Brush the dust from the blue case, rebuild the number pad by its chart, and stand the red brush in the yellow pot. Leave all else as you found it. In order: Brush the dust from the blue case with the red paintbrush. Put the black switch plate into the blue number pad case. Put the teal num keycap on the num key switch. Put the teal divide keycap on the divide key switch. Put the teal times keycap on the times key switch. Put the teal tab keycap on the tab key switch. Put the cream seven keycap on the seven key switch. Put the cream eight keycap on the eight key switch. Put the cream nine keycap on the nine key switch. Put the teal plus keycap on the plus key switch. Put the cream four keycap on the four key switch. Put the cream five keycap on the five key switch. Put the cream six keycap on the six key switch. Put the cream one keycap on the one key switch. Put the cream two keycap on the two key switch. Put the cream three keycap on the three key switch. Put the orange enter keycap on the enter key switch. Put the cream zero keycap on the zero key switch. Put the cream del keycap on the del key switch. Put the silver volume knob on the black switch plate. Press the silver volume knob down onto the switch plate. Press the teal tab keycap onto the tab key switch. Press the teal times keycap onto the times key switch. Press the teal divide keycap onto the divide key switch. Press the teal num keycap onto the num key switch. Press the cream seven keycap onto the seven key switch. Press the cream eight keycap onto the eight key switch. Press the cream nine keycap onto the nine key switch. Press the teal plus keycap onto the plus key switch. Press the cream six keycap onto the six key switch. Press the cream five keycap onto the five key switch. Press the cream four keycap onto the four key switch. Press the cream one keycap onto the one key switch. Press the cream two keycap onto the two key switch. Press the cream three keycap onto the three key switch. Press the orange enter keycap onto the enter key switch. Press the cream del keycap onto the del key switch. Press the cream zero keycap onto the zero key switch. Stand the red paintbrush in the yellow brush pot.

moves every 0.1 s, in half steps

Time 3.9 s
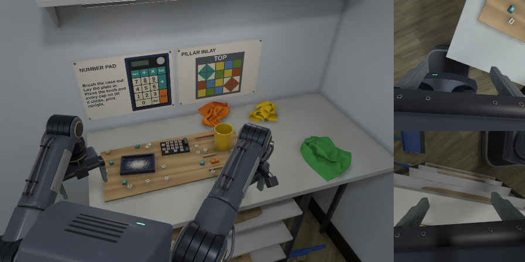C539 R538682394500600500418500443110e503637325 L417679398500600500582500557110e408650327

R499498498500500500460 L499498498
R499498498500510500460
R499498498497524499460
R497498499496544497500
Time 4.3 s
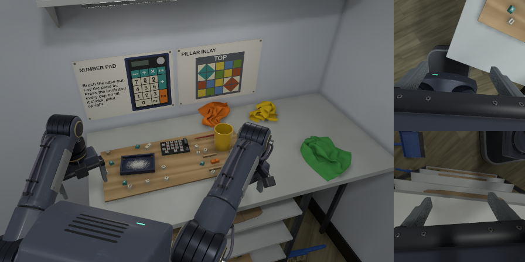C539 R538682395500600499413500450099e503637326 L417679399500600500582500557110e408650327

R496500500494566497460
R494498501492580497460
R494498501491586500460
R494498501491586500500e490496532
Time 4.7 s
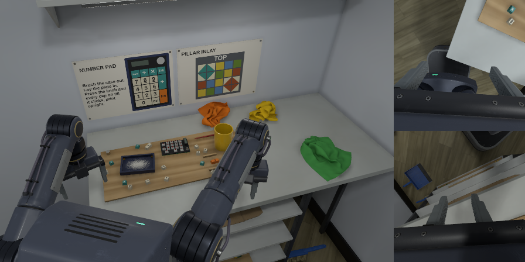C539 R536682395499600492401500512034e501636331 L417679399500600500582500557110e408650327

R494498501490586503500
R492498502491586505500
R491498505494584505500 L500498496
R491498505494586505500
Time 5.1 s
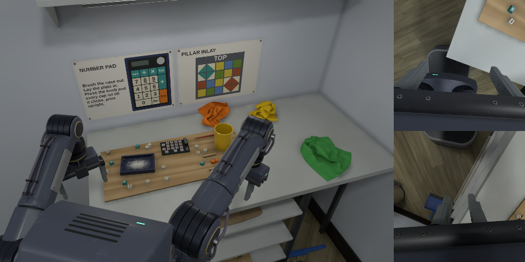C539 R535682397490599489428500570030e500636337 L417679399500600500582500557110e408650327

R491498505495584507500
R493498504495570507500e490500516
R495498503497552506500
R496498500499530503500
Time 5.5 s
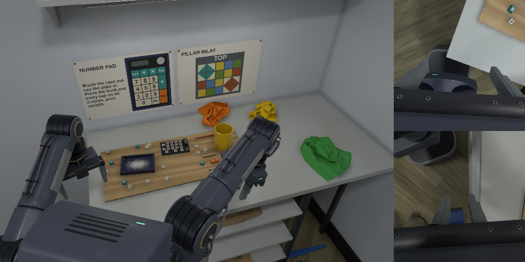C539 R533682398481598493467501595030e499636340 L417679399500600500582500557110e408650327

hold
hold
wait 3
R499496494
hold
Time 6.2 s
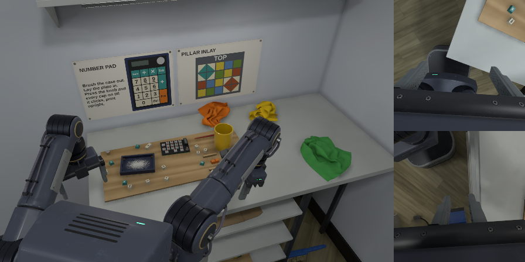C539 R533682398481598493469501595030e498636340 L417679399500600500582500557110e408650327

hold
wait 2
R501490497e498492501 L501492497e500492500
R501478497e498480501 L501478497e500480500
R498466496e500466500 L498464496e499466498
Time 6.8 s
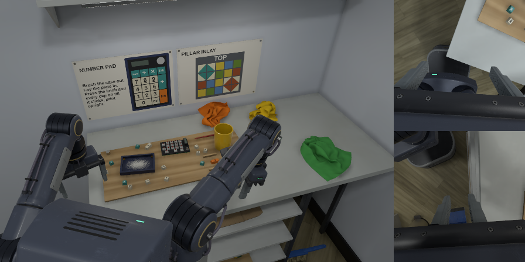C539 R533680398481598493469501595030e498634340 L417677399500600500582500557110e408648327

R498456496e500460500 L498456496e500460500
R499444498e503456501 L499446498e503460505
R501448497e503458501 L501448497e503460505
R500452496e500458500 L501450497e501460502
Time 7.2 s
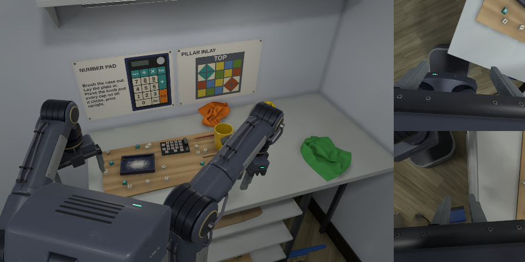C539 R533669398481598493469500595030e498625340 L417666399500600500582500557110e409639328

R500454496e500458500 L498454496e500458500
R498454496e500458500 L498456496e500458500
R498458496e500458500 L500458496e499458498
R498458496e500458500 L500458496e499458498
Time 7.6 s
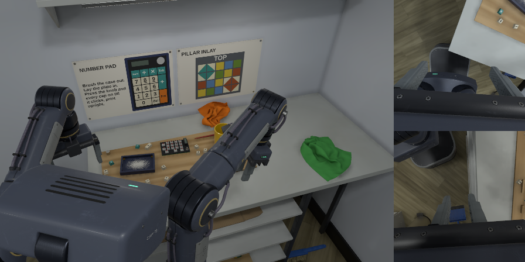C539 R533660398481598493469501595030e498616340 L417656399500600500582500557110e409630328

R501460497e500460500 L498460496e499458498
R501458497e500458500 L499458498e500458500
R500458496e500458500 L501456497e500456500
R498456496e500458500 L500456496e500456500
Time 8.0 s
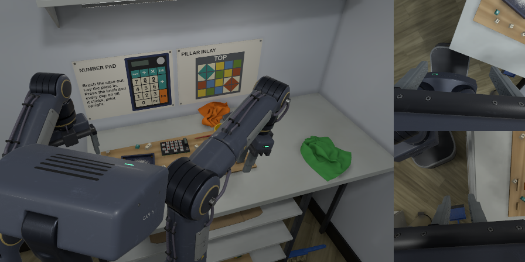C539 R533652398481598493469501595030e498607340 L417649399500600500582500557110e409621328

R498460496e500458500 L498460496e498456496
R498470496e497458499 L498470496e496454493
R500484496e497474499 L498484496e496470493
R501494497 L500494496
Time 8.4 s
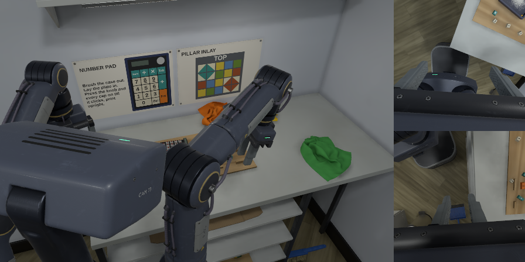C539 R533645398481598493469501595030e498599340 L417642399500600500582500557110e408612326

hold
hold
hold
B500499500
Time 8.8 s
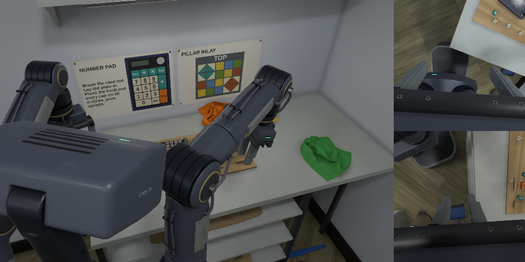C539 R533645398481598493469501595030e498599340 L417642399500600500582500557110e408613327

B500493500
B499481499
B498468499
B497457498
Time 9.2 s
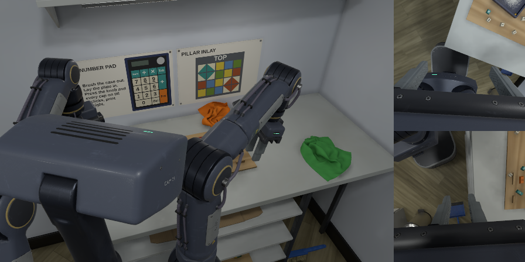C539 R542645402481598493469500595030e505599344 L425641404500600500582500557110e415613331

B497449498
B496442498
B496437498
B496435497
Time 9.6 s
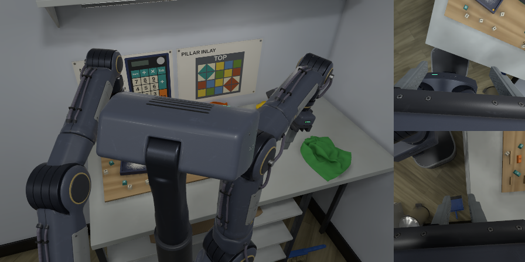C539 R565645415481598493470500595030e526599356 L449641417500600500583500556110e436613344

B497438497
B497442498
B497447498
B497455498
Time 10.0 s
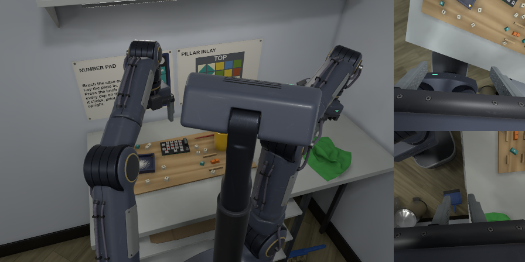C539 R587645427481598494471501596030e548599369 L470641430500600500583500556110e458612357

B498466499
B499480499
L493498495 B499491500
hold
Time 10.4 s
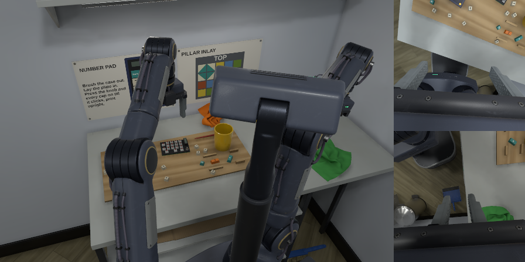C539 R593645431481598494471501596030e556599373 L477641434500600500583500556110e467612362

hold
hold
hold
R488510511502498499500
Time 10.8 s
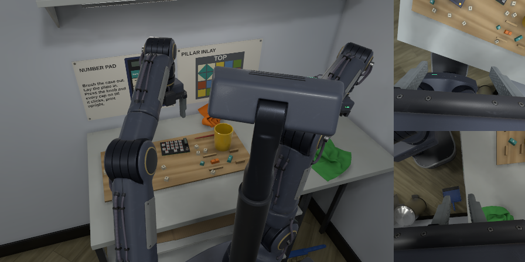C539 R593645431481598494471500596030e557599374 L477641434500600500583500556110e467613362

R469522527501496497500 L498498496
R452538547502492495500
R439552565502490495500
R432556573503490494500
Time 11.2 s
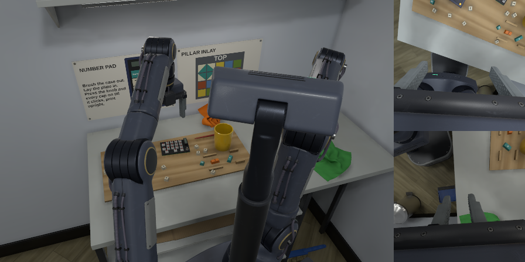C539 R582655443485599493465501594030e560599374 L477641434500600500583500556110e467613362

R429558575503490494500
R429558573503490494500
R430558574505490493500
R429558575506490495500
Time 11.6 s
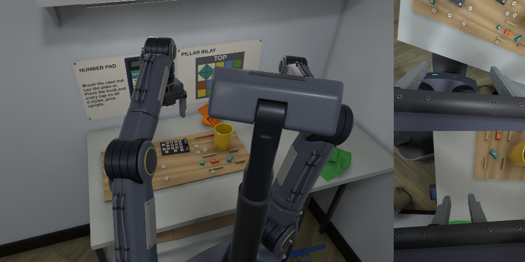C539 R567668460491599494458501591030e573602383 L477641434500600500583500556110e467613362

R427558576506488495500
R428558578506488495500e582564611
R428558578506490495500
R428560578504490495500
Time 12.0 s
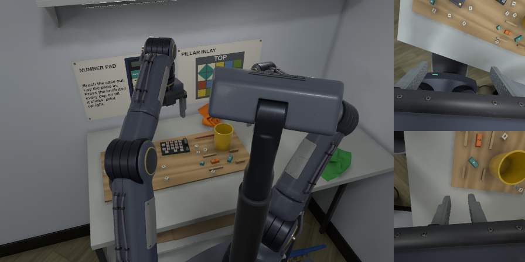C539 R553679475494600497451500587030e589614406 L477641434500600500583500556110e467613362

R429558575505490493500
R433558571505490493500
R437556566504490495500e470562590
R457544547504494495500
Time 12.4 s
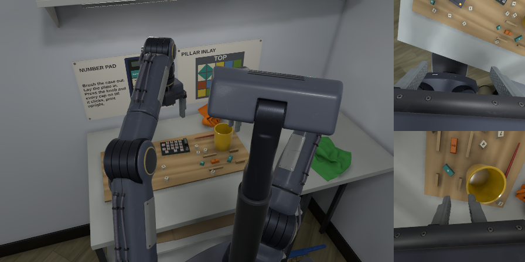C539 R538692490499600498445501583030e585628428 L477641434500600500583500556110e467612362

R479528524504496498500
R493510508
hold
hold
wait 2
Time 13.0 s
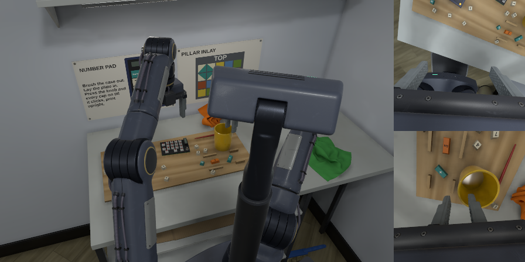C539 R535696494499600500443500582030e583631431 L477641434500600500583500556110e467612362

R498508496
R497520495
R496536493
R497544495502500499470
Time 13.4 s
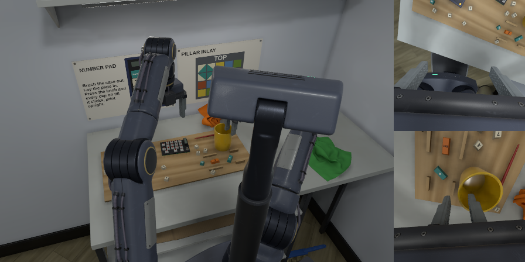C539 R535700493500600500443500582030e583632432 L477641434500600500583500556110e467612362

R498538496
R498526496
R498512496
hold
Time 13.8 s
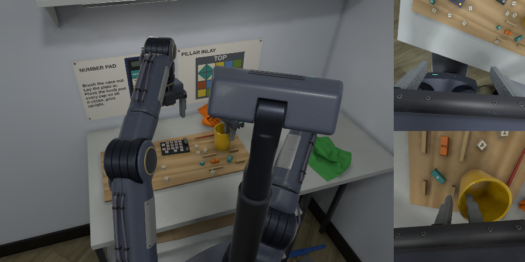C539 R535707493500600500443500582016e584633433 L477641434500600500583500556110e467612362

hold
hold
hold
hold
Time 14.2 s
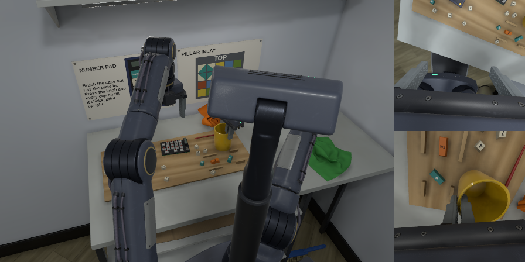C539 R534706493499600501443498582006e584633433 L477641434500600500583500556110e467612362

R503496496
R502492495e499508507
R493490490
R485490488
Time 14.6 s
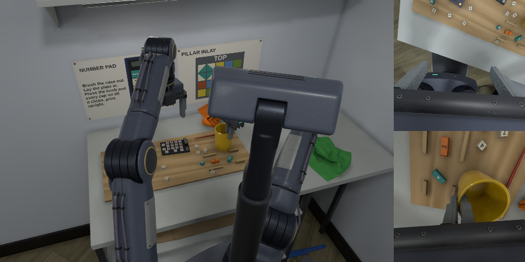C539 R534706493500600500443500582005e584634433 L477641434500600500583500556110e467612362

R482494487500500500500
R487500489500500500525
R492504493
R495504496
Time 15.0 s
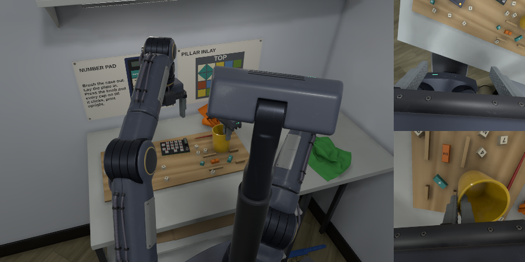C539 R532706491500600500443500582005e583633433 L477641434500600500583500555110e467612362

hold
hold
hold
hold
hold
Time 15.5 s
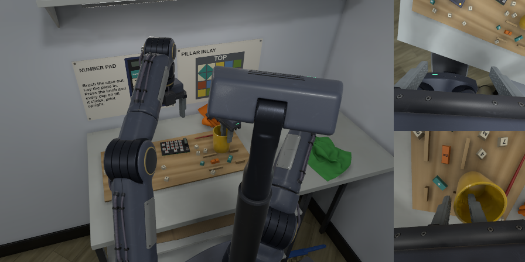C539 R531707491500600500443500582030e583633433 L477641434500600500583500556110e467612362

hold
R501486497
R501474497
R499456498
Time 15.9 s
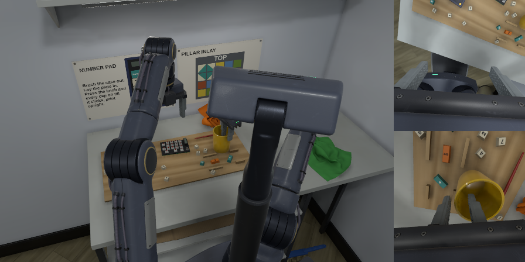C539 R532703491500600500443500582030e583632433 L477641434500600500583500556110e467612362

R499446498
R499452498
R498466496
R498482496
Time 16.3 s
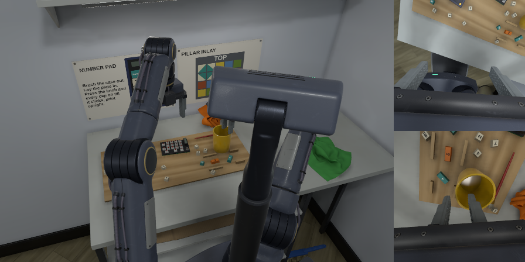C539 R531694491500600500443500582030e581629431 L477641434500600500583500556110e467612362

hold
R501498497
hold
R501500502500502500494 L497500495500502500500
R500502522497508504500 L483506484500510500500
R498504548496514509500e489540540 L466514473500520500500
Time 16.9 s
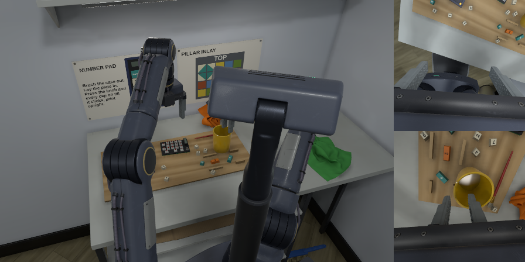C539 R532694493499600499445500584030e581630432 L475642433500600500585500553110e466611360

R497508576493520513500e475562556 L446522461500532500500
R497512598493526517500e454576569 L433528449500542500500
R497520598493528517500 L426530444502544499500
R498526582496524513500 L429530446502542499500
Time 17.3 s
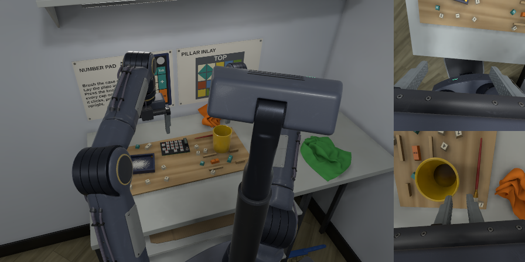C539 R531697512487599494461500592024e572645445 L462648424500600500596500527110e455606347

R497538569497518511500 L429530445500544500500
R499566541499510507500 L424532445498548501500
R500584518502506504500 L421532444500548500500
R502566504 L439526453500538500500
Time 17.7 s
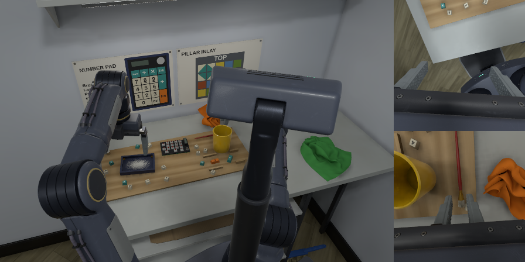C539 R531711523480598494470500595024e565658451 L446656412500600500600500492110e447604333

R499538498 L457518464501526502500
R499514498 L479508482501512502500
R499502498500500500500
L499498498500500500500
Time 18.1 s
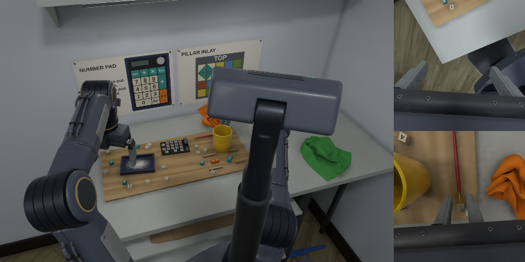C539 R531716523480598494470500595024e567660452 L440658407500600501598500480110e445604329

hold
hold
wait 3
L500498496
hold
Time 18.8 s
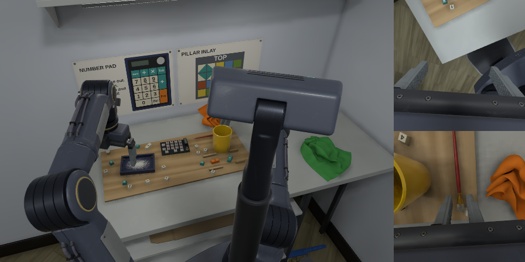C539 R531716523480598494470500595024e567660452 L440658408500600501598500480110e445604329

hold
R500502496
R498520496
R498536496
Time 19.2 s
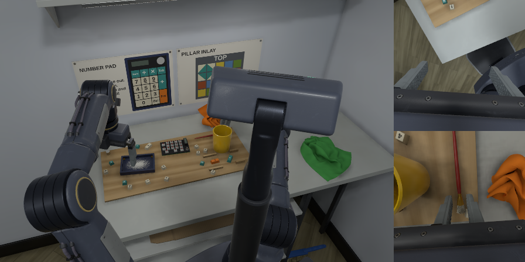C539 R530719523480598494470500595024e567660452 L440658407500600501598500480110e445604329

R498536496
R501524497500500500476
R501514497
R499506498
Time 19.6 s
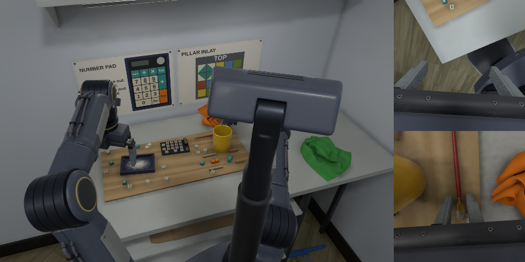C539 R530725523480598494470500595024e568662452 L440658407500600501598500480110e445604329

hold
R501498497
hold
hold
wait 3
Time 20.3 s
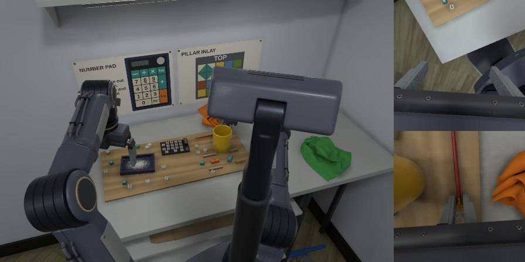C539 R531725523480598494470500595013e568663452 L440658407500600501598500480110e445604329

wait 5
R498488496
R498478496
R499464498 L498498496
R501456497e495492498
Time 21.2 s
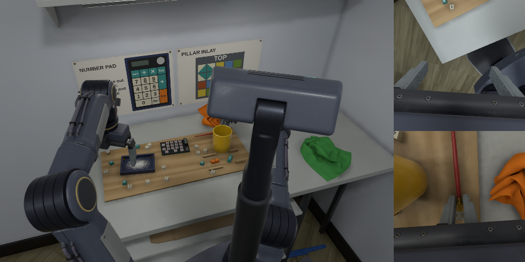C539 R530721523480598494470500595013e567661452 L440658407500600501598500480110e445604329

R500460496
R501472497
R499484498
hold
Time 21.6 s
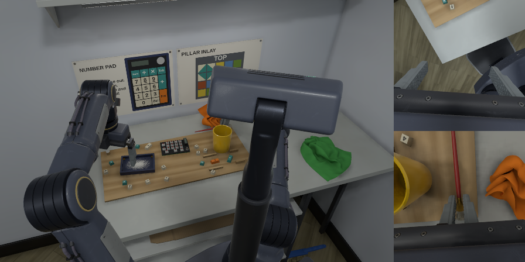C539 R531715523480598494470500595013e567659452 L440658407500600501598500480110e445603329

hold
hold
R493478490504492500500
R485452481511482499500 L498500496
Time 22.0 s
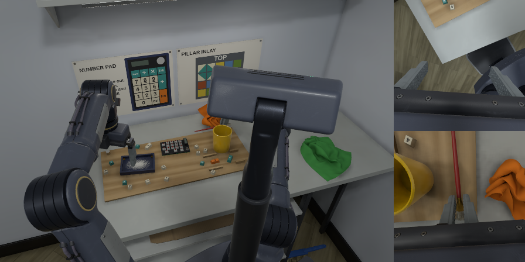C539 R529712522481598495466498594013e567658451 L440658408500600501598500480110e445603329

R475420470516468501500 L496498493
R469400462521458501500 L494498492
R463406454527448500500e529434460 L492500493
R460436449530440498500e536448461 L492500493
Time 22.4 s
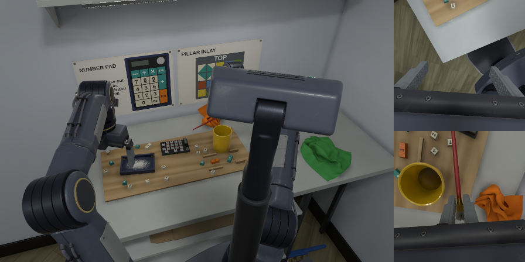C539 R524695515481598504441485579013e573644444 L439658407500600501598500480110e445604328

R455472444533428494500 L491498491
R449496441538418491500 L488498490
R449510441543414487500e534470466 L487500489
R451512444543414482500e526478473 L487500489
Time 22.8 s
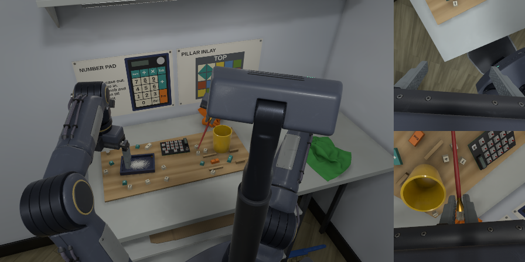C539 R512693501480595524405476518013e581635435 L436658405500600501598500480110e444604327

R453512452543416478500e511484483 L485498488
R452512460543418473500e503486487 L482498487
R453508466541422470500e492488493 L481498485
R452506468542420465500e486490498 L481500485
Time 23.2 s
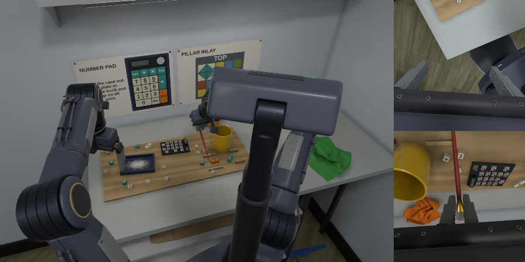C539 R502696493480589541411500455013e582631432 L432658402500600501598500481110e444603325

R450500472542422460500e477492503 L481500485
R447496476543426457500e468492508 L481498485
R444492479541430454500e460494510 L481498485
R441488481542432451500e452496511 L481498485
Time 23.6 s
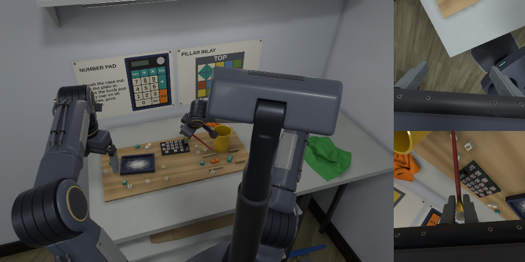C539 R490695489481580557455545423013e575629433 L428658400500600501598500480110e443603322

R435482479542434447500e444498513 L481500485
R431478480542436442500e435498513 L481498485
R423474477542438438500e423498513 L481498485
R419470474543440435500e417498509 L481498485
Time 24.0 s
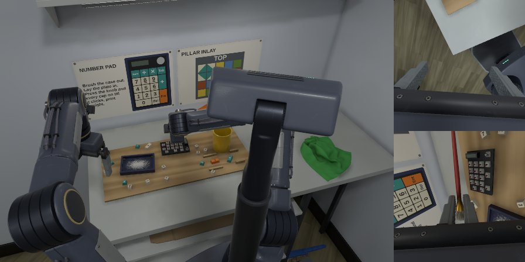C539 R474690484482567572518574435013e562629436 L424658397500600501598500481110e443604321

R414470468542444433500e408500505 L481500485
R412470465540448430500e402502499 L483500484
R406470461540450425500e392506491 L484500486
R405472459540454425500e392508482 L485498488
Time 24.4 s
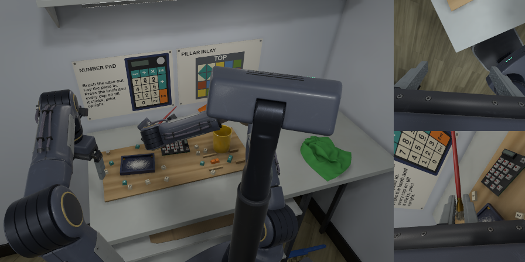C539 R454684477484552584575562476013e541629435 L420658394500600501598500480110e442603319

R408484457537460429500e391514476 L485498488
R420500458535470437500e397520475 L486498489
R440526466527478452500 L488498490
R455550474519484463500 L491498491
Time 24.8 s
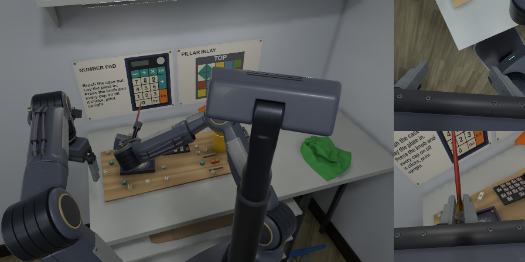C539 R439685470486540591596529502013e519633430 L417658392500600501598500480110e442604318

R465562480514488470500 L494500492
R468564481511490474500 L495500494
R470564482510492477500e444546491 L495498494
R473560482511494478500e448548491 L497498495
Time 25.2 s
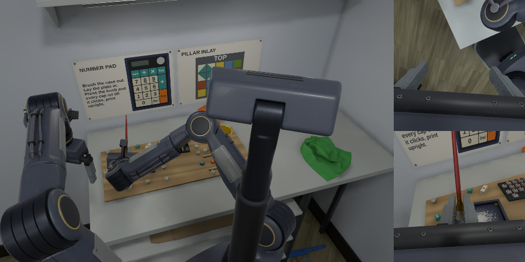C539 R432699466486534593599508512013e506641427 L415658391500600501598500480110e442604317

R482548487508494485500 L498498496
R492528493503496494500
R499512498501500497500
hold
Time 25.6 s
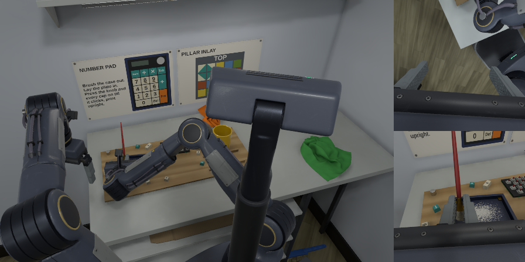C539 R429707464487531594599500514013e501647426 L415658391500600501598500480110e442604317

R502498499500500500500
hold
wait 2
R505498502
L504498500
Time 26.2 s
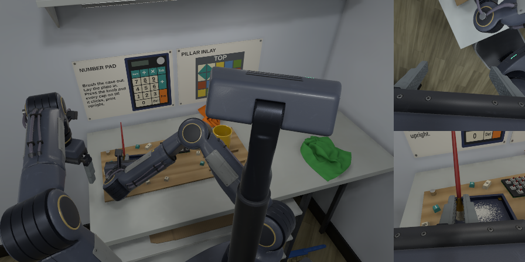C539 R429707464487531594599500514013e501647426 L415658391500600501598500480110e442604317

R504498503
hold
hold
hold
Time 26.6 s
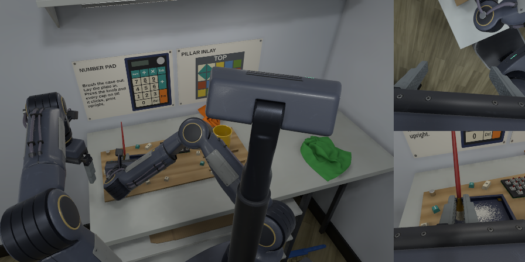C539 R429707464487531594599500514013e501647426 L415658391500600501598500480110e442604317

R504516498
R504534498
R502540504
R501534511
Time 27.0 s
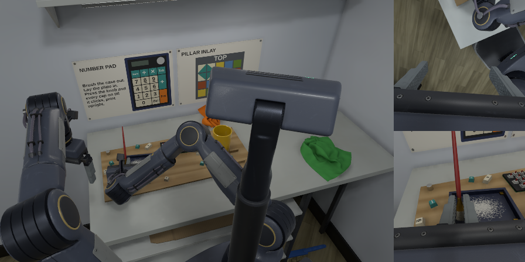C539 R429714465487531594599500514013e499650426 L415658391500600501598500480110e442604317

R499522532e501524515
R495508555e508522520
R497500564
R503498557
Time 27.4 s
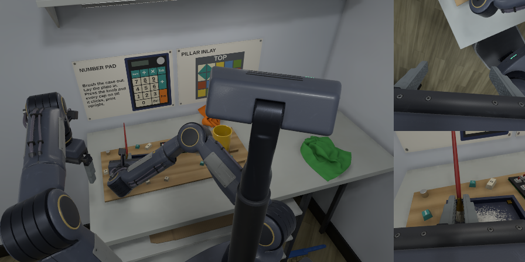C539 R428716475487531594599500514013e500654430 L415658391500600501598500480110e442604317

R516496523
R528498485
R527498452
R520498438e495490491
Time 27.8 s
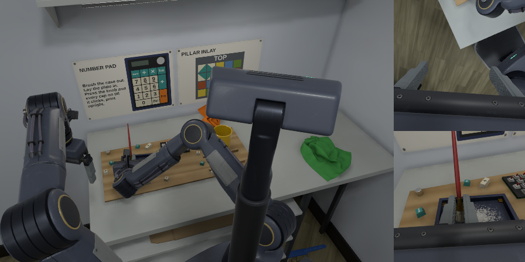C539 R433716472486531594599500515013e502651430 L415658391500600501598500480110e442604317

R523498448e500492496
R528500472
R522498511
R508498550
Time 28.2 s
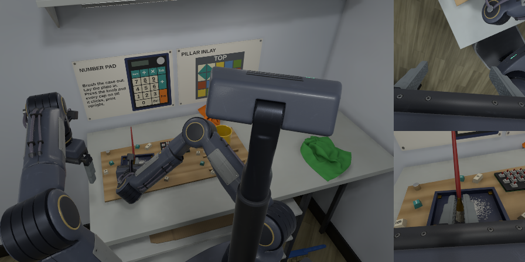C539 R437716470487531594599500514013e504649430 L415658391500600501598500480110e442604317

R501498567
R500498561
R515498528e519502515
R529498494
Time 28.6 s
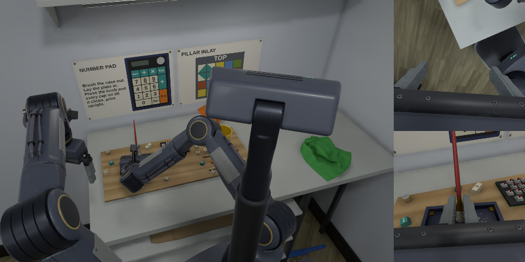C539 R439716479487531594599500514013e507650433 L415658391500600501598500480110e442604317

R528498458
R519498441
R521498444
R528498463e504492500
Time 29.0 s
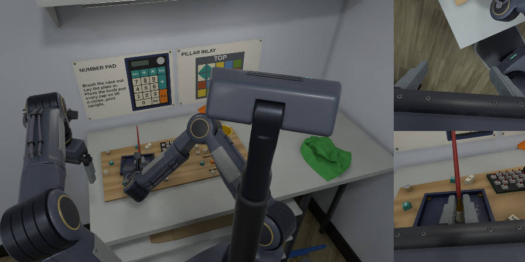C539 R443716470486531594599500514013e508647432 L415658391500600501598500480110e442604317

R523500501e514498511
R510500542e517506516
R501498563
R499498564
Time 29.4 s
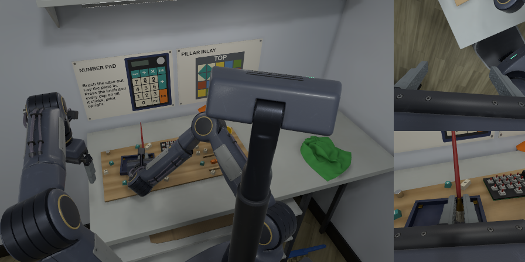C539 R445716477487531594599500514013e511647435 L415658391500600501598500480110e442604317

R513498538
R530498505
R527498466
R517498442
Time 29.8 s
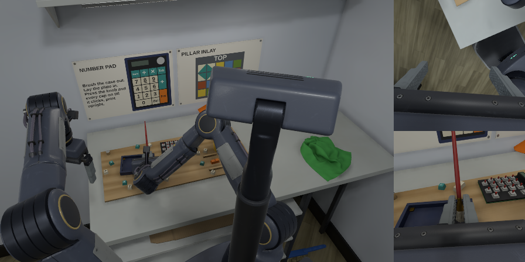C539 R449716478486531594599500514013e514645435 L415658391500600501598500480110e442604317

R509490439e492492488 L502500499
R508476446e499486489
R508450460e511468486
R505424466e521450480
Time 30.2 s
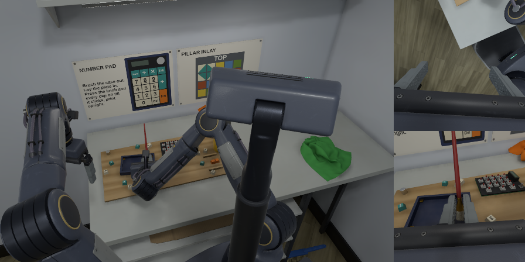C539 R451710467486531594599500514013e514641433 L415658391500600501598500480110e442604317

R507408461e527444475
R508404455e529442469
R507410453e527448470
R508430462
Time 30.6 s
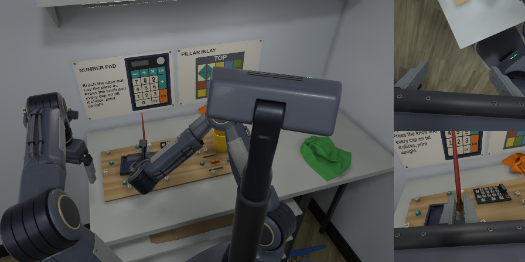C539 R452689456486531594599500514013e520629426 L415658391500600501598500480110e442604317

R504460478
R502486495
hold
hold
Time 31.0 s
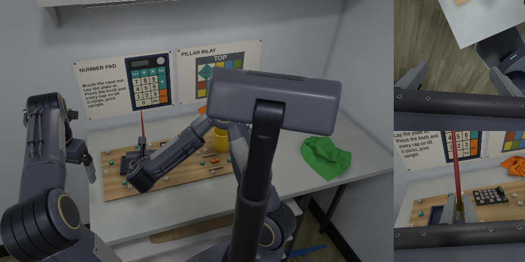C539 R452686455487531594599500514013e522626424 L415658391500600501598500480110e442604317

B500500499
B500498493
B499494480
B499490466
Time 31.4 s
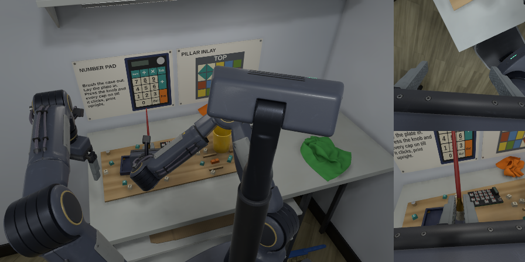C539 R459686458491531595600500510013e525626425 L419658396500600501597500477110e443604319

B498487454
L504498500 B497484443
R504498498 B497482435
B497481429
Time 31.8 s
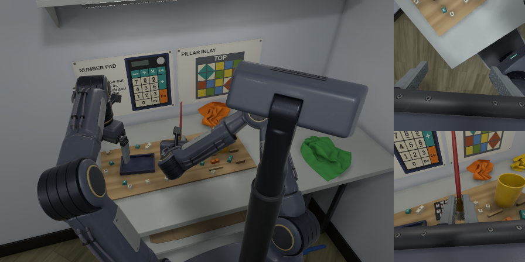C539 R489686470508531595600500492013e547626425 L439658416500600501591500460110e448604335

B497480427
B496479427
B497481431
B497483437
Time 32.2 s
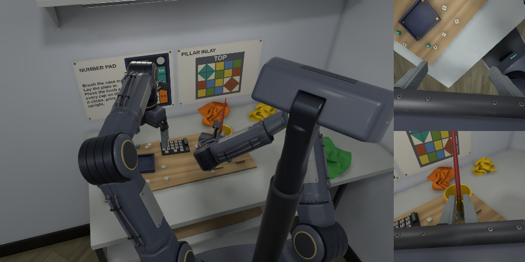C539 R524686476525531592596500474013e575626421 L464658432500600501582500443110e459604354

B498485446
B498488459
L499498498500500500500 B499492471
B499496486
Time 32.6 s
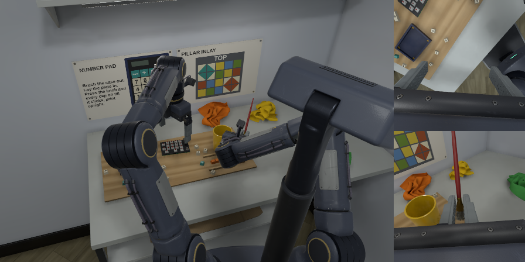C539 R548686477537531588592500461013e591626415 L482658441500600500574500433110e467604364

B500498492
B502496485
B504493471
B505489457
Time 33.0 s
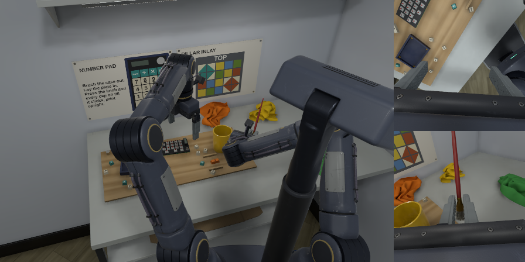C539 R556686477542531585590500456013e597626413 L489658445501600500570500429110e471604369

B506486446
L503498496 B507483436
B507482431
B508481426
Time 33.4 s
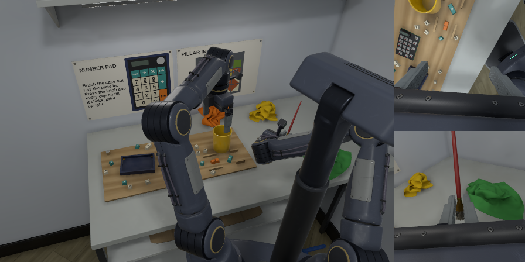C539 R594686474559531575579500438013e617626405 L522658457500600500554500416110e485604384

B508481426
B507482429
B506483433
B506485442
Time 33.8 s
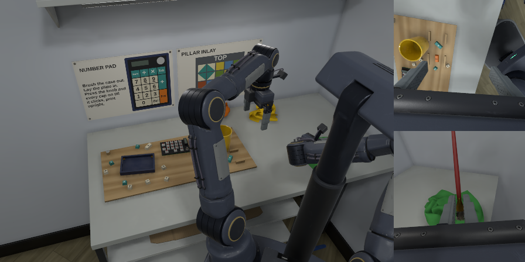C539 R629686463573531561564500423013e638626390 L555658461500600500535500406110e504604398

B505488453
B504492467
B502495480
hold
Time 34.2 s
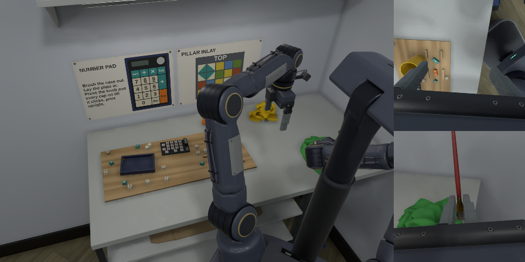C539 R643686457578531554557500418013e647626381 L569658461500600500527500404110e515604404

hold
hold
hold
hold
hold
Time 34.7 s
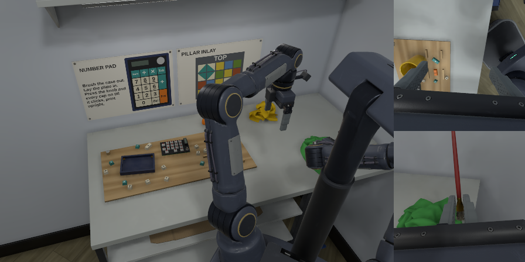C539 R643686457578531554557500418013e647626381 L569658461500600500527500404110e515604404

L480512508500490500460
L456528520500476500460
L428546535500462500460
L410558544500452500460
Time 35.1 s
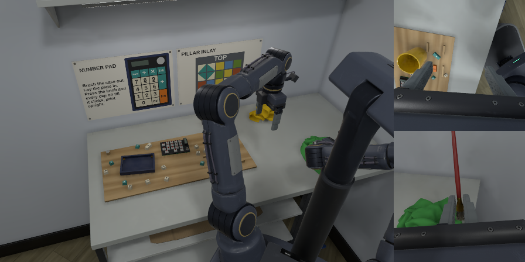C539 R643686457578531554557500418013e647626381 L560664466500600500542500409086e513604403

L401564549500448500460
L398568551500446500460
L397568549501444502462
L400564547503446501500
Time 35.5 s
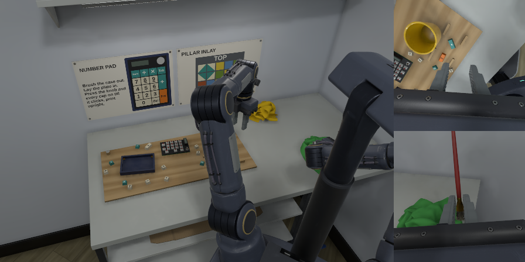C539 R643686457578531554557500418013e647626381 L541677476501600499571499430036e511605405

L398566551503446501500
L400564550500446500500
L398568551500444500500
L402564551501448502500
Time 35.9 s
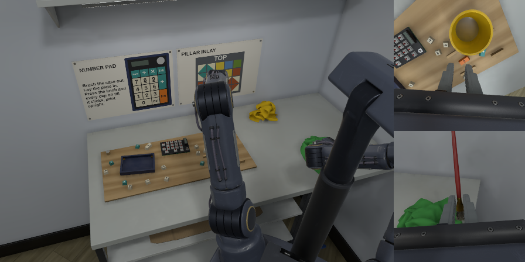C539 R643686457578531554557500418013e647626381 L518692487500600499593499465019e512608414

L400564550501448502500
L400566550503446501500
L409564545503450501500
L422560540501458502500
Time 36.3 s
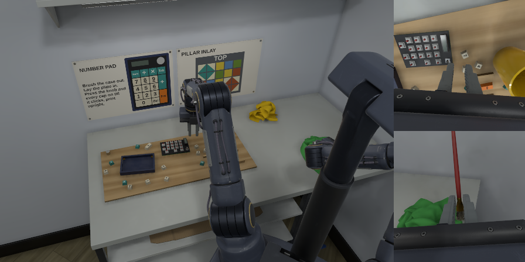C539 R643686457578531554557500418013e647626381 L494708499500600500600500508019e512618429

L452544525500474500500
L482526509502488499500
L498510501
hold
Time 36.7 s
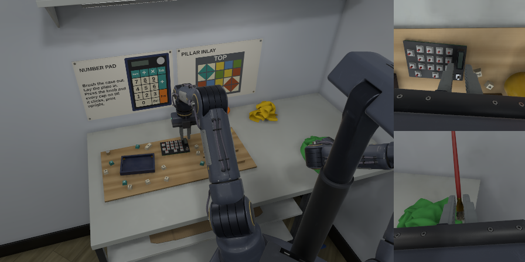C539 R643686457578531554557500418013e647626381 L487715503500600500598500521019e511623435

L501498497
hold
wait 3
L504496498
hold
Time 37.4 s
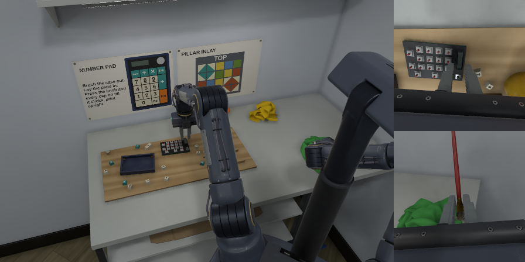C539 R643686457578531554557500418013e647626381 L488715503500600500598500521019e511623435

hold
hold
L501510497
L500524496
L500528496
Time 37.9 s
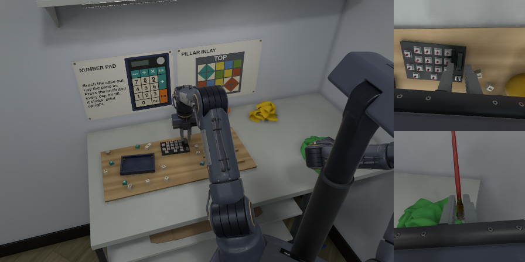C539 R643686457578531554557500418013e647626381 L488717502500600500598500521019e511624436

L501522497500500500481
L501512497
L501504497
L501500497
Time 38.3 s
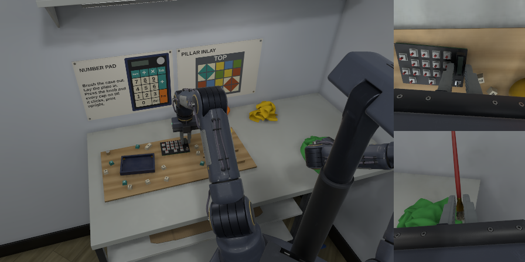C539 R643686457578531554557500418013e647626381 L488722502500600500598500521014e510625437

hold
hold
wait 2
L501486497
L497474495
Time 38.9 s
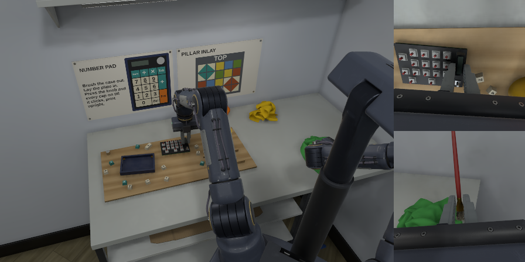C539 R643686457578531554557500418013e647626381 L488720502500600500598500521013e510625437

L479464482
L457464464501502502500
L435474444500504500500
L419484431500504500500
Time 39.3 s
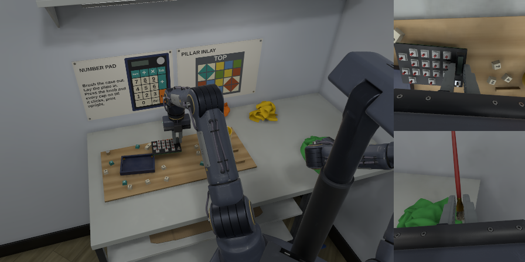C539 R643686457578531554557500418013e647626381 L479715495500600500598500519013e507620431

L412492426498504501500
L416496429498504501500
L418496430500504500500
L423496434500504500500
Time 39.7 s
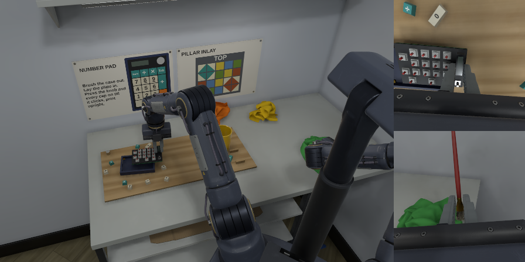C539 R643686457578531554557500418013e647626381 L458714478500600500599500516013e500617424

L442500449499504503500
L466502470
L485502485
L495500494500500500500
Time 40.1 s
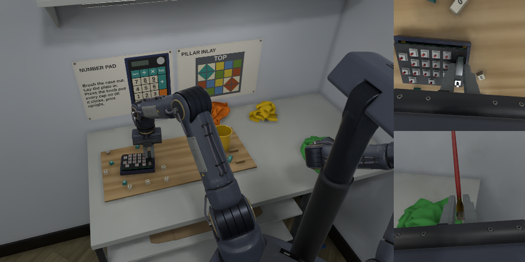C539 R643686457578531554557500418013e647626381 L452715472500600499599500515013e497617422

hold
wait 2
L502500499
L502502499
L502504499
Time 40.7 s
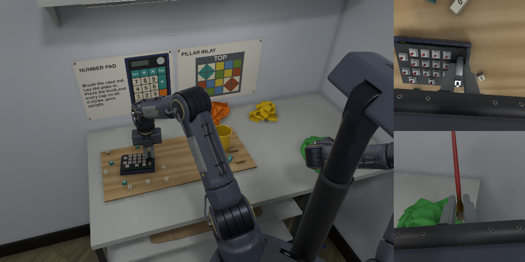C539 R643686457578531554557500418013e647626381 L452715473500600499599500514013e497618422

L501502497
L501504497
L501506497
L501506497
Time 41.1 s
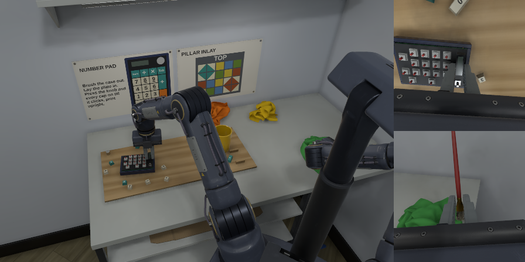C539 R643686457578531554557500418013e647626381 L452717473500600499599500514013e497618423

L501506497
hold
L501500497
hold
hold
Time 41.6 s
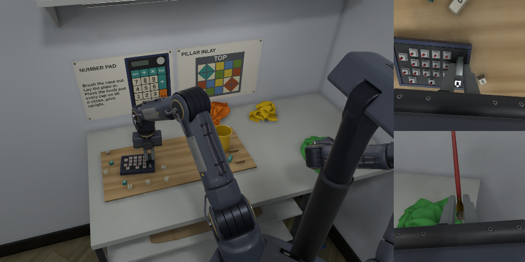C539 R643686457578531554557500418013e647626381 L452719473500600499599500514013e497618423

L501498497500500500510
L501498497500500500507
hold
hold
hold
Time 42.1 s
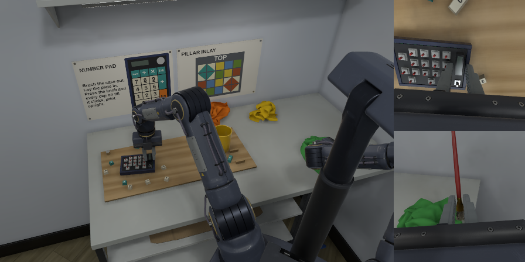C539 R643686457578531554557500418013e647626381 L452719473500600499599500514020e497619423

L499494498
L499488498
L501480497
L501476497
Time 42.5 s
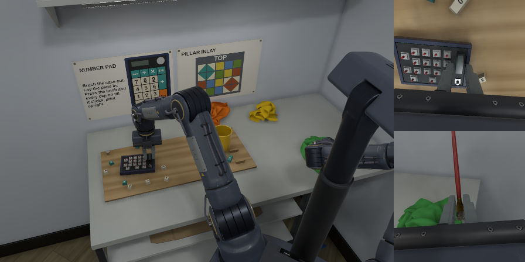C539 R643686457578531554557500418013e647626381 L452717473500600499599500514020e497618422

L501482497
hold
hold
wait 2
L501492497
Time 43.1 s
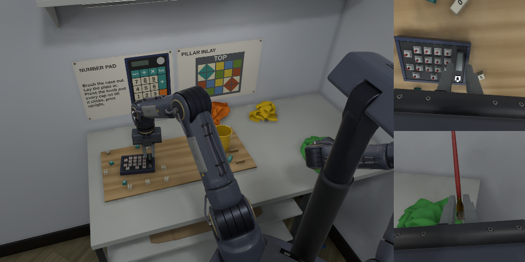C539 R643686457578531554557500418013e647626381 L452715473500600499599500514020e497617422

L495486498500504500500
L473482496497520499500
L447482494493538499500
L419488492489558501500
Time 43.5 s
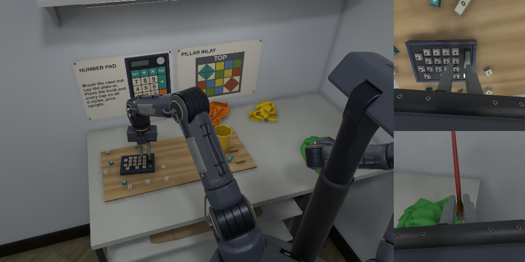C539 R643686457578531554557500418013e647626381 L448712472500600498600500504020e495619423

L401494491488572502500
L393500490487578505500
L389502490488580506500
L400510493488572508500
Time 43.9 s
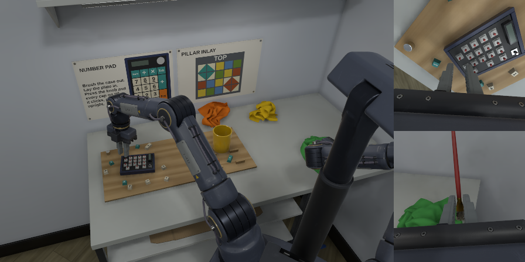C539 R643686457578531554557500418013e647626381 L423711471493599488584500446020e484630428

L411518494491562509500
L439520495495544507500
L469516496498524505500
L491506500
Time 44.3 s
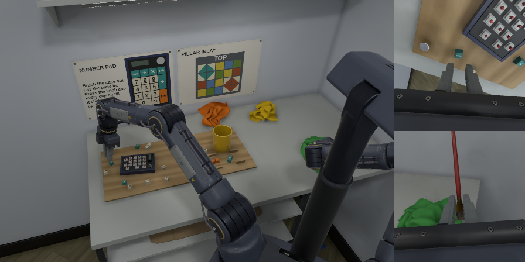C539 R643686457578531554557500418013e647626381 L409716470484598487562500421020e478638430

hold
hold
hold
L502514499500502500500
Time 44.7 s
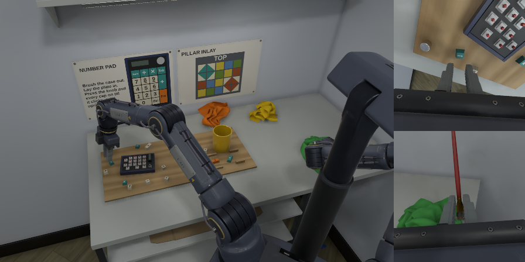C539 R643686457578531554557500418013e647626381 L409716470484598487561500421020e478638430

L502528499500504500500
L501530497500504500500
L501522497501502502496
L503512496
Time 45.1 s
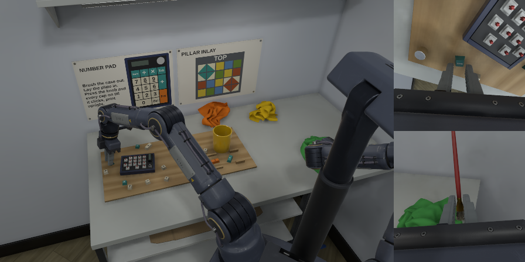C539 R643686457578531554557500418013e647626381 L409722470483598488559500419020e477640431

L501504497
hold
L501498497500500500496
hold
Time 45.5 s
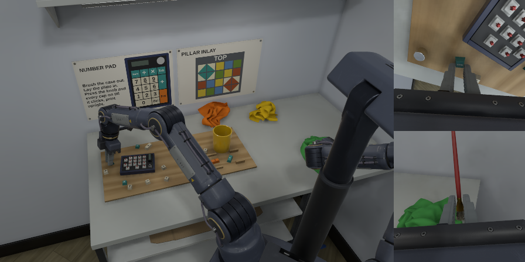C539 R643686457578531554557500418013e647626381 L409723470483598488559500419014e478640431

L501498497500500500496
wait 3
L501492497502498499500
L504482498502494499500
L513470500500474500500
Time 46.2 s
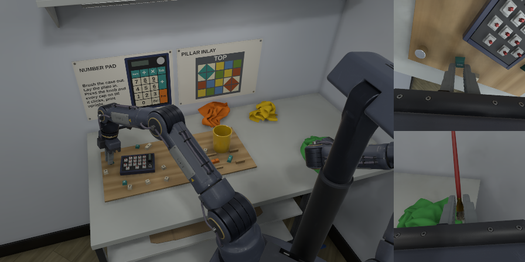C539 R643686457578531554557500418013e647626381 L410721470484598488563500422014e478639431

L525462501500452500500
L537460501500430500500
L543464500500418500500
L547474503499414498500
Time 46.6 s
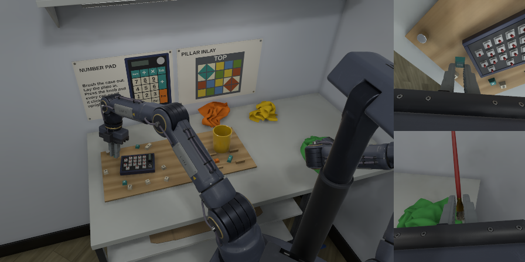C539 R643686457578531554557500418013e647626381 L418713471492598481594501465014e481638433

L547486503499414498500
L547494503500412500500e513506516
L547496503500410500500
L547498505500412500500
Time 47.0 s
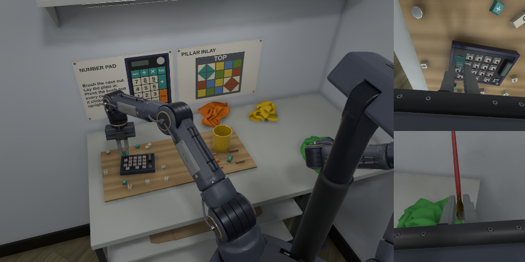C539 R643686457578531554557500418013e647626381 L428712472506598480595500530014e484638435

L546498506500414500500
L544498507500412500500
L544498507500412500500
L545498508500412500500
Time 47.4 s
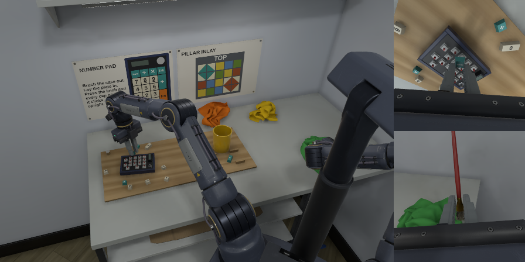C539 R643686457578531554557500418013e647626381 L436712474515598486564501577014e487635435

L545498508502412499500
L542498507502414499500
L540498508500418500500
L531500507500436500500
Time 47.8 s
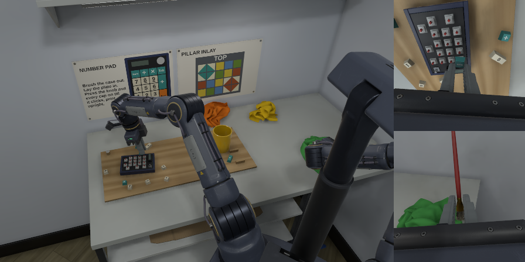C539 R643686457578531554557500418013e647626381 L446712477521598500499500600014e492629433

L520502503500458500500
L509502500500480500500
L504502498
hold
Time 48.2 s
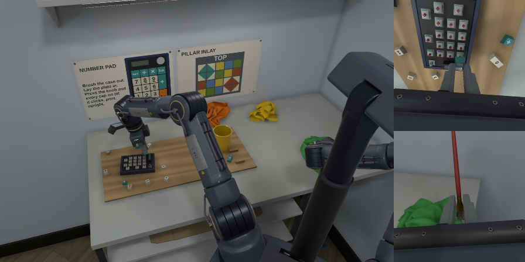C539 R643686457578531554557500418013e647626381 L448713477520598503485500599014e494627432

hold
hold
L500504496
L498508496
L499512498
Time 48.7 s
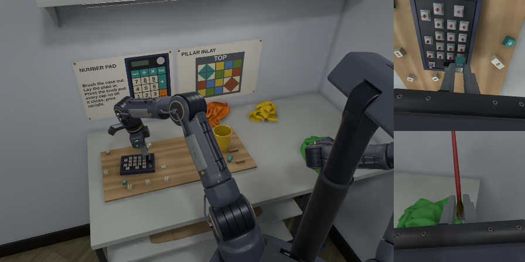C539 R643686457578531554557500418013e647626381 L447715477520598503486500599014e494627432

L501512497500500500510
L501508497500500500506
L501504497
hold
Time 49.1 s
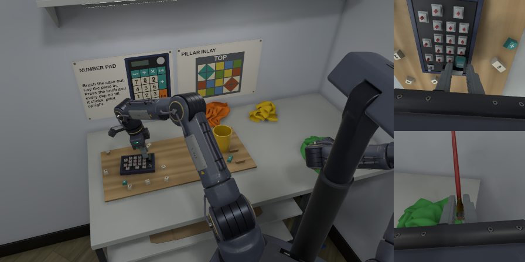C539 R643686457578531554557500418013e647626381 L447717477520598502486501599021e494628433

hold
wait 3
L500490500
L494484505500504504500
L474484529499512521500
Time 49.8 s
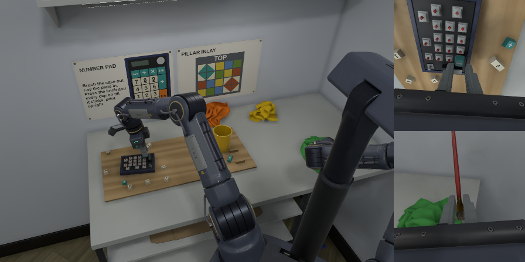C539 R643686457578531554557500418013e647626381 L447716477520598502486501599020e494628433

L455490557498520535500
L439496579499526546500
L434502586502530551500
L452506563502522539500
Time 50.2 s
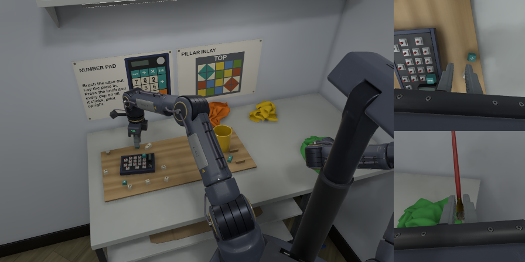C539 R643686457578531554557500418013e647626381 L435715493489599500505500600020e497636441

L475508531502510521500
L489504510502504508500
hold
hold
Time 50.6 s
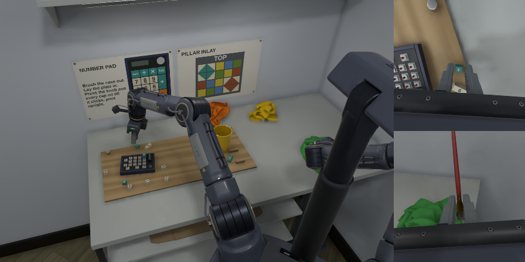C539 R643686457578531554557500418013e647626381 L431716498480598502510500599020e498638443

hold
L501512497501500502500
L503526496
L504528498
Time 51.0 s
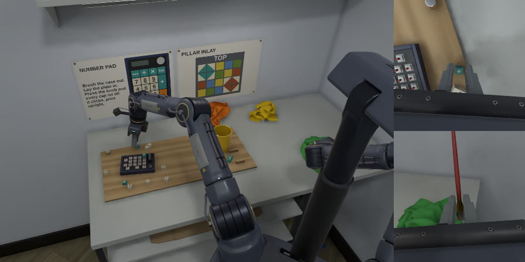C539 R643686457578531554557500418013e647626381 L432720498479598502510500599020e498639444

L501524497500500500496e504514512
L501514497
L501506497
hold
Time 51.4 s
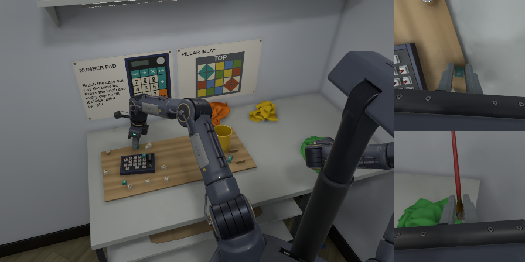C539 R643686457578531554557500418013e647626381 L432723498479598502510500599016e499641446

hold
L502498499500500500496
hold
hold
hold
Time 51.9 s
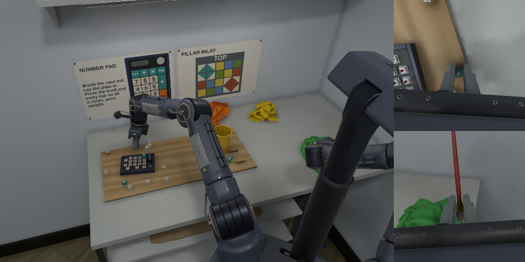C539 R643686457578531554557500418013e647626381 L432723498479598502510500599014e498641446

L501490497500498500496
L502484495500494500500
L504476487500478500500
L509470473500460500500
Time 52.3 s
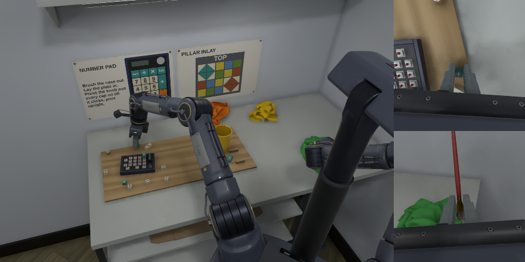C539 R643686457578531554557500418013e647626381 L432720496479598499499500600014e499640445

L514468461501440502500
L521470453500424500500
L523474452500420500500
L523476452500418500500
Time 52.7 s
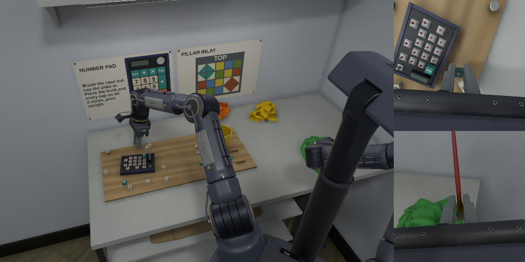C539 R643686457578531554557500418013e647626381 L437714487482598489446500584014e504636444

L523484452500418500500
L523490452500418500500
L524494454500416500500
L524496456499418498500
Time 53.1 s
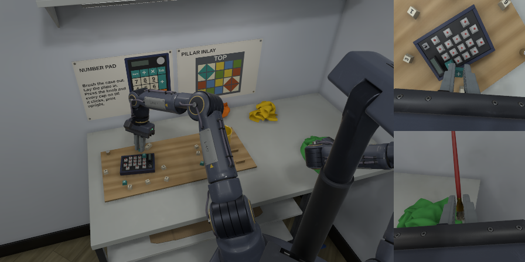C539 R643686457578531554557500418013e647626381 L441712479490598481410499544014e507634444

L524500456499420498500
L524500459500426500500e513500503
L517500468500446500500
L510502481498466501500
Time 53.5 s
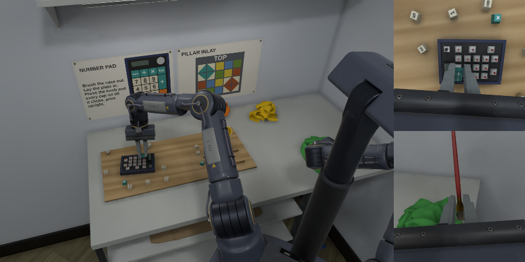C539 R643686457578531554557500418013e647626381 L446713471501598479400500493014e509634444

L504504491498484501500
L502504495
hold
hold
hold
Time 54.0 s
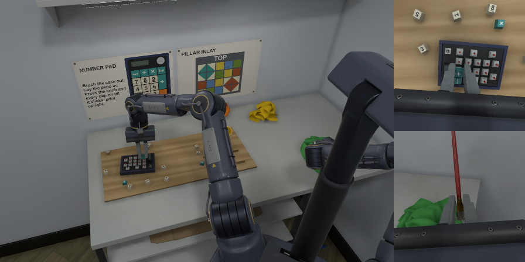C539 R643686457578531554557500418013e647626381 L446714470503598478401500486014e510634445

L502502499
L503506501
L502510499
L501510497502500499510
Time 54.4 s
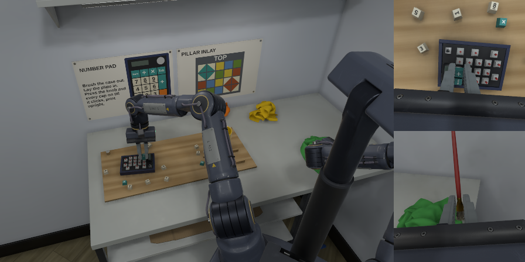C539 R643686457578531554557500418013e647626381 L446716470503598478401500486014e510635445

L501506497502500499506
L499502498
hold
hold
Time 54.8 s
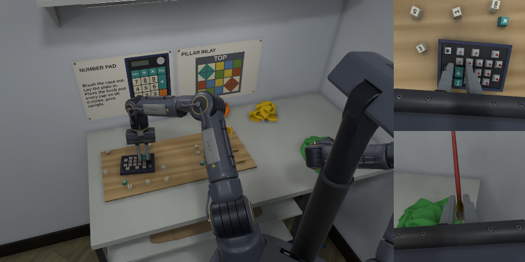C539 R643686457578531554557500418013e647626381 L446716470503598479401500486020e509635445

hold
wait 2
L501492497
L499486494503500501500
L486484478510500502500
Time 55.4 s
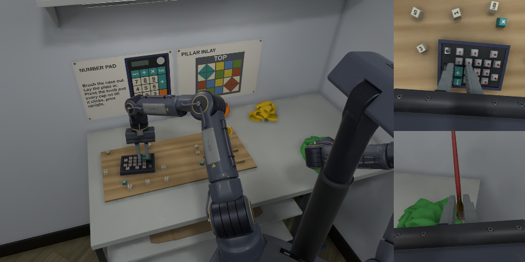C539 R643686457578531554557500418013e647626381 L446715469503598480401500486020e509634445

L473486457520498503500
L458492436533498503500
L446498422541498506500
L446502422539498507500
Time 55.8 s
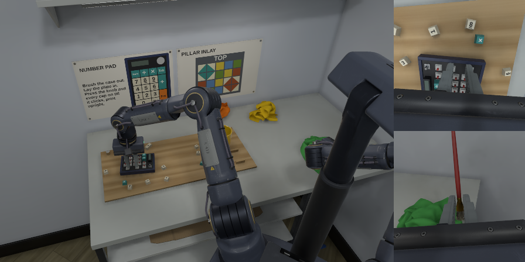C539 R643686457578531554557500418013e647626381 L436714455499600505401500485020e505623433

L452504430537498506500
L470504455524498503500
L484506474513498503500
hold
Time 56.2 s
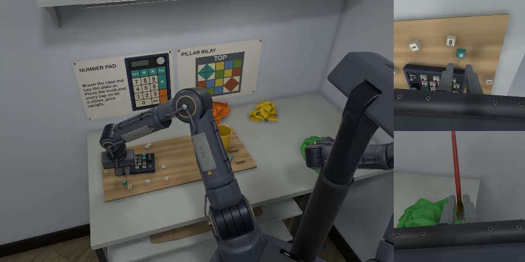C539 R643686457578531554557500418013e647626381 L430716447497598521401500484020e498618424

L498500496
hold
hold
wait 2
L501514497
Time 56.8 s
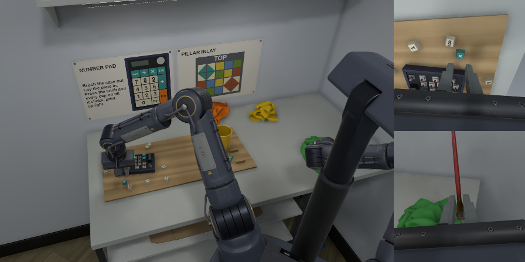C539 R643686457578531554557500418013e647626381 L430716447497598520401500484020e498618424

L501528497500502500500
L501530497
L501524497501500502496
L501514497
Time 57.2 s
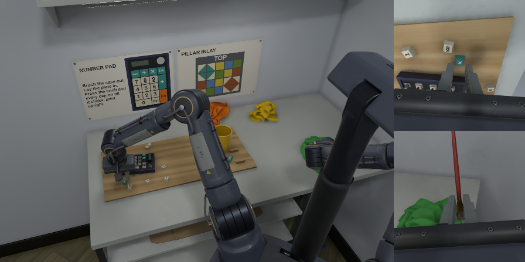C539 R643686457578531554557500418013e647626381 L430722447496598520401500484020e496621426

L502506499
hold
hold
L501496497500500500496
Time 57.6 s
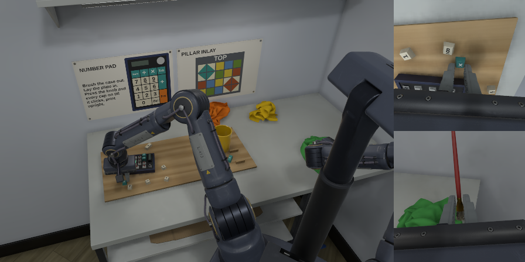C539 R643686457578531554557500418013e647626381 L430723447496598521401499484016e496621427

hold
L499498498500500500496
hold
L501498497
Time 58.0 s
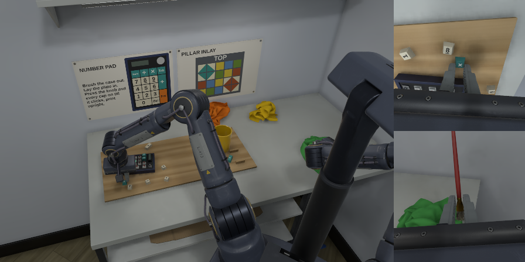C539 R643686457578531554557500418013e647626381 L430723447496598520401500484014e496621427

hold
hold
L501492497500502500500
L502486499500506500500
L506480503502524499500
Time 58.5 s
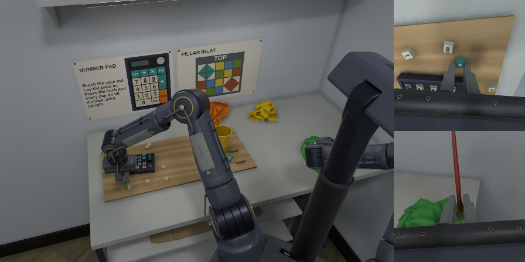C539 R643686457578531554557500418013e647626381 L430722447497598520401499486014e496621426

L512476510502544499500
L515478512500564500500
L519480515500576500500
L522482516500582500500
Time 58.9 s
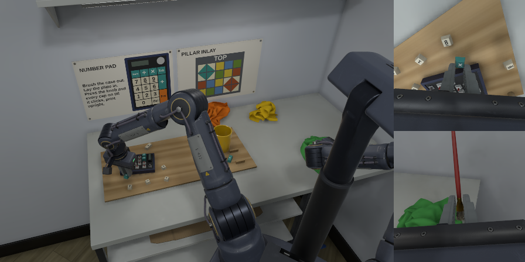C539 R643686457578531554557500418013e647626381 L433717451507598519407500537014e495619423

L521482514500584500500
L519482515502584499500
L519482515501584497500
L519484515499586498500
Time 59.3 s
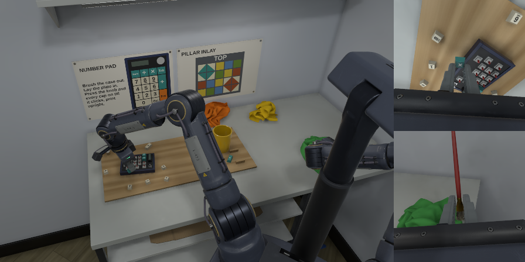C539 R643686457578531554557500418013e647626381 L438713454518598511448500585014e493620423

L518488513500584500500
L518492513500584500500
L517494511500584500500
L515496512502584499500
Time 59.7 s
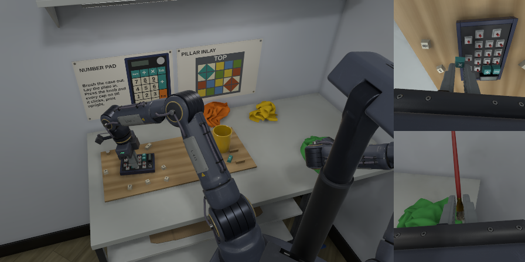C539 R643686457578531554557500418013e647626381 L441712457521598499501500600014e492622425

L515498512502582499500
L515500512500584500500
L514498513500584500500e510506515
L515498515500586500500
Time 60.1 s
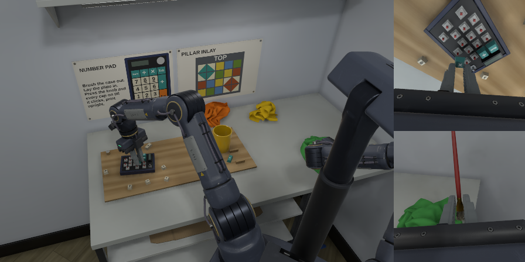C539 R643686457578531554557500418013e647626381 L444712461516598486566500575014e493623427

L512498514500584500500
L512498514500582500500
L512498514500576500500
L510500511500558500500
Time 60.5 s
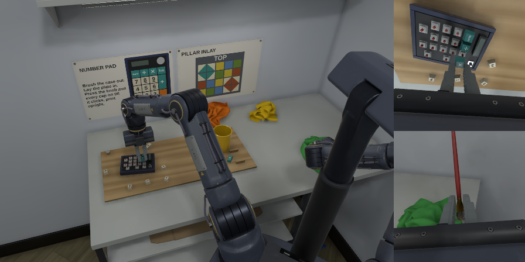C539 R643686457578531554557500418013e647626381 L447712465506598479597500525014e495622427

L505504504501536502500
L501504502503516501500
L502502499
hold
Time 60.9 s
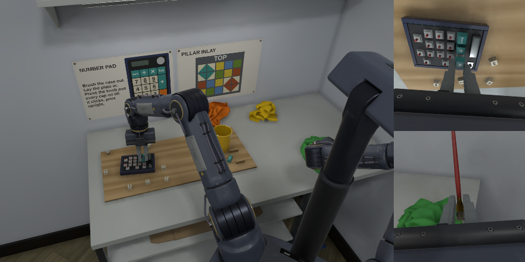C539 R643686457578531554557500418013e647626381 L447713465503598479599500514014e495622427

L501498497500500500500
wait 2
L501504497
L501508497
L501512497
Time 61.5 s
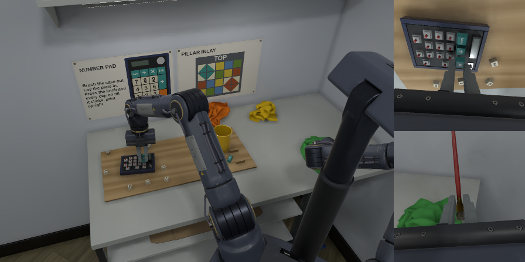C539 R643686457578531554557500418013e647626381 L447714465503598479599500514014e495622428

L501512497500502500510
L501508497500502500506
L501504497500500500500
hold
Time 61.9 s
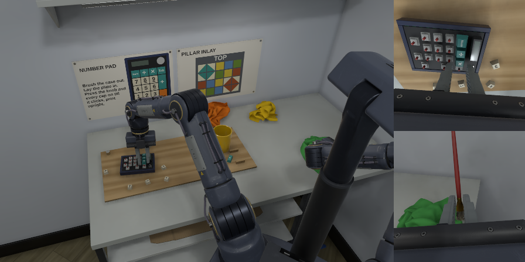C539 R643686457578531554557500418013e647626381 L447717465503598479599500514024e495623428

L501498497
hold
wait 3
L501492497
L508486498
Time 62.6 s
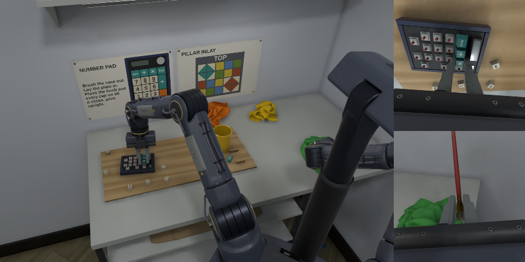C539 R643686457578531554557500418013e647626381 L447716465503598479599500514020e495623428

L531484500500506500500
L560486503500514500500
L588490504500520500500
L607496507500522500500
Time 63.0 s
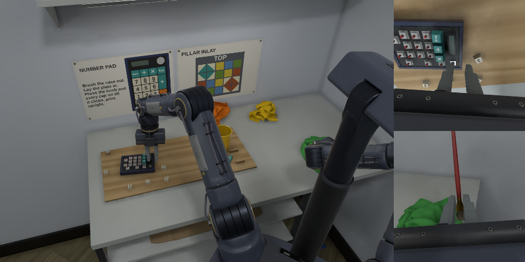C539 R643686457578531554557500418013e647626381 L459714466501598479600500505020e500618424

L616498507500524500500
L618498506500526500500
L616498507500526500500
L615500508502524499500
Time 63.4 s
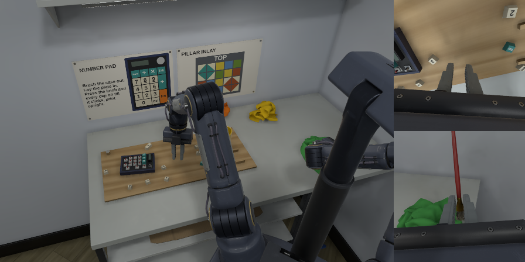C539 R643686457578531554557500418013e647626381 L481714468497598479599500488020e506612419

L609502507499522498500
L598504506499520498500
L563506504500514500500
L531508500
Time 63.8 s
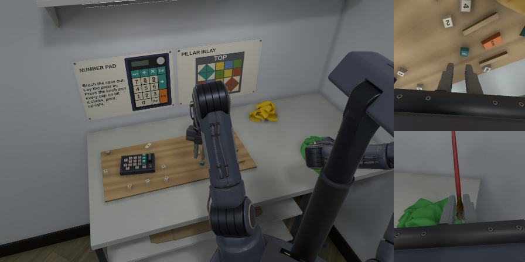C539 R643686457578531554557500418013e647626381 L503715470494598480596500473020e511611419

L512506498502502499500
hold
hold
hold
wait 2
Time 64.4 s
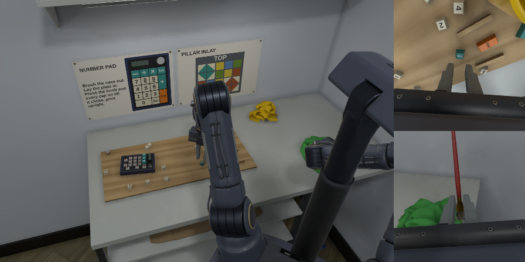C539 R643686457578531554557500418013e647626381 L505716470494598480596500471020e511611419

L499498498
hold
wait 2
L501514497
L501528497
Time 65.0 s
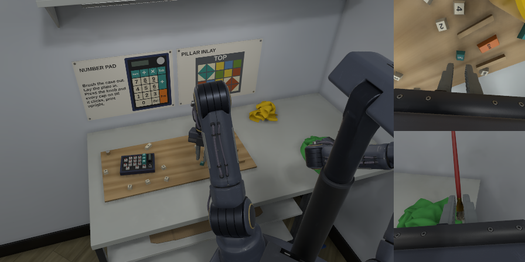C539 R643686457578531554557500418013e647626381 L505717470494598480596500471020e511611420

L501528497
L501522497500500500496
L501514497
L501506497
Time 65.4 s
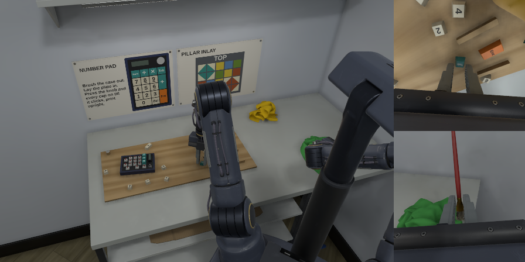C539 R643686457578531554557500418013e647626381 L505723470494598480596500471020e512613423

hold
hold
L501498497500500500496
hold
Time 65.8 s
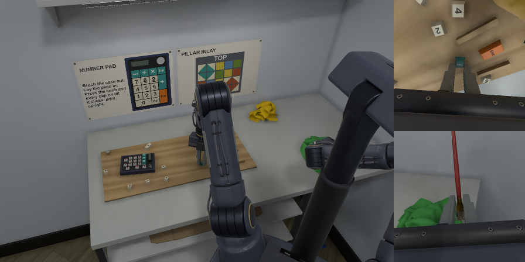C539 R643686457578531554557500418013e647626381 L505723470494598480596500471014e512613423

L501498497500500500496
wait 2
L499492498
L494484497500494500500
L475474495500474500500
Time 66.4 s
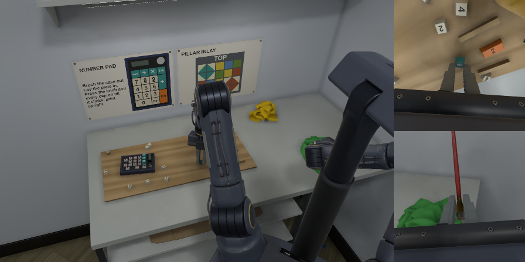C539 R643686457578531554557500418013e647626381 L505721470494598480596500473014e512613422

L454472490500450500500
L435470487500430500500
L423472486500418500500
L417474487500412500500
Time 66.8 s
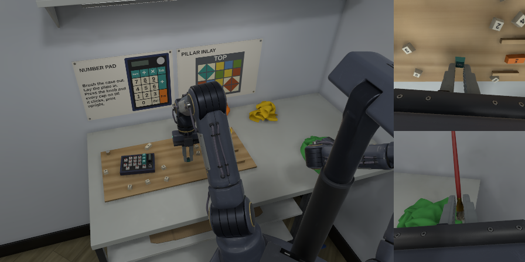C539 R643686457578531554557500418013e647626381 L492716468504598479598500520014e508612419

L415476488500410500500
L417484487500412500500
L417492487500414500500
L415496488501412502500
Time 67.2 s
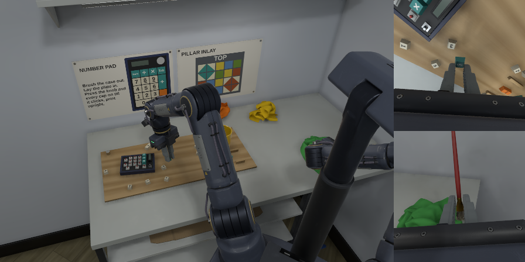C539 R643686457578531554557500418013e647626381 L471712465517598488557500582014e503614420

L414496490501412502500
L418498490501414502500
L420500489500418500500
L437502492500438500500
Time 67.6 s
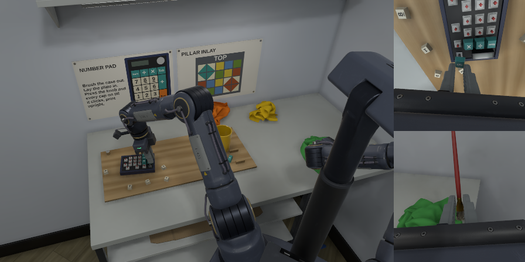C539 R643686457578531554557500418013e647626381 L453712464521598500498500600014e498618423

L459504494500458500500
L482502496501480502500
L496502497
L501500497
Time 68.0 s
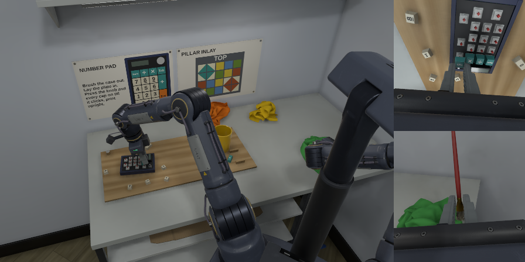C539 R643686457578531554557500418013e647626381 L449713463520598503485500599014e496619425

L501500497
hold
hold
L501502497
L501506497
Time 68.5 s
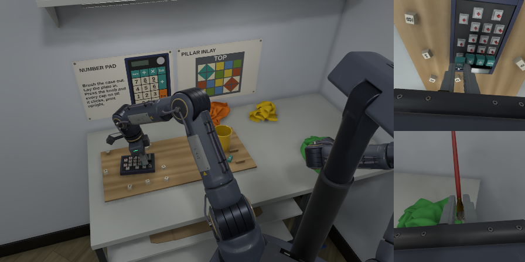C539 R643686457578531554557500418013e647626381 L449714463520598503485500599014e496620425

L501508497
L501506497500498500510
L501504497500498500506
hold
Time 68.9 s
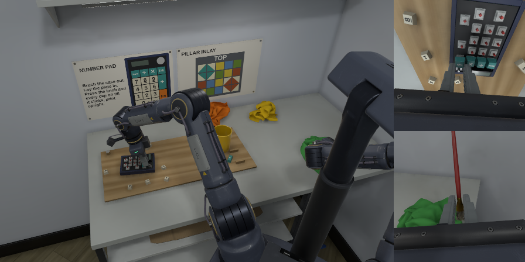C539 R643686457578531554557500418013e647626381 L450716463521598503485500599021e496620425

hold
hold
hold
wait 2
L502492499500502500500
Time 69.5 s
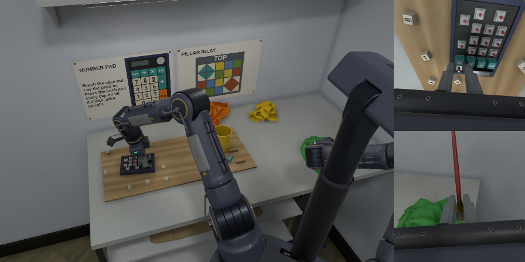C539 R643686457578531554557500418013e647626381 L450716463521598503485500599020e496620425

L508486503500506500500
L531484516502518499500
L557486531502532499500
L581492548500548500500
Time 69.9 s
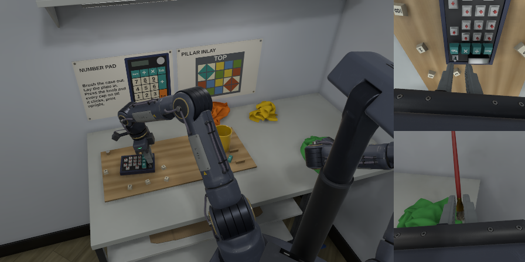C539 R643686457578531554557500418013e647626381 L456713467521598501498500600020e498619425

L595498557500558500500
L605502563500564500500
L604502561500564500500
L601500560500562500500
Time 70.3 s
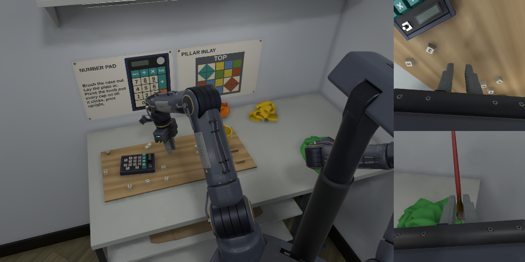C539 R643686457578531554557500418013e647626381 L477713481519598491543500591020e505619429

L602500562500562500500
L596502559500558500500
L586506552502554499500
L556508534502536499500
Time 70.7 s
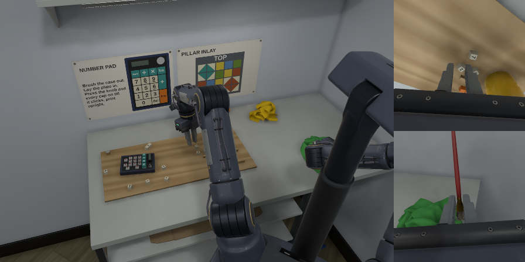C539 R643686457578531554557500418013e647626381 L496714493514598484574500567020e512623436

L529508517500518500500
L511504503
hold
L501498497502500499500
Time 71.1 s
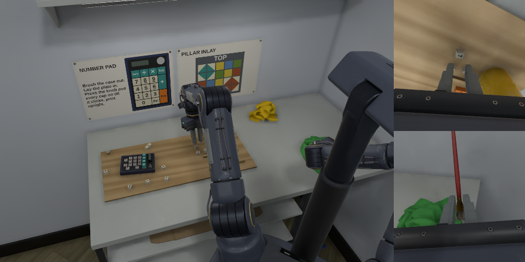C539 R643686457578531554557500418013e647626381 L501716496512598482582500557020e514625438

hold
hold
L499514498
L499528498e509514513
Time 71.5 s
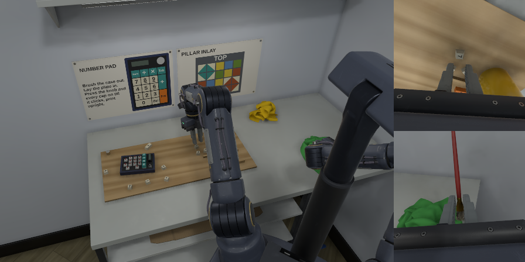C539 R643686457578531554557500418013e647626381 L501717496512598483582500557020e514625438

L501530497
L502522499500500500496
L501512497
L501504497
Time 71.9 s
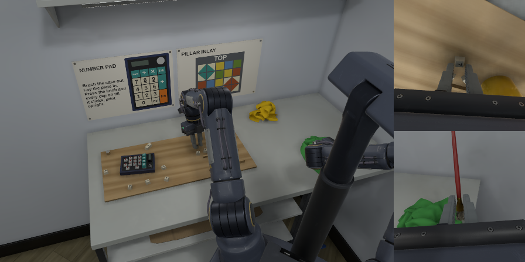C539 R643686457578531554557500418013e647626381 L501723496512598483582500557020e515628441

L501500497
L501498497501500502496
hold
hold
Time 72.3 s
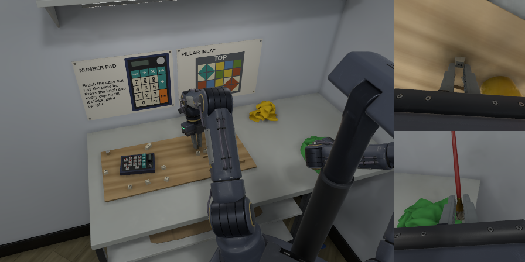C539 R643686457578531554557500418013e647626381 L501723496512598483582500557014e515628440

L499498498
L499498498500500500496
hold
hold
L501492497
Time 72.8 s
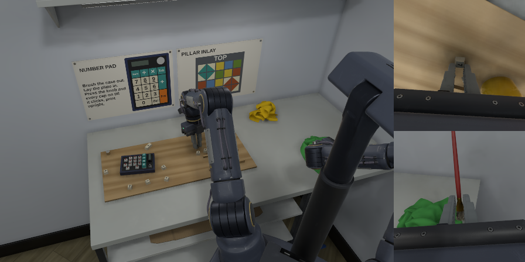C539 R643686457578531554557500418013e647626381 L501723496512598483582500557014e515628441

L495484496502502499500
L470474486502506499500
L442468476500512500500
L415466465498518501500
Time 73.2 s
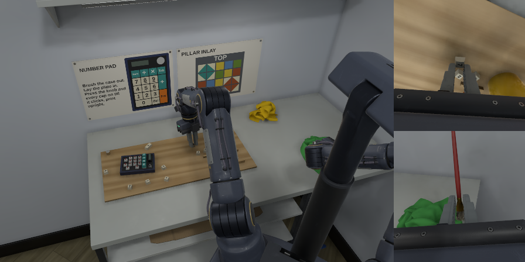C539 R643686457578531554557500418013e647626381 L495718494511598483585500553014e512625438

L397468461500522500500
L388472459500524500500
L385478456500526500500
L387486455500526500500
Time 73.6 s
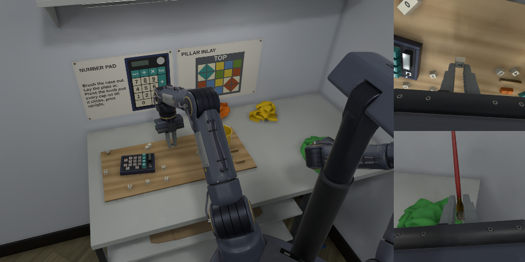C539 R643686457578531554557500418013e647626381 L471713485508598481593499537014e503625434

L387494455500524500500
L390498458501524502500
L396500459499522503500
L424500470500516500500
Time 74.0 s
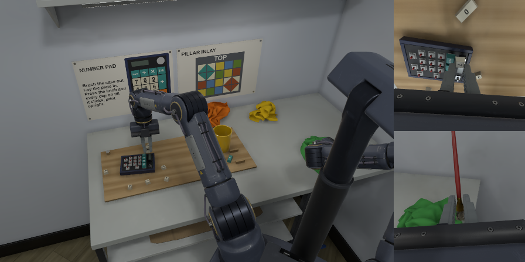C539 R643686457578531554557500418013e647626381 L447712476504598480598500520014e494628433

L454504481500512500500
L479504490
L494502497
hold
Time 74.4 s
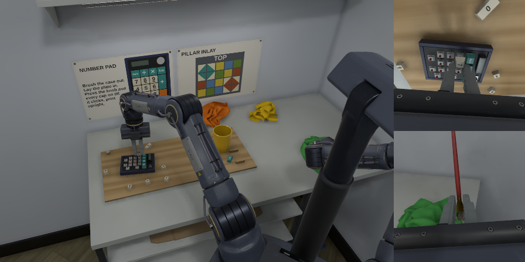C539 R643686457578531554557500418013e647626381 L441713474503598479599500514014e491630433

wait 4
L503498496
hold
hold
hold
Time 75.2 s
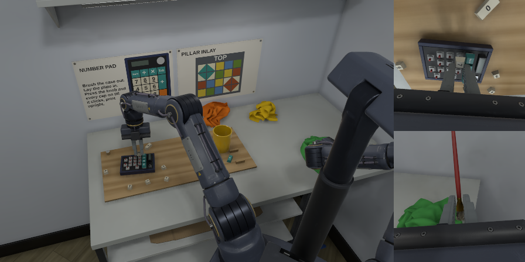C539 R643686457578531554557500418013e647626381 L441713474503598479599500515014e491630433

L501502497
L501506497
L501508497500502500500
L501506497500502500510
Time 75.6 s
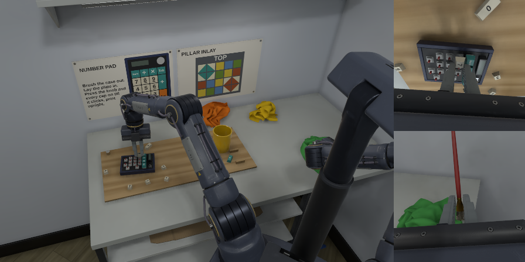C539 R643686457578531554557500418013e647626381 L441715474503598479599500514014e491631434

L501504497500500500506
hold
hold
hold
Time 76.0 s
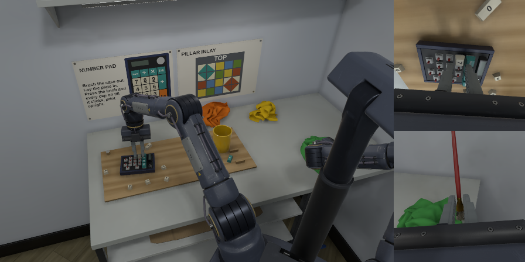C539 R643686457578531554557500418013e647626381 L441716474503598479599500514020e491631434

hold
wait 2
L500492496
L499486489
L496484462501502502500
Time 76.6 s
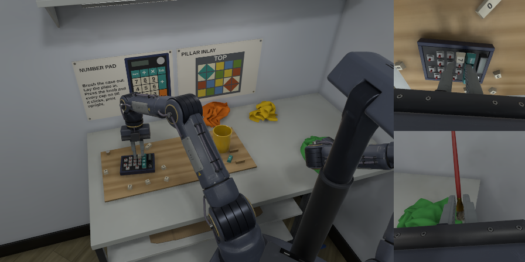C539 R643686457578531554557500418013e647626381 L441714472503598479599500514020e491630433

L493488429501504502500
L491492399500506500500
L487498383500508500500
L485502379500508500500
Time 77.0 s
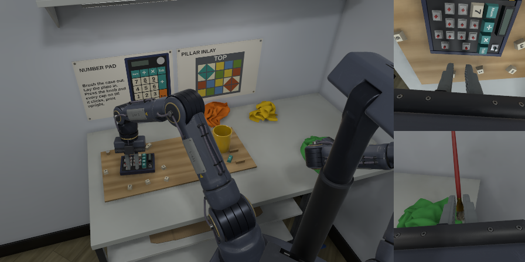C539 R643686457578531554557500418013e647626381 L438713450502598479600500509020e492620422

L488506389500506500500
L494508427500504500500
L496510462
L499506485
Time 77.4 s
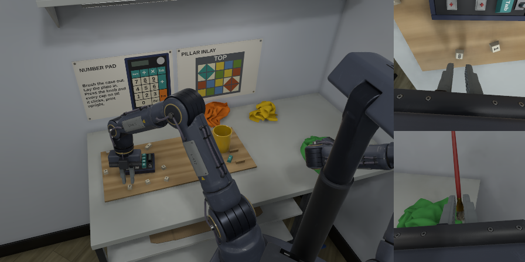C539 R643686457578531554557500418013e647626381 L437716437501598479600500507020e492615415

hold
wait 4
L499498498
hold
L499500498
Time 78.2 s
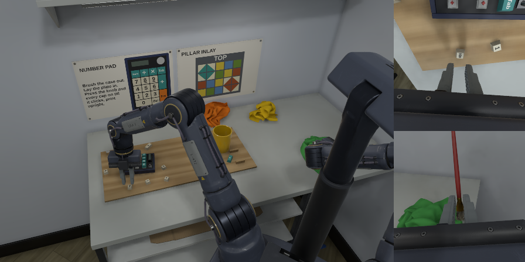C539 R643686457578531554557500418013e647626381 L437716437501598479600500507020e492616415

hold
hold
L501512497500502500500
L501528497
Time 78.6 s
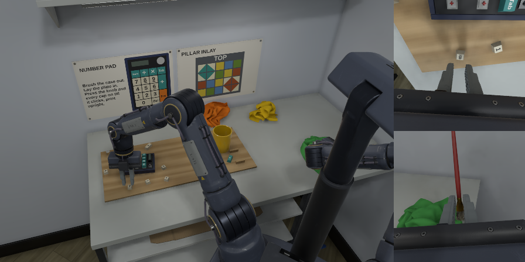C539 R643686457578531554557500418013e647626381 L436718437501598479600500506020e492616416

L502530499502502499500
L502522499502502499496
L501512497
L501506497
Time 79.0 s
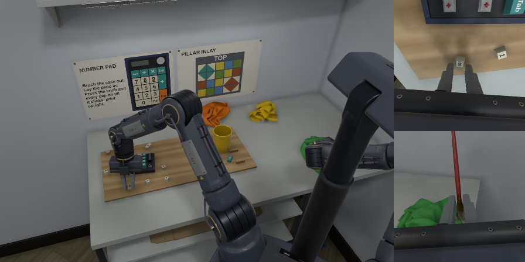C539 R643686457578531554557500418013e647626381 L436722437501598480600500505020e491618418

hold
L501500497500500500496
hold
L501498497500500500496
hold
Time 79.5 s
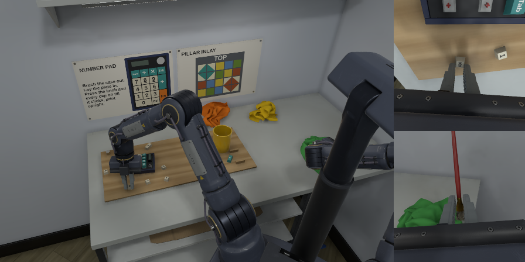C539 R643686457578531554557500418013e647626381 L436723437501598480600500505014e490618418

hold
L500492500500498500500
L502484504500494500500
L504474516500474500500
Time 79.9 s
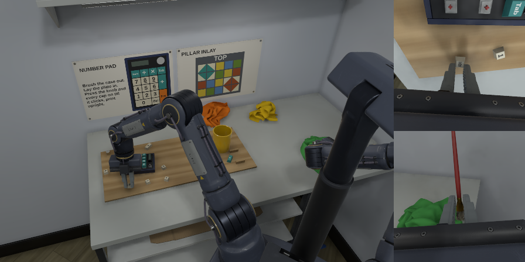C539 R643686457578531554557500418013e647626381 L437721438502598479600500509013e491618418

L509468531500452500500
L513466547500432500500
L513468556500418500500
L515472560500414500500
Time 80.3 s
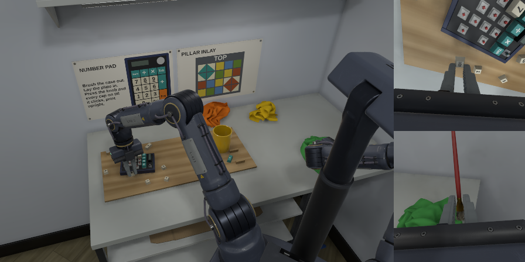C539 R643686457578531554557500418013e647626381 L439715447511598482586500552013e491620421

L516478561500412500500
L514488562500412500500
L513496565500412500500
L513498563501412502500
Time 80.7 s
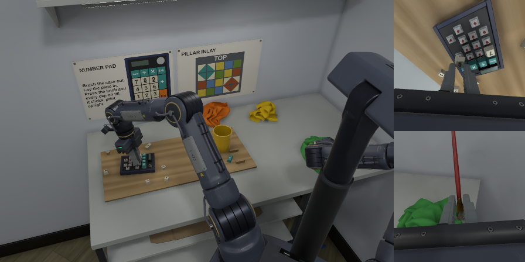C539 R643686457578531554557500418013e647626381 L442712461519598492536501593013e491624427

L512498557501418502500
L509500543502438499500
L505504527502460499500
L502504512501478502500
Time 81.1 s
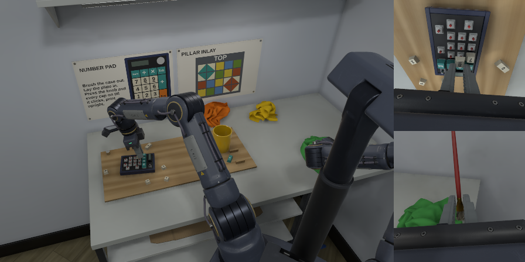C539 R643686457578531554557500418013e647626381 L443713472521598502487500599013e492626430

L501502502501494502500
L501500497
hold
hold
L501504497500498500500
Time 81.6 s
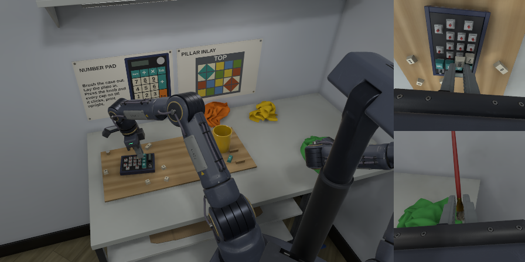C539 R643686457578531554557500418013e647626381 L443713472520598503486500599013e493626430

L500508496
L500510496
L501508497500500500510
L502504499500500500507
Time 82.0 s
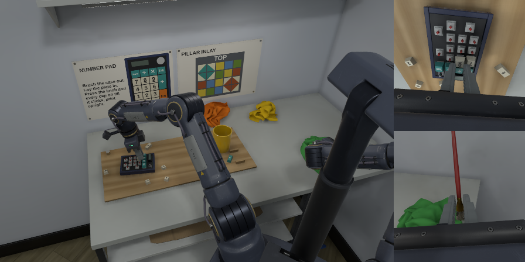C539 R643686457578531554557500418013e647626381 L443716472520598503485500599013e492627431

hold
L501500497
hold
L501498497
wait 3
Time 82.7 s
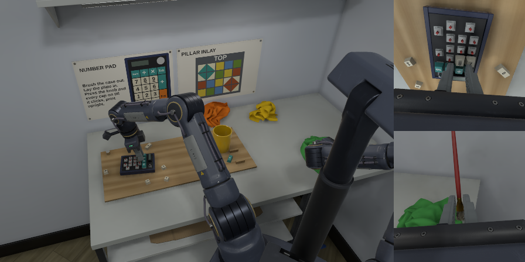C539 R643686457578531554557500418013e647626381 L443716472520598503485500599020e492627431

L501492497
L507486496500506500500
L531484491500526500500
L558486486500548500500
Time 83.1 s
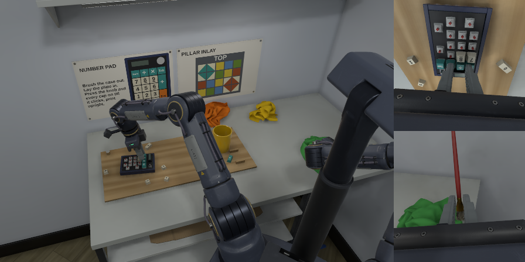C539 R643686457578531554557500418013e647626381 L446714471520598501493500600020e494625430

L580490481502566499500
L596496477500580500500
L602498474500586500500
L598498476500586500500
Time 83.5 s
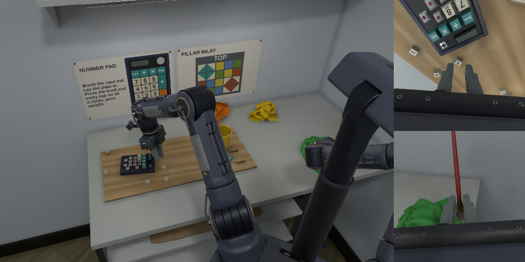C539 R643686457578531554557500418013e647626381 L466713467518598491548500588020e501616422

L598500476500586500500
L599500478500584500500
L601498477499586498500
L599498478497586499500
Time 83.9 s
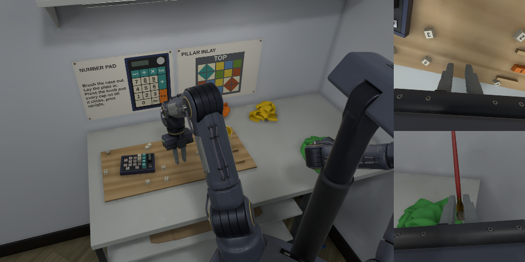C539 R643686457578531554557500418013e647626381 L485713463510598483588500548020e505610414

L595500480500584500500
L598500481500586500500
L592502482500580500500
L584504484500570500500
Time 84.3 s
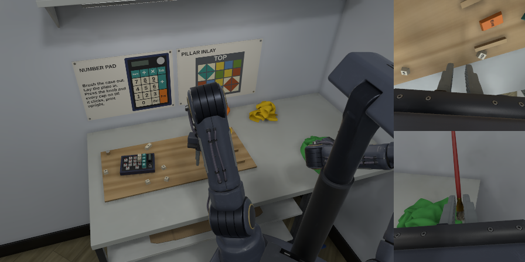C539 R643686457578531554557500418013e647626381 L505714460497598480599500486020e508607410

L557508488499550498500
L529508492499526498500
L511506494
L504502498500502500500
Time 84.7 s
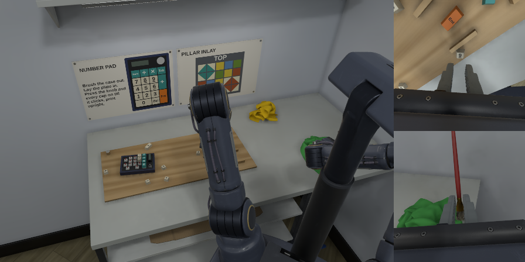C539 R643686457578531554557500418013e647626381 L516716458491598481590500455020e509607410

hold
L499498498
hold
hold
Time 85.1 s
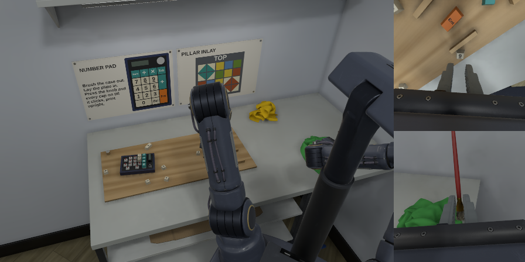C539 R643686457578531554557500418013e647626381 L516716458491598481589500455020e509607411

L501514497500496500500
L501528497501494502500
L501530497
L501522497502498499496
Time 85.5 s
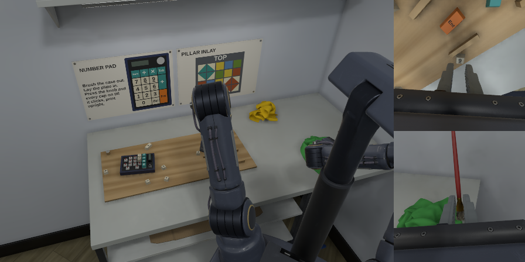C539 R643686457578531554557500418013e647626381 L516721458491598481591500457020e511608414

L499514498
L499506498500500500500
hold
L501498497500500500496
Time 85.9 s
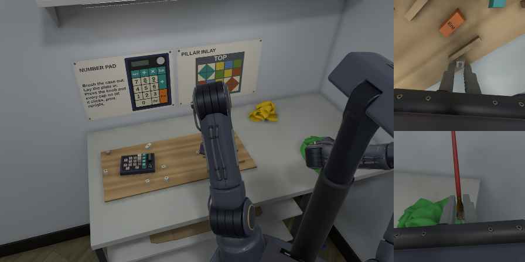C539 R643686457578531554557500418013e647626381 L516723458491598481591500458016e511609415

hold
L501498497500500500496
hold
hold
L498490496
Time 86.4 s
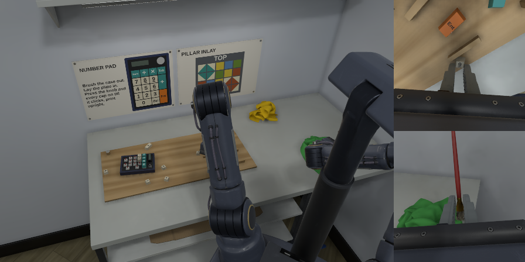C539 R643686457578531554557500418013e647626381 L516723458491598481591500458014e511609415

L494478492500502500500
L476460476500508500500
L453450461500516500500
L422458466500528500500
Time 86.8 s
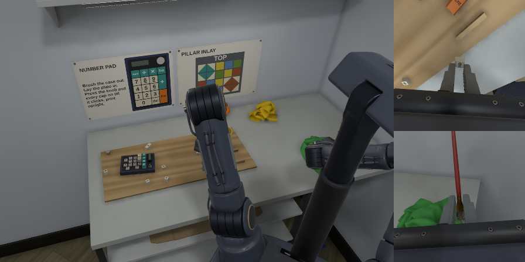C539 R643686457578531554557500418013e647626381 L508714452490598482587500450014e507606406

L394472483500538500500
L378488500500544500500
L370496509501548502500
L365498514501550502500
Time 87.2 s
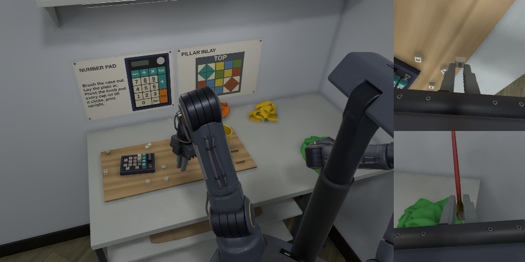C539 R643686457578531554557500418013e647626381 L485712452486598486569499427014e503605400

L368498514501550502500
L366498515501550502500
L368498519501550502500
L378498529501546502500
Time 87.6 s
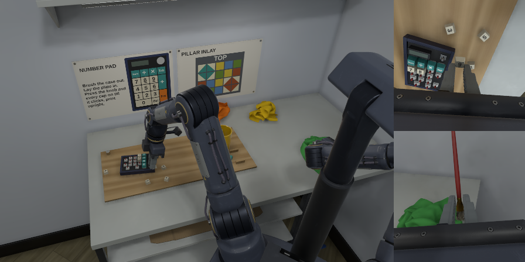C539 R643686457578531554557500418013e647626381 L453712457481598493534499406014e501608407

L396500543501540502500
L430502548500530500500
L460504545502518499500
L485504528503508501500
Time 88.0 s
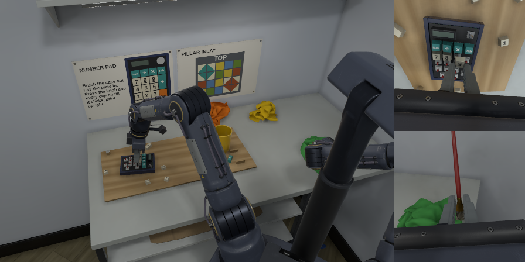C539 R643686457578531554557500418013e647626381 L439713466480598497516500401014e496615417

L497504508
hold
hold
hold
L501502497500498500500
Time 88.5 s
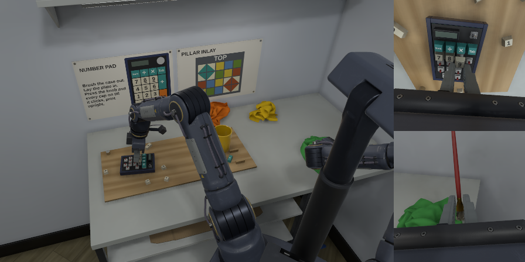C539 R643686457578531554557500418013e647626381 L439714466480598497515500401014e496615418

L501506497500496500500
L501508497
L501506497500498500510
L501504497500500500506
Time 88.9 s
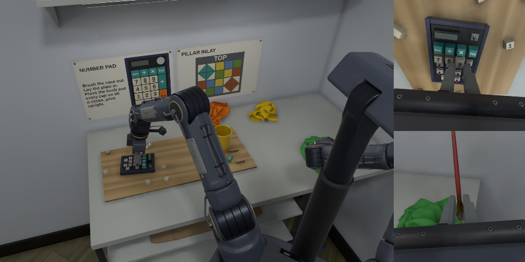C539 R643686457578531554557500418013e647626381 L439715466480598496517500402014e496616419

hold
hold
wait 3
L504492498
L512486498
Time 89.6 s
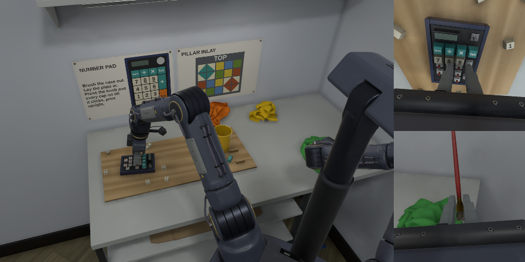C539 R643686457578531554557500418013e647626381 L439715466480598496517500401020e496616419

L542484494499506503500
L577486492500512504519
L606490492501516506500
L624496492500520509500
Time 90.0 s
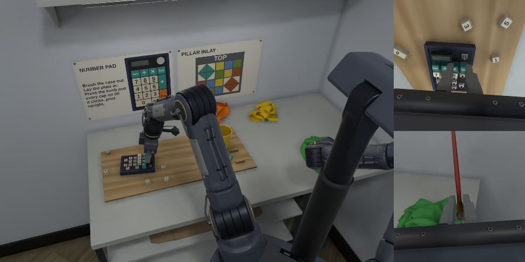C539 R643686457578531554557500418013e647626381 L454713466477597498510500400020e501610412

L632498490500520509500
L630500491499520507500
L628500499499520507500
L629500510499520507500
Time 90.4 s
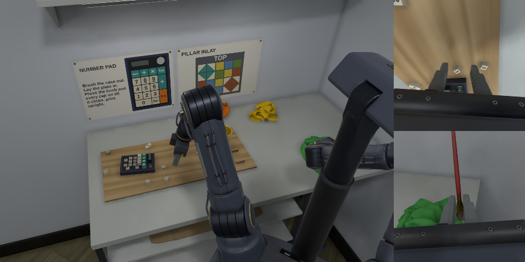C539 R643686457578531554557500418013e647626381 L482713465470595502494500400039e504606404

L628498521502520508500
L625498532502518508500
L624500539501518506500e550508548
L623500542501520506500
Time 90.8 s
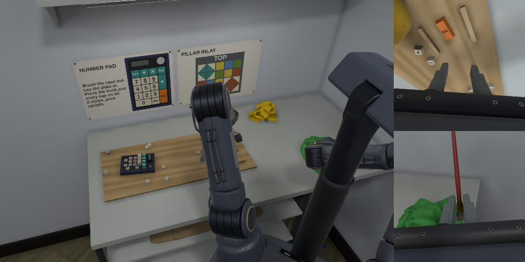C539 R643686457578531554557500418013e647626381 L510713472465593507480500402039e512607411

L619500542502520508500
L607504537503518505500
L574508525502512504500
L540510511501506502500
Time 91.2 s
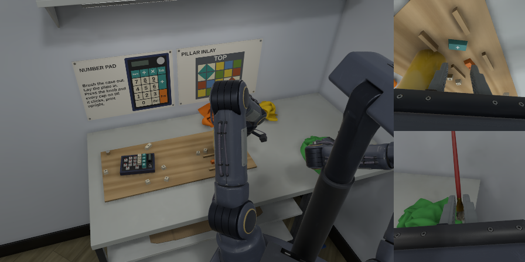C539 R643686457578531554557500418013e647626381 L532714480462591513468500405039e524610420

L513506503
hold
L499498498
hold
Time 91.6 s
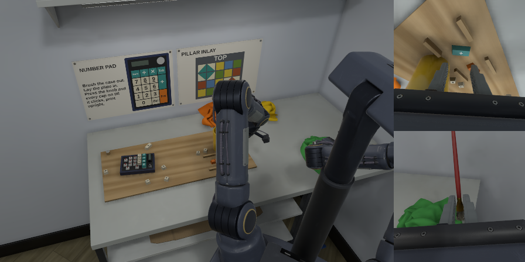C539 R643686457578531554557500418013e647626381 L533715481462591513467500406039e525611422

L501502497
L501514497
L500528496
L500530496
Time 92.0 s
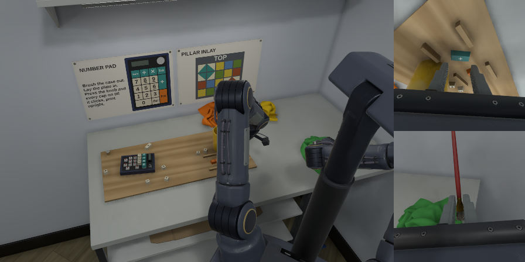C539 R643686457578531554557500418013e647626381 L534719481462591513467500406039e526612423

L501522497500500500496
L499514498
L499506498
hold
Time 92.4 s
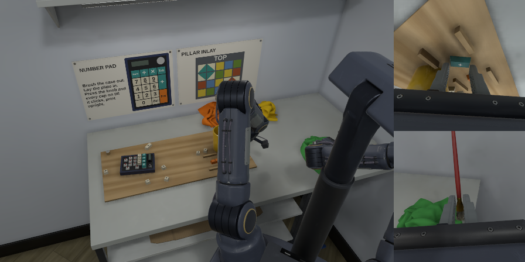C539 R643686457578531554557500418013e647626381 L534722480462592513467500406035e527613425

L501498497503500501496
hold
L501498497500500500496
hold
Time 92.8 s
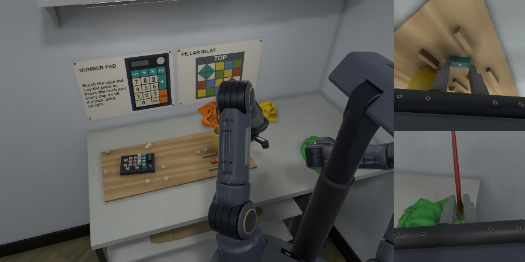C539 R643686457578531554557500418013e647626381 L534722480462591514467500406033e527613425

hold
L497492499
L491482496500494500500
L463470490500478500500
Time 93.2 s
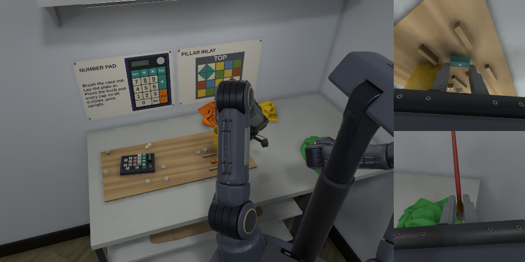C539 R643686457578531554557500418013e647626381 L532720480461591512470500405033e527612424

L431462484500458500500
L402460476500442500500
L386464471500430500500
L376476470500424500500
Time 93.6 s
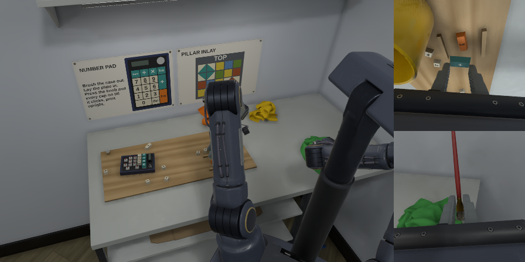C539 R643686457578531554557500418013e647626381 L510712475460592494516500401033e519610419

L376488470500422500500
L378494469498424501500
L376496470499422503500
L379498470501422502500
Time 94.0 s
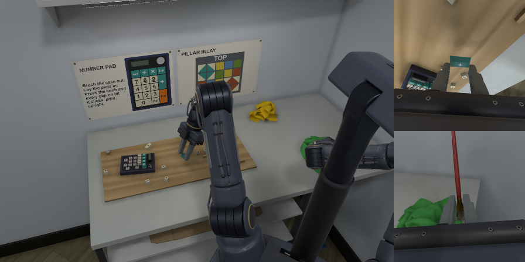C539 R643686457578531554557500418013e647626381 L483711469470591472568500427033e512612421

L379498470500422500500
L382498471500424500500
L380500472501422502500
L385500474501426502500
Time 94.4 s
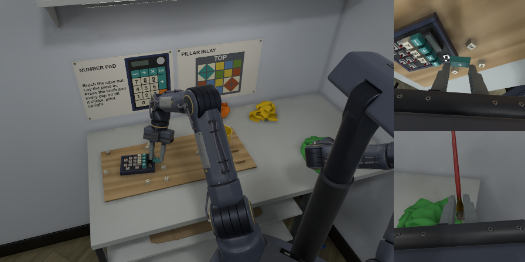C539 R643686457578531554557500418013e647626381 L460712464488591461595500470033e505619429

L391498476500428500500
L415500483500444500500
L444504488501464502500
L476504492501484502500
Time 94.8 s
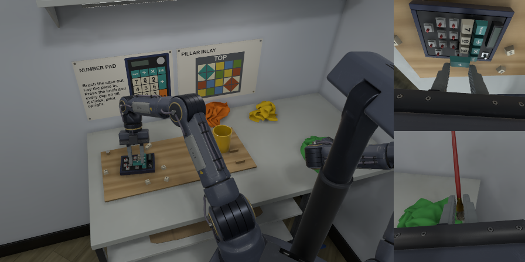C539 R643686457578531554557500418013e647626381 L441712460505591460599500514033e494630435

L494502497
L502500499500500500500
hold
hold
L500502496500498500500
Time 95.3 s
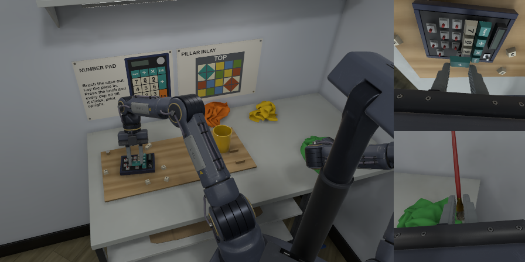C539 R643686457578531554557500418013e647626381 L440713460506591460599500514033e493631436

L500508496
L501510497
L501508497500500500510
L501504497500500500507
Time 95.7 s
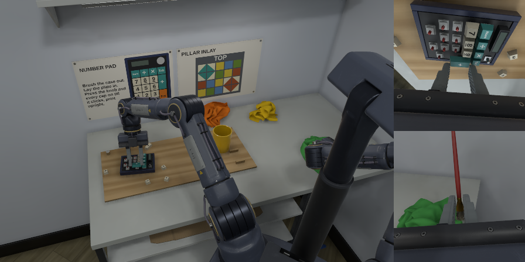C539 R643686457578531554557500418013e647626381 L440715460506591459599500515033e492632436

hold
hold
hold
L501500497
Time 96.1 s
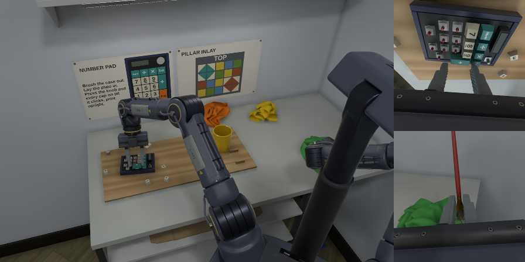C539 R643686457578531554557500418013e647626381 L440715460506591459599500515040e492632436

hold
L501498497
hold
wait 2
L502492499
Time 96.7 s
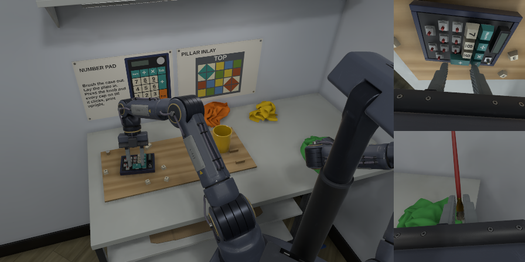C539 R643686457578531554557500418013e647626381 L440715460506591459599500515040e492632436

L507486501502496499500
L532484510501484502500
L564486523500472500496
L593492535500458500500
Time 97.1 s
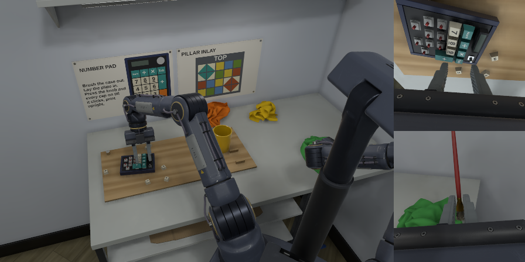C539 R643686457578531554557500418013e647626381 L450713464512591461595500530040e495630436

L608498543500448500500
L617500548500444500500
L621498550502444499496
L620498548502444499500
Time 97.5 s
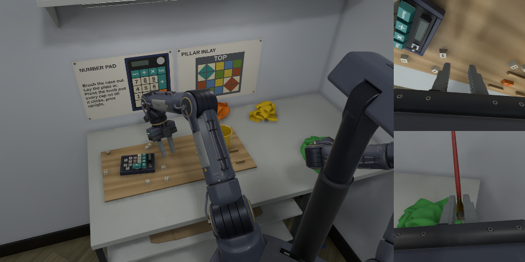C539 R643686457578531554557500418013e647626381 L475713475526592469575500566031e502627436

L618500549500444500496
L616500550500444500500e543486500
L617500552502442499496
L611502549502446499500
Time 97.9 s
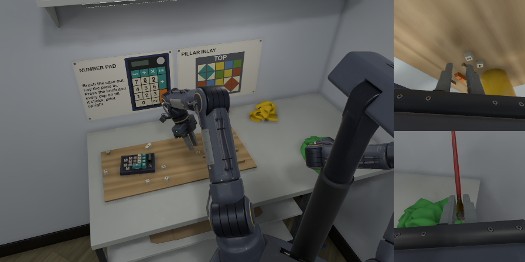C539 R643686457578531554557500418013e647626381 L500713486536592483541500591023e511623436

L595504541500454500497
L563506526500468500500
L531508513502484499500
L511506503502494499500
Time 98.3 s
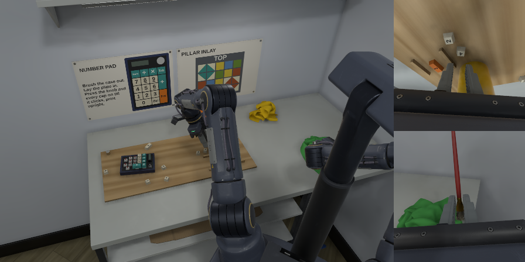C539 R643686457578531554557500418013e647626381 L512715492539592491523500597021e516622435

hold
hold
hold
L499512498
L499526498500498500500
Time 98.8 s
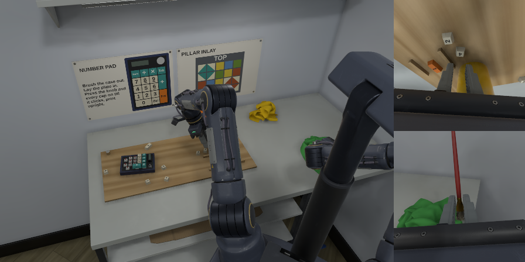C539 R643686457578531554557500418013e647626381 L512717492539591491522500597021e516622436

L499528498
L498522496502500499496
L501514497
L501506497
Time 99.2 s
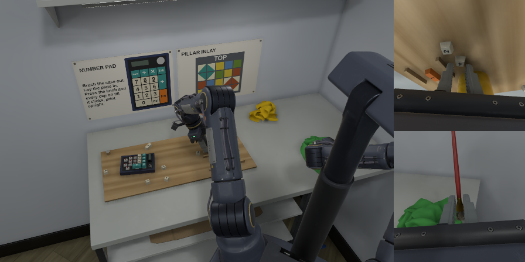C539 R643686457578531554557500418013e647626381 L512722492540591491522500598021e516624438

hold
L501498497500500500496
hold
L501498497500500500496
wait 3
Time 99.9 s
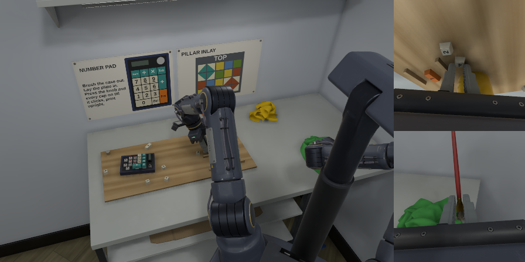C539 R643686457578531554557500418013e647626381 L512722492540591491522500598014e516625438

L499490498
L494480497500498500500
L478462493500496500500
L456448489500494500500
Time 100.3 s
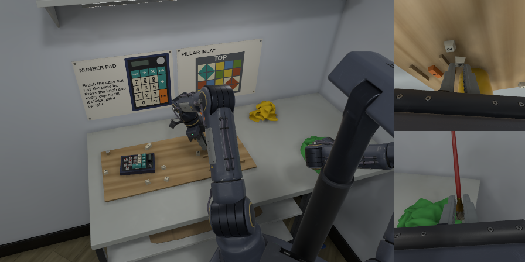C539 R643686457578531554557500418013e647626381 L510718491540591492520500598014e515623436

L424454483500490500500
L399472475500486500500
L384486472500484500500
L382494473500484500500
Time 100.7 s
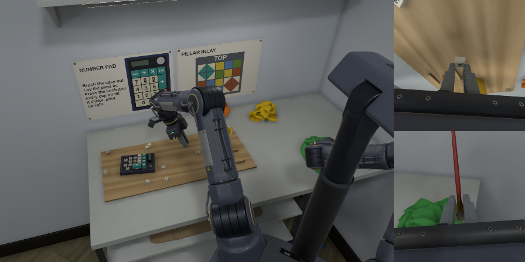C539 R643686457578531554557500418013e647626381 L486712486541591496509500600014e508622433

L381498474500484500500
L382500473501484502500
L382498473501484502500
L380498472500484500500
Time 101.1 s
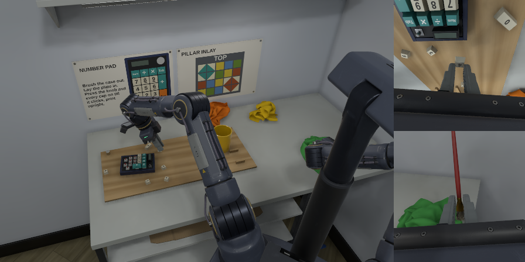C539 R643686457578531554557500418013e647626381 L460711481541591501497500600014e496629435

L382500473500484500500
L390500474501484502500
L417502480501488502500
L451504487500492500500
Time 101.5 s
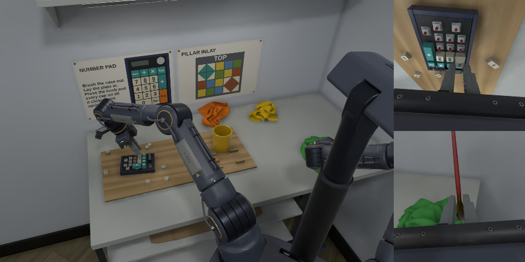C539 R643686457578531554557500418013e647626381 L441712476540591505488500599014e483639436

L479504495
L494502497
hold
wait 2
L502504499
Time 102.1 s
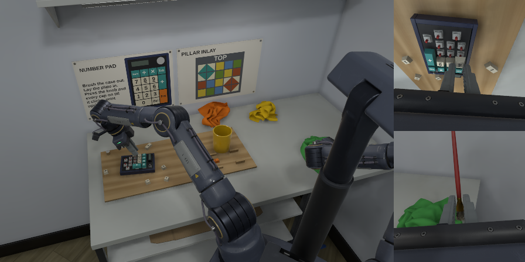C539 R643686457578531554557500418013e647626381 L438713476540591505486500599014e481641435

L502508499500498500500
L501512497
L501512497501498502510e502506508
L501508497501500502506e504506507
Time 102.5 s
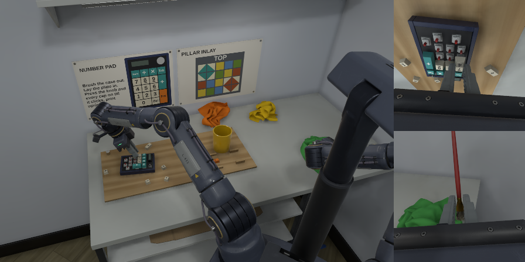C539 R643686457578531554557500418013e647626381 L438715476540591506485500599014e481642436

Le500504504
hold
L501498497
hold
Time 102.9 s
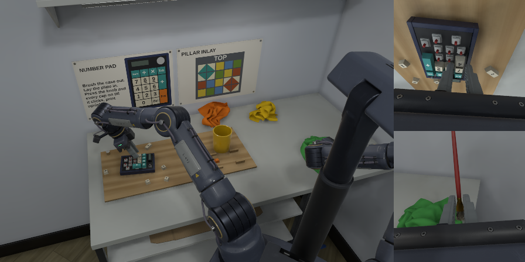C539 R643686457578531554557500418013e647626381 L438716476540592506486500599020e482642437

hold
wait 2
L501492497
L504486495
L524484481499508503500
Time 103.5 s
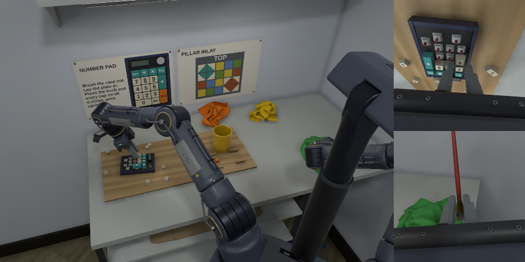C539 R643686457578531554557500418013e647626381 L438715476540592506486500599020e482641436

L544486464499516507500
L567490447499522512500
L585496434500526513500
L589498429501530515500
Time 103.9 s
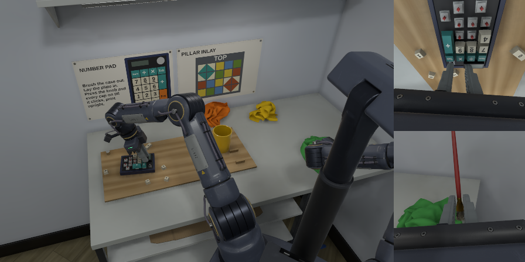C539 R643686457578531554557500418013e647626381 L452713466533594500501500600020e495625430

L589500429501530515500
L585502434501528515500
L573506442500524513500
L550508461500518509500
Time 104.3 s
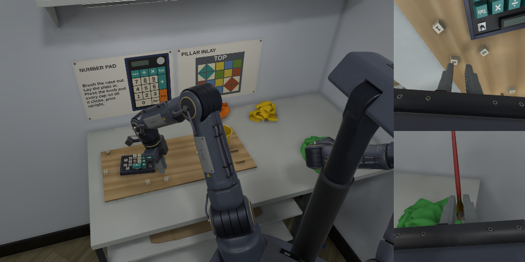C539 R643686457578531554557500418013e647626381 L470715452522597496521500598020e504610413

L523508479
L507504492500502500500
L503500496
hold
hold
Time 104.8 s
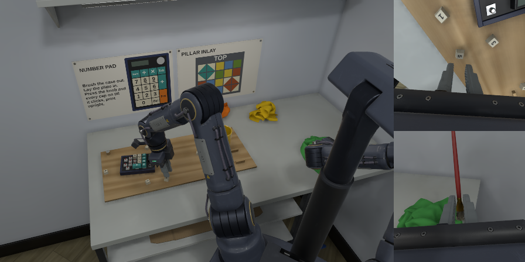C539 R643686457578531554557500418013e647626381 L473716450520598495525500597020e504608410

L501512497
L501528497501502502500
L501530497
L501524497500500500496
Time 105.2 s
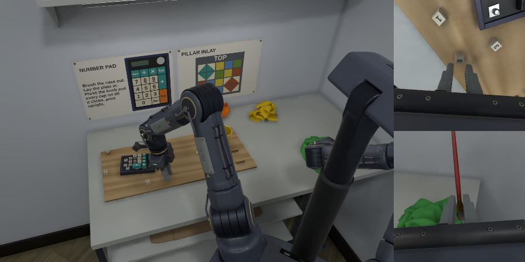C539 R643686457578531554557500418013e647626381 L473721450520598495526500597020e504610414

L501512497
L501504497
L501500497
L499500498500500500496
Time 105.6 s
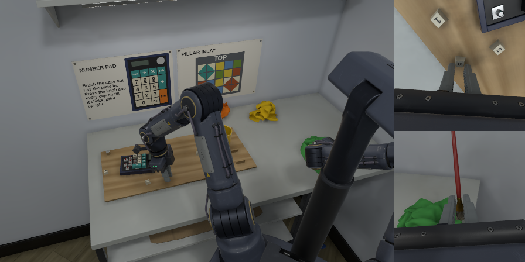C539 R643686457578531554557500418013e647626381 L473723449520598495525500597016e504611415

hold
L499498498500500500496
hold
hold
L501492497
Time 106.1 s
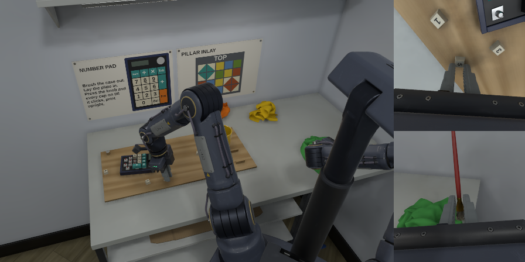C539 R643686457578531554557500418013e647626381 L473723449520598495525500597014e504611416

L497484499501504502500
L480468510501522502500
L459456521500540500500
L434450534499560498500
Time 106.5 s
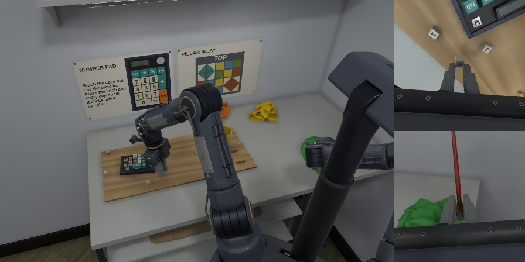C539 R643686457578531554557500418013e647626381 L469717452518598492540500592014e504611415

L419452540500574500500
L414468542500582500500
L415486544502582499500
L415502544500580500500
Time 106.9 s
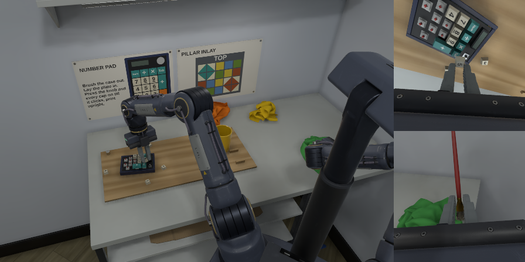C539 R643686457578531554557500418013e647626381 L448710463511598482588499548014e498620426

L420512541501574502500
L441514530501556502500
L464510517503534501500
L485506506503514501500
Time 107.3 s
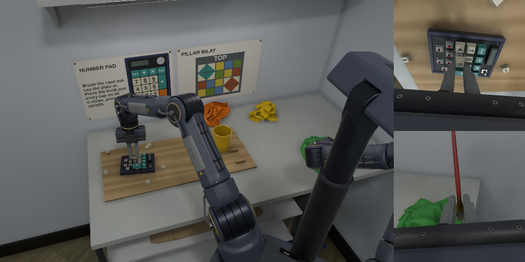C539 R643686457578531554557500418013e647626381 L437713469503598480599500514014e492629433

hold
L502502499500500500500
hold
L501498497
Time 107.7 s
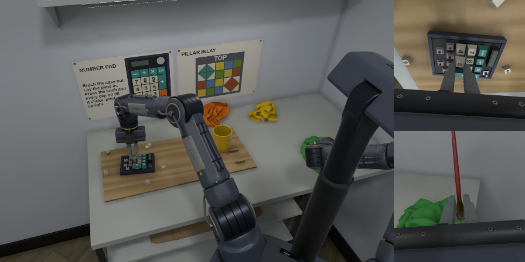C539 R643686457578531554557500418013e647626381 L437713469503598480599500514014e492630433

hold
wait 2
L501502497500498500500
L502506495500496500500
L502508495
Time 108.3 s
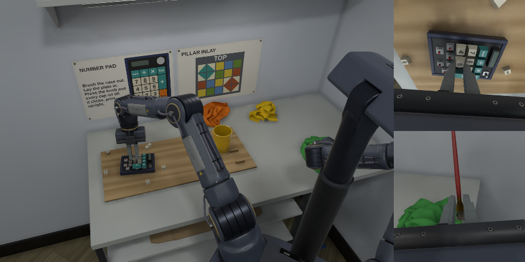C539 R643686457578531554557500418013e647626381 L437714468504598480599500515014e492630433

L501508497500498500510
L501504497500500500506
L501500497
L501498497
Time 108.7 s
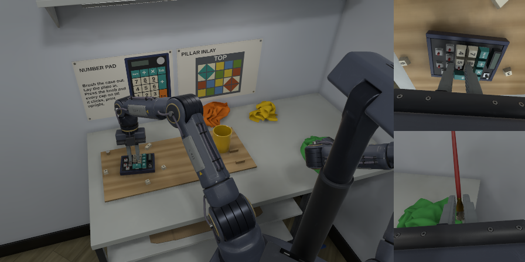C539 R643686457578531554557500418013e647626381 L437716468504598480599500516020e491630434

hold
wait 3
L501494497
L495488496500498500500
L477484487500494500500
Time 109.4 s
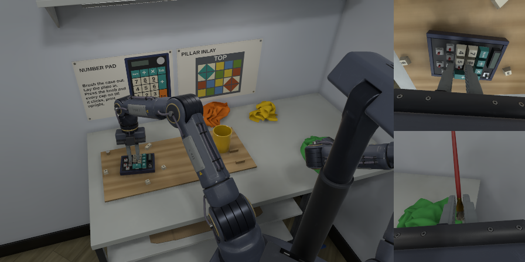C539 R643686457578531554557500418013e647626381 L437715468504598480599500516020e491630433

L454486476500488500500
L427494468501482502500
L409500459500478500500
L408504457500478500500
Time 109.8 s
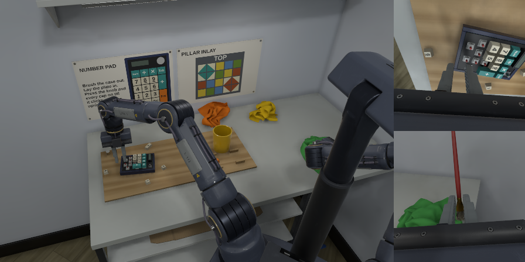C539 R643686457578531554557500418013e647626381 L422713462506598480596500528020e482637433

L422508462500482500500
L450510474501488502500
L475510486501494502500
L494504497
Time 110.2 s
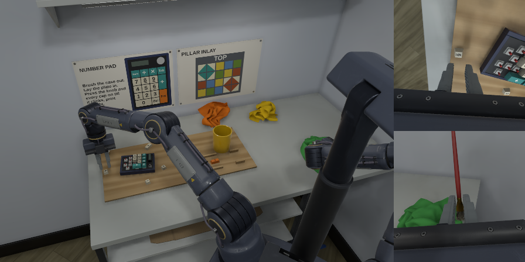C539 R643686457578531554557500418013e647626381 L410716457508598481593500537020e474645431

L498500496
hold
hold
L499514498
L499528498
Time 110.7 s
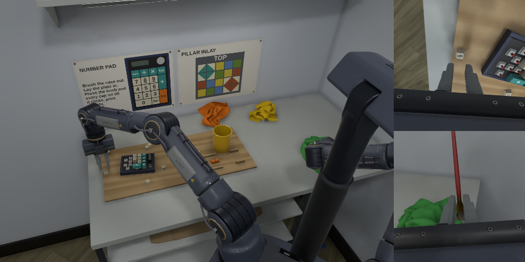C539 R643686457578531554557500418013e647626381 L409717456507598481593500537020e473646432

L501530497
L501522497502500499496
L502512499
L501506497e502508508
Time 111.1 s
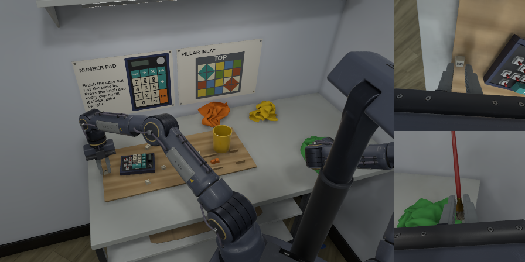C539 R643686457578531554557500418013e647626381 L409722456508598481593500537016e473647432

L501500497500500500496
hold
L501500497500500500496
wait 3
L501494497
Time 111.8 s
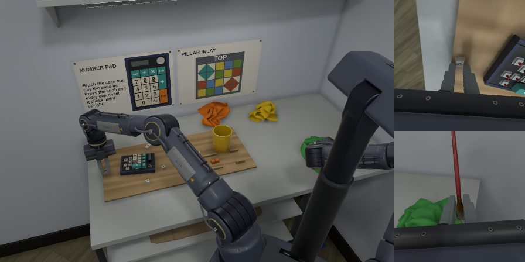C539 R643686457578531554557500418013e647626381 L409723456508598481593500537013e473648433

L504484498500502500500
L517464502500504500500
L538450508500508500500
L564452514500516500500
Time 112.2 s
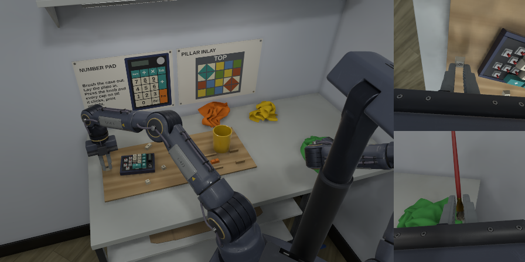C539 R643686457578531554557500418013e647626381 L413716457507598481594500534013e477642433

L584464519500520500500
L595480523500522500500
L594492521500522500500
L570502513500516500500
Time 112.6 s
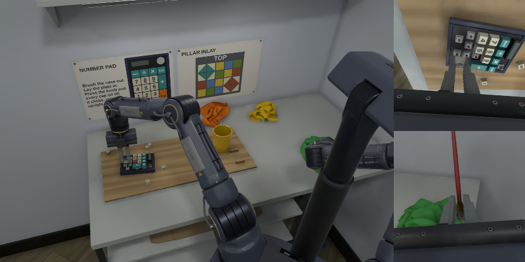C539 R643686457578531554557500418013e647626381 L430712462504598480598500521013e491628431

L539504507500510500500
L517504502
L504502500
hold
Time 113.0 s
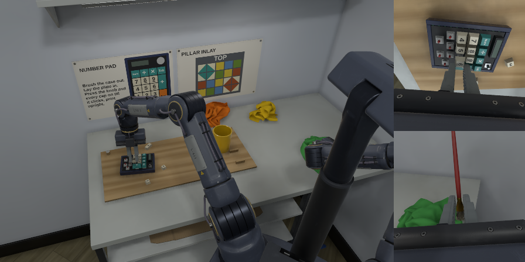C539 R643686457578531554557500418013e647626381 L438713464503598480599500515013e493626431

hold
L501498497
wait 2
L501502497
L501506497
L501510497
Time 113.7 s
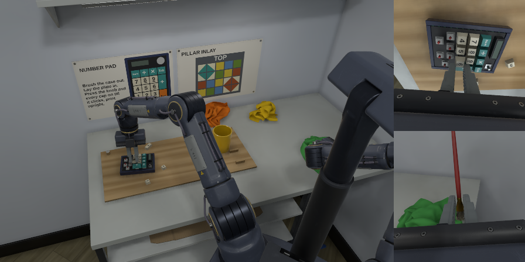C539 R643686457578531554557500418013e647626381 L437714464503598480599500515013e493627431

L501508497500500500510
L501504497500500500507
L501502497
hold
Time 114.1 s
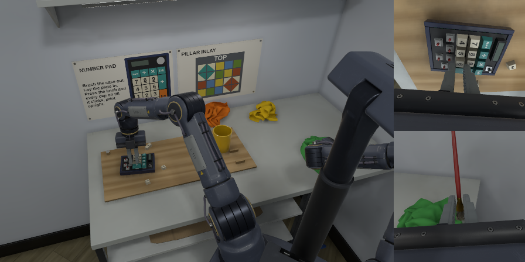C539 R643686457578531554557500418013e647626381 L438716464503598480599500515015e493627432

hold
hold
hold
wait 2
L503492496
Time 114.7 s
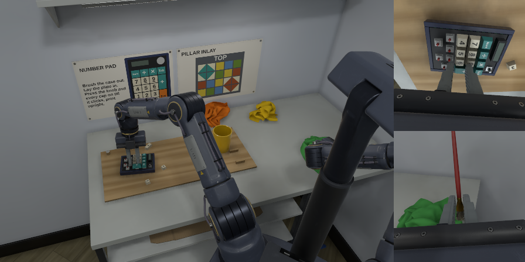C539 R643686457578531554557500418013e647626381 L438716464503598480599500515020e493627432

L508486489500496500500
L527484466500482500500
L547488439500466500500
L565496421500456500500
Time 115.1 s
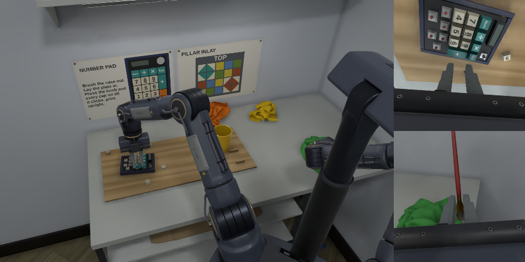C539 R643686457578531554557500418013e647626381 L445713455506598481595500532020e496621426

L568504418500454500500
L551510438500466500500
L525510467500482500500
L511506486
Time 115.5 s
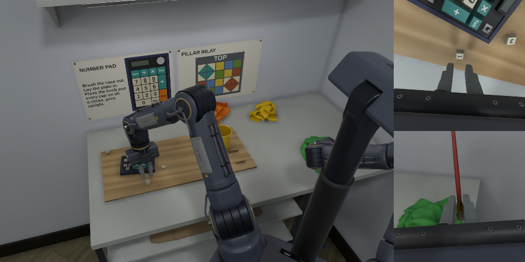C539 R643686457578531554557500418013e647626381 L454716444510598483586500551020e500613417

L504500495499498498500
L501498497
hold
L501500497
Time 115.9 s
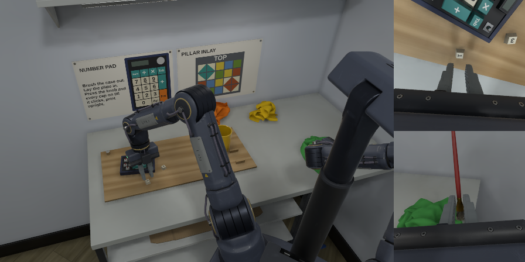C539 R643686457578531554557500418013e647626381 L454716444511598482586500551020e500613417

L501514497
L499528498501502502500
L499530498
L501522497500502500496
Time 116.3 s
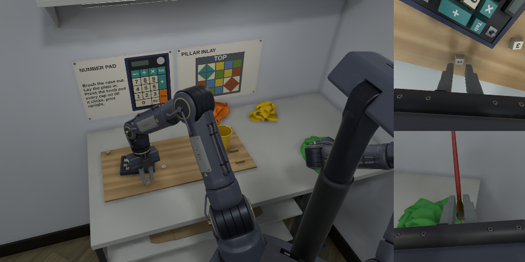C539 R643686457578531554557500418013e647626381 L454721444510598482586500551020e499615420

L501512497
L501506497
hold
hold
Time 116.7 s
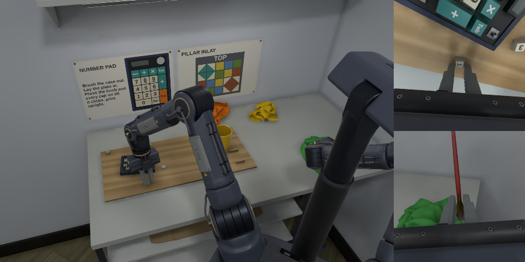C539 R643686457578531554557500418013e647626381 L454723444510598482587500550016e498616421

L499498498500500500496
hold
L501498497500500500496
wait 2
L499492498
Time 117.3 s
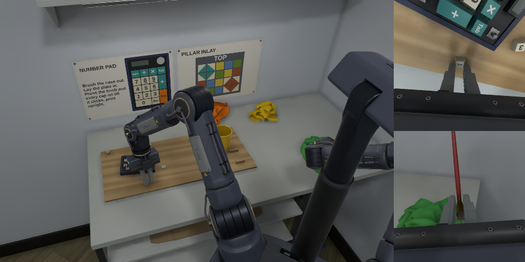C539 R643686457578531554557500418013e647626381 L454723444510598482587500550014e498616421

L496482505
L483464520503508501500
L467450542500518500500
L451448562500526500500
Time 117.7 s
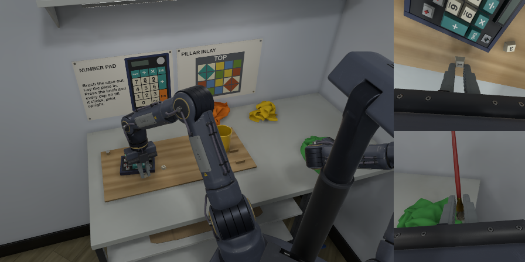C539 R643686457578531554557500418013e647626381 L450716449509598482590500544014e498616421

L438456577500530500500
L431478585500534500500
L435502583500534500500
L450514564500526500500
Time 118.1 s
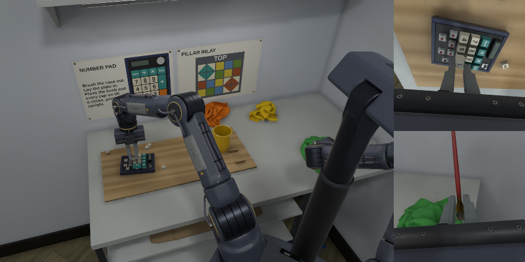C539 R643686457578531554557500418013e647626381 L438710465505598480597500524014e492629433

L468514539503516501500
L485508519503508501500
L496504505
hold
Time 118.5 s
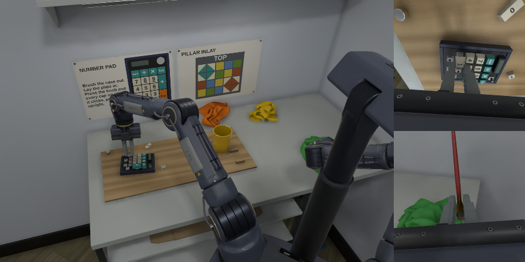C539 R643686457578531554557500418013e647626381 L431713473503598480599500514014e488635436

hold
hold
L500502496500502500500
L500506496500504500500
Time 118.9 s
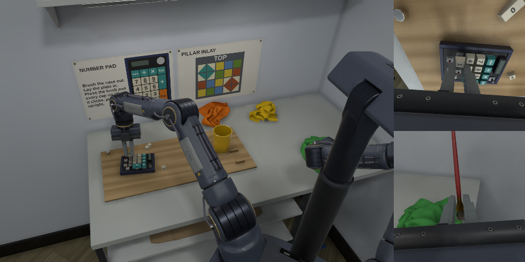C539 R643686457578531554557500418013e647626381 L431714472503598479599500513014e488636436

L501508497
L501508497500502500510
L501504497500500500506
L501502497
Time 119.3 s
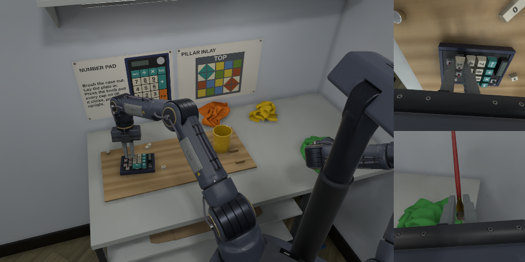C539 R643686457578531554557500418013e647626381 L431716472503598479599500512014e488636437

hold
hold
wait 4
L503492496
L508486498500504500500
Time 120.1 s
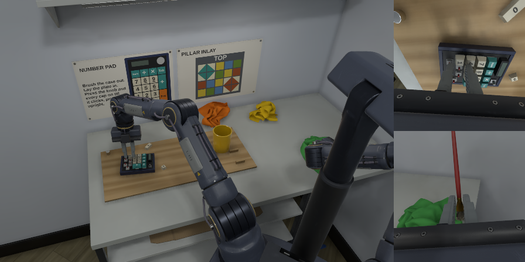C539 R643686457578531554557500418013e647626381 L431715472503598479599500512020e488636437

L529484503500520500500
L555486510502540499500
L583490516503558501500
L602494519501572502500e561446479
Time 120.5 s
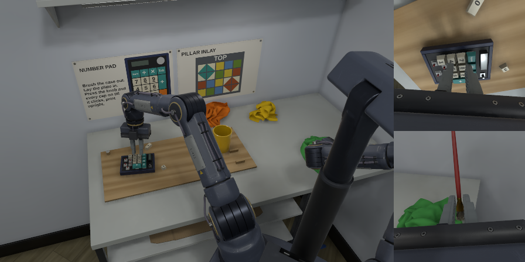C539 R643686457578531554557500418013e647626381 L442713475497598480599500485020e495628434

L612498521500578500500
L612500521500578500500
L613500523500580500500
L613498523500580500500
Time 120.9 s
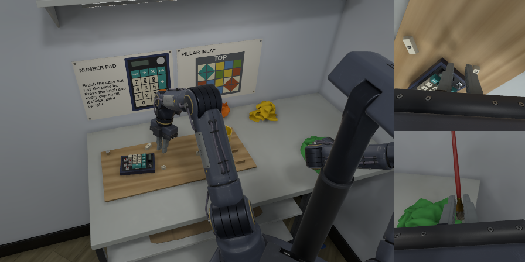C539 R643686457578531554557500418013e647626381 L467713480486598485573500432020e506618427

L614500524500578500500
L614500524500578500500
L606502522500574500500
L592504520499562498500
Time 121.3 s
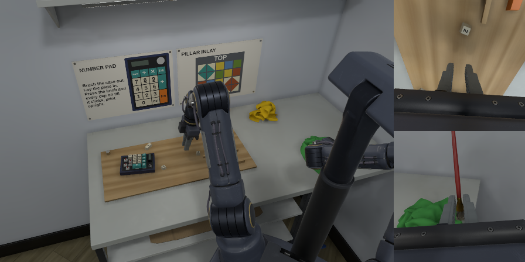C539 R643686457578531554557500418013e647626381 L488714485480598494530500405020e511613423

L563508513499542498500
L534510505500522500500
L511506499
L504500498502502499500
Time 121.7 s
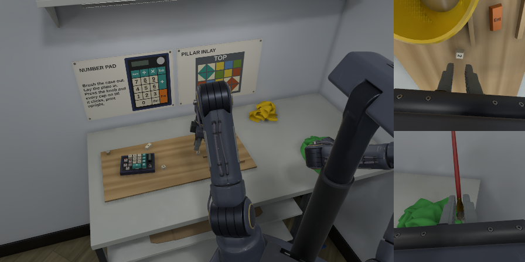C539 R643686457578531554557500418013e647626381 L499716488479598499503500400020e513614424

hold
hold
L501514497500498500500
L501528497
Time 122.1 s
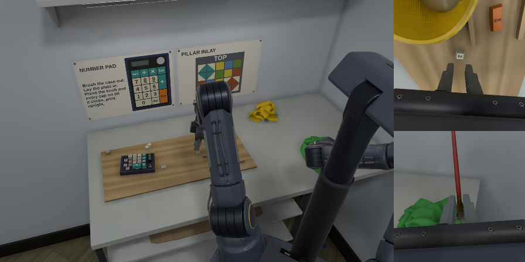C539 R643686457578531554557500418013e647626381 L500717488480598500503500400020e513614424

L499530498
L499522498500500500496
L501512497
L501506497
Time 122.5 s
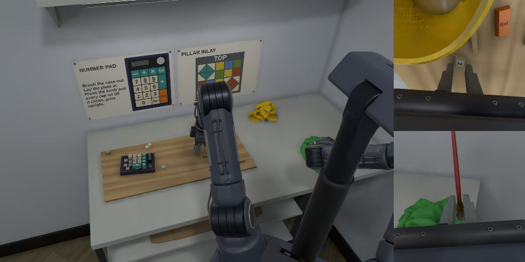C539 R643686457578531554557500418013e647626381 L499722488480598499503500400020e513616427

L501500497500500500496
hold
L501498497500500500496
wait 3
L499490498500498500500
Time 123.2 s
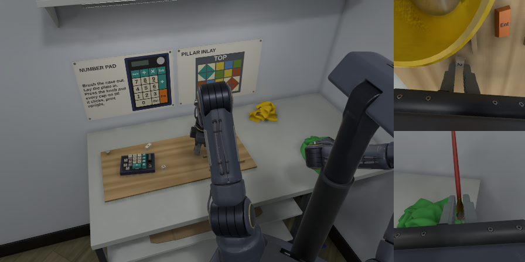C539 R643686457578531554557500418013e647626381 L499723488480598499503500400014e513616427

L491482496500492500500
L463474485500474500500
L429468476500452500500
L400466468500430500500
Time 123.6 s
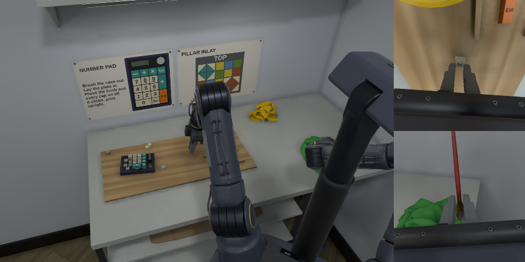C539 R643686457578531554557500418013e647626381 L491718485480598495523500403014e511615425

L387468464500418500500
L381472462501414502500
L380478461501416502500
L379488461498414501500
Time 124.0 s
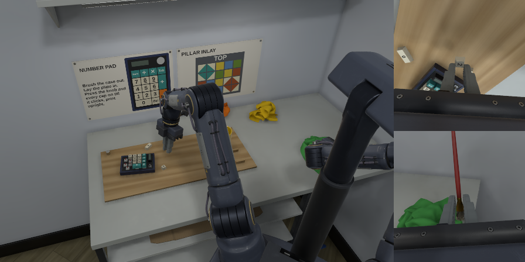C539 R643686457578531554557500418013e647626381 L469713479486598486571500429014e505617426

L380496463498412501500
L381498465500414500500
L385498465501418502500
L411502472501436502500
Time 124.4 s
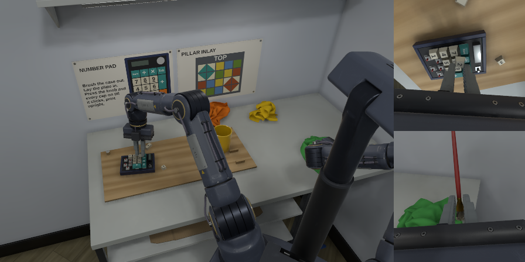C539 R643686457578531554557500418013e647626381 L440712470499598479600500495014e495627433

L443504482501460502500
L475504491501480502500
L493502495
hold
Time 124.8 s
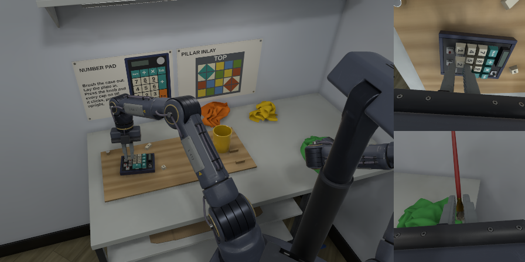C539 R643686457578531554557500418013e647626381 L432713468503598480599500514014e490632434

hold
hold
L501504497
L501508497
L501508497
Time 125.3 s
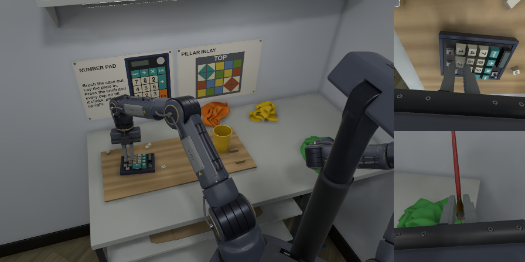C539 R643686457578531554557500418013e647626381 L432714468503598479599500514014e490632434

L501506497500502500510
L501504497500502500506
L501502497
hold
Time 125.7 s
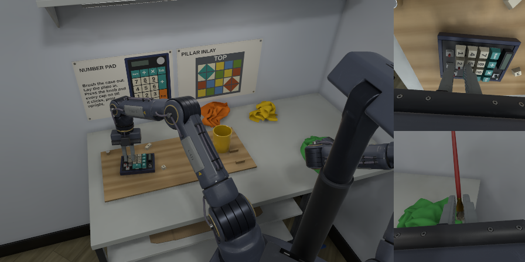C539 R643686457578531554557500418013e647626381 L432716468502598479599500513020e490633435

hold
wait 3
L502492499502498499500
L508486498502496499500
L535484493500486500500
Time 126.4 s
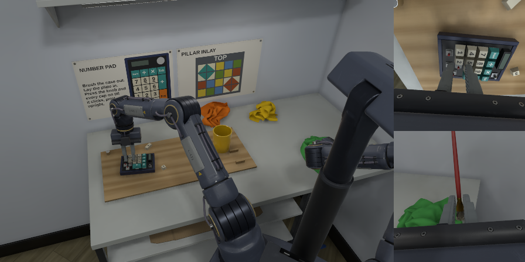C539 R643686457578531554557500418013e647626381 L433715468503598480599500515020e490632434

L566486488500472500500
L596492486500460500500e552454482
L613500484500452500500
L614504486500450500500
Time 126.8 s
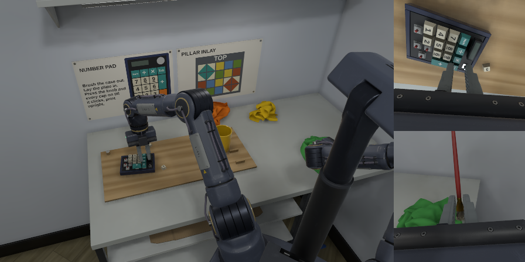C539 R643686457578531554557500418013e647626381 L452713466508598482591500541020e500622430

L605506486499454498500
L569508489499470498500
L535508493500484500500
L513506495
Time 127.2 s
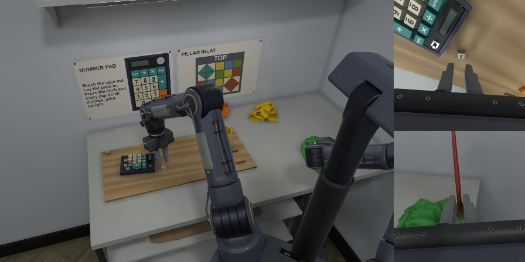C539 R643686457578531554557500418013e647626381 L467715464513598484579500561020e505616425

hold
hold
hold
L502512499
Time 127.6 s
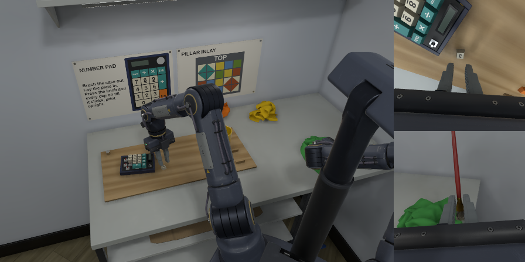C539 R643686457578531554557500418013e647626381 L468716464513598484578500562020e506616425

L502528499
L501530497
L499522498500498500496
L501512497
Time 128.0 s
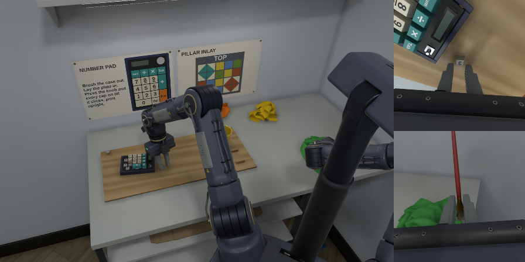C539 R643686457578531554557500418013e647626381 L468722464513598484578500563020e505619428

L501506497
L501500497500500500496
hold
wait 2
L500498500502500499496
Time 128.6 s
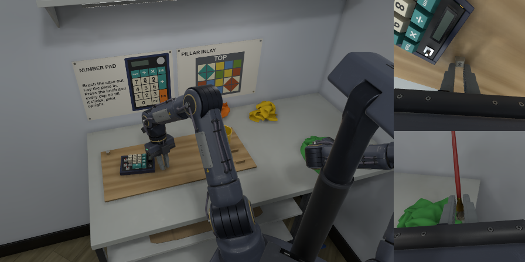C539 R643686457578531554557500418013e647626381 L468723464513598484578500563014e505619428

hold
L501498497
hold
L501494497
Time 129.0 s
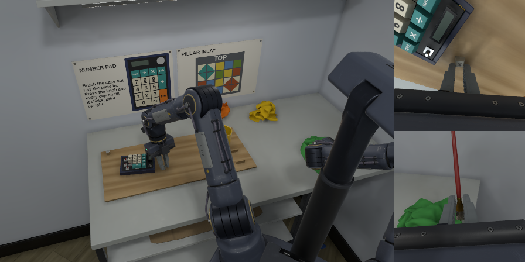C539 R643686457578531554557500418013e647626381 L468723464513598484578499563014e505619428

L499486498500498500500
L483466498500484500500
L459442499500462500500
L435430500500442500500
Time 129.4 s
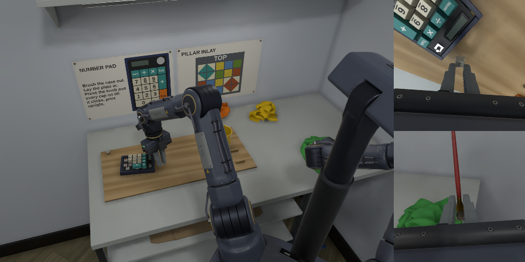C539 R643686457578531554557500418013e647626381 L465718464515598485572500570013e504618426

L419432504500426500500
L405458504500416500500
L403502505500414500500
L412528505500422500500
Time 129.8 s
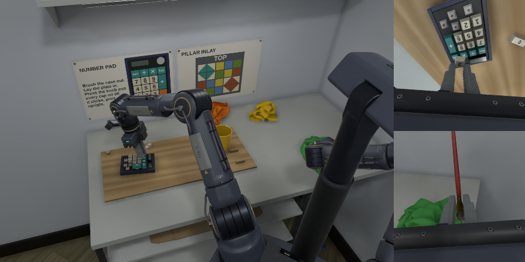C539 R643686457578531554557500418013e647626381 L444708465521598497515500599013e496624430

L433532501500442500500
L462522500501464502500
L486512498
hold
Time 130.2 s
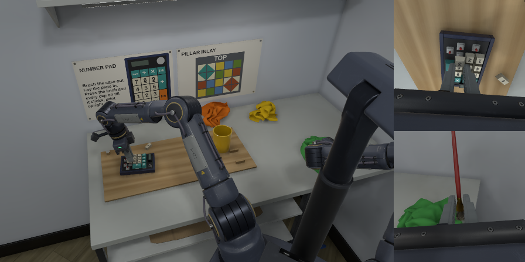C539 R643686457578531554557500418013e647626381 L435713466521598503486500599013e490631433

hold
hold
L502504499
L504508498500502500500
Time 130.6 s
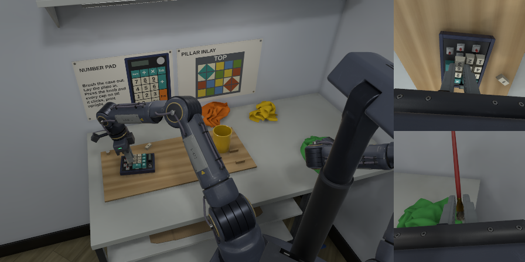C539 R643686457578531554557500418013e647626381 L435714466520598503486500599013e490631434

L504510498
L501508497500500500510
L501504497500500500507
L501502497
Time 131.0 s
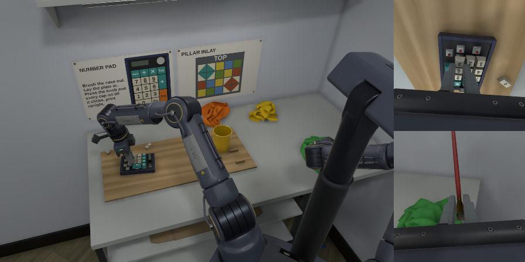C539 R643686457578531554557500418013e647626381 L435716466520598503487500599013e490632434

hold
hold
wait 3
L504490498
L508486498
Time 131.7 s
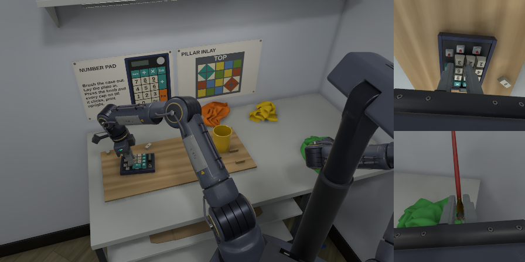C539 R643686457578531554557500418013e647626381 L435716466520598503487500599020e490631434

L534484500502498499500
L564486505500494500500
L592490509500492500500e559452483
L612496512500492500500
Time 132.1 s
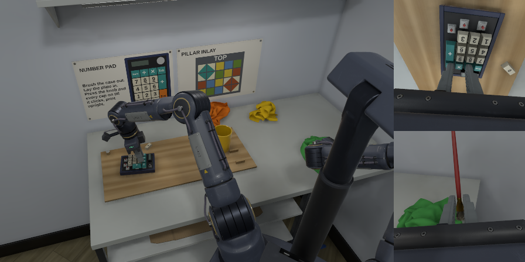C539 R643686457578531554557500418013e647626381 L448713468521598504483500599020e499624431

L621498512500492500500
L620498510500492500500
L618500511500490500500
L624500513500490500500
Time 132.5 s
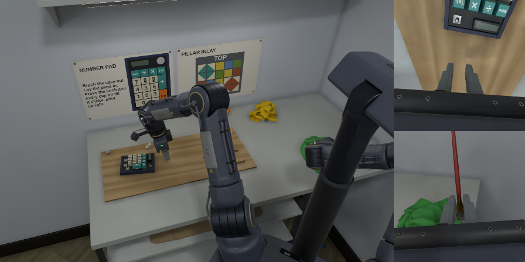C539 R643686457578531554557500418013e647626381 L474713471520598505476500597020e510613423

L621498512500490500500
L623498511500492500500
L621500512500492500500
L621500512500490500500
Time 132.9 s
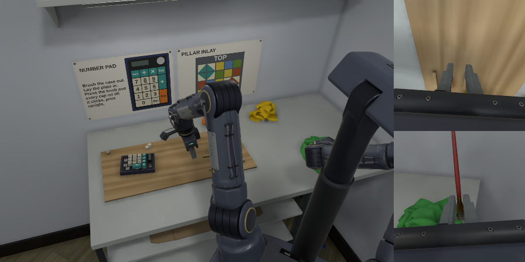C539 R643686457578531554557500418013e647626381 L500714474519598507470500595020e518608415

L611502510499490498500e543492491
L601504508501492497500
L568506505
L532508501500498500500
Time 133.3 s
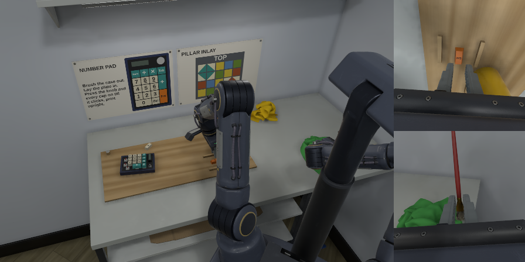C539 R643686457578531554557500418013e647626381 L521715476519598508464500593020e525607414

L511506499
hold
hold
hold
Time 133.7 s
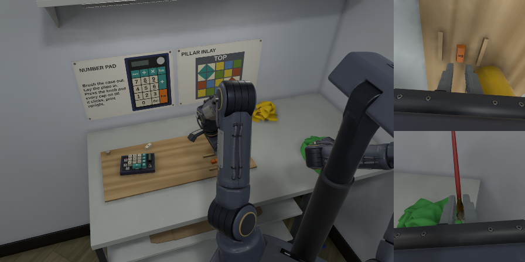C539 R643686457578531554557500418013e647626381 L522716477519598507464500593020e526607415

L499512498
L500526500
L499530498
L499524498502500499496
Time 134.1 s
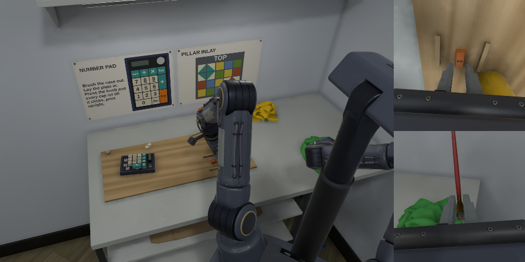C539 R643686457578531554557500418013e647626381 L522721477519598507464500593020e527609418

L501514497
hold
L501500497
L501498497500500500496
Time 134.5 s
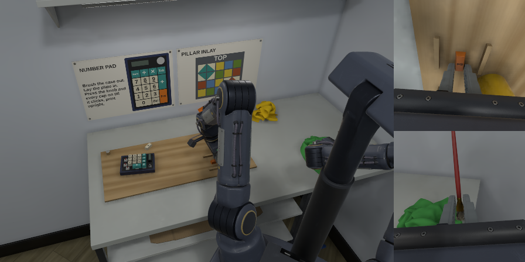C539 R643686457578531554557500418013e647626381 L522723477520598508464500593014e527609419

hold
L499498498500500500496
hold
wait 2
L499492498
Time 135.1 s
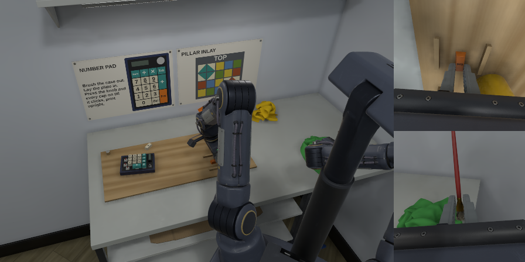C539 R643686457578531554557500418013e647626381 L522723477520598508464500593014e527610419

L494484497
L469478493500502500500
L440474488500506500500
L409474482500508500500
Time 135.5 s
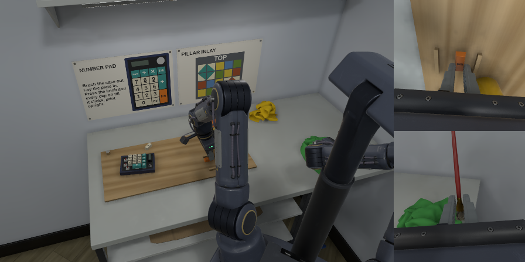C539 R643686457578531554557500418013e647626381 L513718475520598507467500594014e523608417

L392474479500508500500
L383474478500508500500
L383476478500508500500
L383480478501508502500
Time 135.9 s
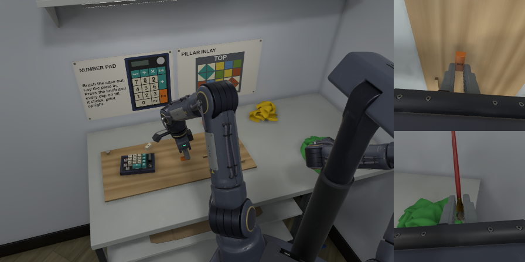C539 R643686457578531554557500418013e647626381 L491714471521598506472500596014e514609416

L383486478501508502500
L383492478500508500500
L381496478500508500500
L380498477501510502500
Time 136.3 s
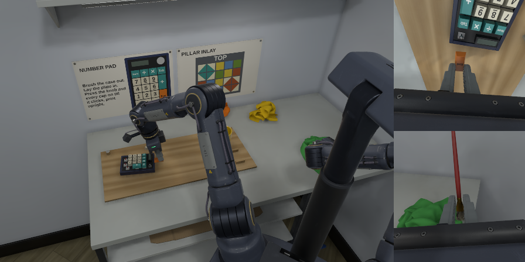C539 R643686457578531554557500418013e647626381 L464712467521598505478500597014e506615423

L384500477501510502500
L383500478500508500500
L392500479500506500500
L419502483501504502500
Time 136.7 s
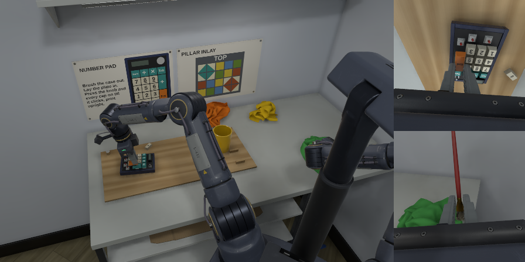C539 R643686457578531554557500418013e647626381 L437712462521598503485500599014e494626431

L453502488501504502500
L478502493
L495502498
hold
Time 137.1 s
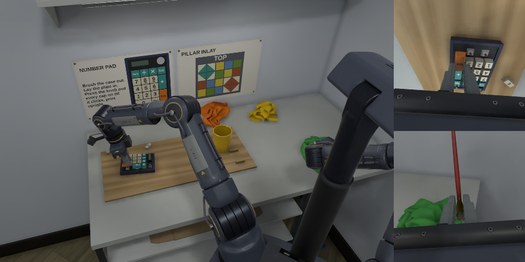C539 R643686457578531554557500418013e647626381 L433713461521598503486500599014e490629432

hold
hold
L501504497
L501508497
L501510497
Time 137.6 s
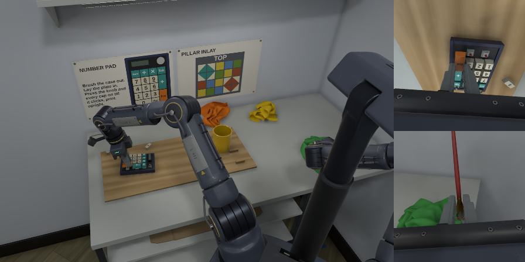C539 R643686457578531554557500418013e647626381 L433714461521598503486500599014e490630432

L501508497500500500510
L501506497500500500506
L501502497
hold
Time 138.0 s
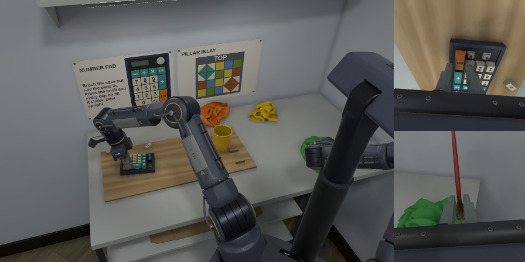C539 R643686457578531554557500418013e647626381 L433716461521598503486500599024e489631433

hold
hold
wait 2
L502492499
L505484509500494500500
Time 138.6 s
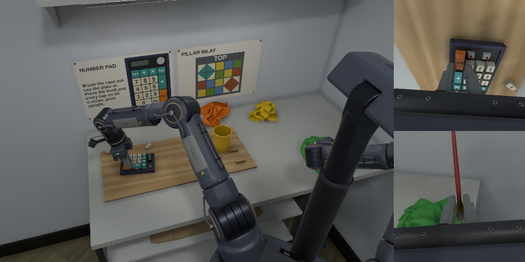C539 R643686457578531554557500418013e647626381 L433716461521598503486500599020e490630433

L516484539500472500500
L529488573500448500500
L539494601500430500500e535514533
L546500618501418502500e544520541
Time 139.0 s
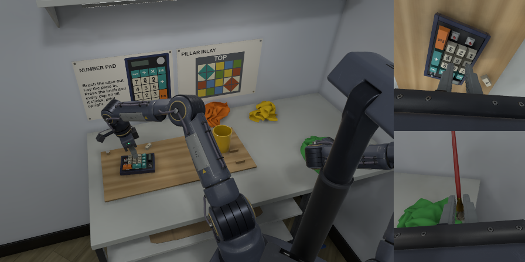C539 R643686457578531554557500418013e647626381 L437713473519598508460500592020e494631437

L545504617501418502500e544524541
L540504608500422500500
L526508572502446499500
L516510539503470501500
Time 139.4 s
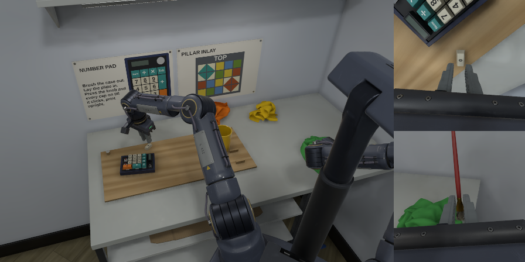C539 R643686457578531554557500418013e647626381 L447715498511598517415500553020e502637444

L506506511503488501500
L503500501
L499498498500500500500
hold
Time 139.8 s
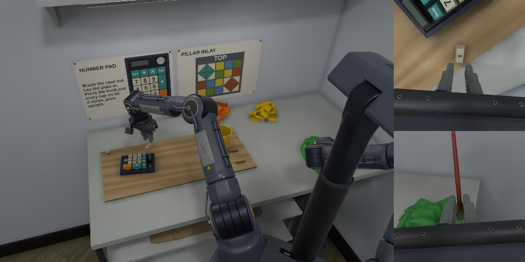C539 R643686457578531554557500418013e647626381 L447716500510598518412500548020e503637445

hold
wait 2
L503496496
hold
L500496496
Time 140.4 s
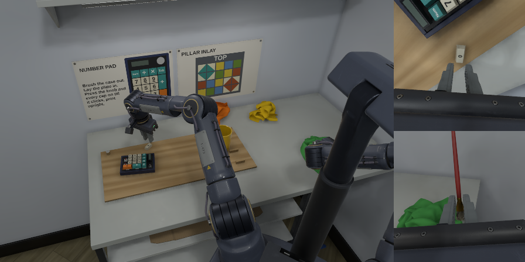C539 R643686457578531554557500418013e647626381 L447716500510598518412500548020e503637445

hold
hold
hold
L502514499
L502528499
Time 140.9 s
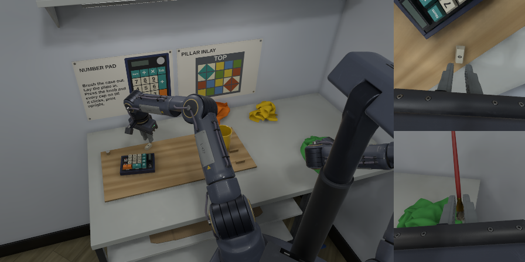C539 R643686457578531554557500418013e647626381 L447716500510598518412500548020e503638445

L502530499
L501522497500500500496
L501514497
L501506497
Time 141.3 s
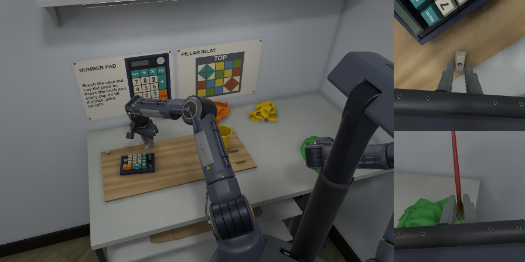C539 R643686457578531554557500418013e647626381 L447722500510598518412500548020e502640446

hold
hold
L501498497500500500496
hold
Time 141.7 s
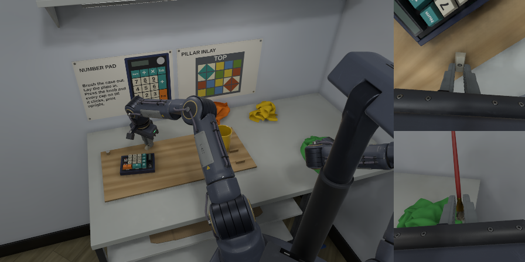C539 R643686457578531554557500418013e647626381 L447723500510598518412500548014e502640446

hold
hold
L499492498500500500496
L496484493500496500500
L484470479502486499500
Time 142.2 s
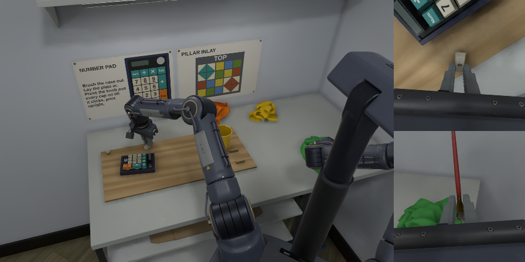C539 R643686457578531554557500418013e647626381 L447721499509598518411500546014e502639446

L470458459502472499500
L452456437500458500500
L437462422498446501500
L433476418500440500500e493484486
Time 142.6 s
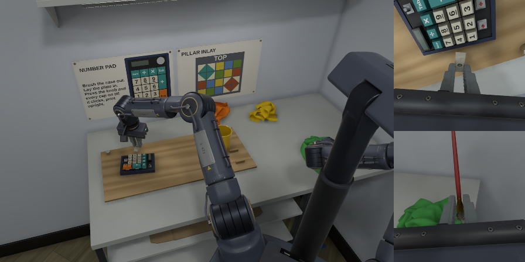C539 R643686457578531554557500418013e647626381 L435713485503598521401500513014e501633441

L434488417500442500500
L455500440500460500500
L473502465498476501500
L488502481498488501500
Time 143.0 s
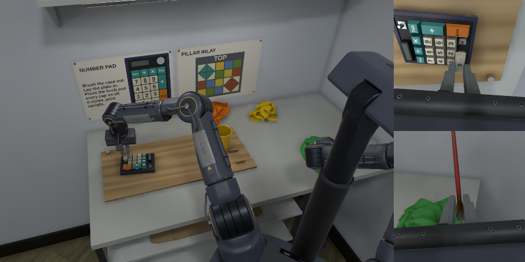C539 R643686457578531554557500418013e647626381 L426713474497598520401500486014e499632439

L496502493
hold
L502500499
hold
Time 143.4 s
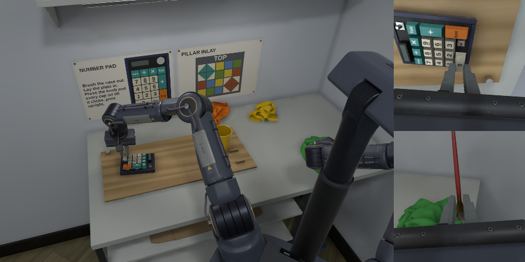C539 R643686457578531554557500418013e647626381 L426713474497598520401500486014e499632439

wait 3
L501500497
L501506497501498502500
L501508497
L502508499502500499510
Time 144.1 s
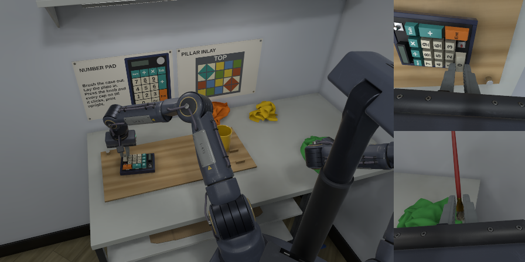C539 R643686457578531554557500418013e647626381 L426715474496598520401499485014e499632440

L501506497502500499506
L501502497500500500500
hold
hold
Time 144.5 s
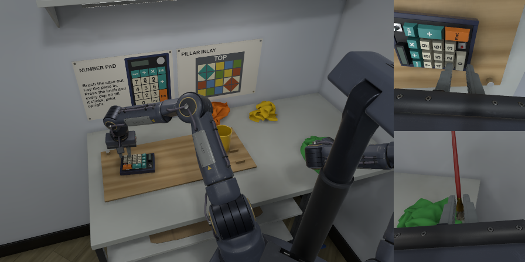C539 R643686457578531554557500418013e647626381 L426716474497598521401500485024e499633440

hold
hold
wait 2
L501492497
L507486501500502500500
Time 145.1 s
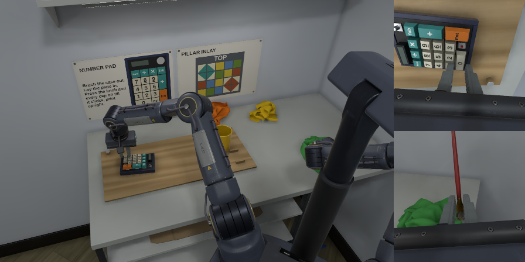C539 R643686457578531554557500418013e647626381 L426716474497598521401500485020e499632440

L531484513500512500500
L559486526500522500500
L586490539500534500500
L602494549500542500500
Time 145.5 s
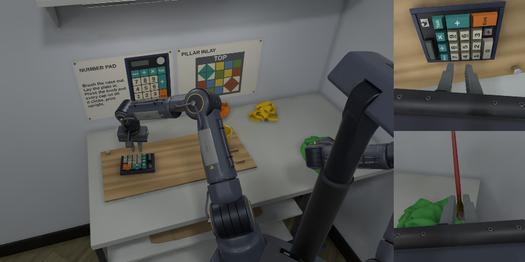C539 R643686457578531554557500418013e647626381 L441713481501598521400500505020e505628438

L608498552500544500500
L612500550500544500500e548486498
L609498549500544500500e546492501
L612498550502544499500e541494501
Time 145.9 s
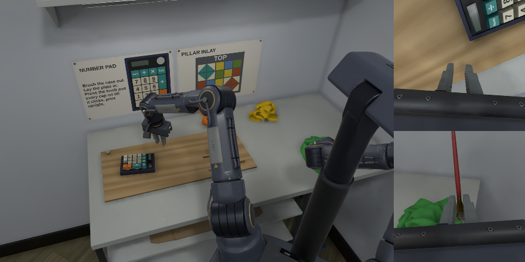C539 R643686457578531554557500418013e647626381 L465713493507598519407499538020e516624437

L610498551502544499500
L610500551499544498500
L612498550499546498500
L612500550500546500500
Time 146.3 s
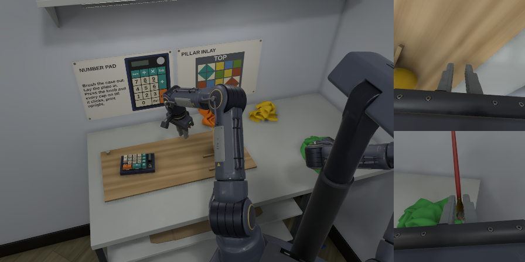C539 R643686457578531554557500418013e647626381 L489713505514598515425500567020e524624439

L609498549502544499500
L610498551502544499500
L610498551500544500500
L609500549500544500500
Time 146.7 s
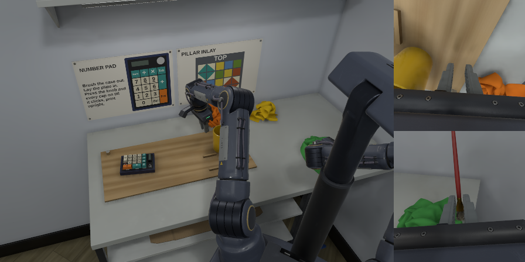C539 R643686457578531554557500418013e647626381 L510714515517598511448500585020e531628442

L609498549502544499500
L609498549501544497500
L600502545499540498500
L591506541500536500500
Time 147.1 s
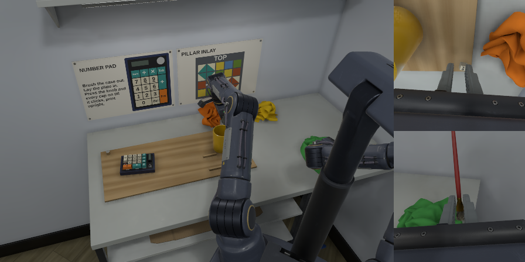C539 R643686457578531554557500418013e647626381 L535714528521598503482501598020e536639449

L559506526502524499500
L531508511502512499500
L510504502502504499500
hold
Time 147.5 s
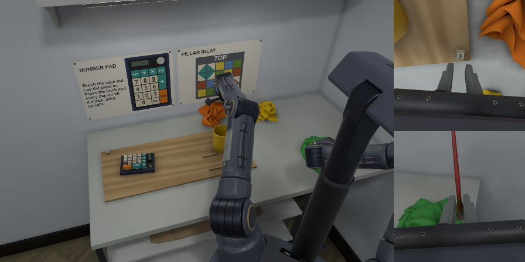C539 R643686457578531554557500418013e647626381 L541716531521598502491500600020e538645452

hold
hold
L499512498500500500500
L499526498500502500500
L501530497
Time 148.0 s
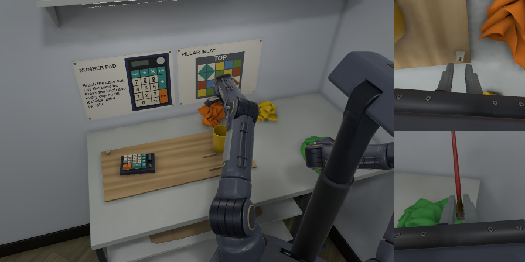C539 R643686457578531554557500418013e647626381 L541719531521598502491500600020e538646453

L501522497500500500496e510516506
L501514497
hold
L501500497
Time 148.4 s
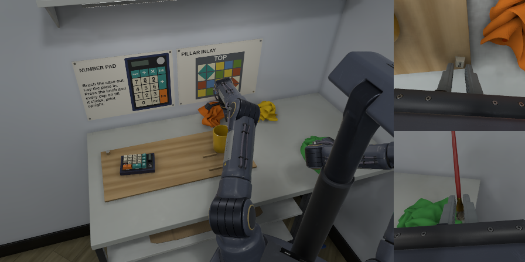C539 R643686457578531554557500418013e647626381 L541723531521598502491500600020e539648454

hold
L501498497500500500496
hold
hold
L499498498501500502496
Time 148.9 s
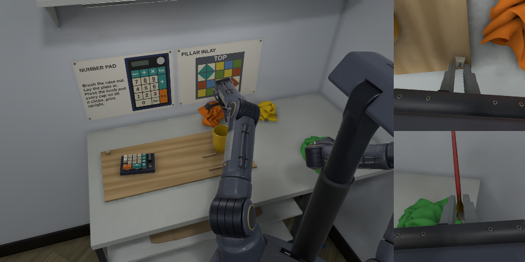C539 R643686457578531554557500418013e647626381 L541723531521598502491500600014e539648454

hold
hold
L498490496
L491482491500496500500
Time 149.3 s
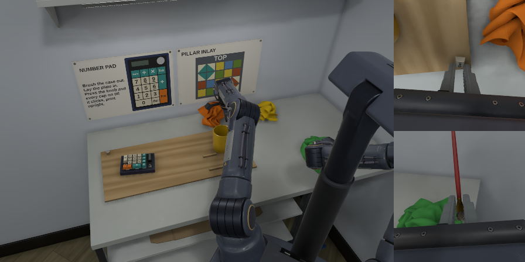C539 R643686457578531554557500418013e647626381 L541722531520598502491500600014e540648454

L466476477500486500500
L435476462500474500500
L409476446500462500500
L394478438500456500500
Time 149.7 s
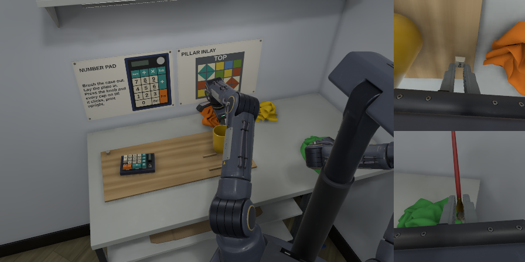C539 R643686457578531554557500418013e647626381 L528718524520598506473500596014e536637448

L390480435500454500500
L385482434500452500500
L388482436500454500500
L383480435498452501500e470470473
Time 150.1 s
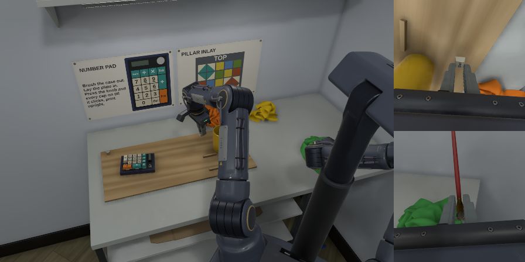C539 R643686457578531554557500418013e647626381 L503714510517598513441500581014e528625439

L388484436498454501500e473478478
L387490435498452501500e468482483
L383494435500452500500e466488486
L382496433501452502500
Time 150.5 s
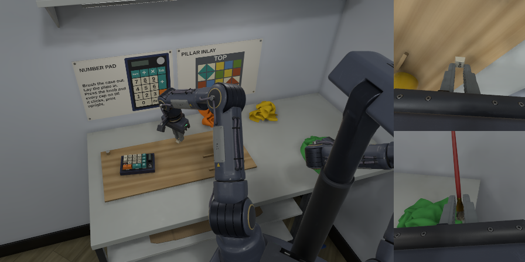C539 R643686457578531554557500418013e647626381 L478712496512598518416500555014e521621435

L387498435501454502500
L385498434500454500500
L385498434500454500500
L385498435500452500500
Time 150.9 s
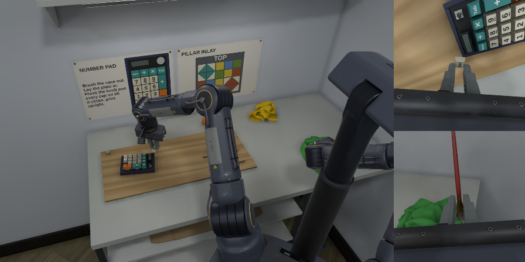C539 R643686457578531554557500418013e647626381 L456712484506598520404500527014e512622434

L385496434499452503500
L393498436499456503500
L415500449500466500500
L447504467500478500500
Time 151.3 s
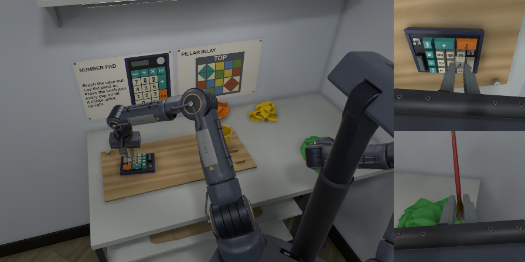C539 R643686457578531554557500418013e647626381 L431712469498598521400500490014e502627436

L474504484
L493502495501496502500
hold
hold
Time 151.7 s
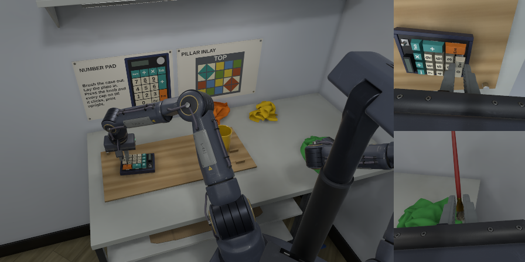C539 R643686457578531554557500418013e647626381 L427713467497598521401500485014e500628436

L501498497
hold
L501500497
L501502497
L501506497
L501508497
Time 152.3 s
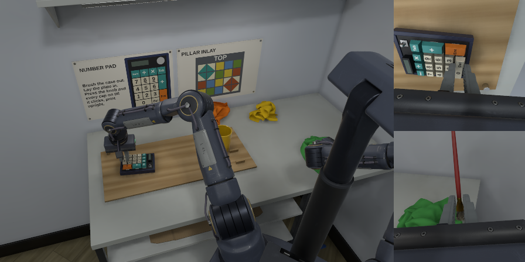C539 R643686457578531554557500418013e647626381 L427715467497598521401500485014e500628436

L501506497500500500510
L501504497500500500506
hold
hold
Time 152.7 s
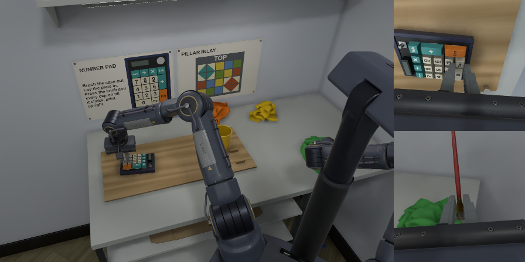C539 R643686457578531554557500418013e647626381 L427716467497598521401500485019e500629437

hold
hold
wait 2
L500492500e503506505
L496488502
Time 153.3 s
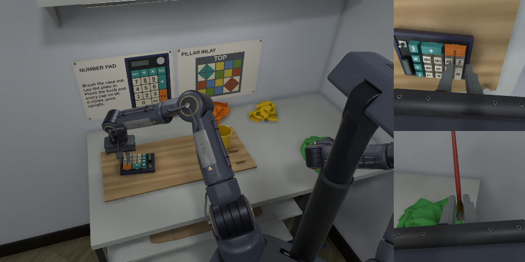C539 R643686457578531554557500418013e647626381 L427715467497598521401500485020e500629437

L481486516500496500500
L460486532500492500503
L437492553500488500500
L421500566500484500500
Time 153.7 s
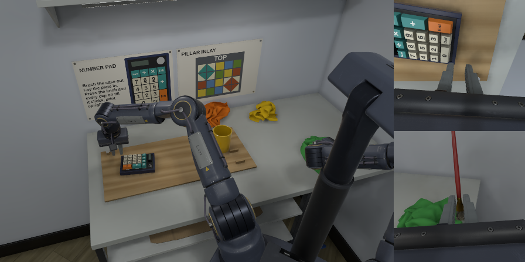C539 R643686457578531554557500418013e647626381 L417713477495598520402500478021e494636440

L420506566502482499500
L432508556503486501500
L456508536503490501500
L480508517
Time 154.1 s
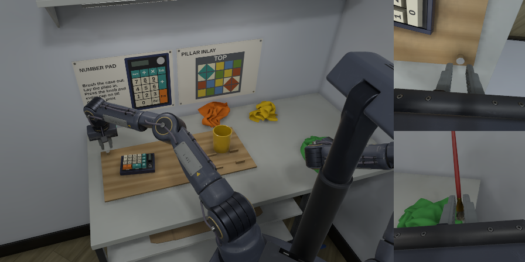C539 R643686457578531554557500418013e647626381 L405715486494598519405500470023e479654441

L494504505
hold
hold
hold
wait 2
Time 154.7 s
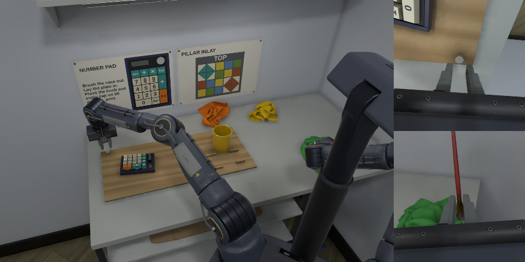C539 R643686457578531554557500418013e647626381 L404716487494598520405500469023e478655441

L500496500
hold
hold
hold
L501514497
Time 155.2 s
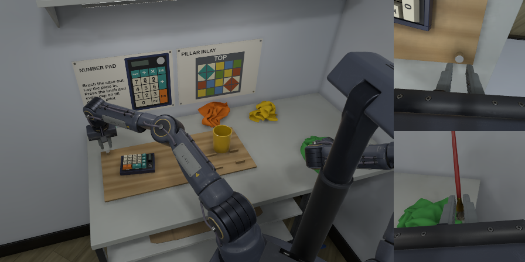C539 R643686457578531554557500418013e647626381 L404716488494598520405500469023e477655441

L501528497
L503530496
L501522497500498500496
L501512497
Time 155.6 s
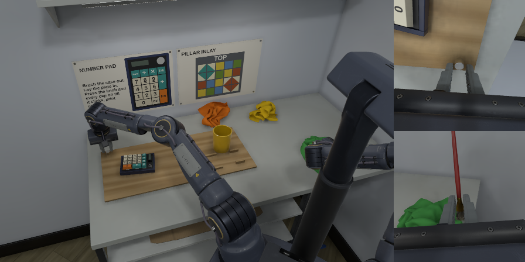C539 R643686457578531554557500418013e647626381 L404722488494598520405500469023e478657442

L501506497
L501500497501500502496
L501498497501500502496
L501496497500500500496
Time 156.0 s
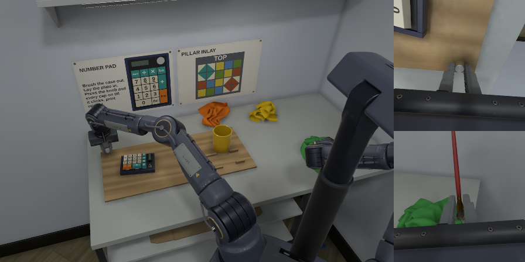C539 R643686457578531554557500418013e647626381 L404723488493598520405500469017e478657442

hold
L501498497
hold
hold
L503490496500502500500
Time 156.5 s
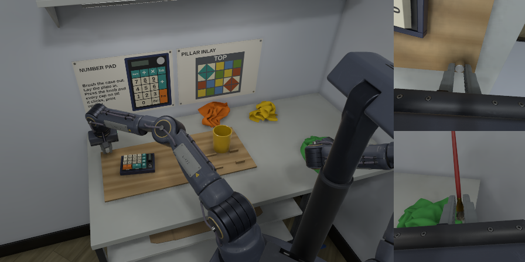C539 R643686457578531554557500418013e647626381 L404723488493598520405500469016e478658442

L508480494500508500500
L528468485500528500500
L554460474500552500500e542444503
L577456467500572500500
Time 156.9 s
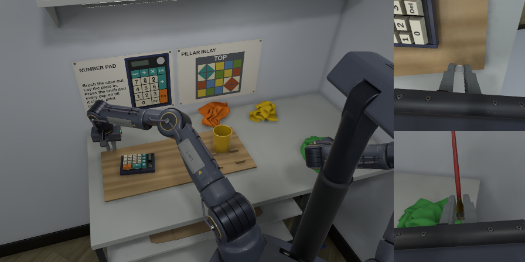C539 R643686457578531554557500418013e647626381 L412716484499598521400499496016e483650442

L587458459500584500500
L591464455499590498500
L593472454499592498500
L593488454499592498500
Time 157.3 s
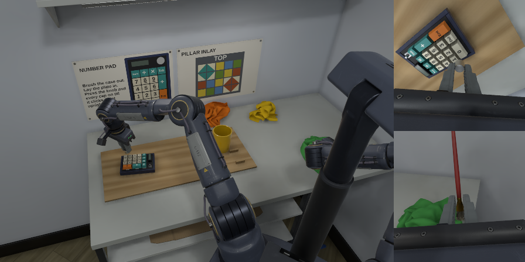C539 R643686457578531554557500418013e647626381 L429710476510598519414499552016e493633437

L594500451499592498500
L591508453497590499500
L585510456498586501500e534462474
L568510462500570500500
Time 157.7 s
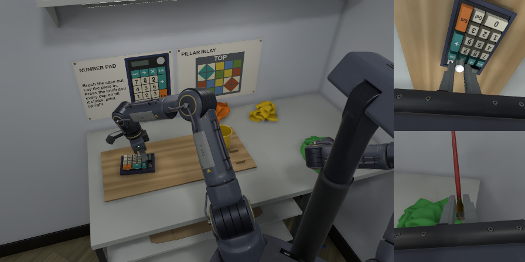C539 R643686457578531554557500418013e647626381 L450712466519598507471499596016e501622430

L543508473499546498500
L522506486499524498500
L506504495
hold
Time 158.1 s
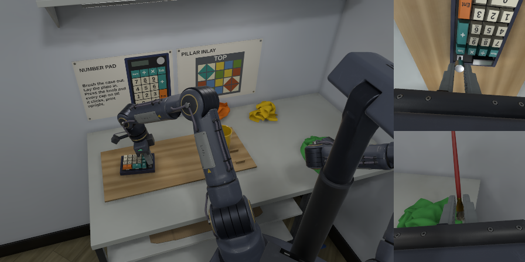C539 R643686457578531554557500418013e647626381 L454713464521598503486500599016e503620428

hold
hold
L501502497
L502508499
L502512499
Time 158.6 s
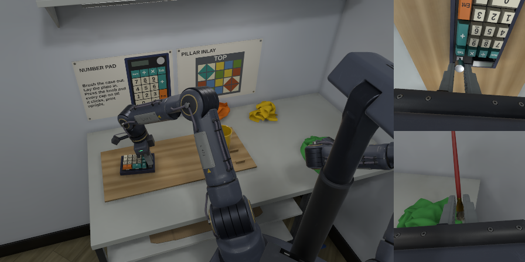C539 R643686457578531554557500418013e647626381 L454715464521598503486500599016e502620429

L501514497500498500510
L501510497500498500507
hold
hold
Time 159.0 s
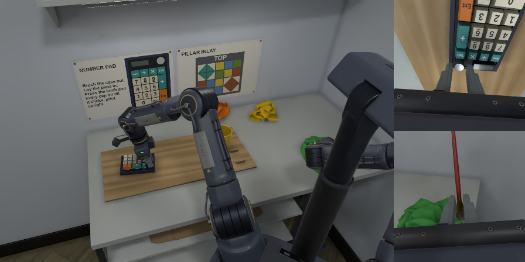C539 R643686457578531554557500418013e647626381 L454717464521598503485500599023e502621430

hold
hold
L501498497
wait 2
L501486497
L501476497
L505480497503500492500
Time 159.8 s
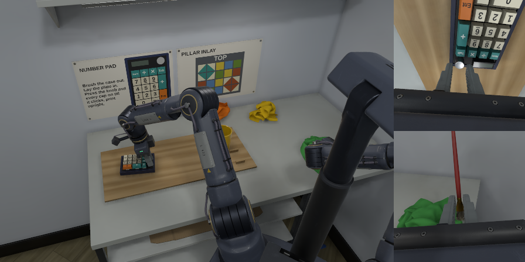C539 R643686457578531554557500418013e647626381 L454714464521598503485500599023e502620429

L508490498502500483500
L504496500
L502498499500500496500
hold
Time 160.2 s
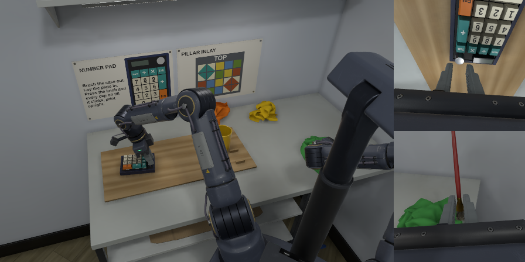C539 R643686457578531554557500418013e647626381 L455713464529596504485500599023e500621429

L501498497502500499477
hold
L501498497500500500500
hold
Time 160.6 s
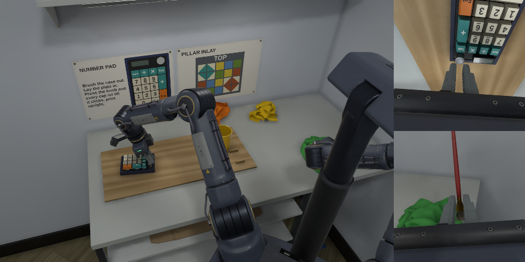C539 R643686457578531554557500418013e647626381 L455713464529596505485500599011e500621429

hold
hold
L501500497
L501516497
L501530497
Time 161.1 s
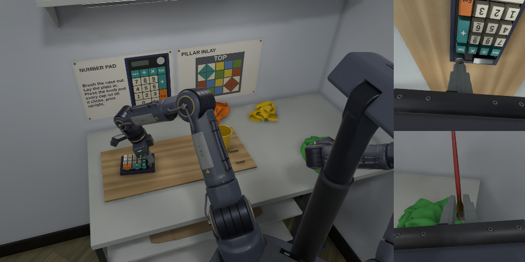C539 R643686457578531554557500418013e647626381 L455715464529596504485500599000e500622430

L501524497
L501518497
L501502497
L496488497
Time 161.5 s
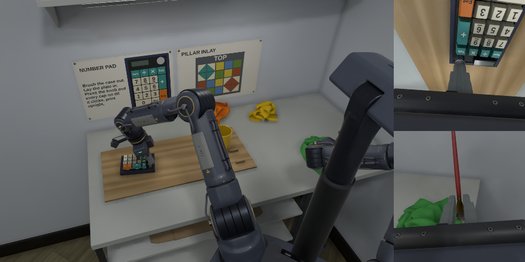C539 R643686457578531554557500418013e647626381 L455715464529596504485500599000e500622430

L478488493
L461500491
L471520492
L490528498
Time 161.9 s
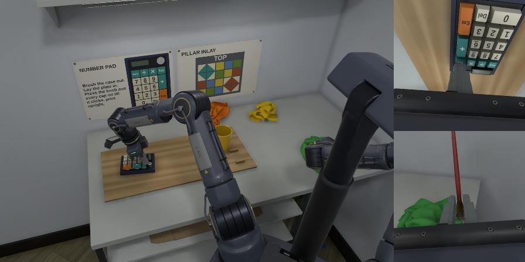C539 R643686457578531554557500418013e647626381 L450716463529596504485500599000e496625431

L499522498
L499518498
L499502498
L501486502
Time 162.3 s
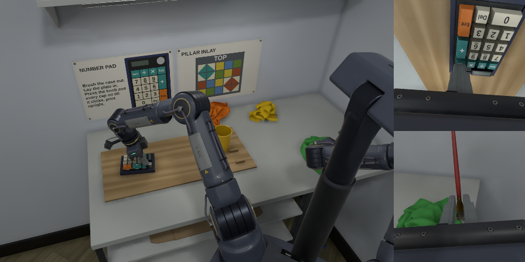C539 R643686457578531554557500418013e647626381 L450716463529596504485500599000e496626432

L498486517
L497494529
L498514522
L501526506
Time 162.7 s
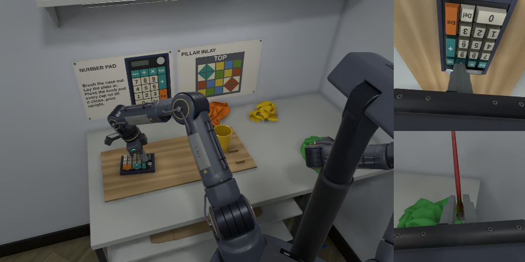C539 R643686457578531554557500418013e647626381 L449716467529596504485500599000e496628433

L502522499
L500518500
L502502499
L501486502
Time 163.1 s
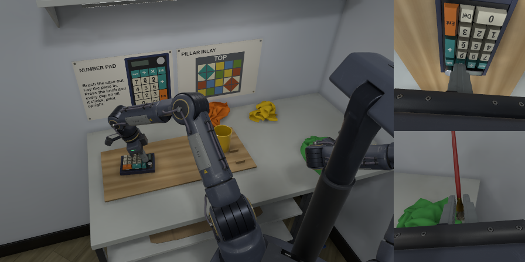C539 R643686457578531554557500418013e647626381 L449716468529596504485500599000e496628434

L498486517
L497494529
L499514521
L499526507e500518518
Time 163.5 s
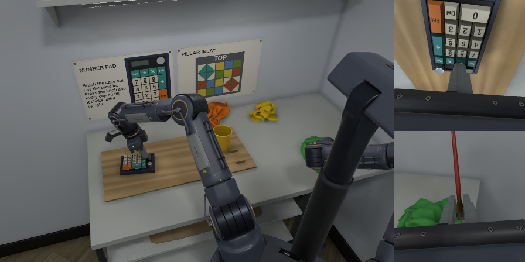C539 R643686457578531554557500418013e647626381 L448716473529596504485500599000e495630435

L499522498
L499518498
L499502498
L500486500
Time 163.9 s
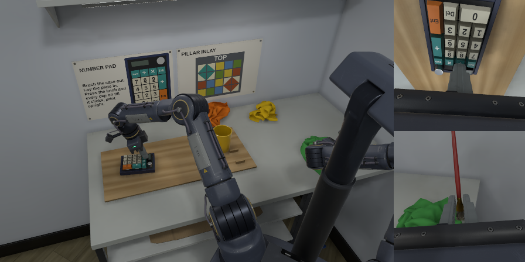C539 R643686457578531554557500418013e647626381 L448716473529596504485500599000e495631436

L498486517
L497494529
L498516522
L500526504
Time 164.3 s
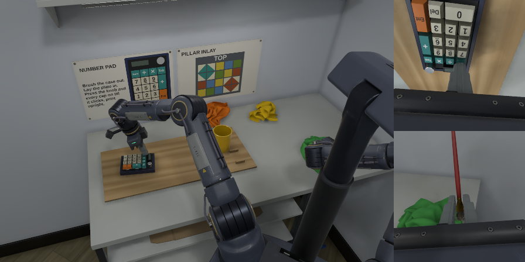C539 R643686457578531554557500418013e647626381 L447715477529596504485500599000e494633438

L501522497
L501518497
L501502497
L499486498
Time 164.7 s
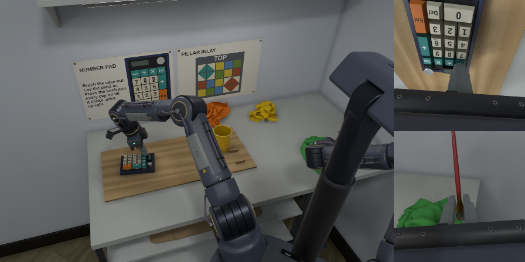C539 R643686457578531554557500418013e647626381 L447716477529596505485500599000e494633438

L484486495
L469494491
L476514492
L492526497
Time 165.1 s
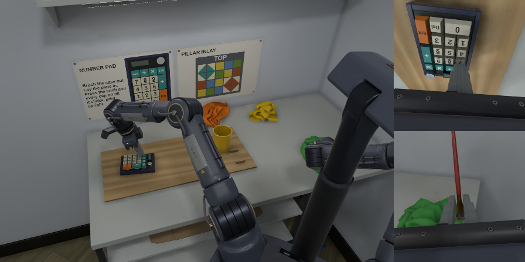C539 R643686457578531554557500418013e647626381 L443715477529596504485500599000e491636438

L501522497
L501518497
L502502499
L502486495
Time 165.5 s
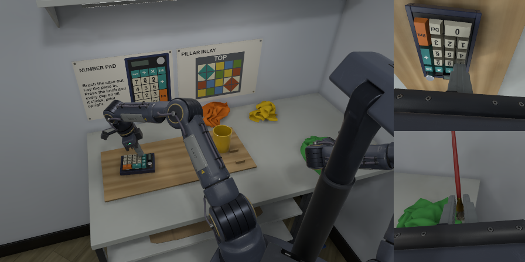C539 R643686457578531554557500418013e647626381 L443716477529596504485500599000e491636438

L505486479
L507494465
L504512473
L502526490
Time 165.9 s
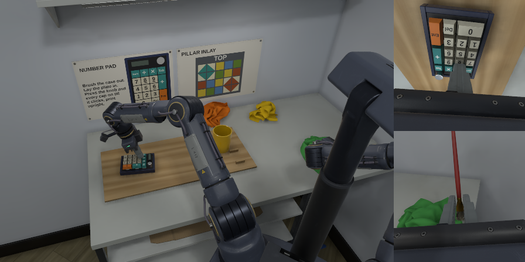C539 R643686457578531554557500418013e647626381 L443716472529596505485500599000e492633436

L501522497
L501518497
L501502497
L502486495
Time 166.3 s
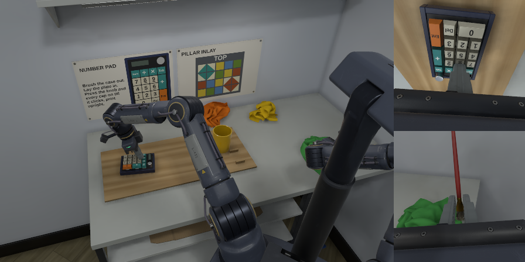C539 R643686457578531554557500418013e647626381 L443716472529596505485500599000e492633436

L504486478
L507494465
L504512473e507496501
L502526490
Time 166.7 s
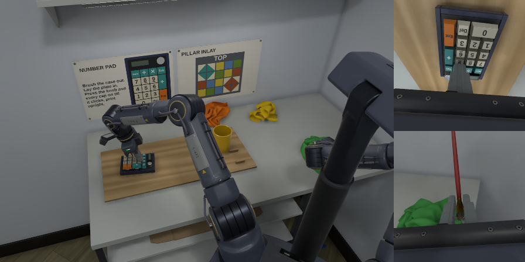C539 R643686457578531554557500418013e647626381 L444716467529596505485500599000e493630435

L501522497
L501518497
L501502497
L501486497
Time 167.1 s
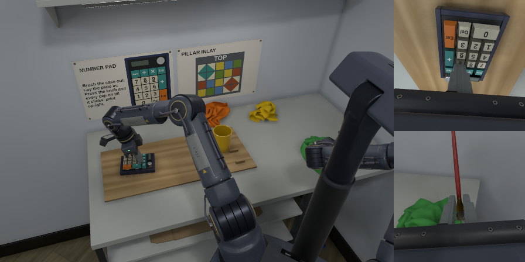C539 R643686457578531554557500418013e647626381 L444716467529596505485499599000e493630435

L501484497
hold
L504494498
L502496499
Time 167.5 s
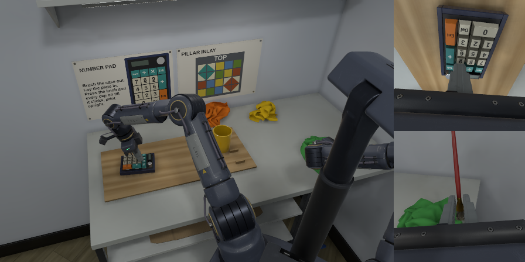C539 R643686457578531554557500418013e647626381 L444714467529596504485500599000e494629434

L500498496
L493500479
L490504463
L492516471
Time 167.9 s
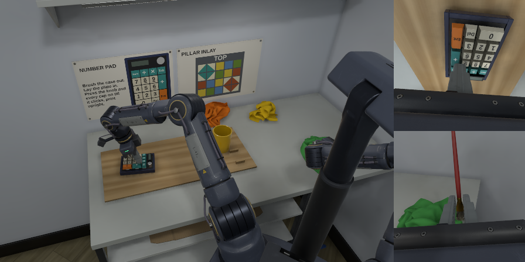C539 R643686457578531554557500418013e647626381 L443715463529596504485500599000e493629433

L498528488
L499522498
L499518498
L499502498
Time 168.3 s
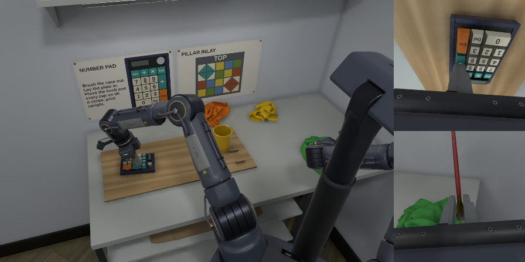C539 R643686456578531554557500418013e647626381 L443716462529596505485499599000e492629433

L498486501
L488486515
L480494526
L486516521
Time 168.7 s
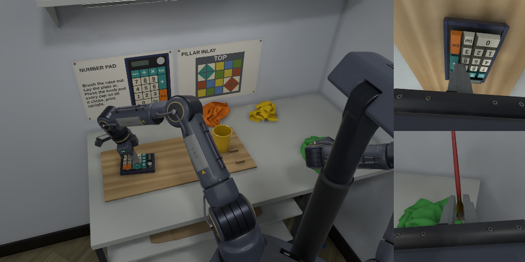C539 R643686457578531554557500418013e647626381 L440715465529596504485500599000e491631434

L497528506
L502522499
L502518499
L502502499
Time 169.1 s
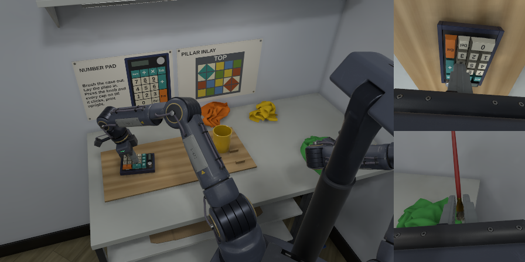C539 R643686456578531554557500418013e647626381 L439716466529596505485500599000e490633435

L501486502
L500486518
L499494528
L498514522
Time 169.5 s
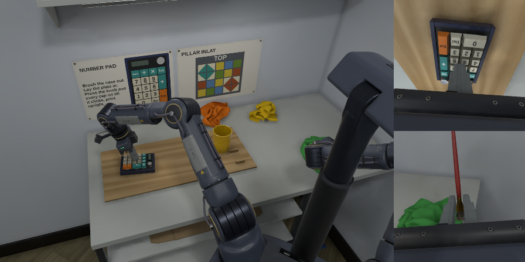C539 R643686457578531554557500418013e647626381 L439715470529596504485500599000e489634436

L498526505
L502522499
L501518497
L502502499
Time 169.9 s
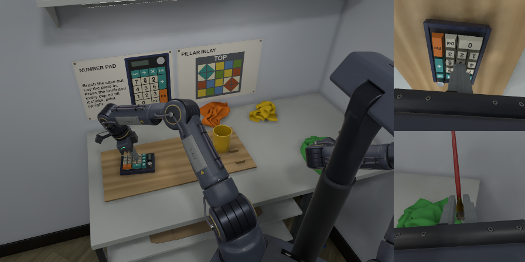C539 R643686456578531554557500418013e647626381 L439716471529596505485499599000e489636437

L501486502
L498486517
L497494529
L498514522
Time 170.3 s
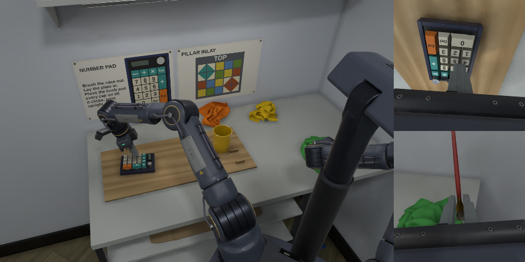C539 R643686457578531554557500418013e647626381 L438715475529596504485500599000e488637438

L501526506
L501522497
L501518497
L501502497
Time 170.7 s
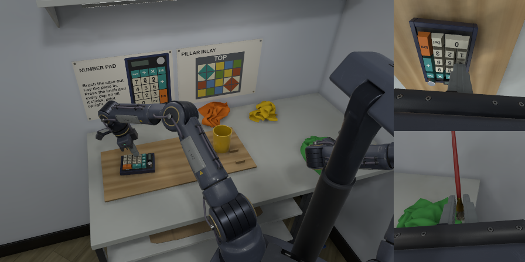C539 R643686456578531554557500418013e647626381 L438716476529596505485499599000e487638438

L498486496e505502502
L484486495e492510502
L469494493
L474514493
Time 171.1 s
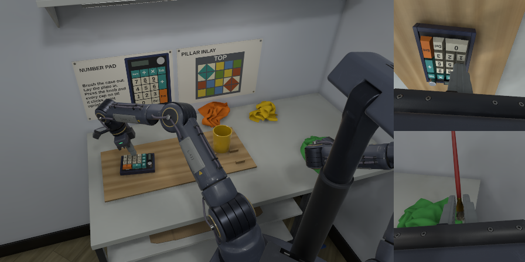C539 R643686457578531554557500418013e647626381 L435715475529596504485500599000e486641438

L491528496
L501522497
L501518497
L501502497
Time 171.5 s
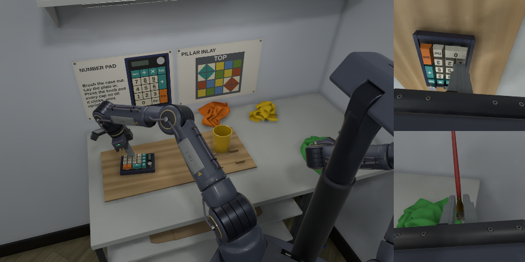C539 R643686456578531554557500418013e647626381 L433716475529596505486499599000e484642438

L502486495
L505486479
L507492465
L504512473
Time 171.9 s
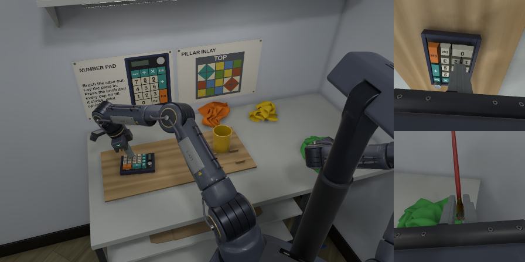C539 R643686457578531554557500418013e647626381 L434715472529596504485500599000e486639437

L503526487
L501522497
L501518497
L501502497
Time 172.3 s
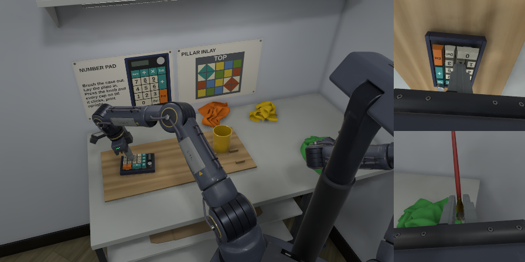C539 R643686457578531554557500418013e647626381 L434716471529596505485499599000e485639437

L502486495
L505486479
L507494465
L504512473
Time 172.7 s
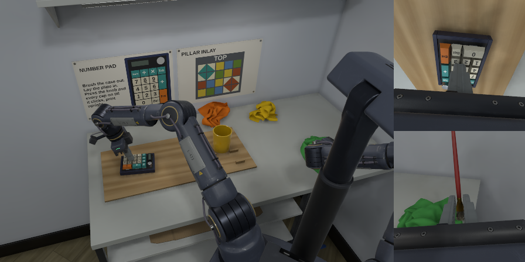C539 R643686457578531554557500418013e647626381 L435715467529596504485500599000e487636435

L501526488
L501522497
L501518497
L501502497
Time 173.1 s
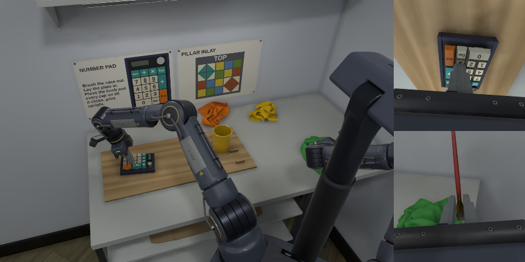C539 R643686457578531554557500418013e647626381 L435716466529596505485499599000e486636435

L499486494
L495486478
L490492463e500494496
L492514471
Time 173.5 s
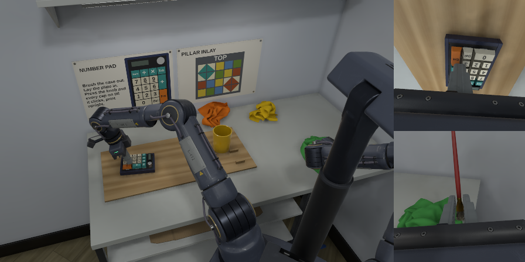C539 R643686457578531554557500418013e647626381 L433715462529596504485500599000e487634434

L496528488
L501522497
L501518497
L501502497
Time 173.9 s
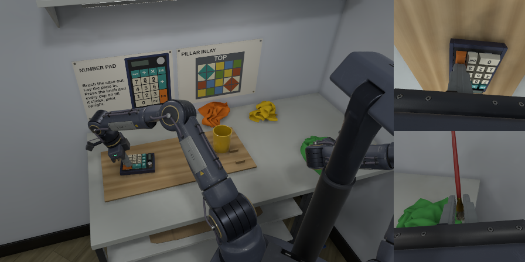C539 R643686457578531554557500418013e647626381 L433716461529596505485499599000e486635434

L501486497
L501484497
hold
L502494499
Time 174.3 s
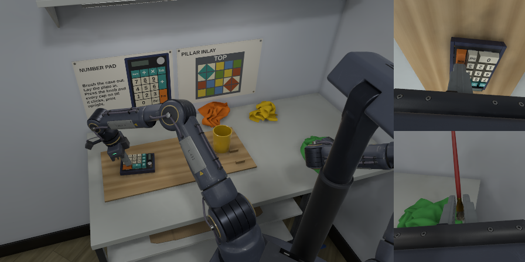C539 R643686457578531554557500418013e647626381 L433715461529596504485500599000e486634434

hold
L498498501
L489500514
L482504527
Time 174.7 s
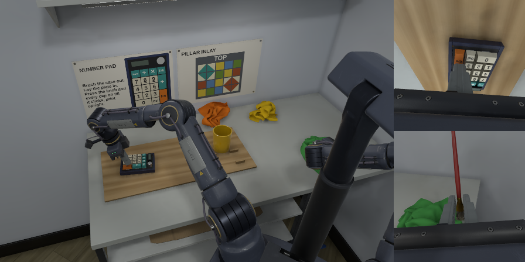C539 R643686457578531554557500418013e647626381 L432714462529596504485500599000e486635434

L486518521
L494530505
L499522498
L499518498
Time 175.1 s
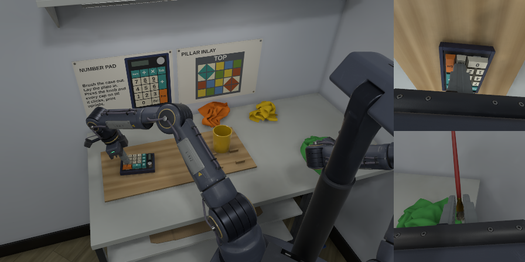C539 R643686456578531554557500418013e647626381 L430716465529596505485500599000e483639436

L499502498
L499486503
L495486525
L495494543
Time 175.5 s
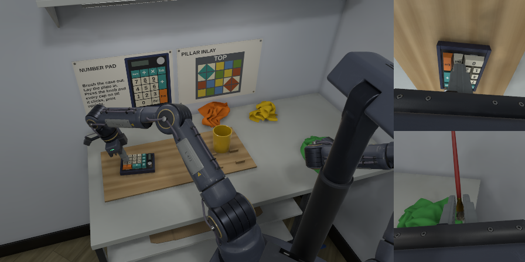C539 R643686457578531554557500418013e647626381 L429715468529596504485500599000e483640436

L497516533
L499526512
L500522500
L500518500
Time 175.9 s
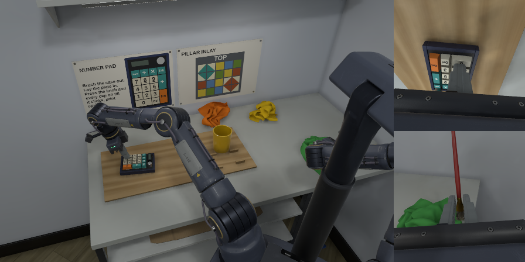C539 R643686456578531554557500418013e647626381 L429716472529596504485500599000e481644437

L500502500
L502484495500500500530
L516472469
L533464438
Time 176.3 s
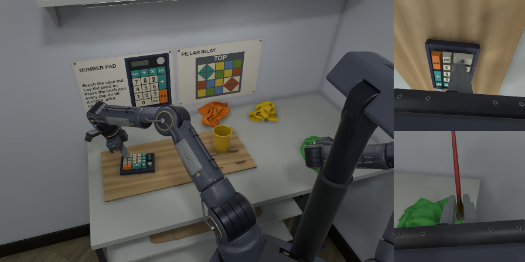C539 R643686457578531554557500418013e647626381 L430714470529596504485500599000e483640436

L542464424
L540466425e542434467
L538468426e537442463
L539468423
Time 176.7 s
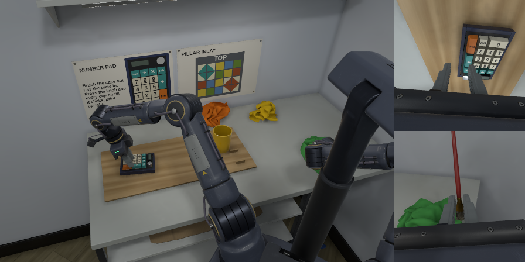C539 R643686457578531554557500418013e647626381 L439707455529596505485499599030e492625428

L540468421
L537470429
L523480457
L507492483
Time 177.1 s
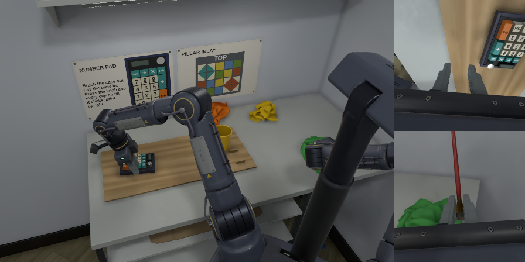C539 R643686457578531554557500418013e647626381 L446702441529596505485499599030e498614417

hold
hold
L501482497
L501468497
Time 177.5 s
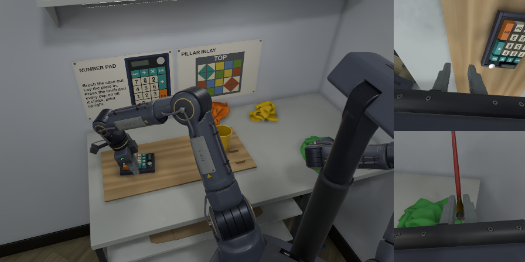C539 R643686457578531554557500418013e647626381 L446701441529596504485500599030e498614416

L501462497
L501468497
L501480497
L501492497
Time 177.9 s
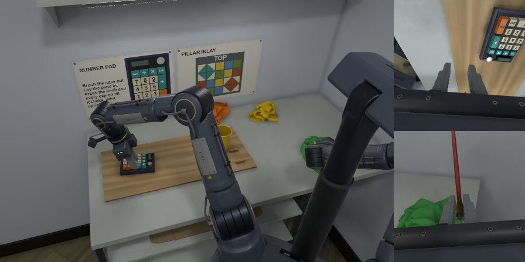C539 R643686457578531554557500418013e647626381 L446694441529596504485500599030e499612413

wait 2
L501498497
hold
B500501507
B500502520
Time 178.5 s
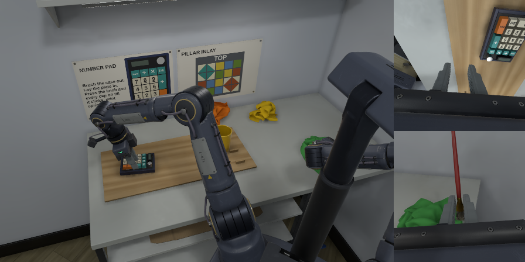C539 R642686457578531555558500418013e647626382 L445694440529596505485500599030e498612413

B500503535
B501504546
B501505557
B500506566
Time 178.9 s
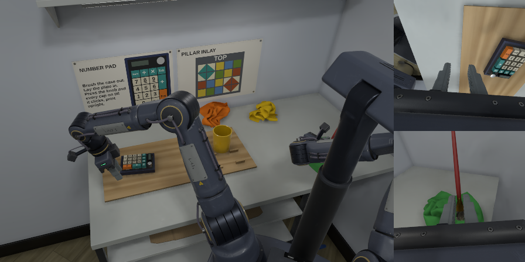C539 R624686468570531565568500427013e639626393 L432694425528596508472500596030e488612405

B500507572
B501507574
B501507573
B500506569
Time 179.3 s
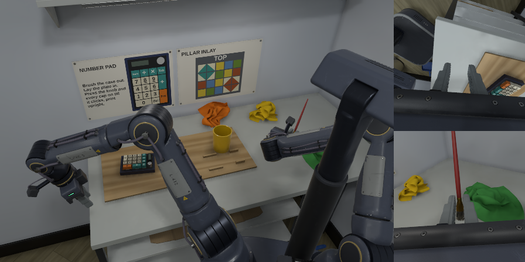C539 R592686480554531578582500443013e623626410 L414694395525596514451500587030e473612388

B500506563
B500505555
B501504542
B501502528
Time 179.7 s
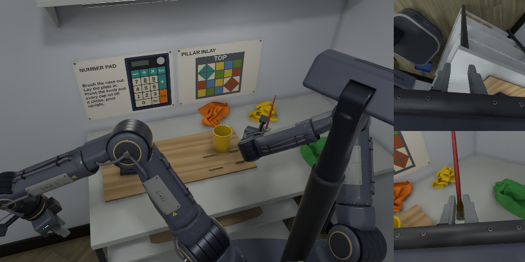C539 R567686483541531586590500457013e609626420 L405694371523596518438500578030e464612374

B500501514
hold
hold
hold
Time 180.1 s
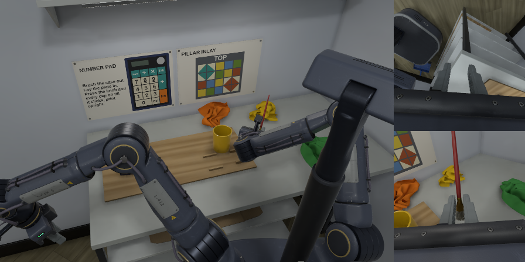C539 R564686484538531587592500460013e607626421 L404694367522596519436500577030e463612372

R495490503495500512500
R486482507488500524500
R479472511482502543500
R470462516479506556500
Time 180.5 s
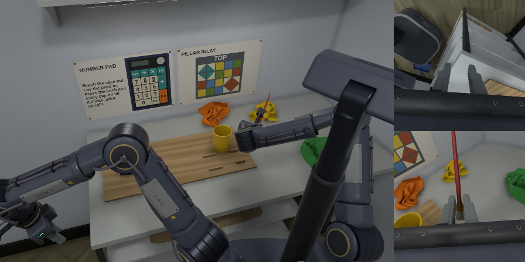C539 R561683485532544584590512459013e611624419 L404694368522596519436500577030e463612372

R464454518476510562500e537498494
R464456517473512561500e530508502
R464458518469514561500e521514510
R462460518465518559500e507520517
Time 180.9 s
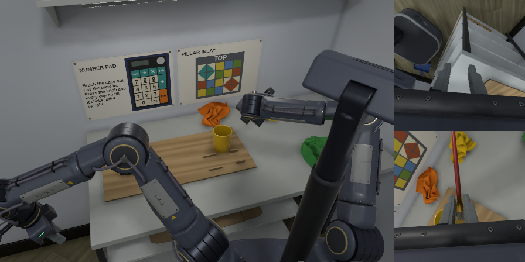C539 R553673490513571569573541445013e617625419 L404694368522596519436500577030e463612372

R461474516460524557500e491530530
R456488516454528560500
R453500518447532559500
R455502517445534551500
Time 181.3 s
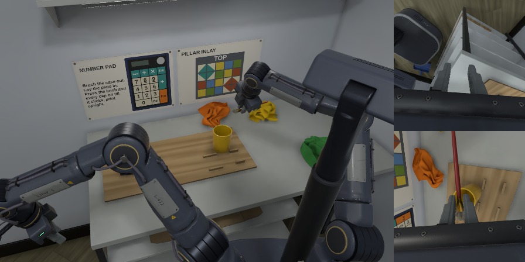C539 R543670494488591540540541418013e613633427 L404694368522596519436500577030e463612372

R460500514448532543500
R463498512450528535500
R472498510456524527500
R479500507469518518500
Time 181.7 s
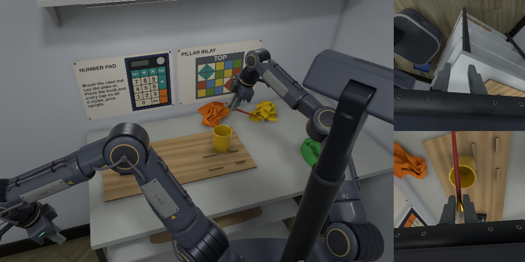C539 R535670496470595511515516402013e597643433 L404694368522596519436500577030e463612372

R487498505480512513500
R493496504483510511500
R496498500
R498500496496502502500
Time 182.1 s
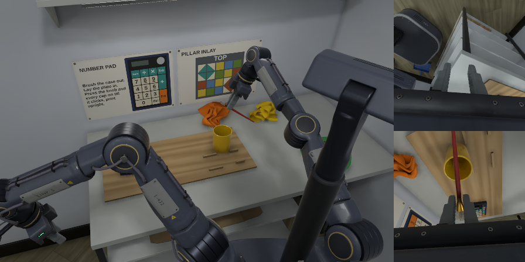C539 R531670497461592498505500400013e583648432 L404694368522596519436500577030e463612372

hold
hold
R491492500500500513500
R473486500499500532500
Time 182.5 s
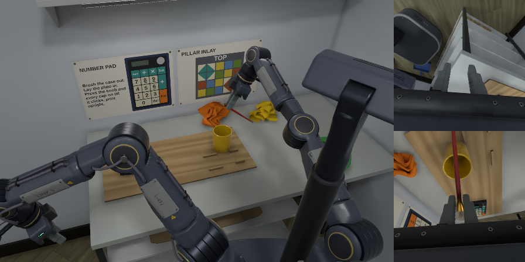C539 R530670498458591498505500400013e584648433 L404694368522596519436500577030e463612372

R456478498498500553500
R446474496499500568500e621538534
R457492495498500557500
R473524496498500539500
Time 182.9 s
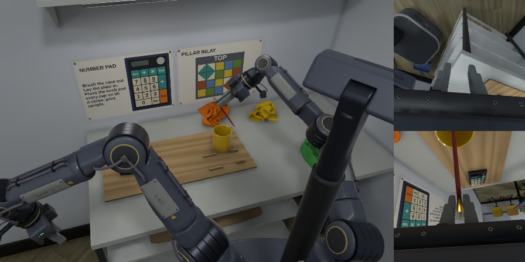C539 R521667498426567497505500400013e606654439 L404694368522596519436500577030e463612372

R487554496499500521500
R499572498
R502576499
R502574499
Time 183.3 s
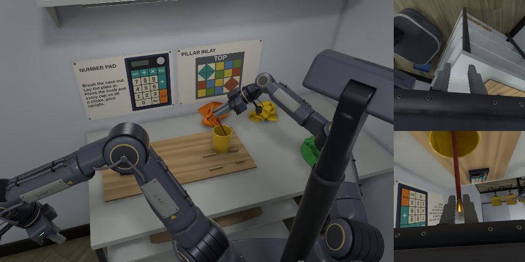C539 R519681497420560496505500400013e615664441 L404694368522596519436500577030e463612372

R503558496
R504542498500500500527e509532504
R501526497e504522503
R502514499
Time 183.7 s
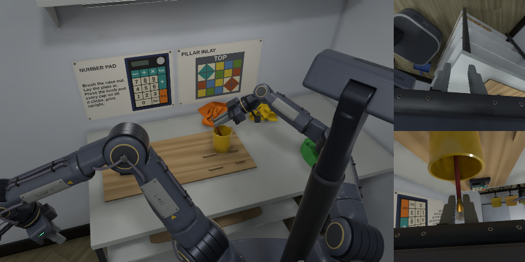C539 R519691497420560496505500400013e617670442 L404694368522596519436500577030e463612372

R503504496
hold
hold
R502498499
hold
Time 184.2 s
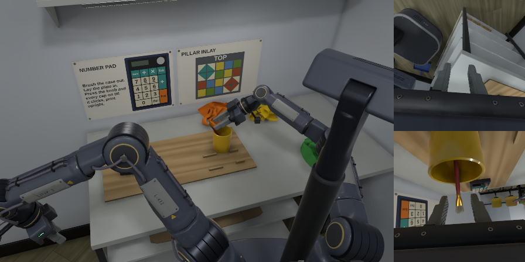C539 R519692497420560496505500400040e617670442 L404694368522596519436500577030e463612372

hold
hold
hold
R501498497
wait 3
R512490498
R526482498
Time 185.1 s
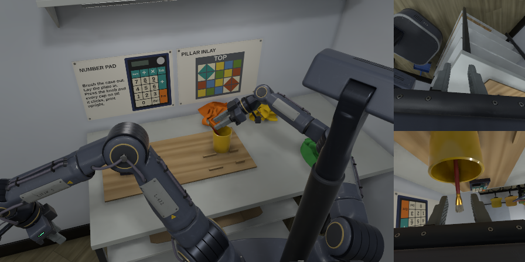C539 R520691497420560496505500400040e618670442 L404694368522596519436500577030e463612372

R545468499
R559458501
R568452501500500491500
R570450500501500479500
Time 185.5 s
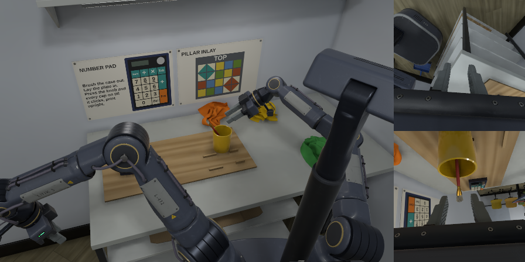C539 R533683498423564497504500400040e624665440 L404694368522596519436500577030e463612372

R571448502502500461500
R569452503502500447500
R556458500501500450500
R539472498501500463500
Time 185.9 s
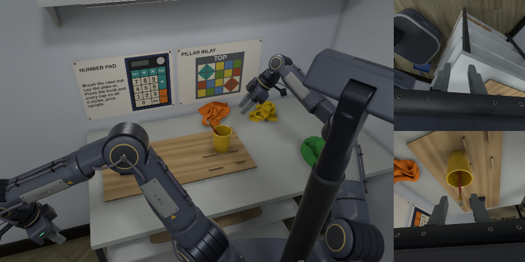C539 R545673499448586498504500400040e615649436 L404694368522596519436500577030e463612372

R521486498502500481500
hold
hold
hold
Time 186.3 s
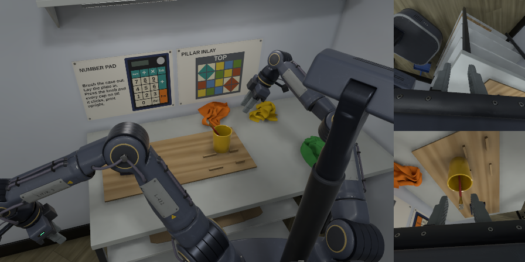C539 R547672499453588498504500400040e611647436 L404694368522596519436500577030e463612372

hold
hold
hold
hold
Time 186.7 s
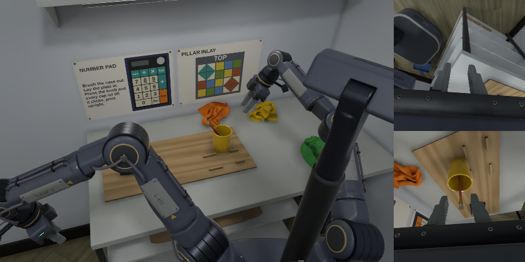C539 R547672499453588498504500400040e611647436 L404694368522596519436500577030e463612372

hold
hold
hold
hold
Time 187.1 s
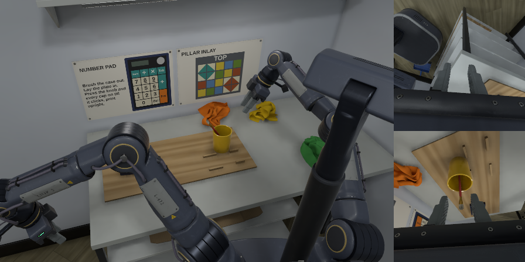C539 R547672499453588498504500400040e611647436 L404694368522596519436500577030e463612372

done
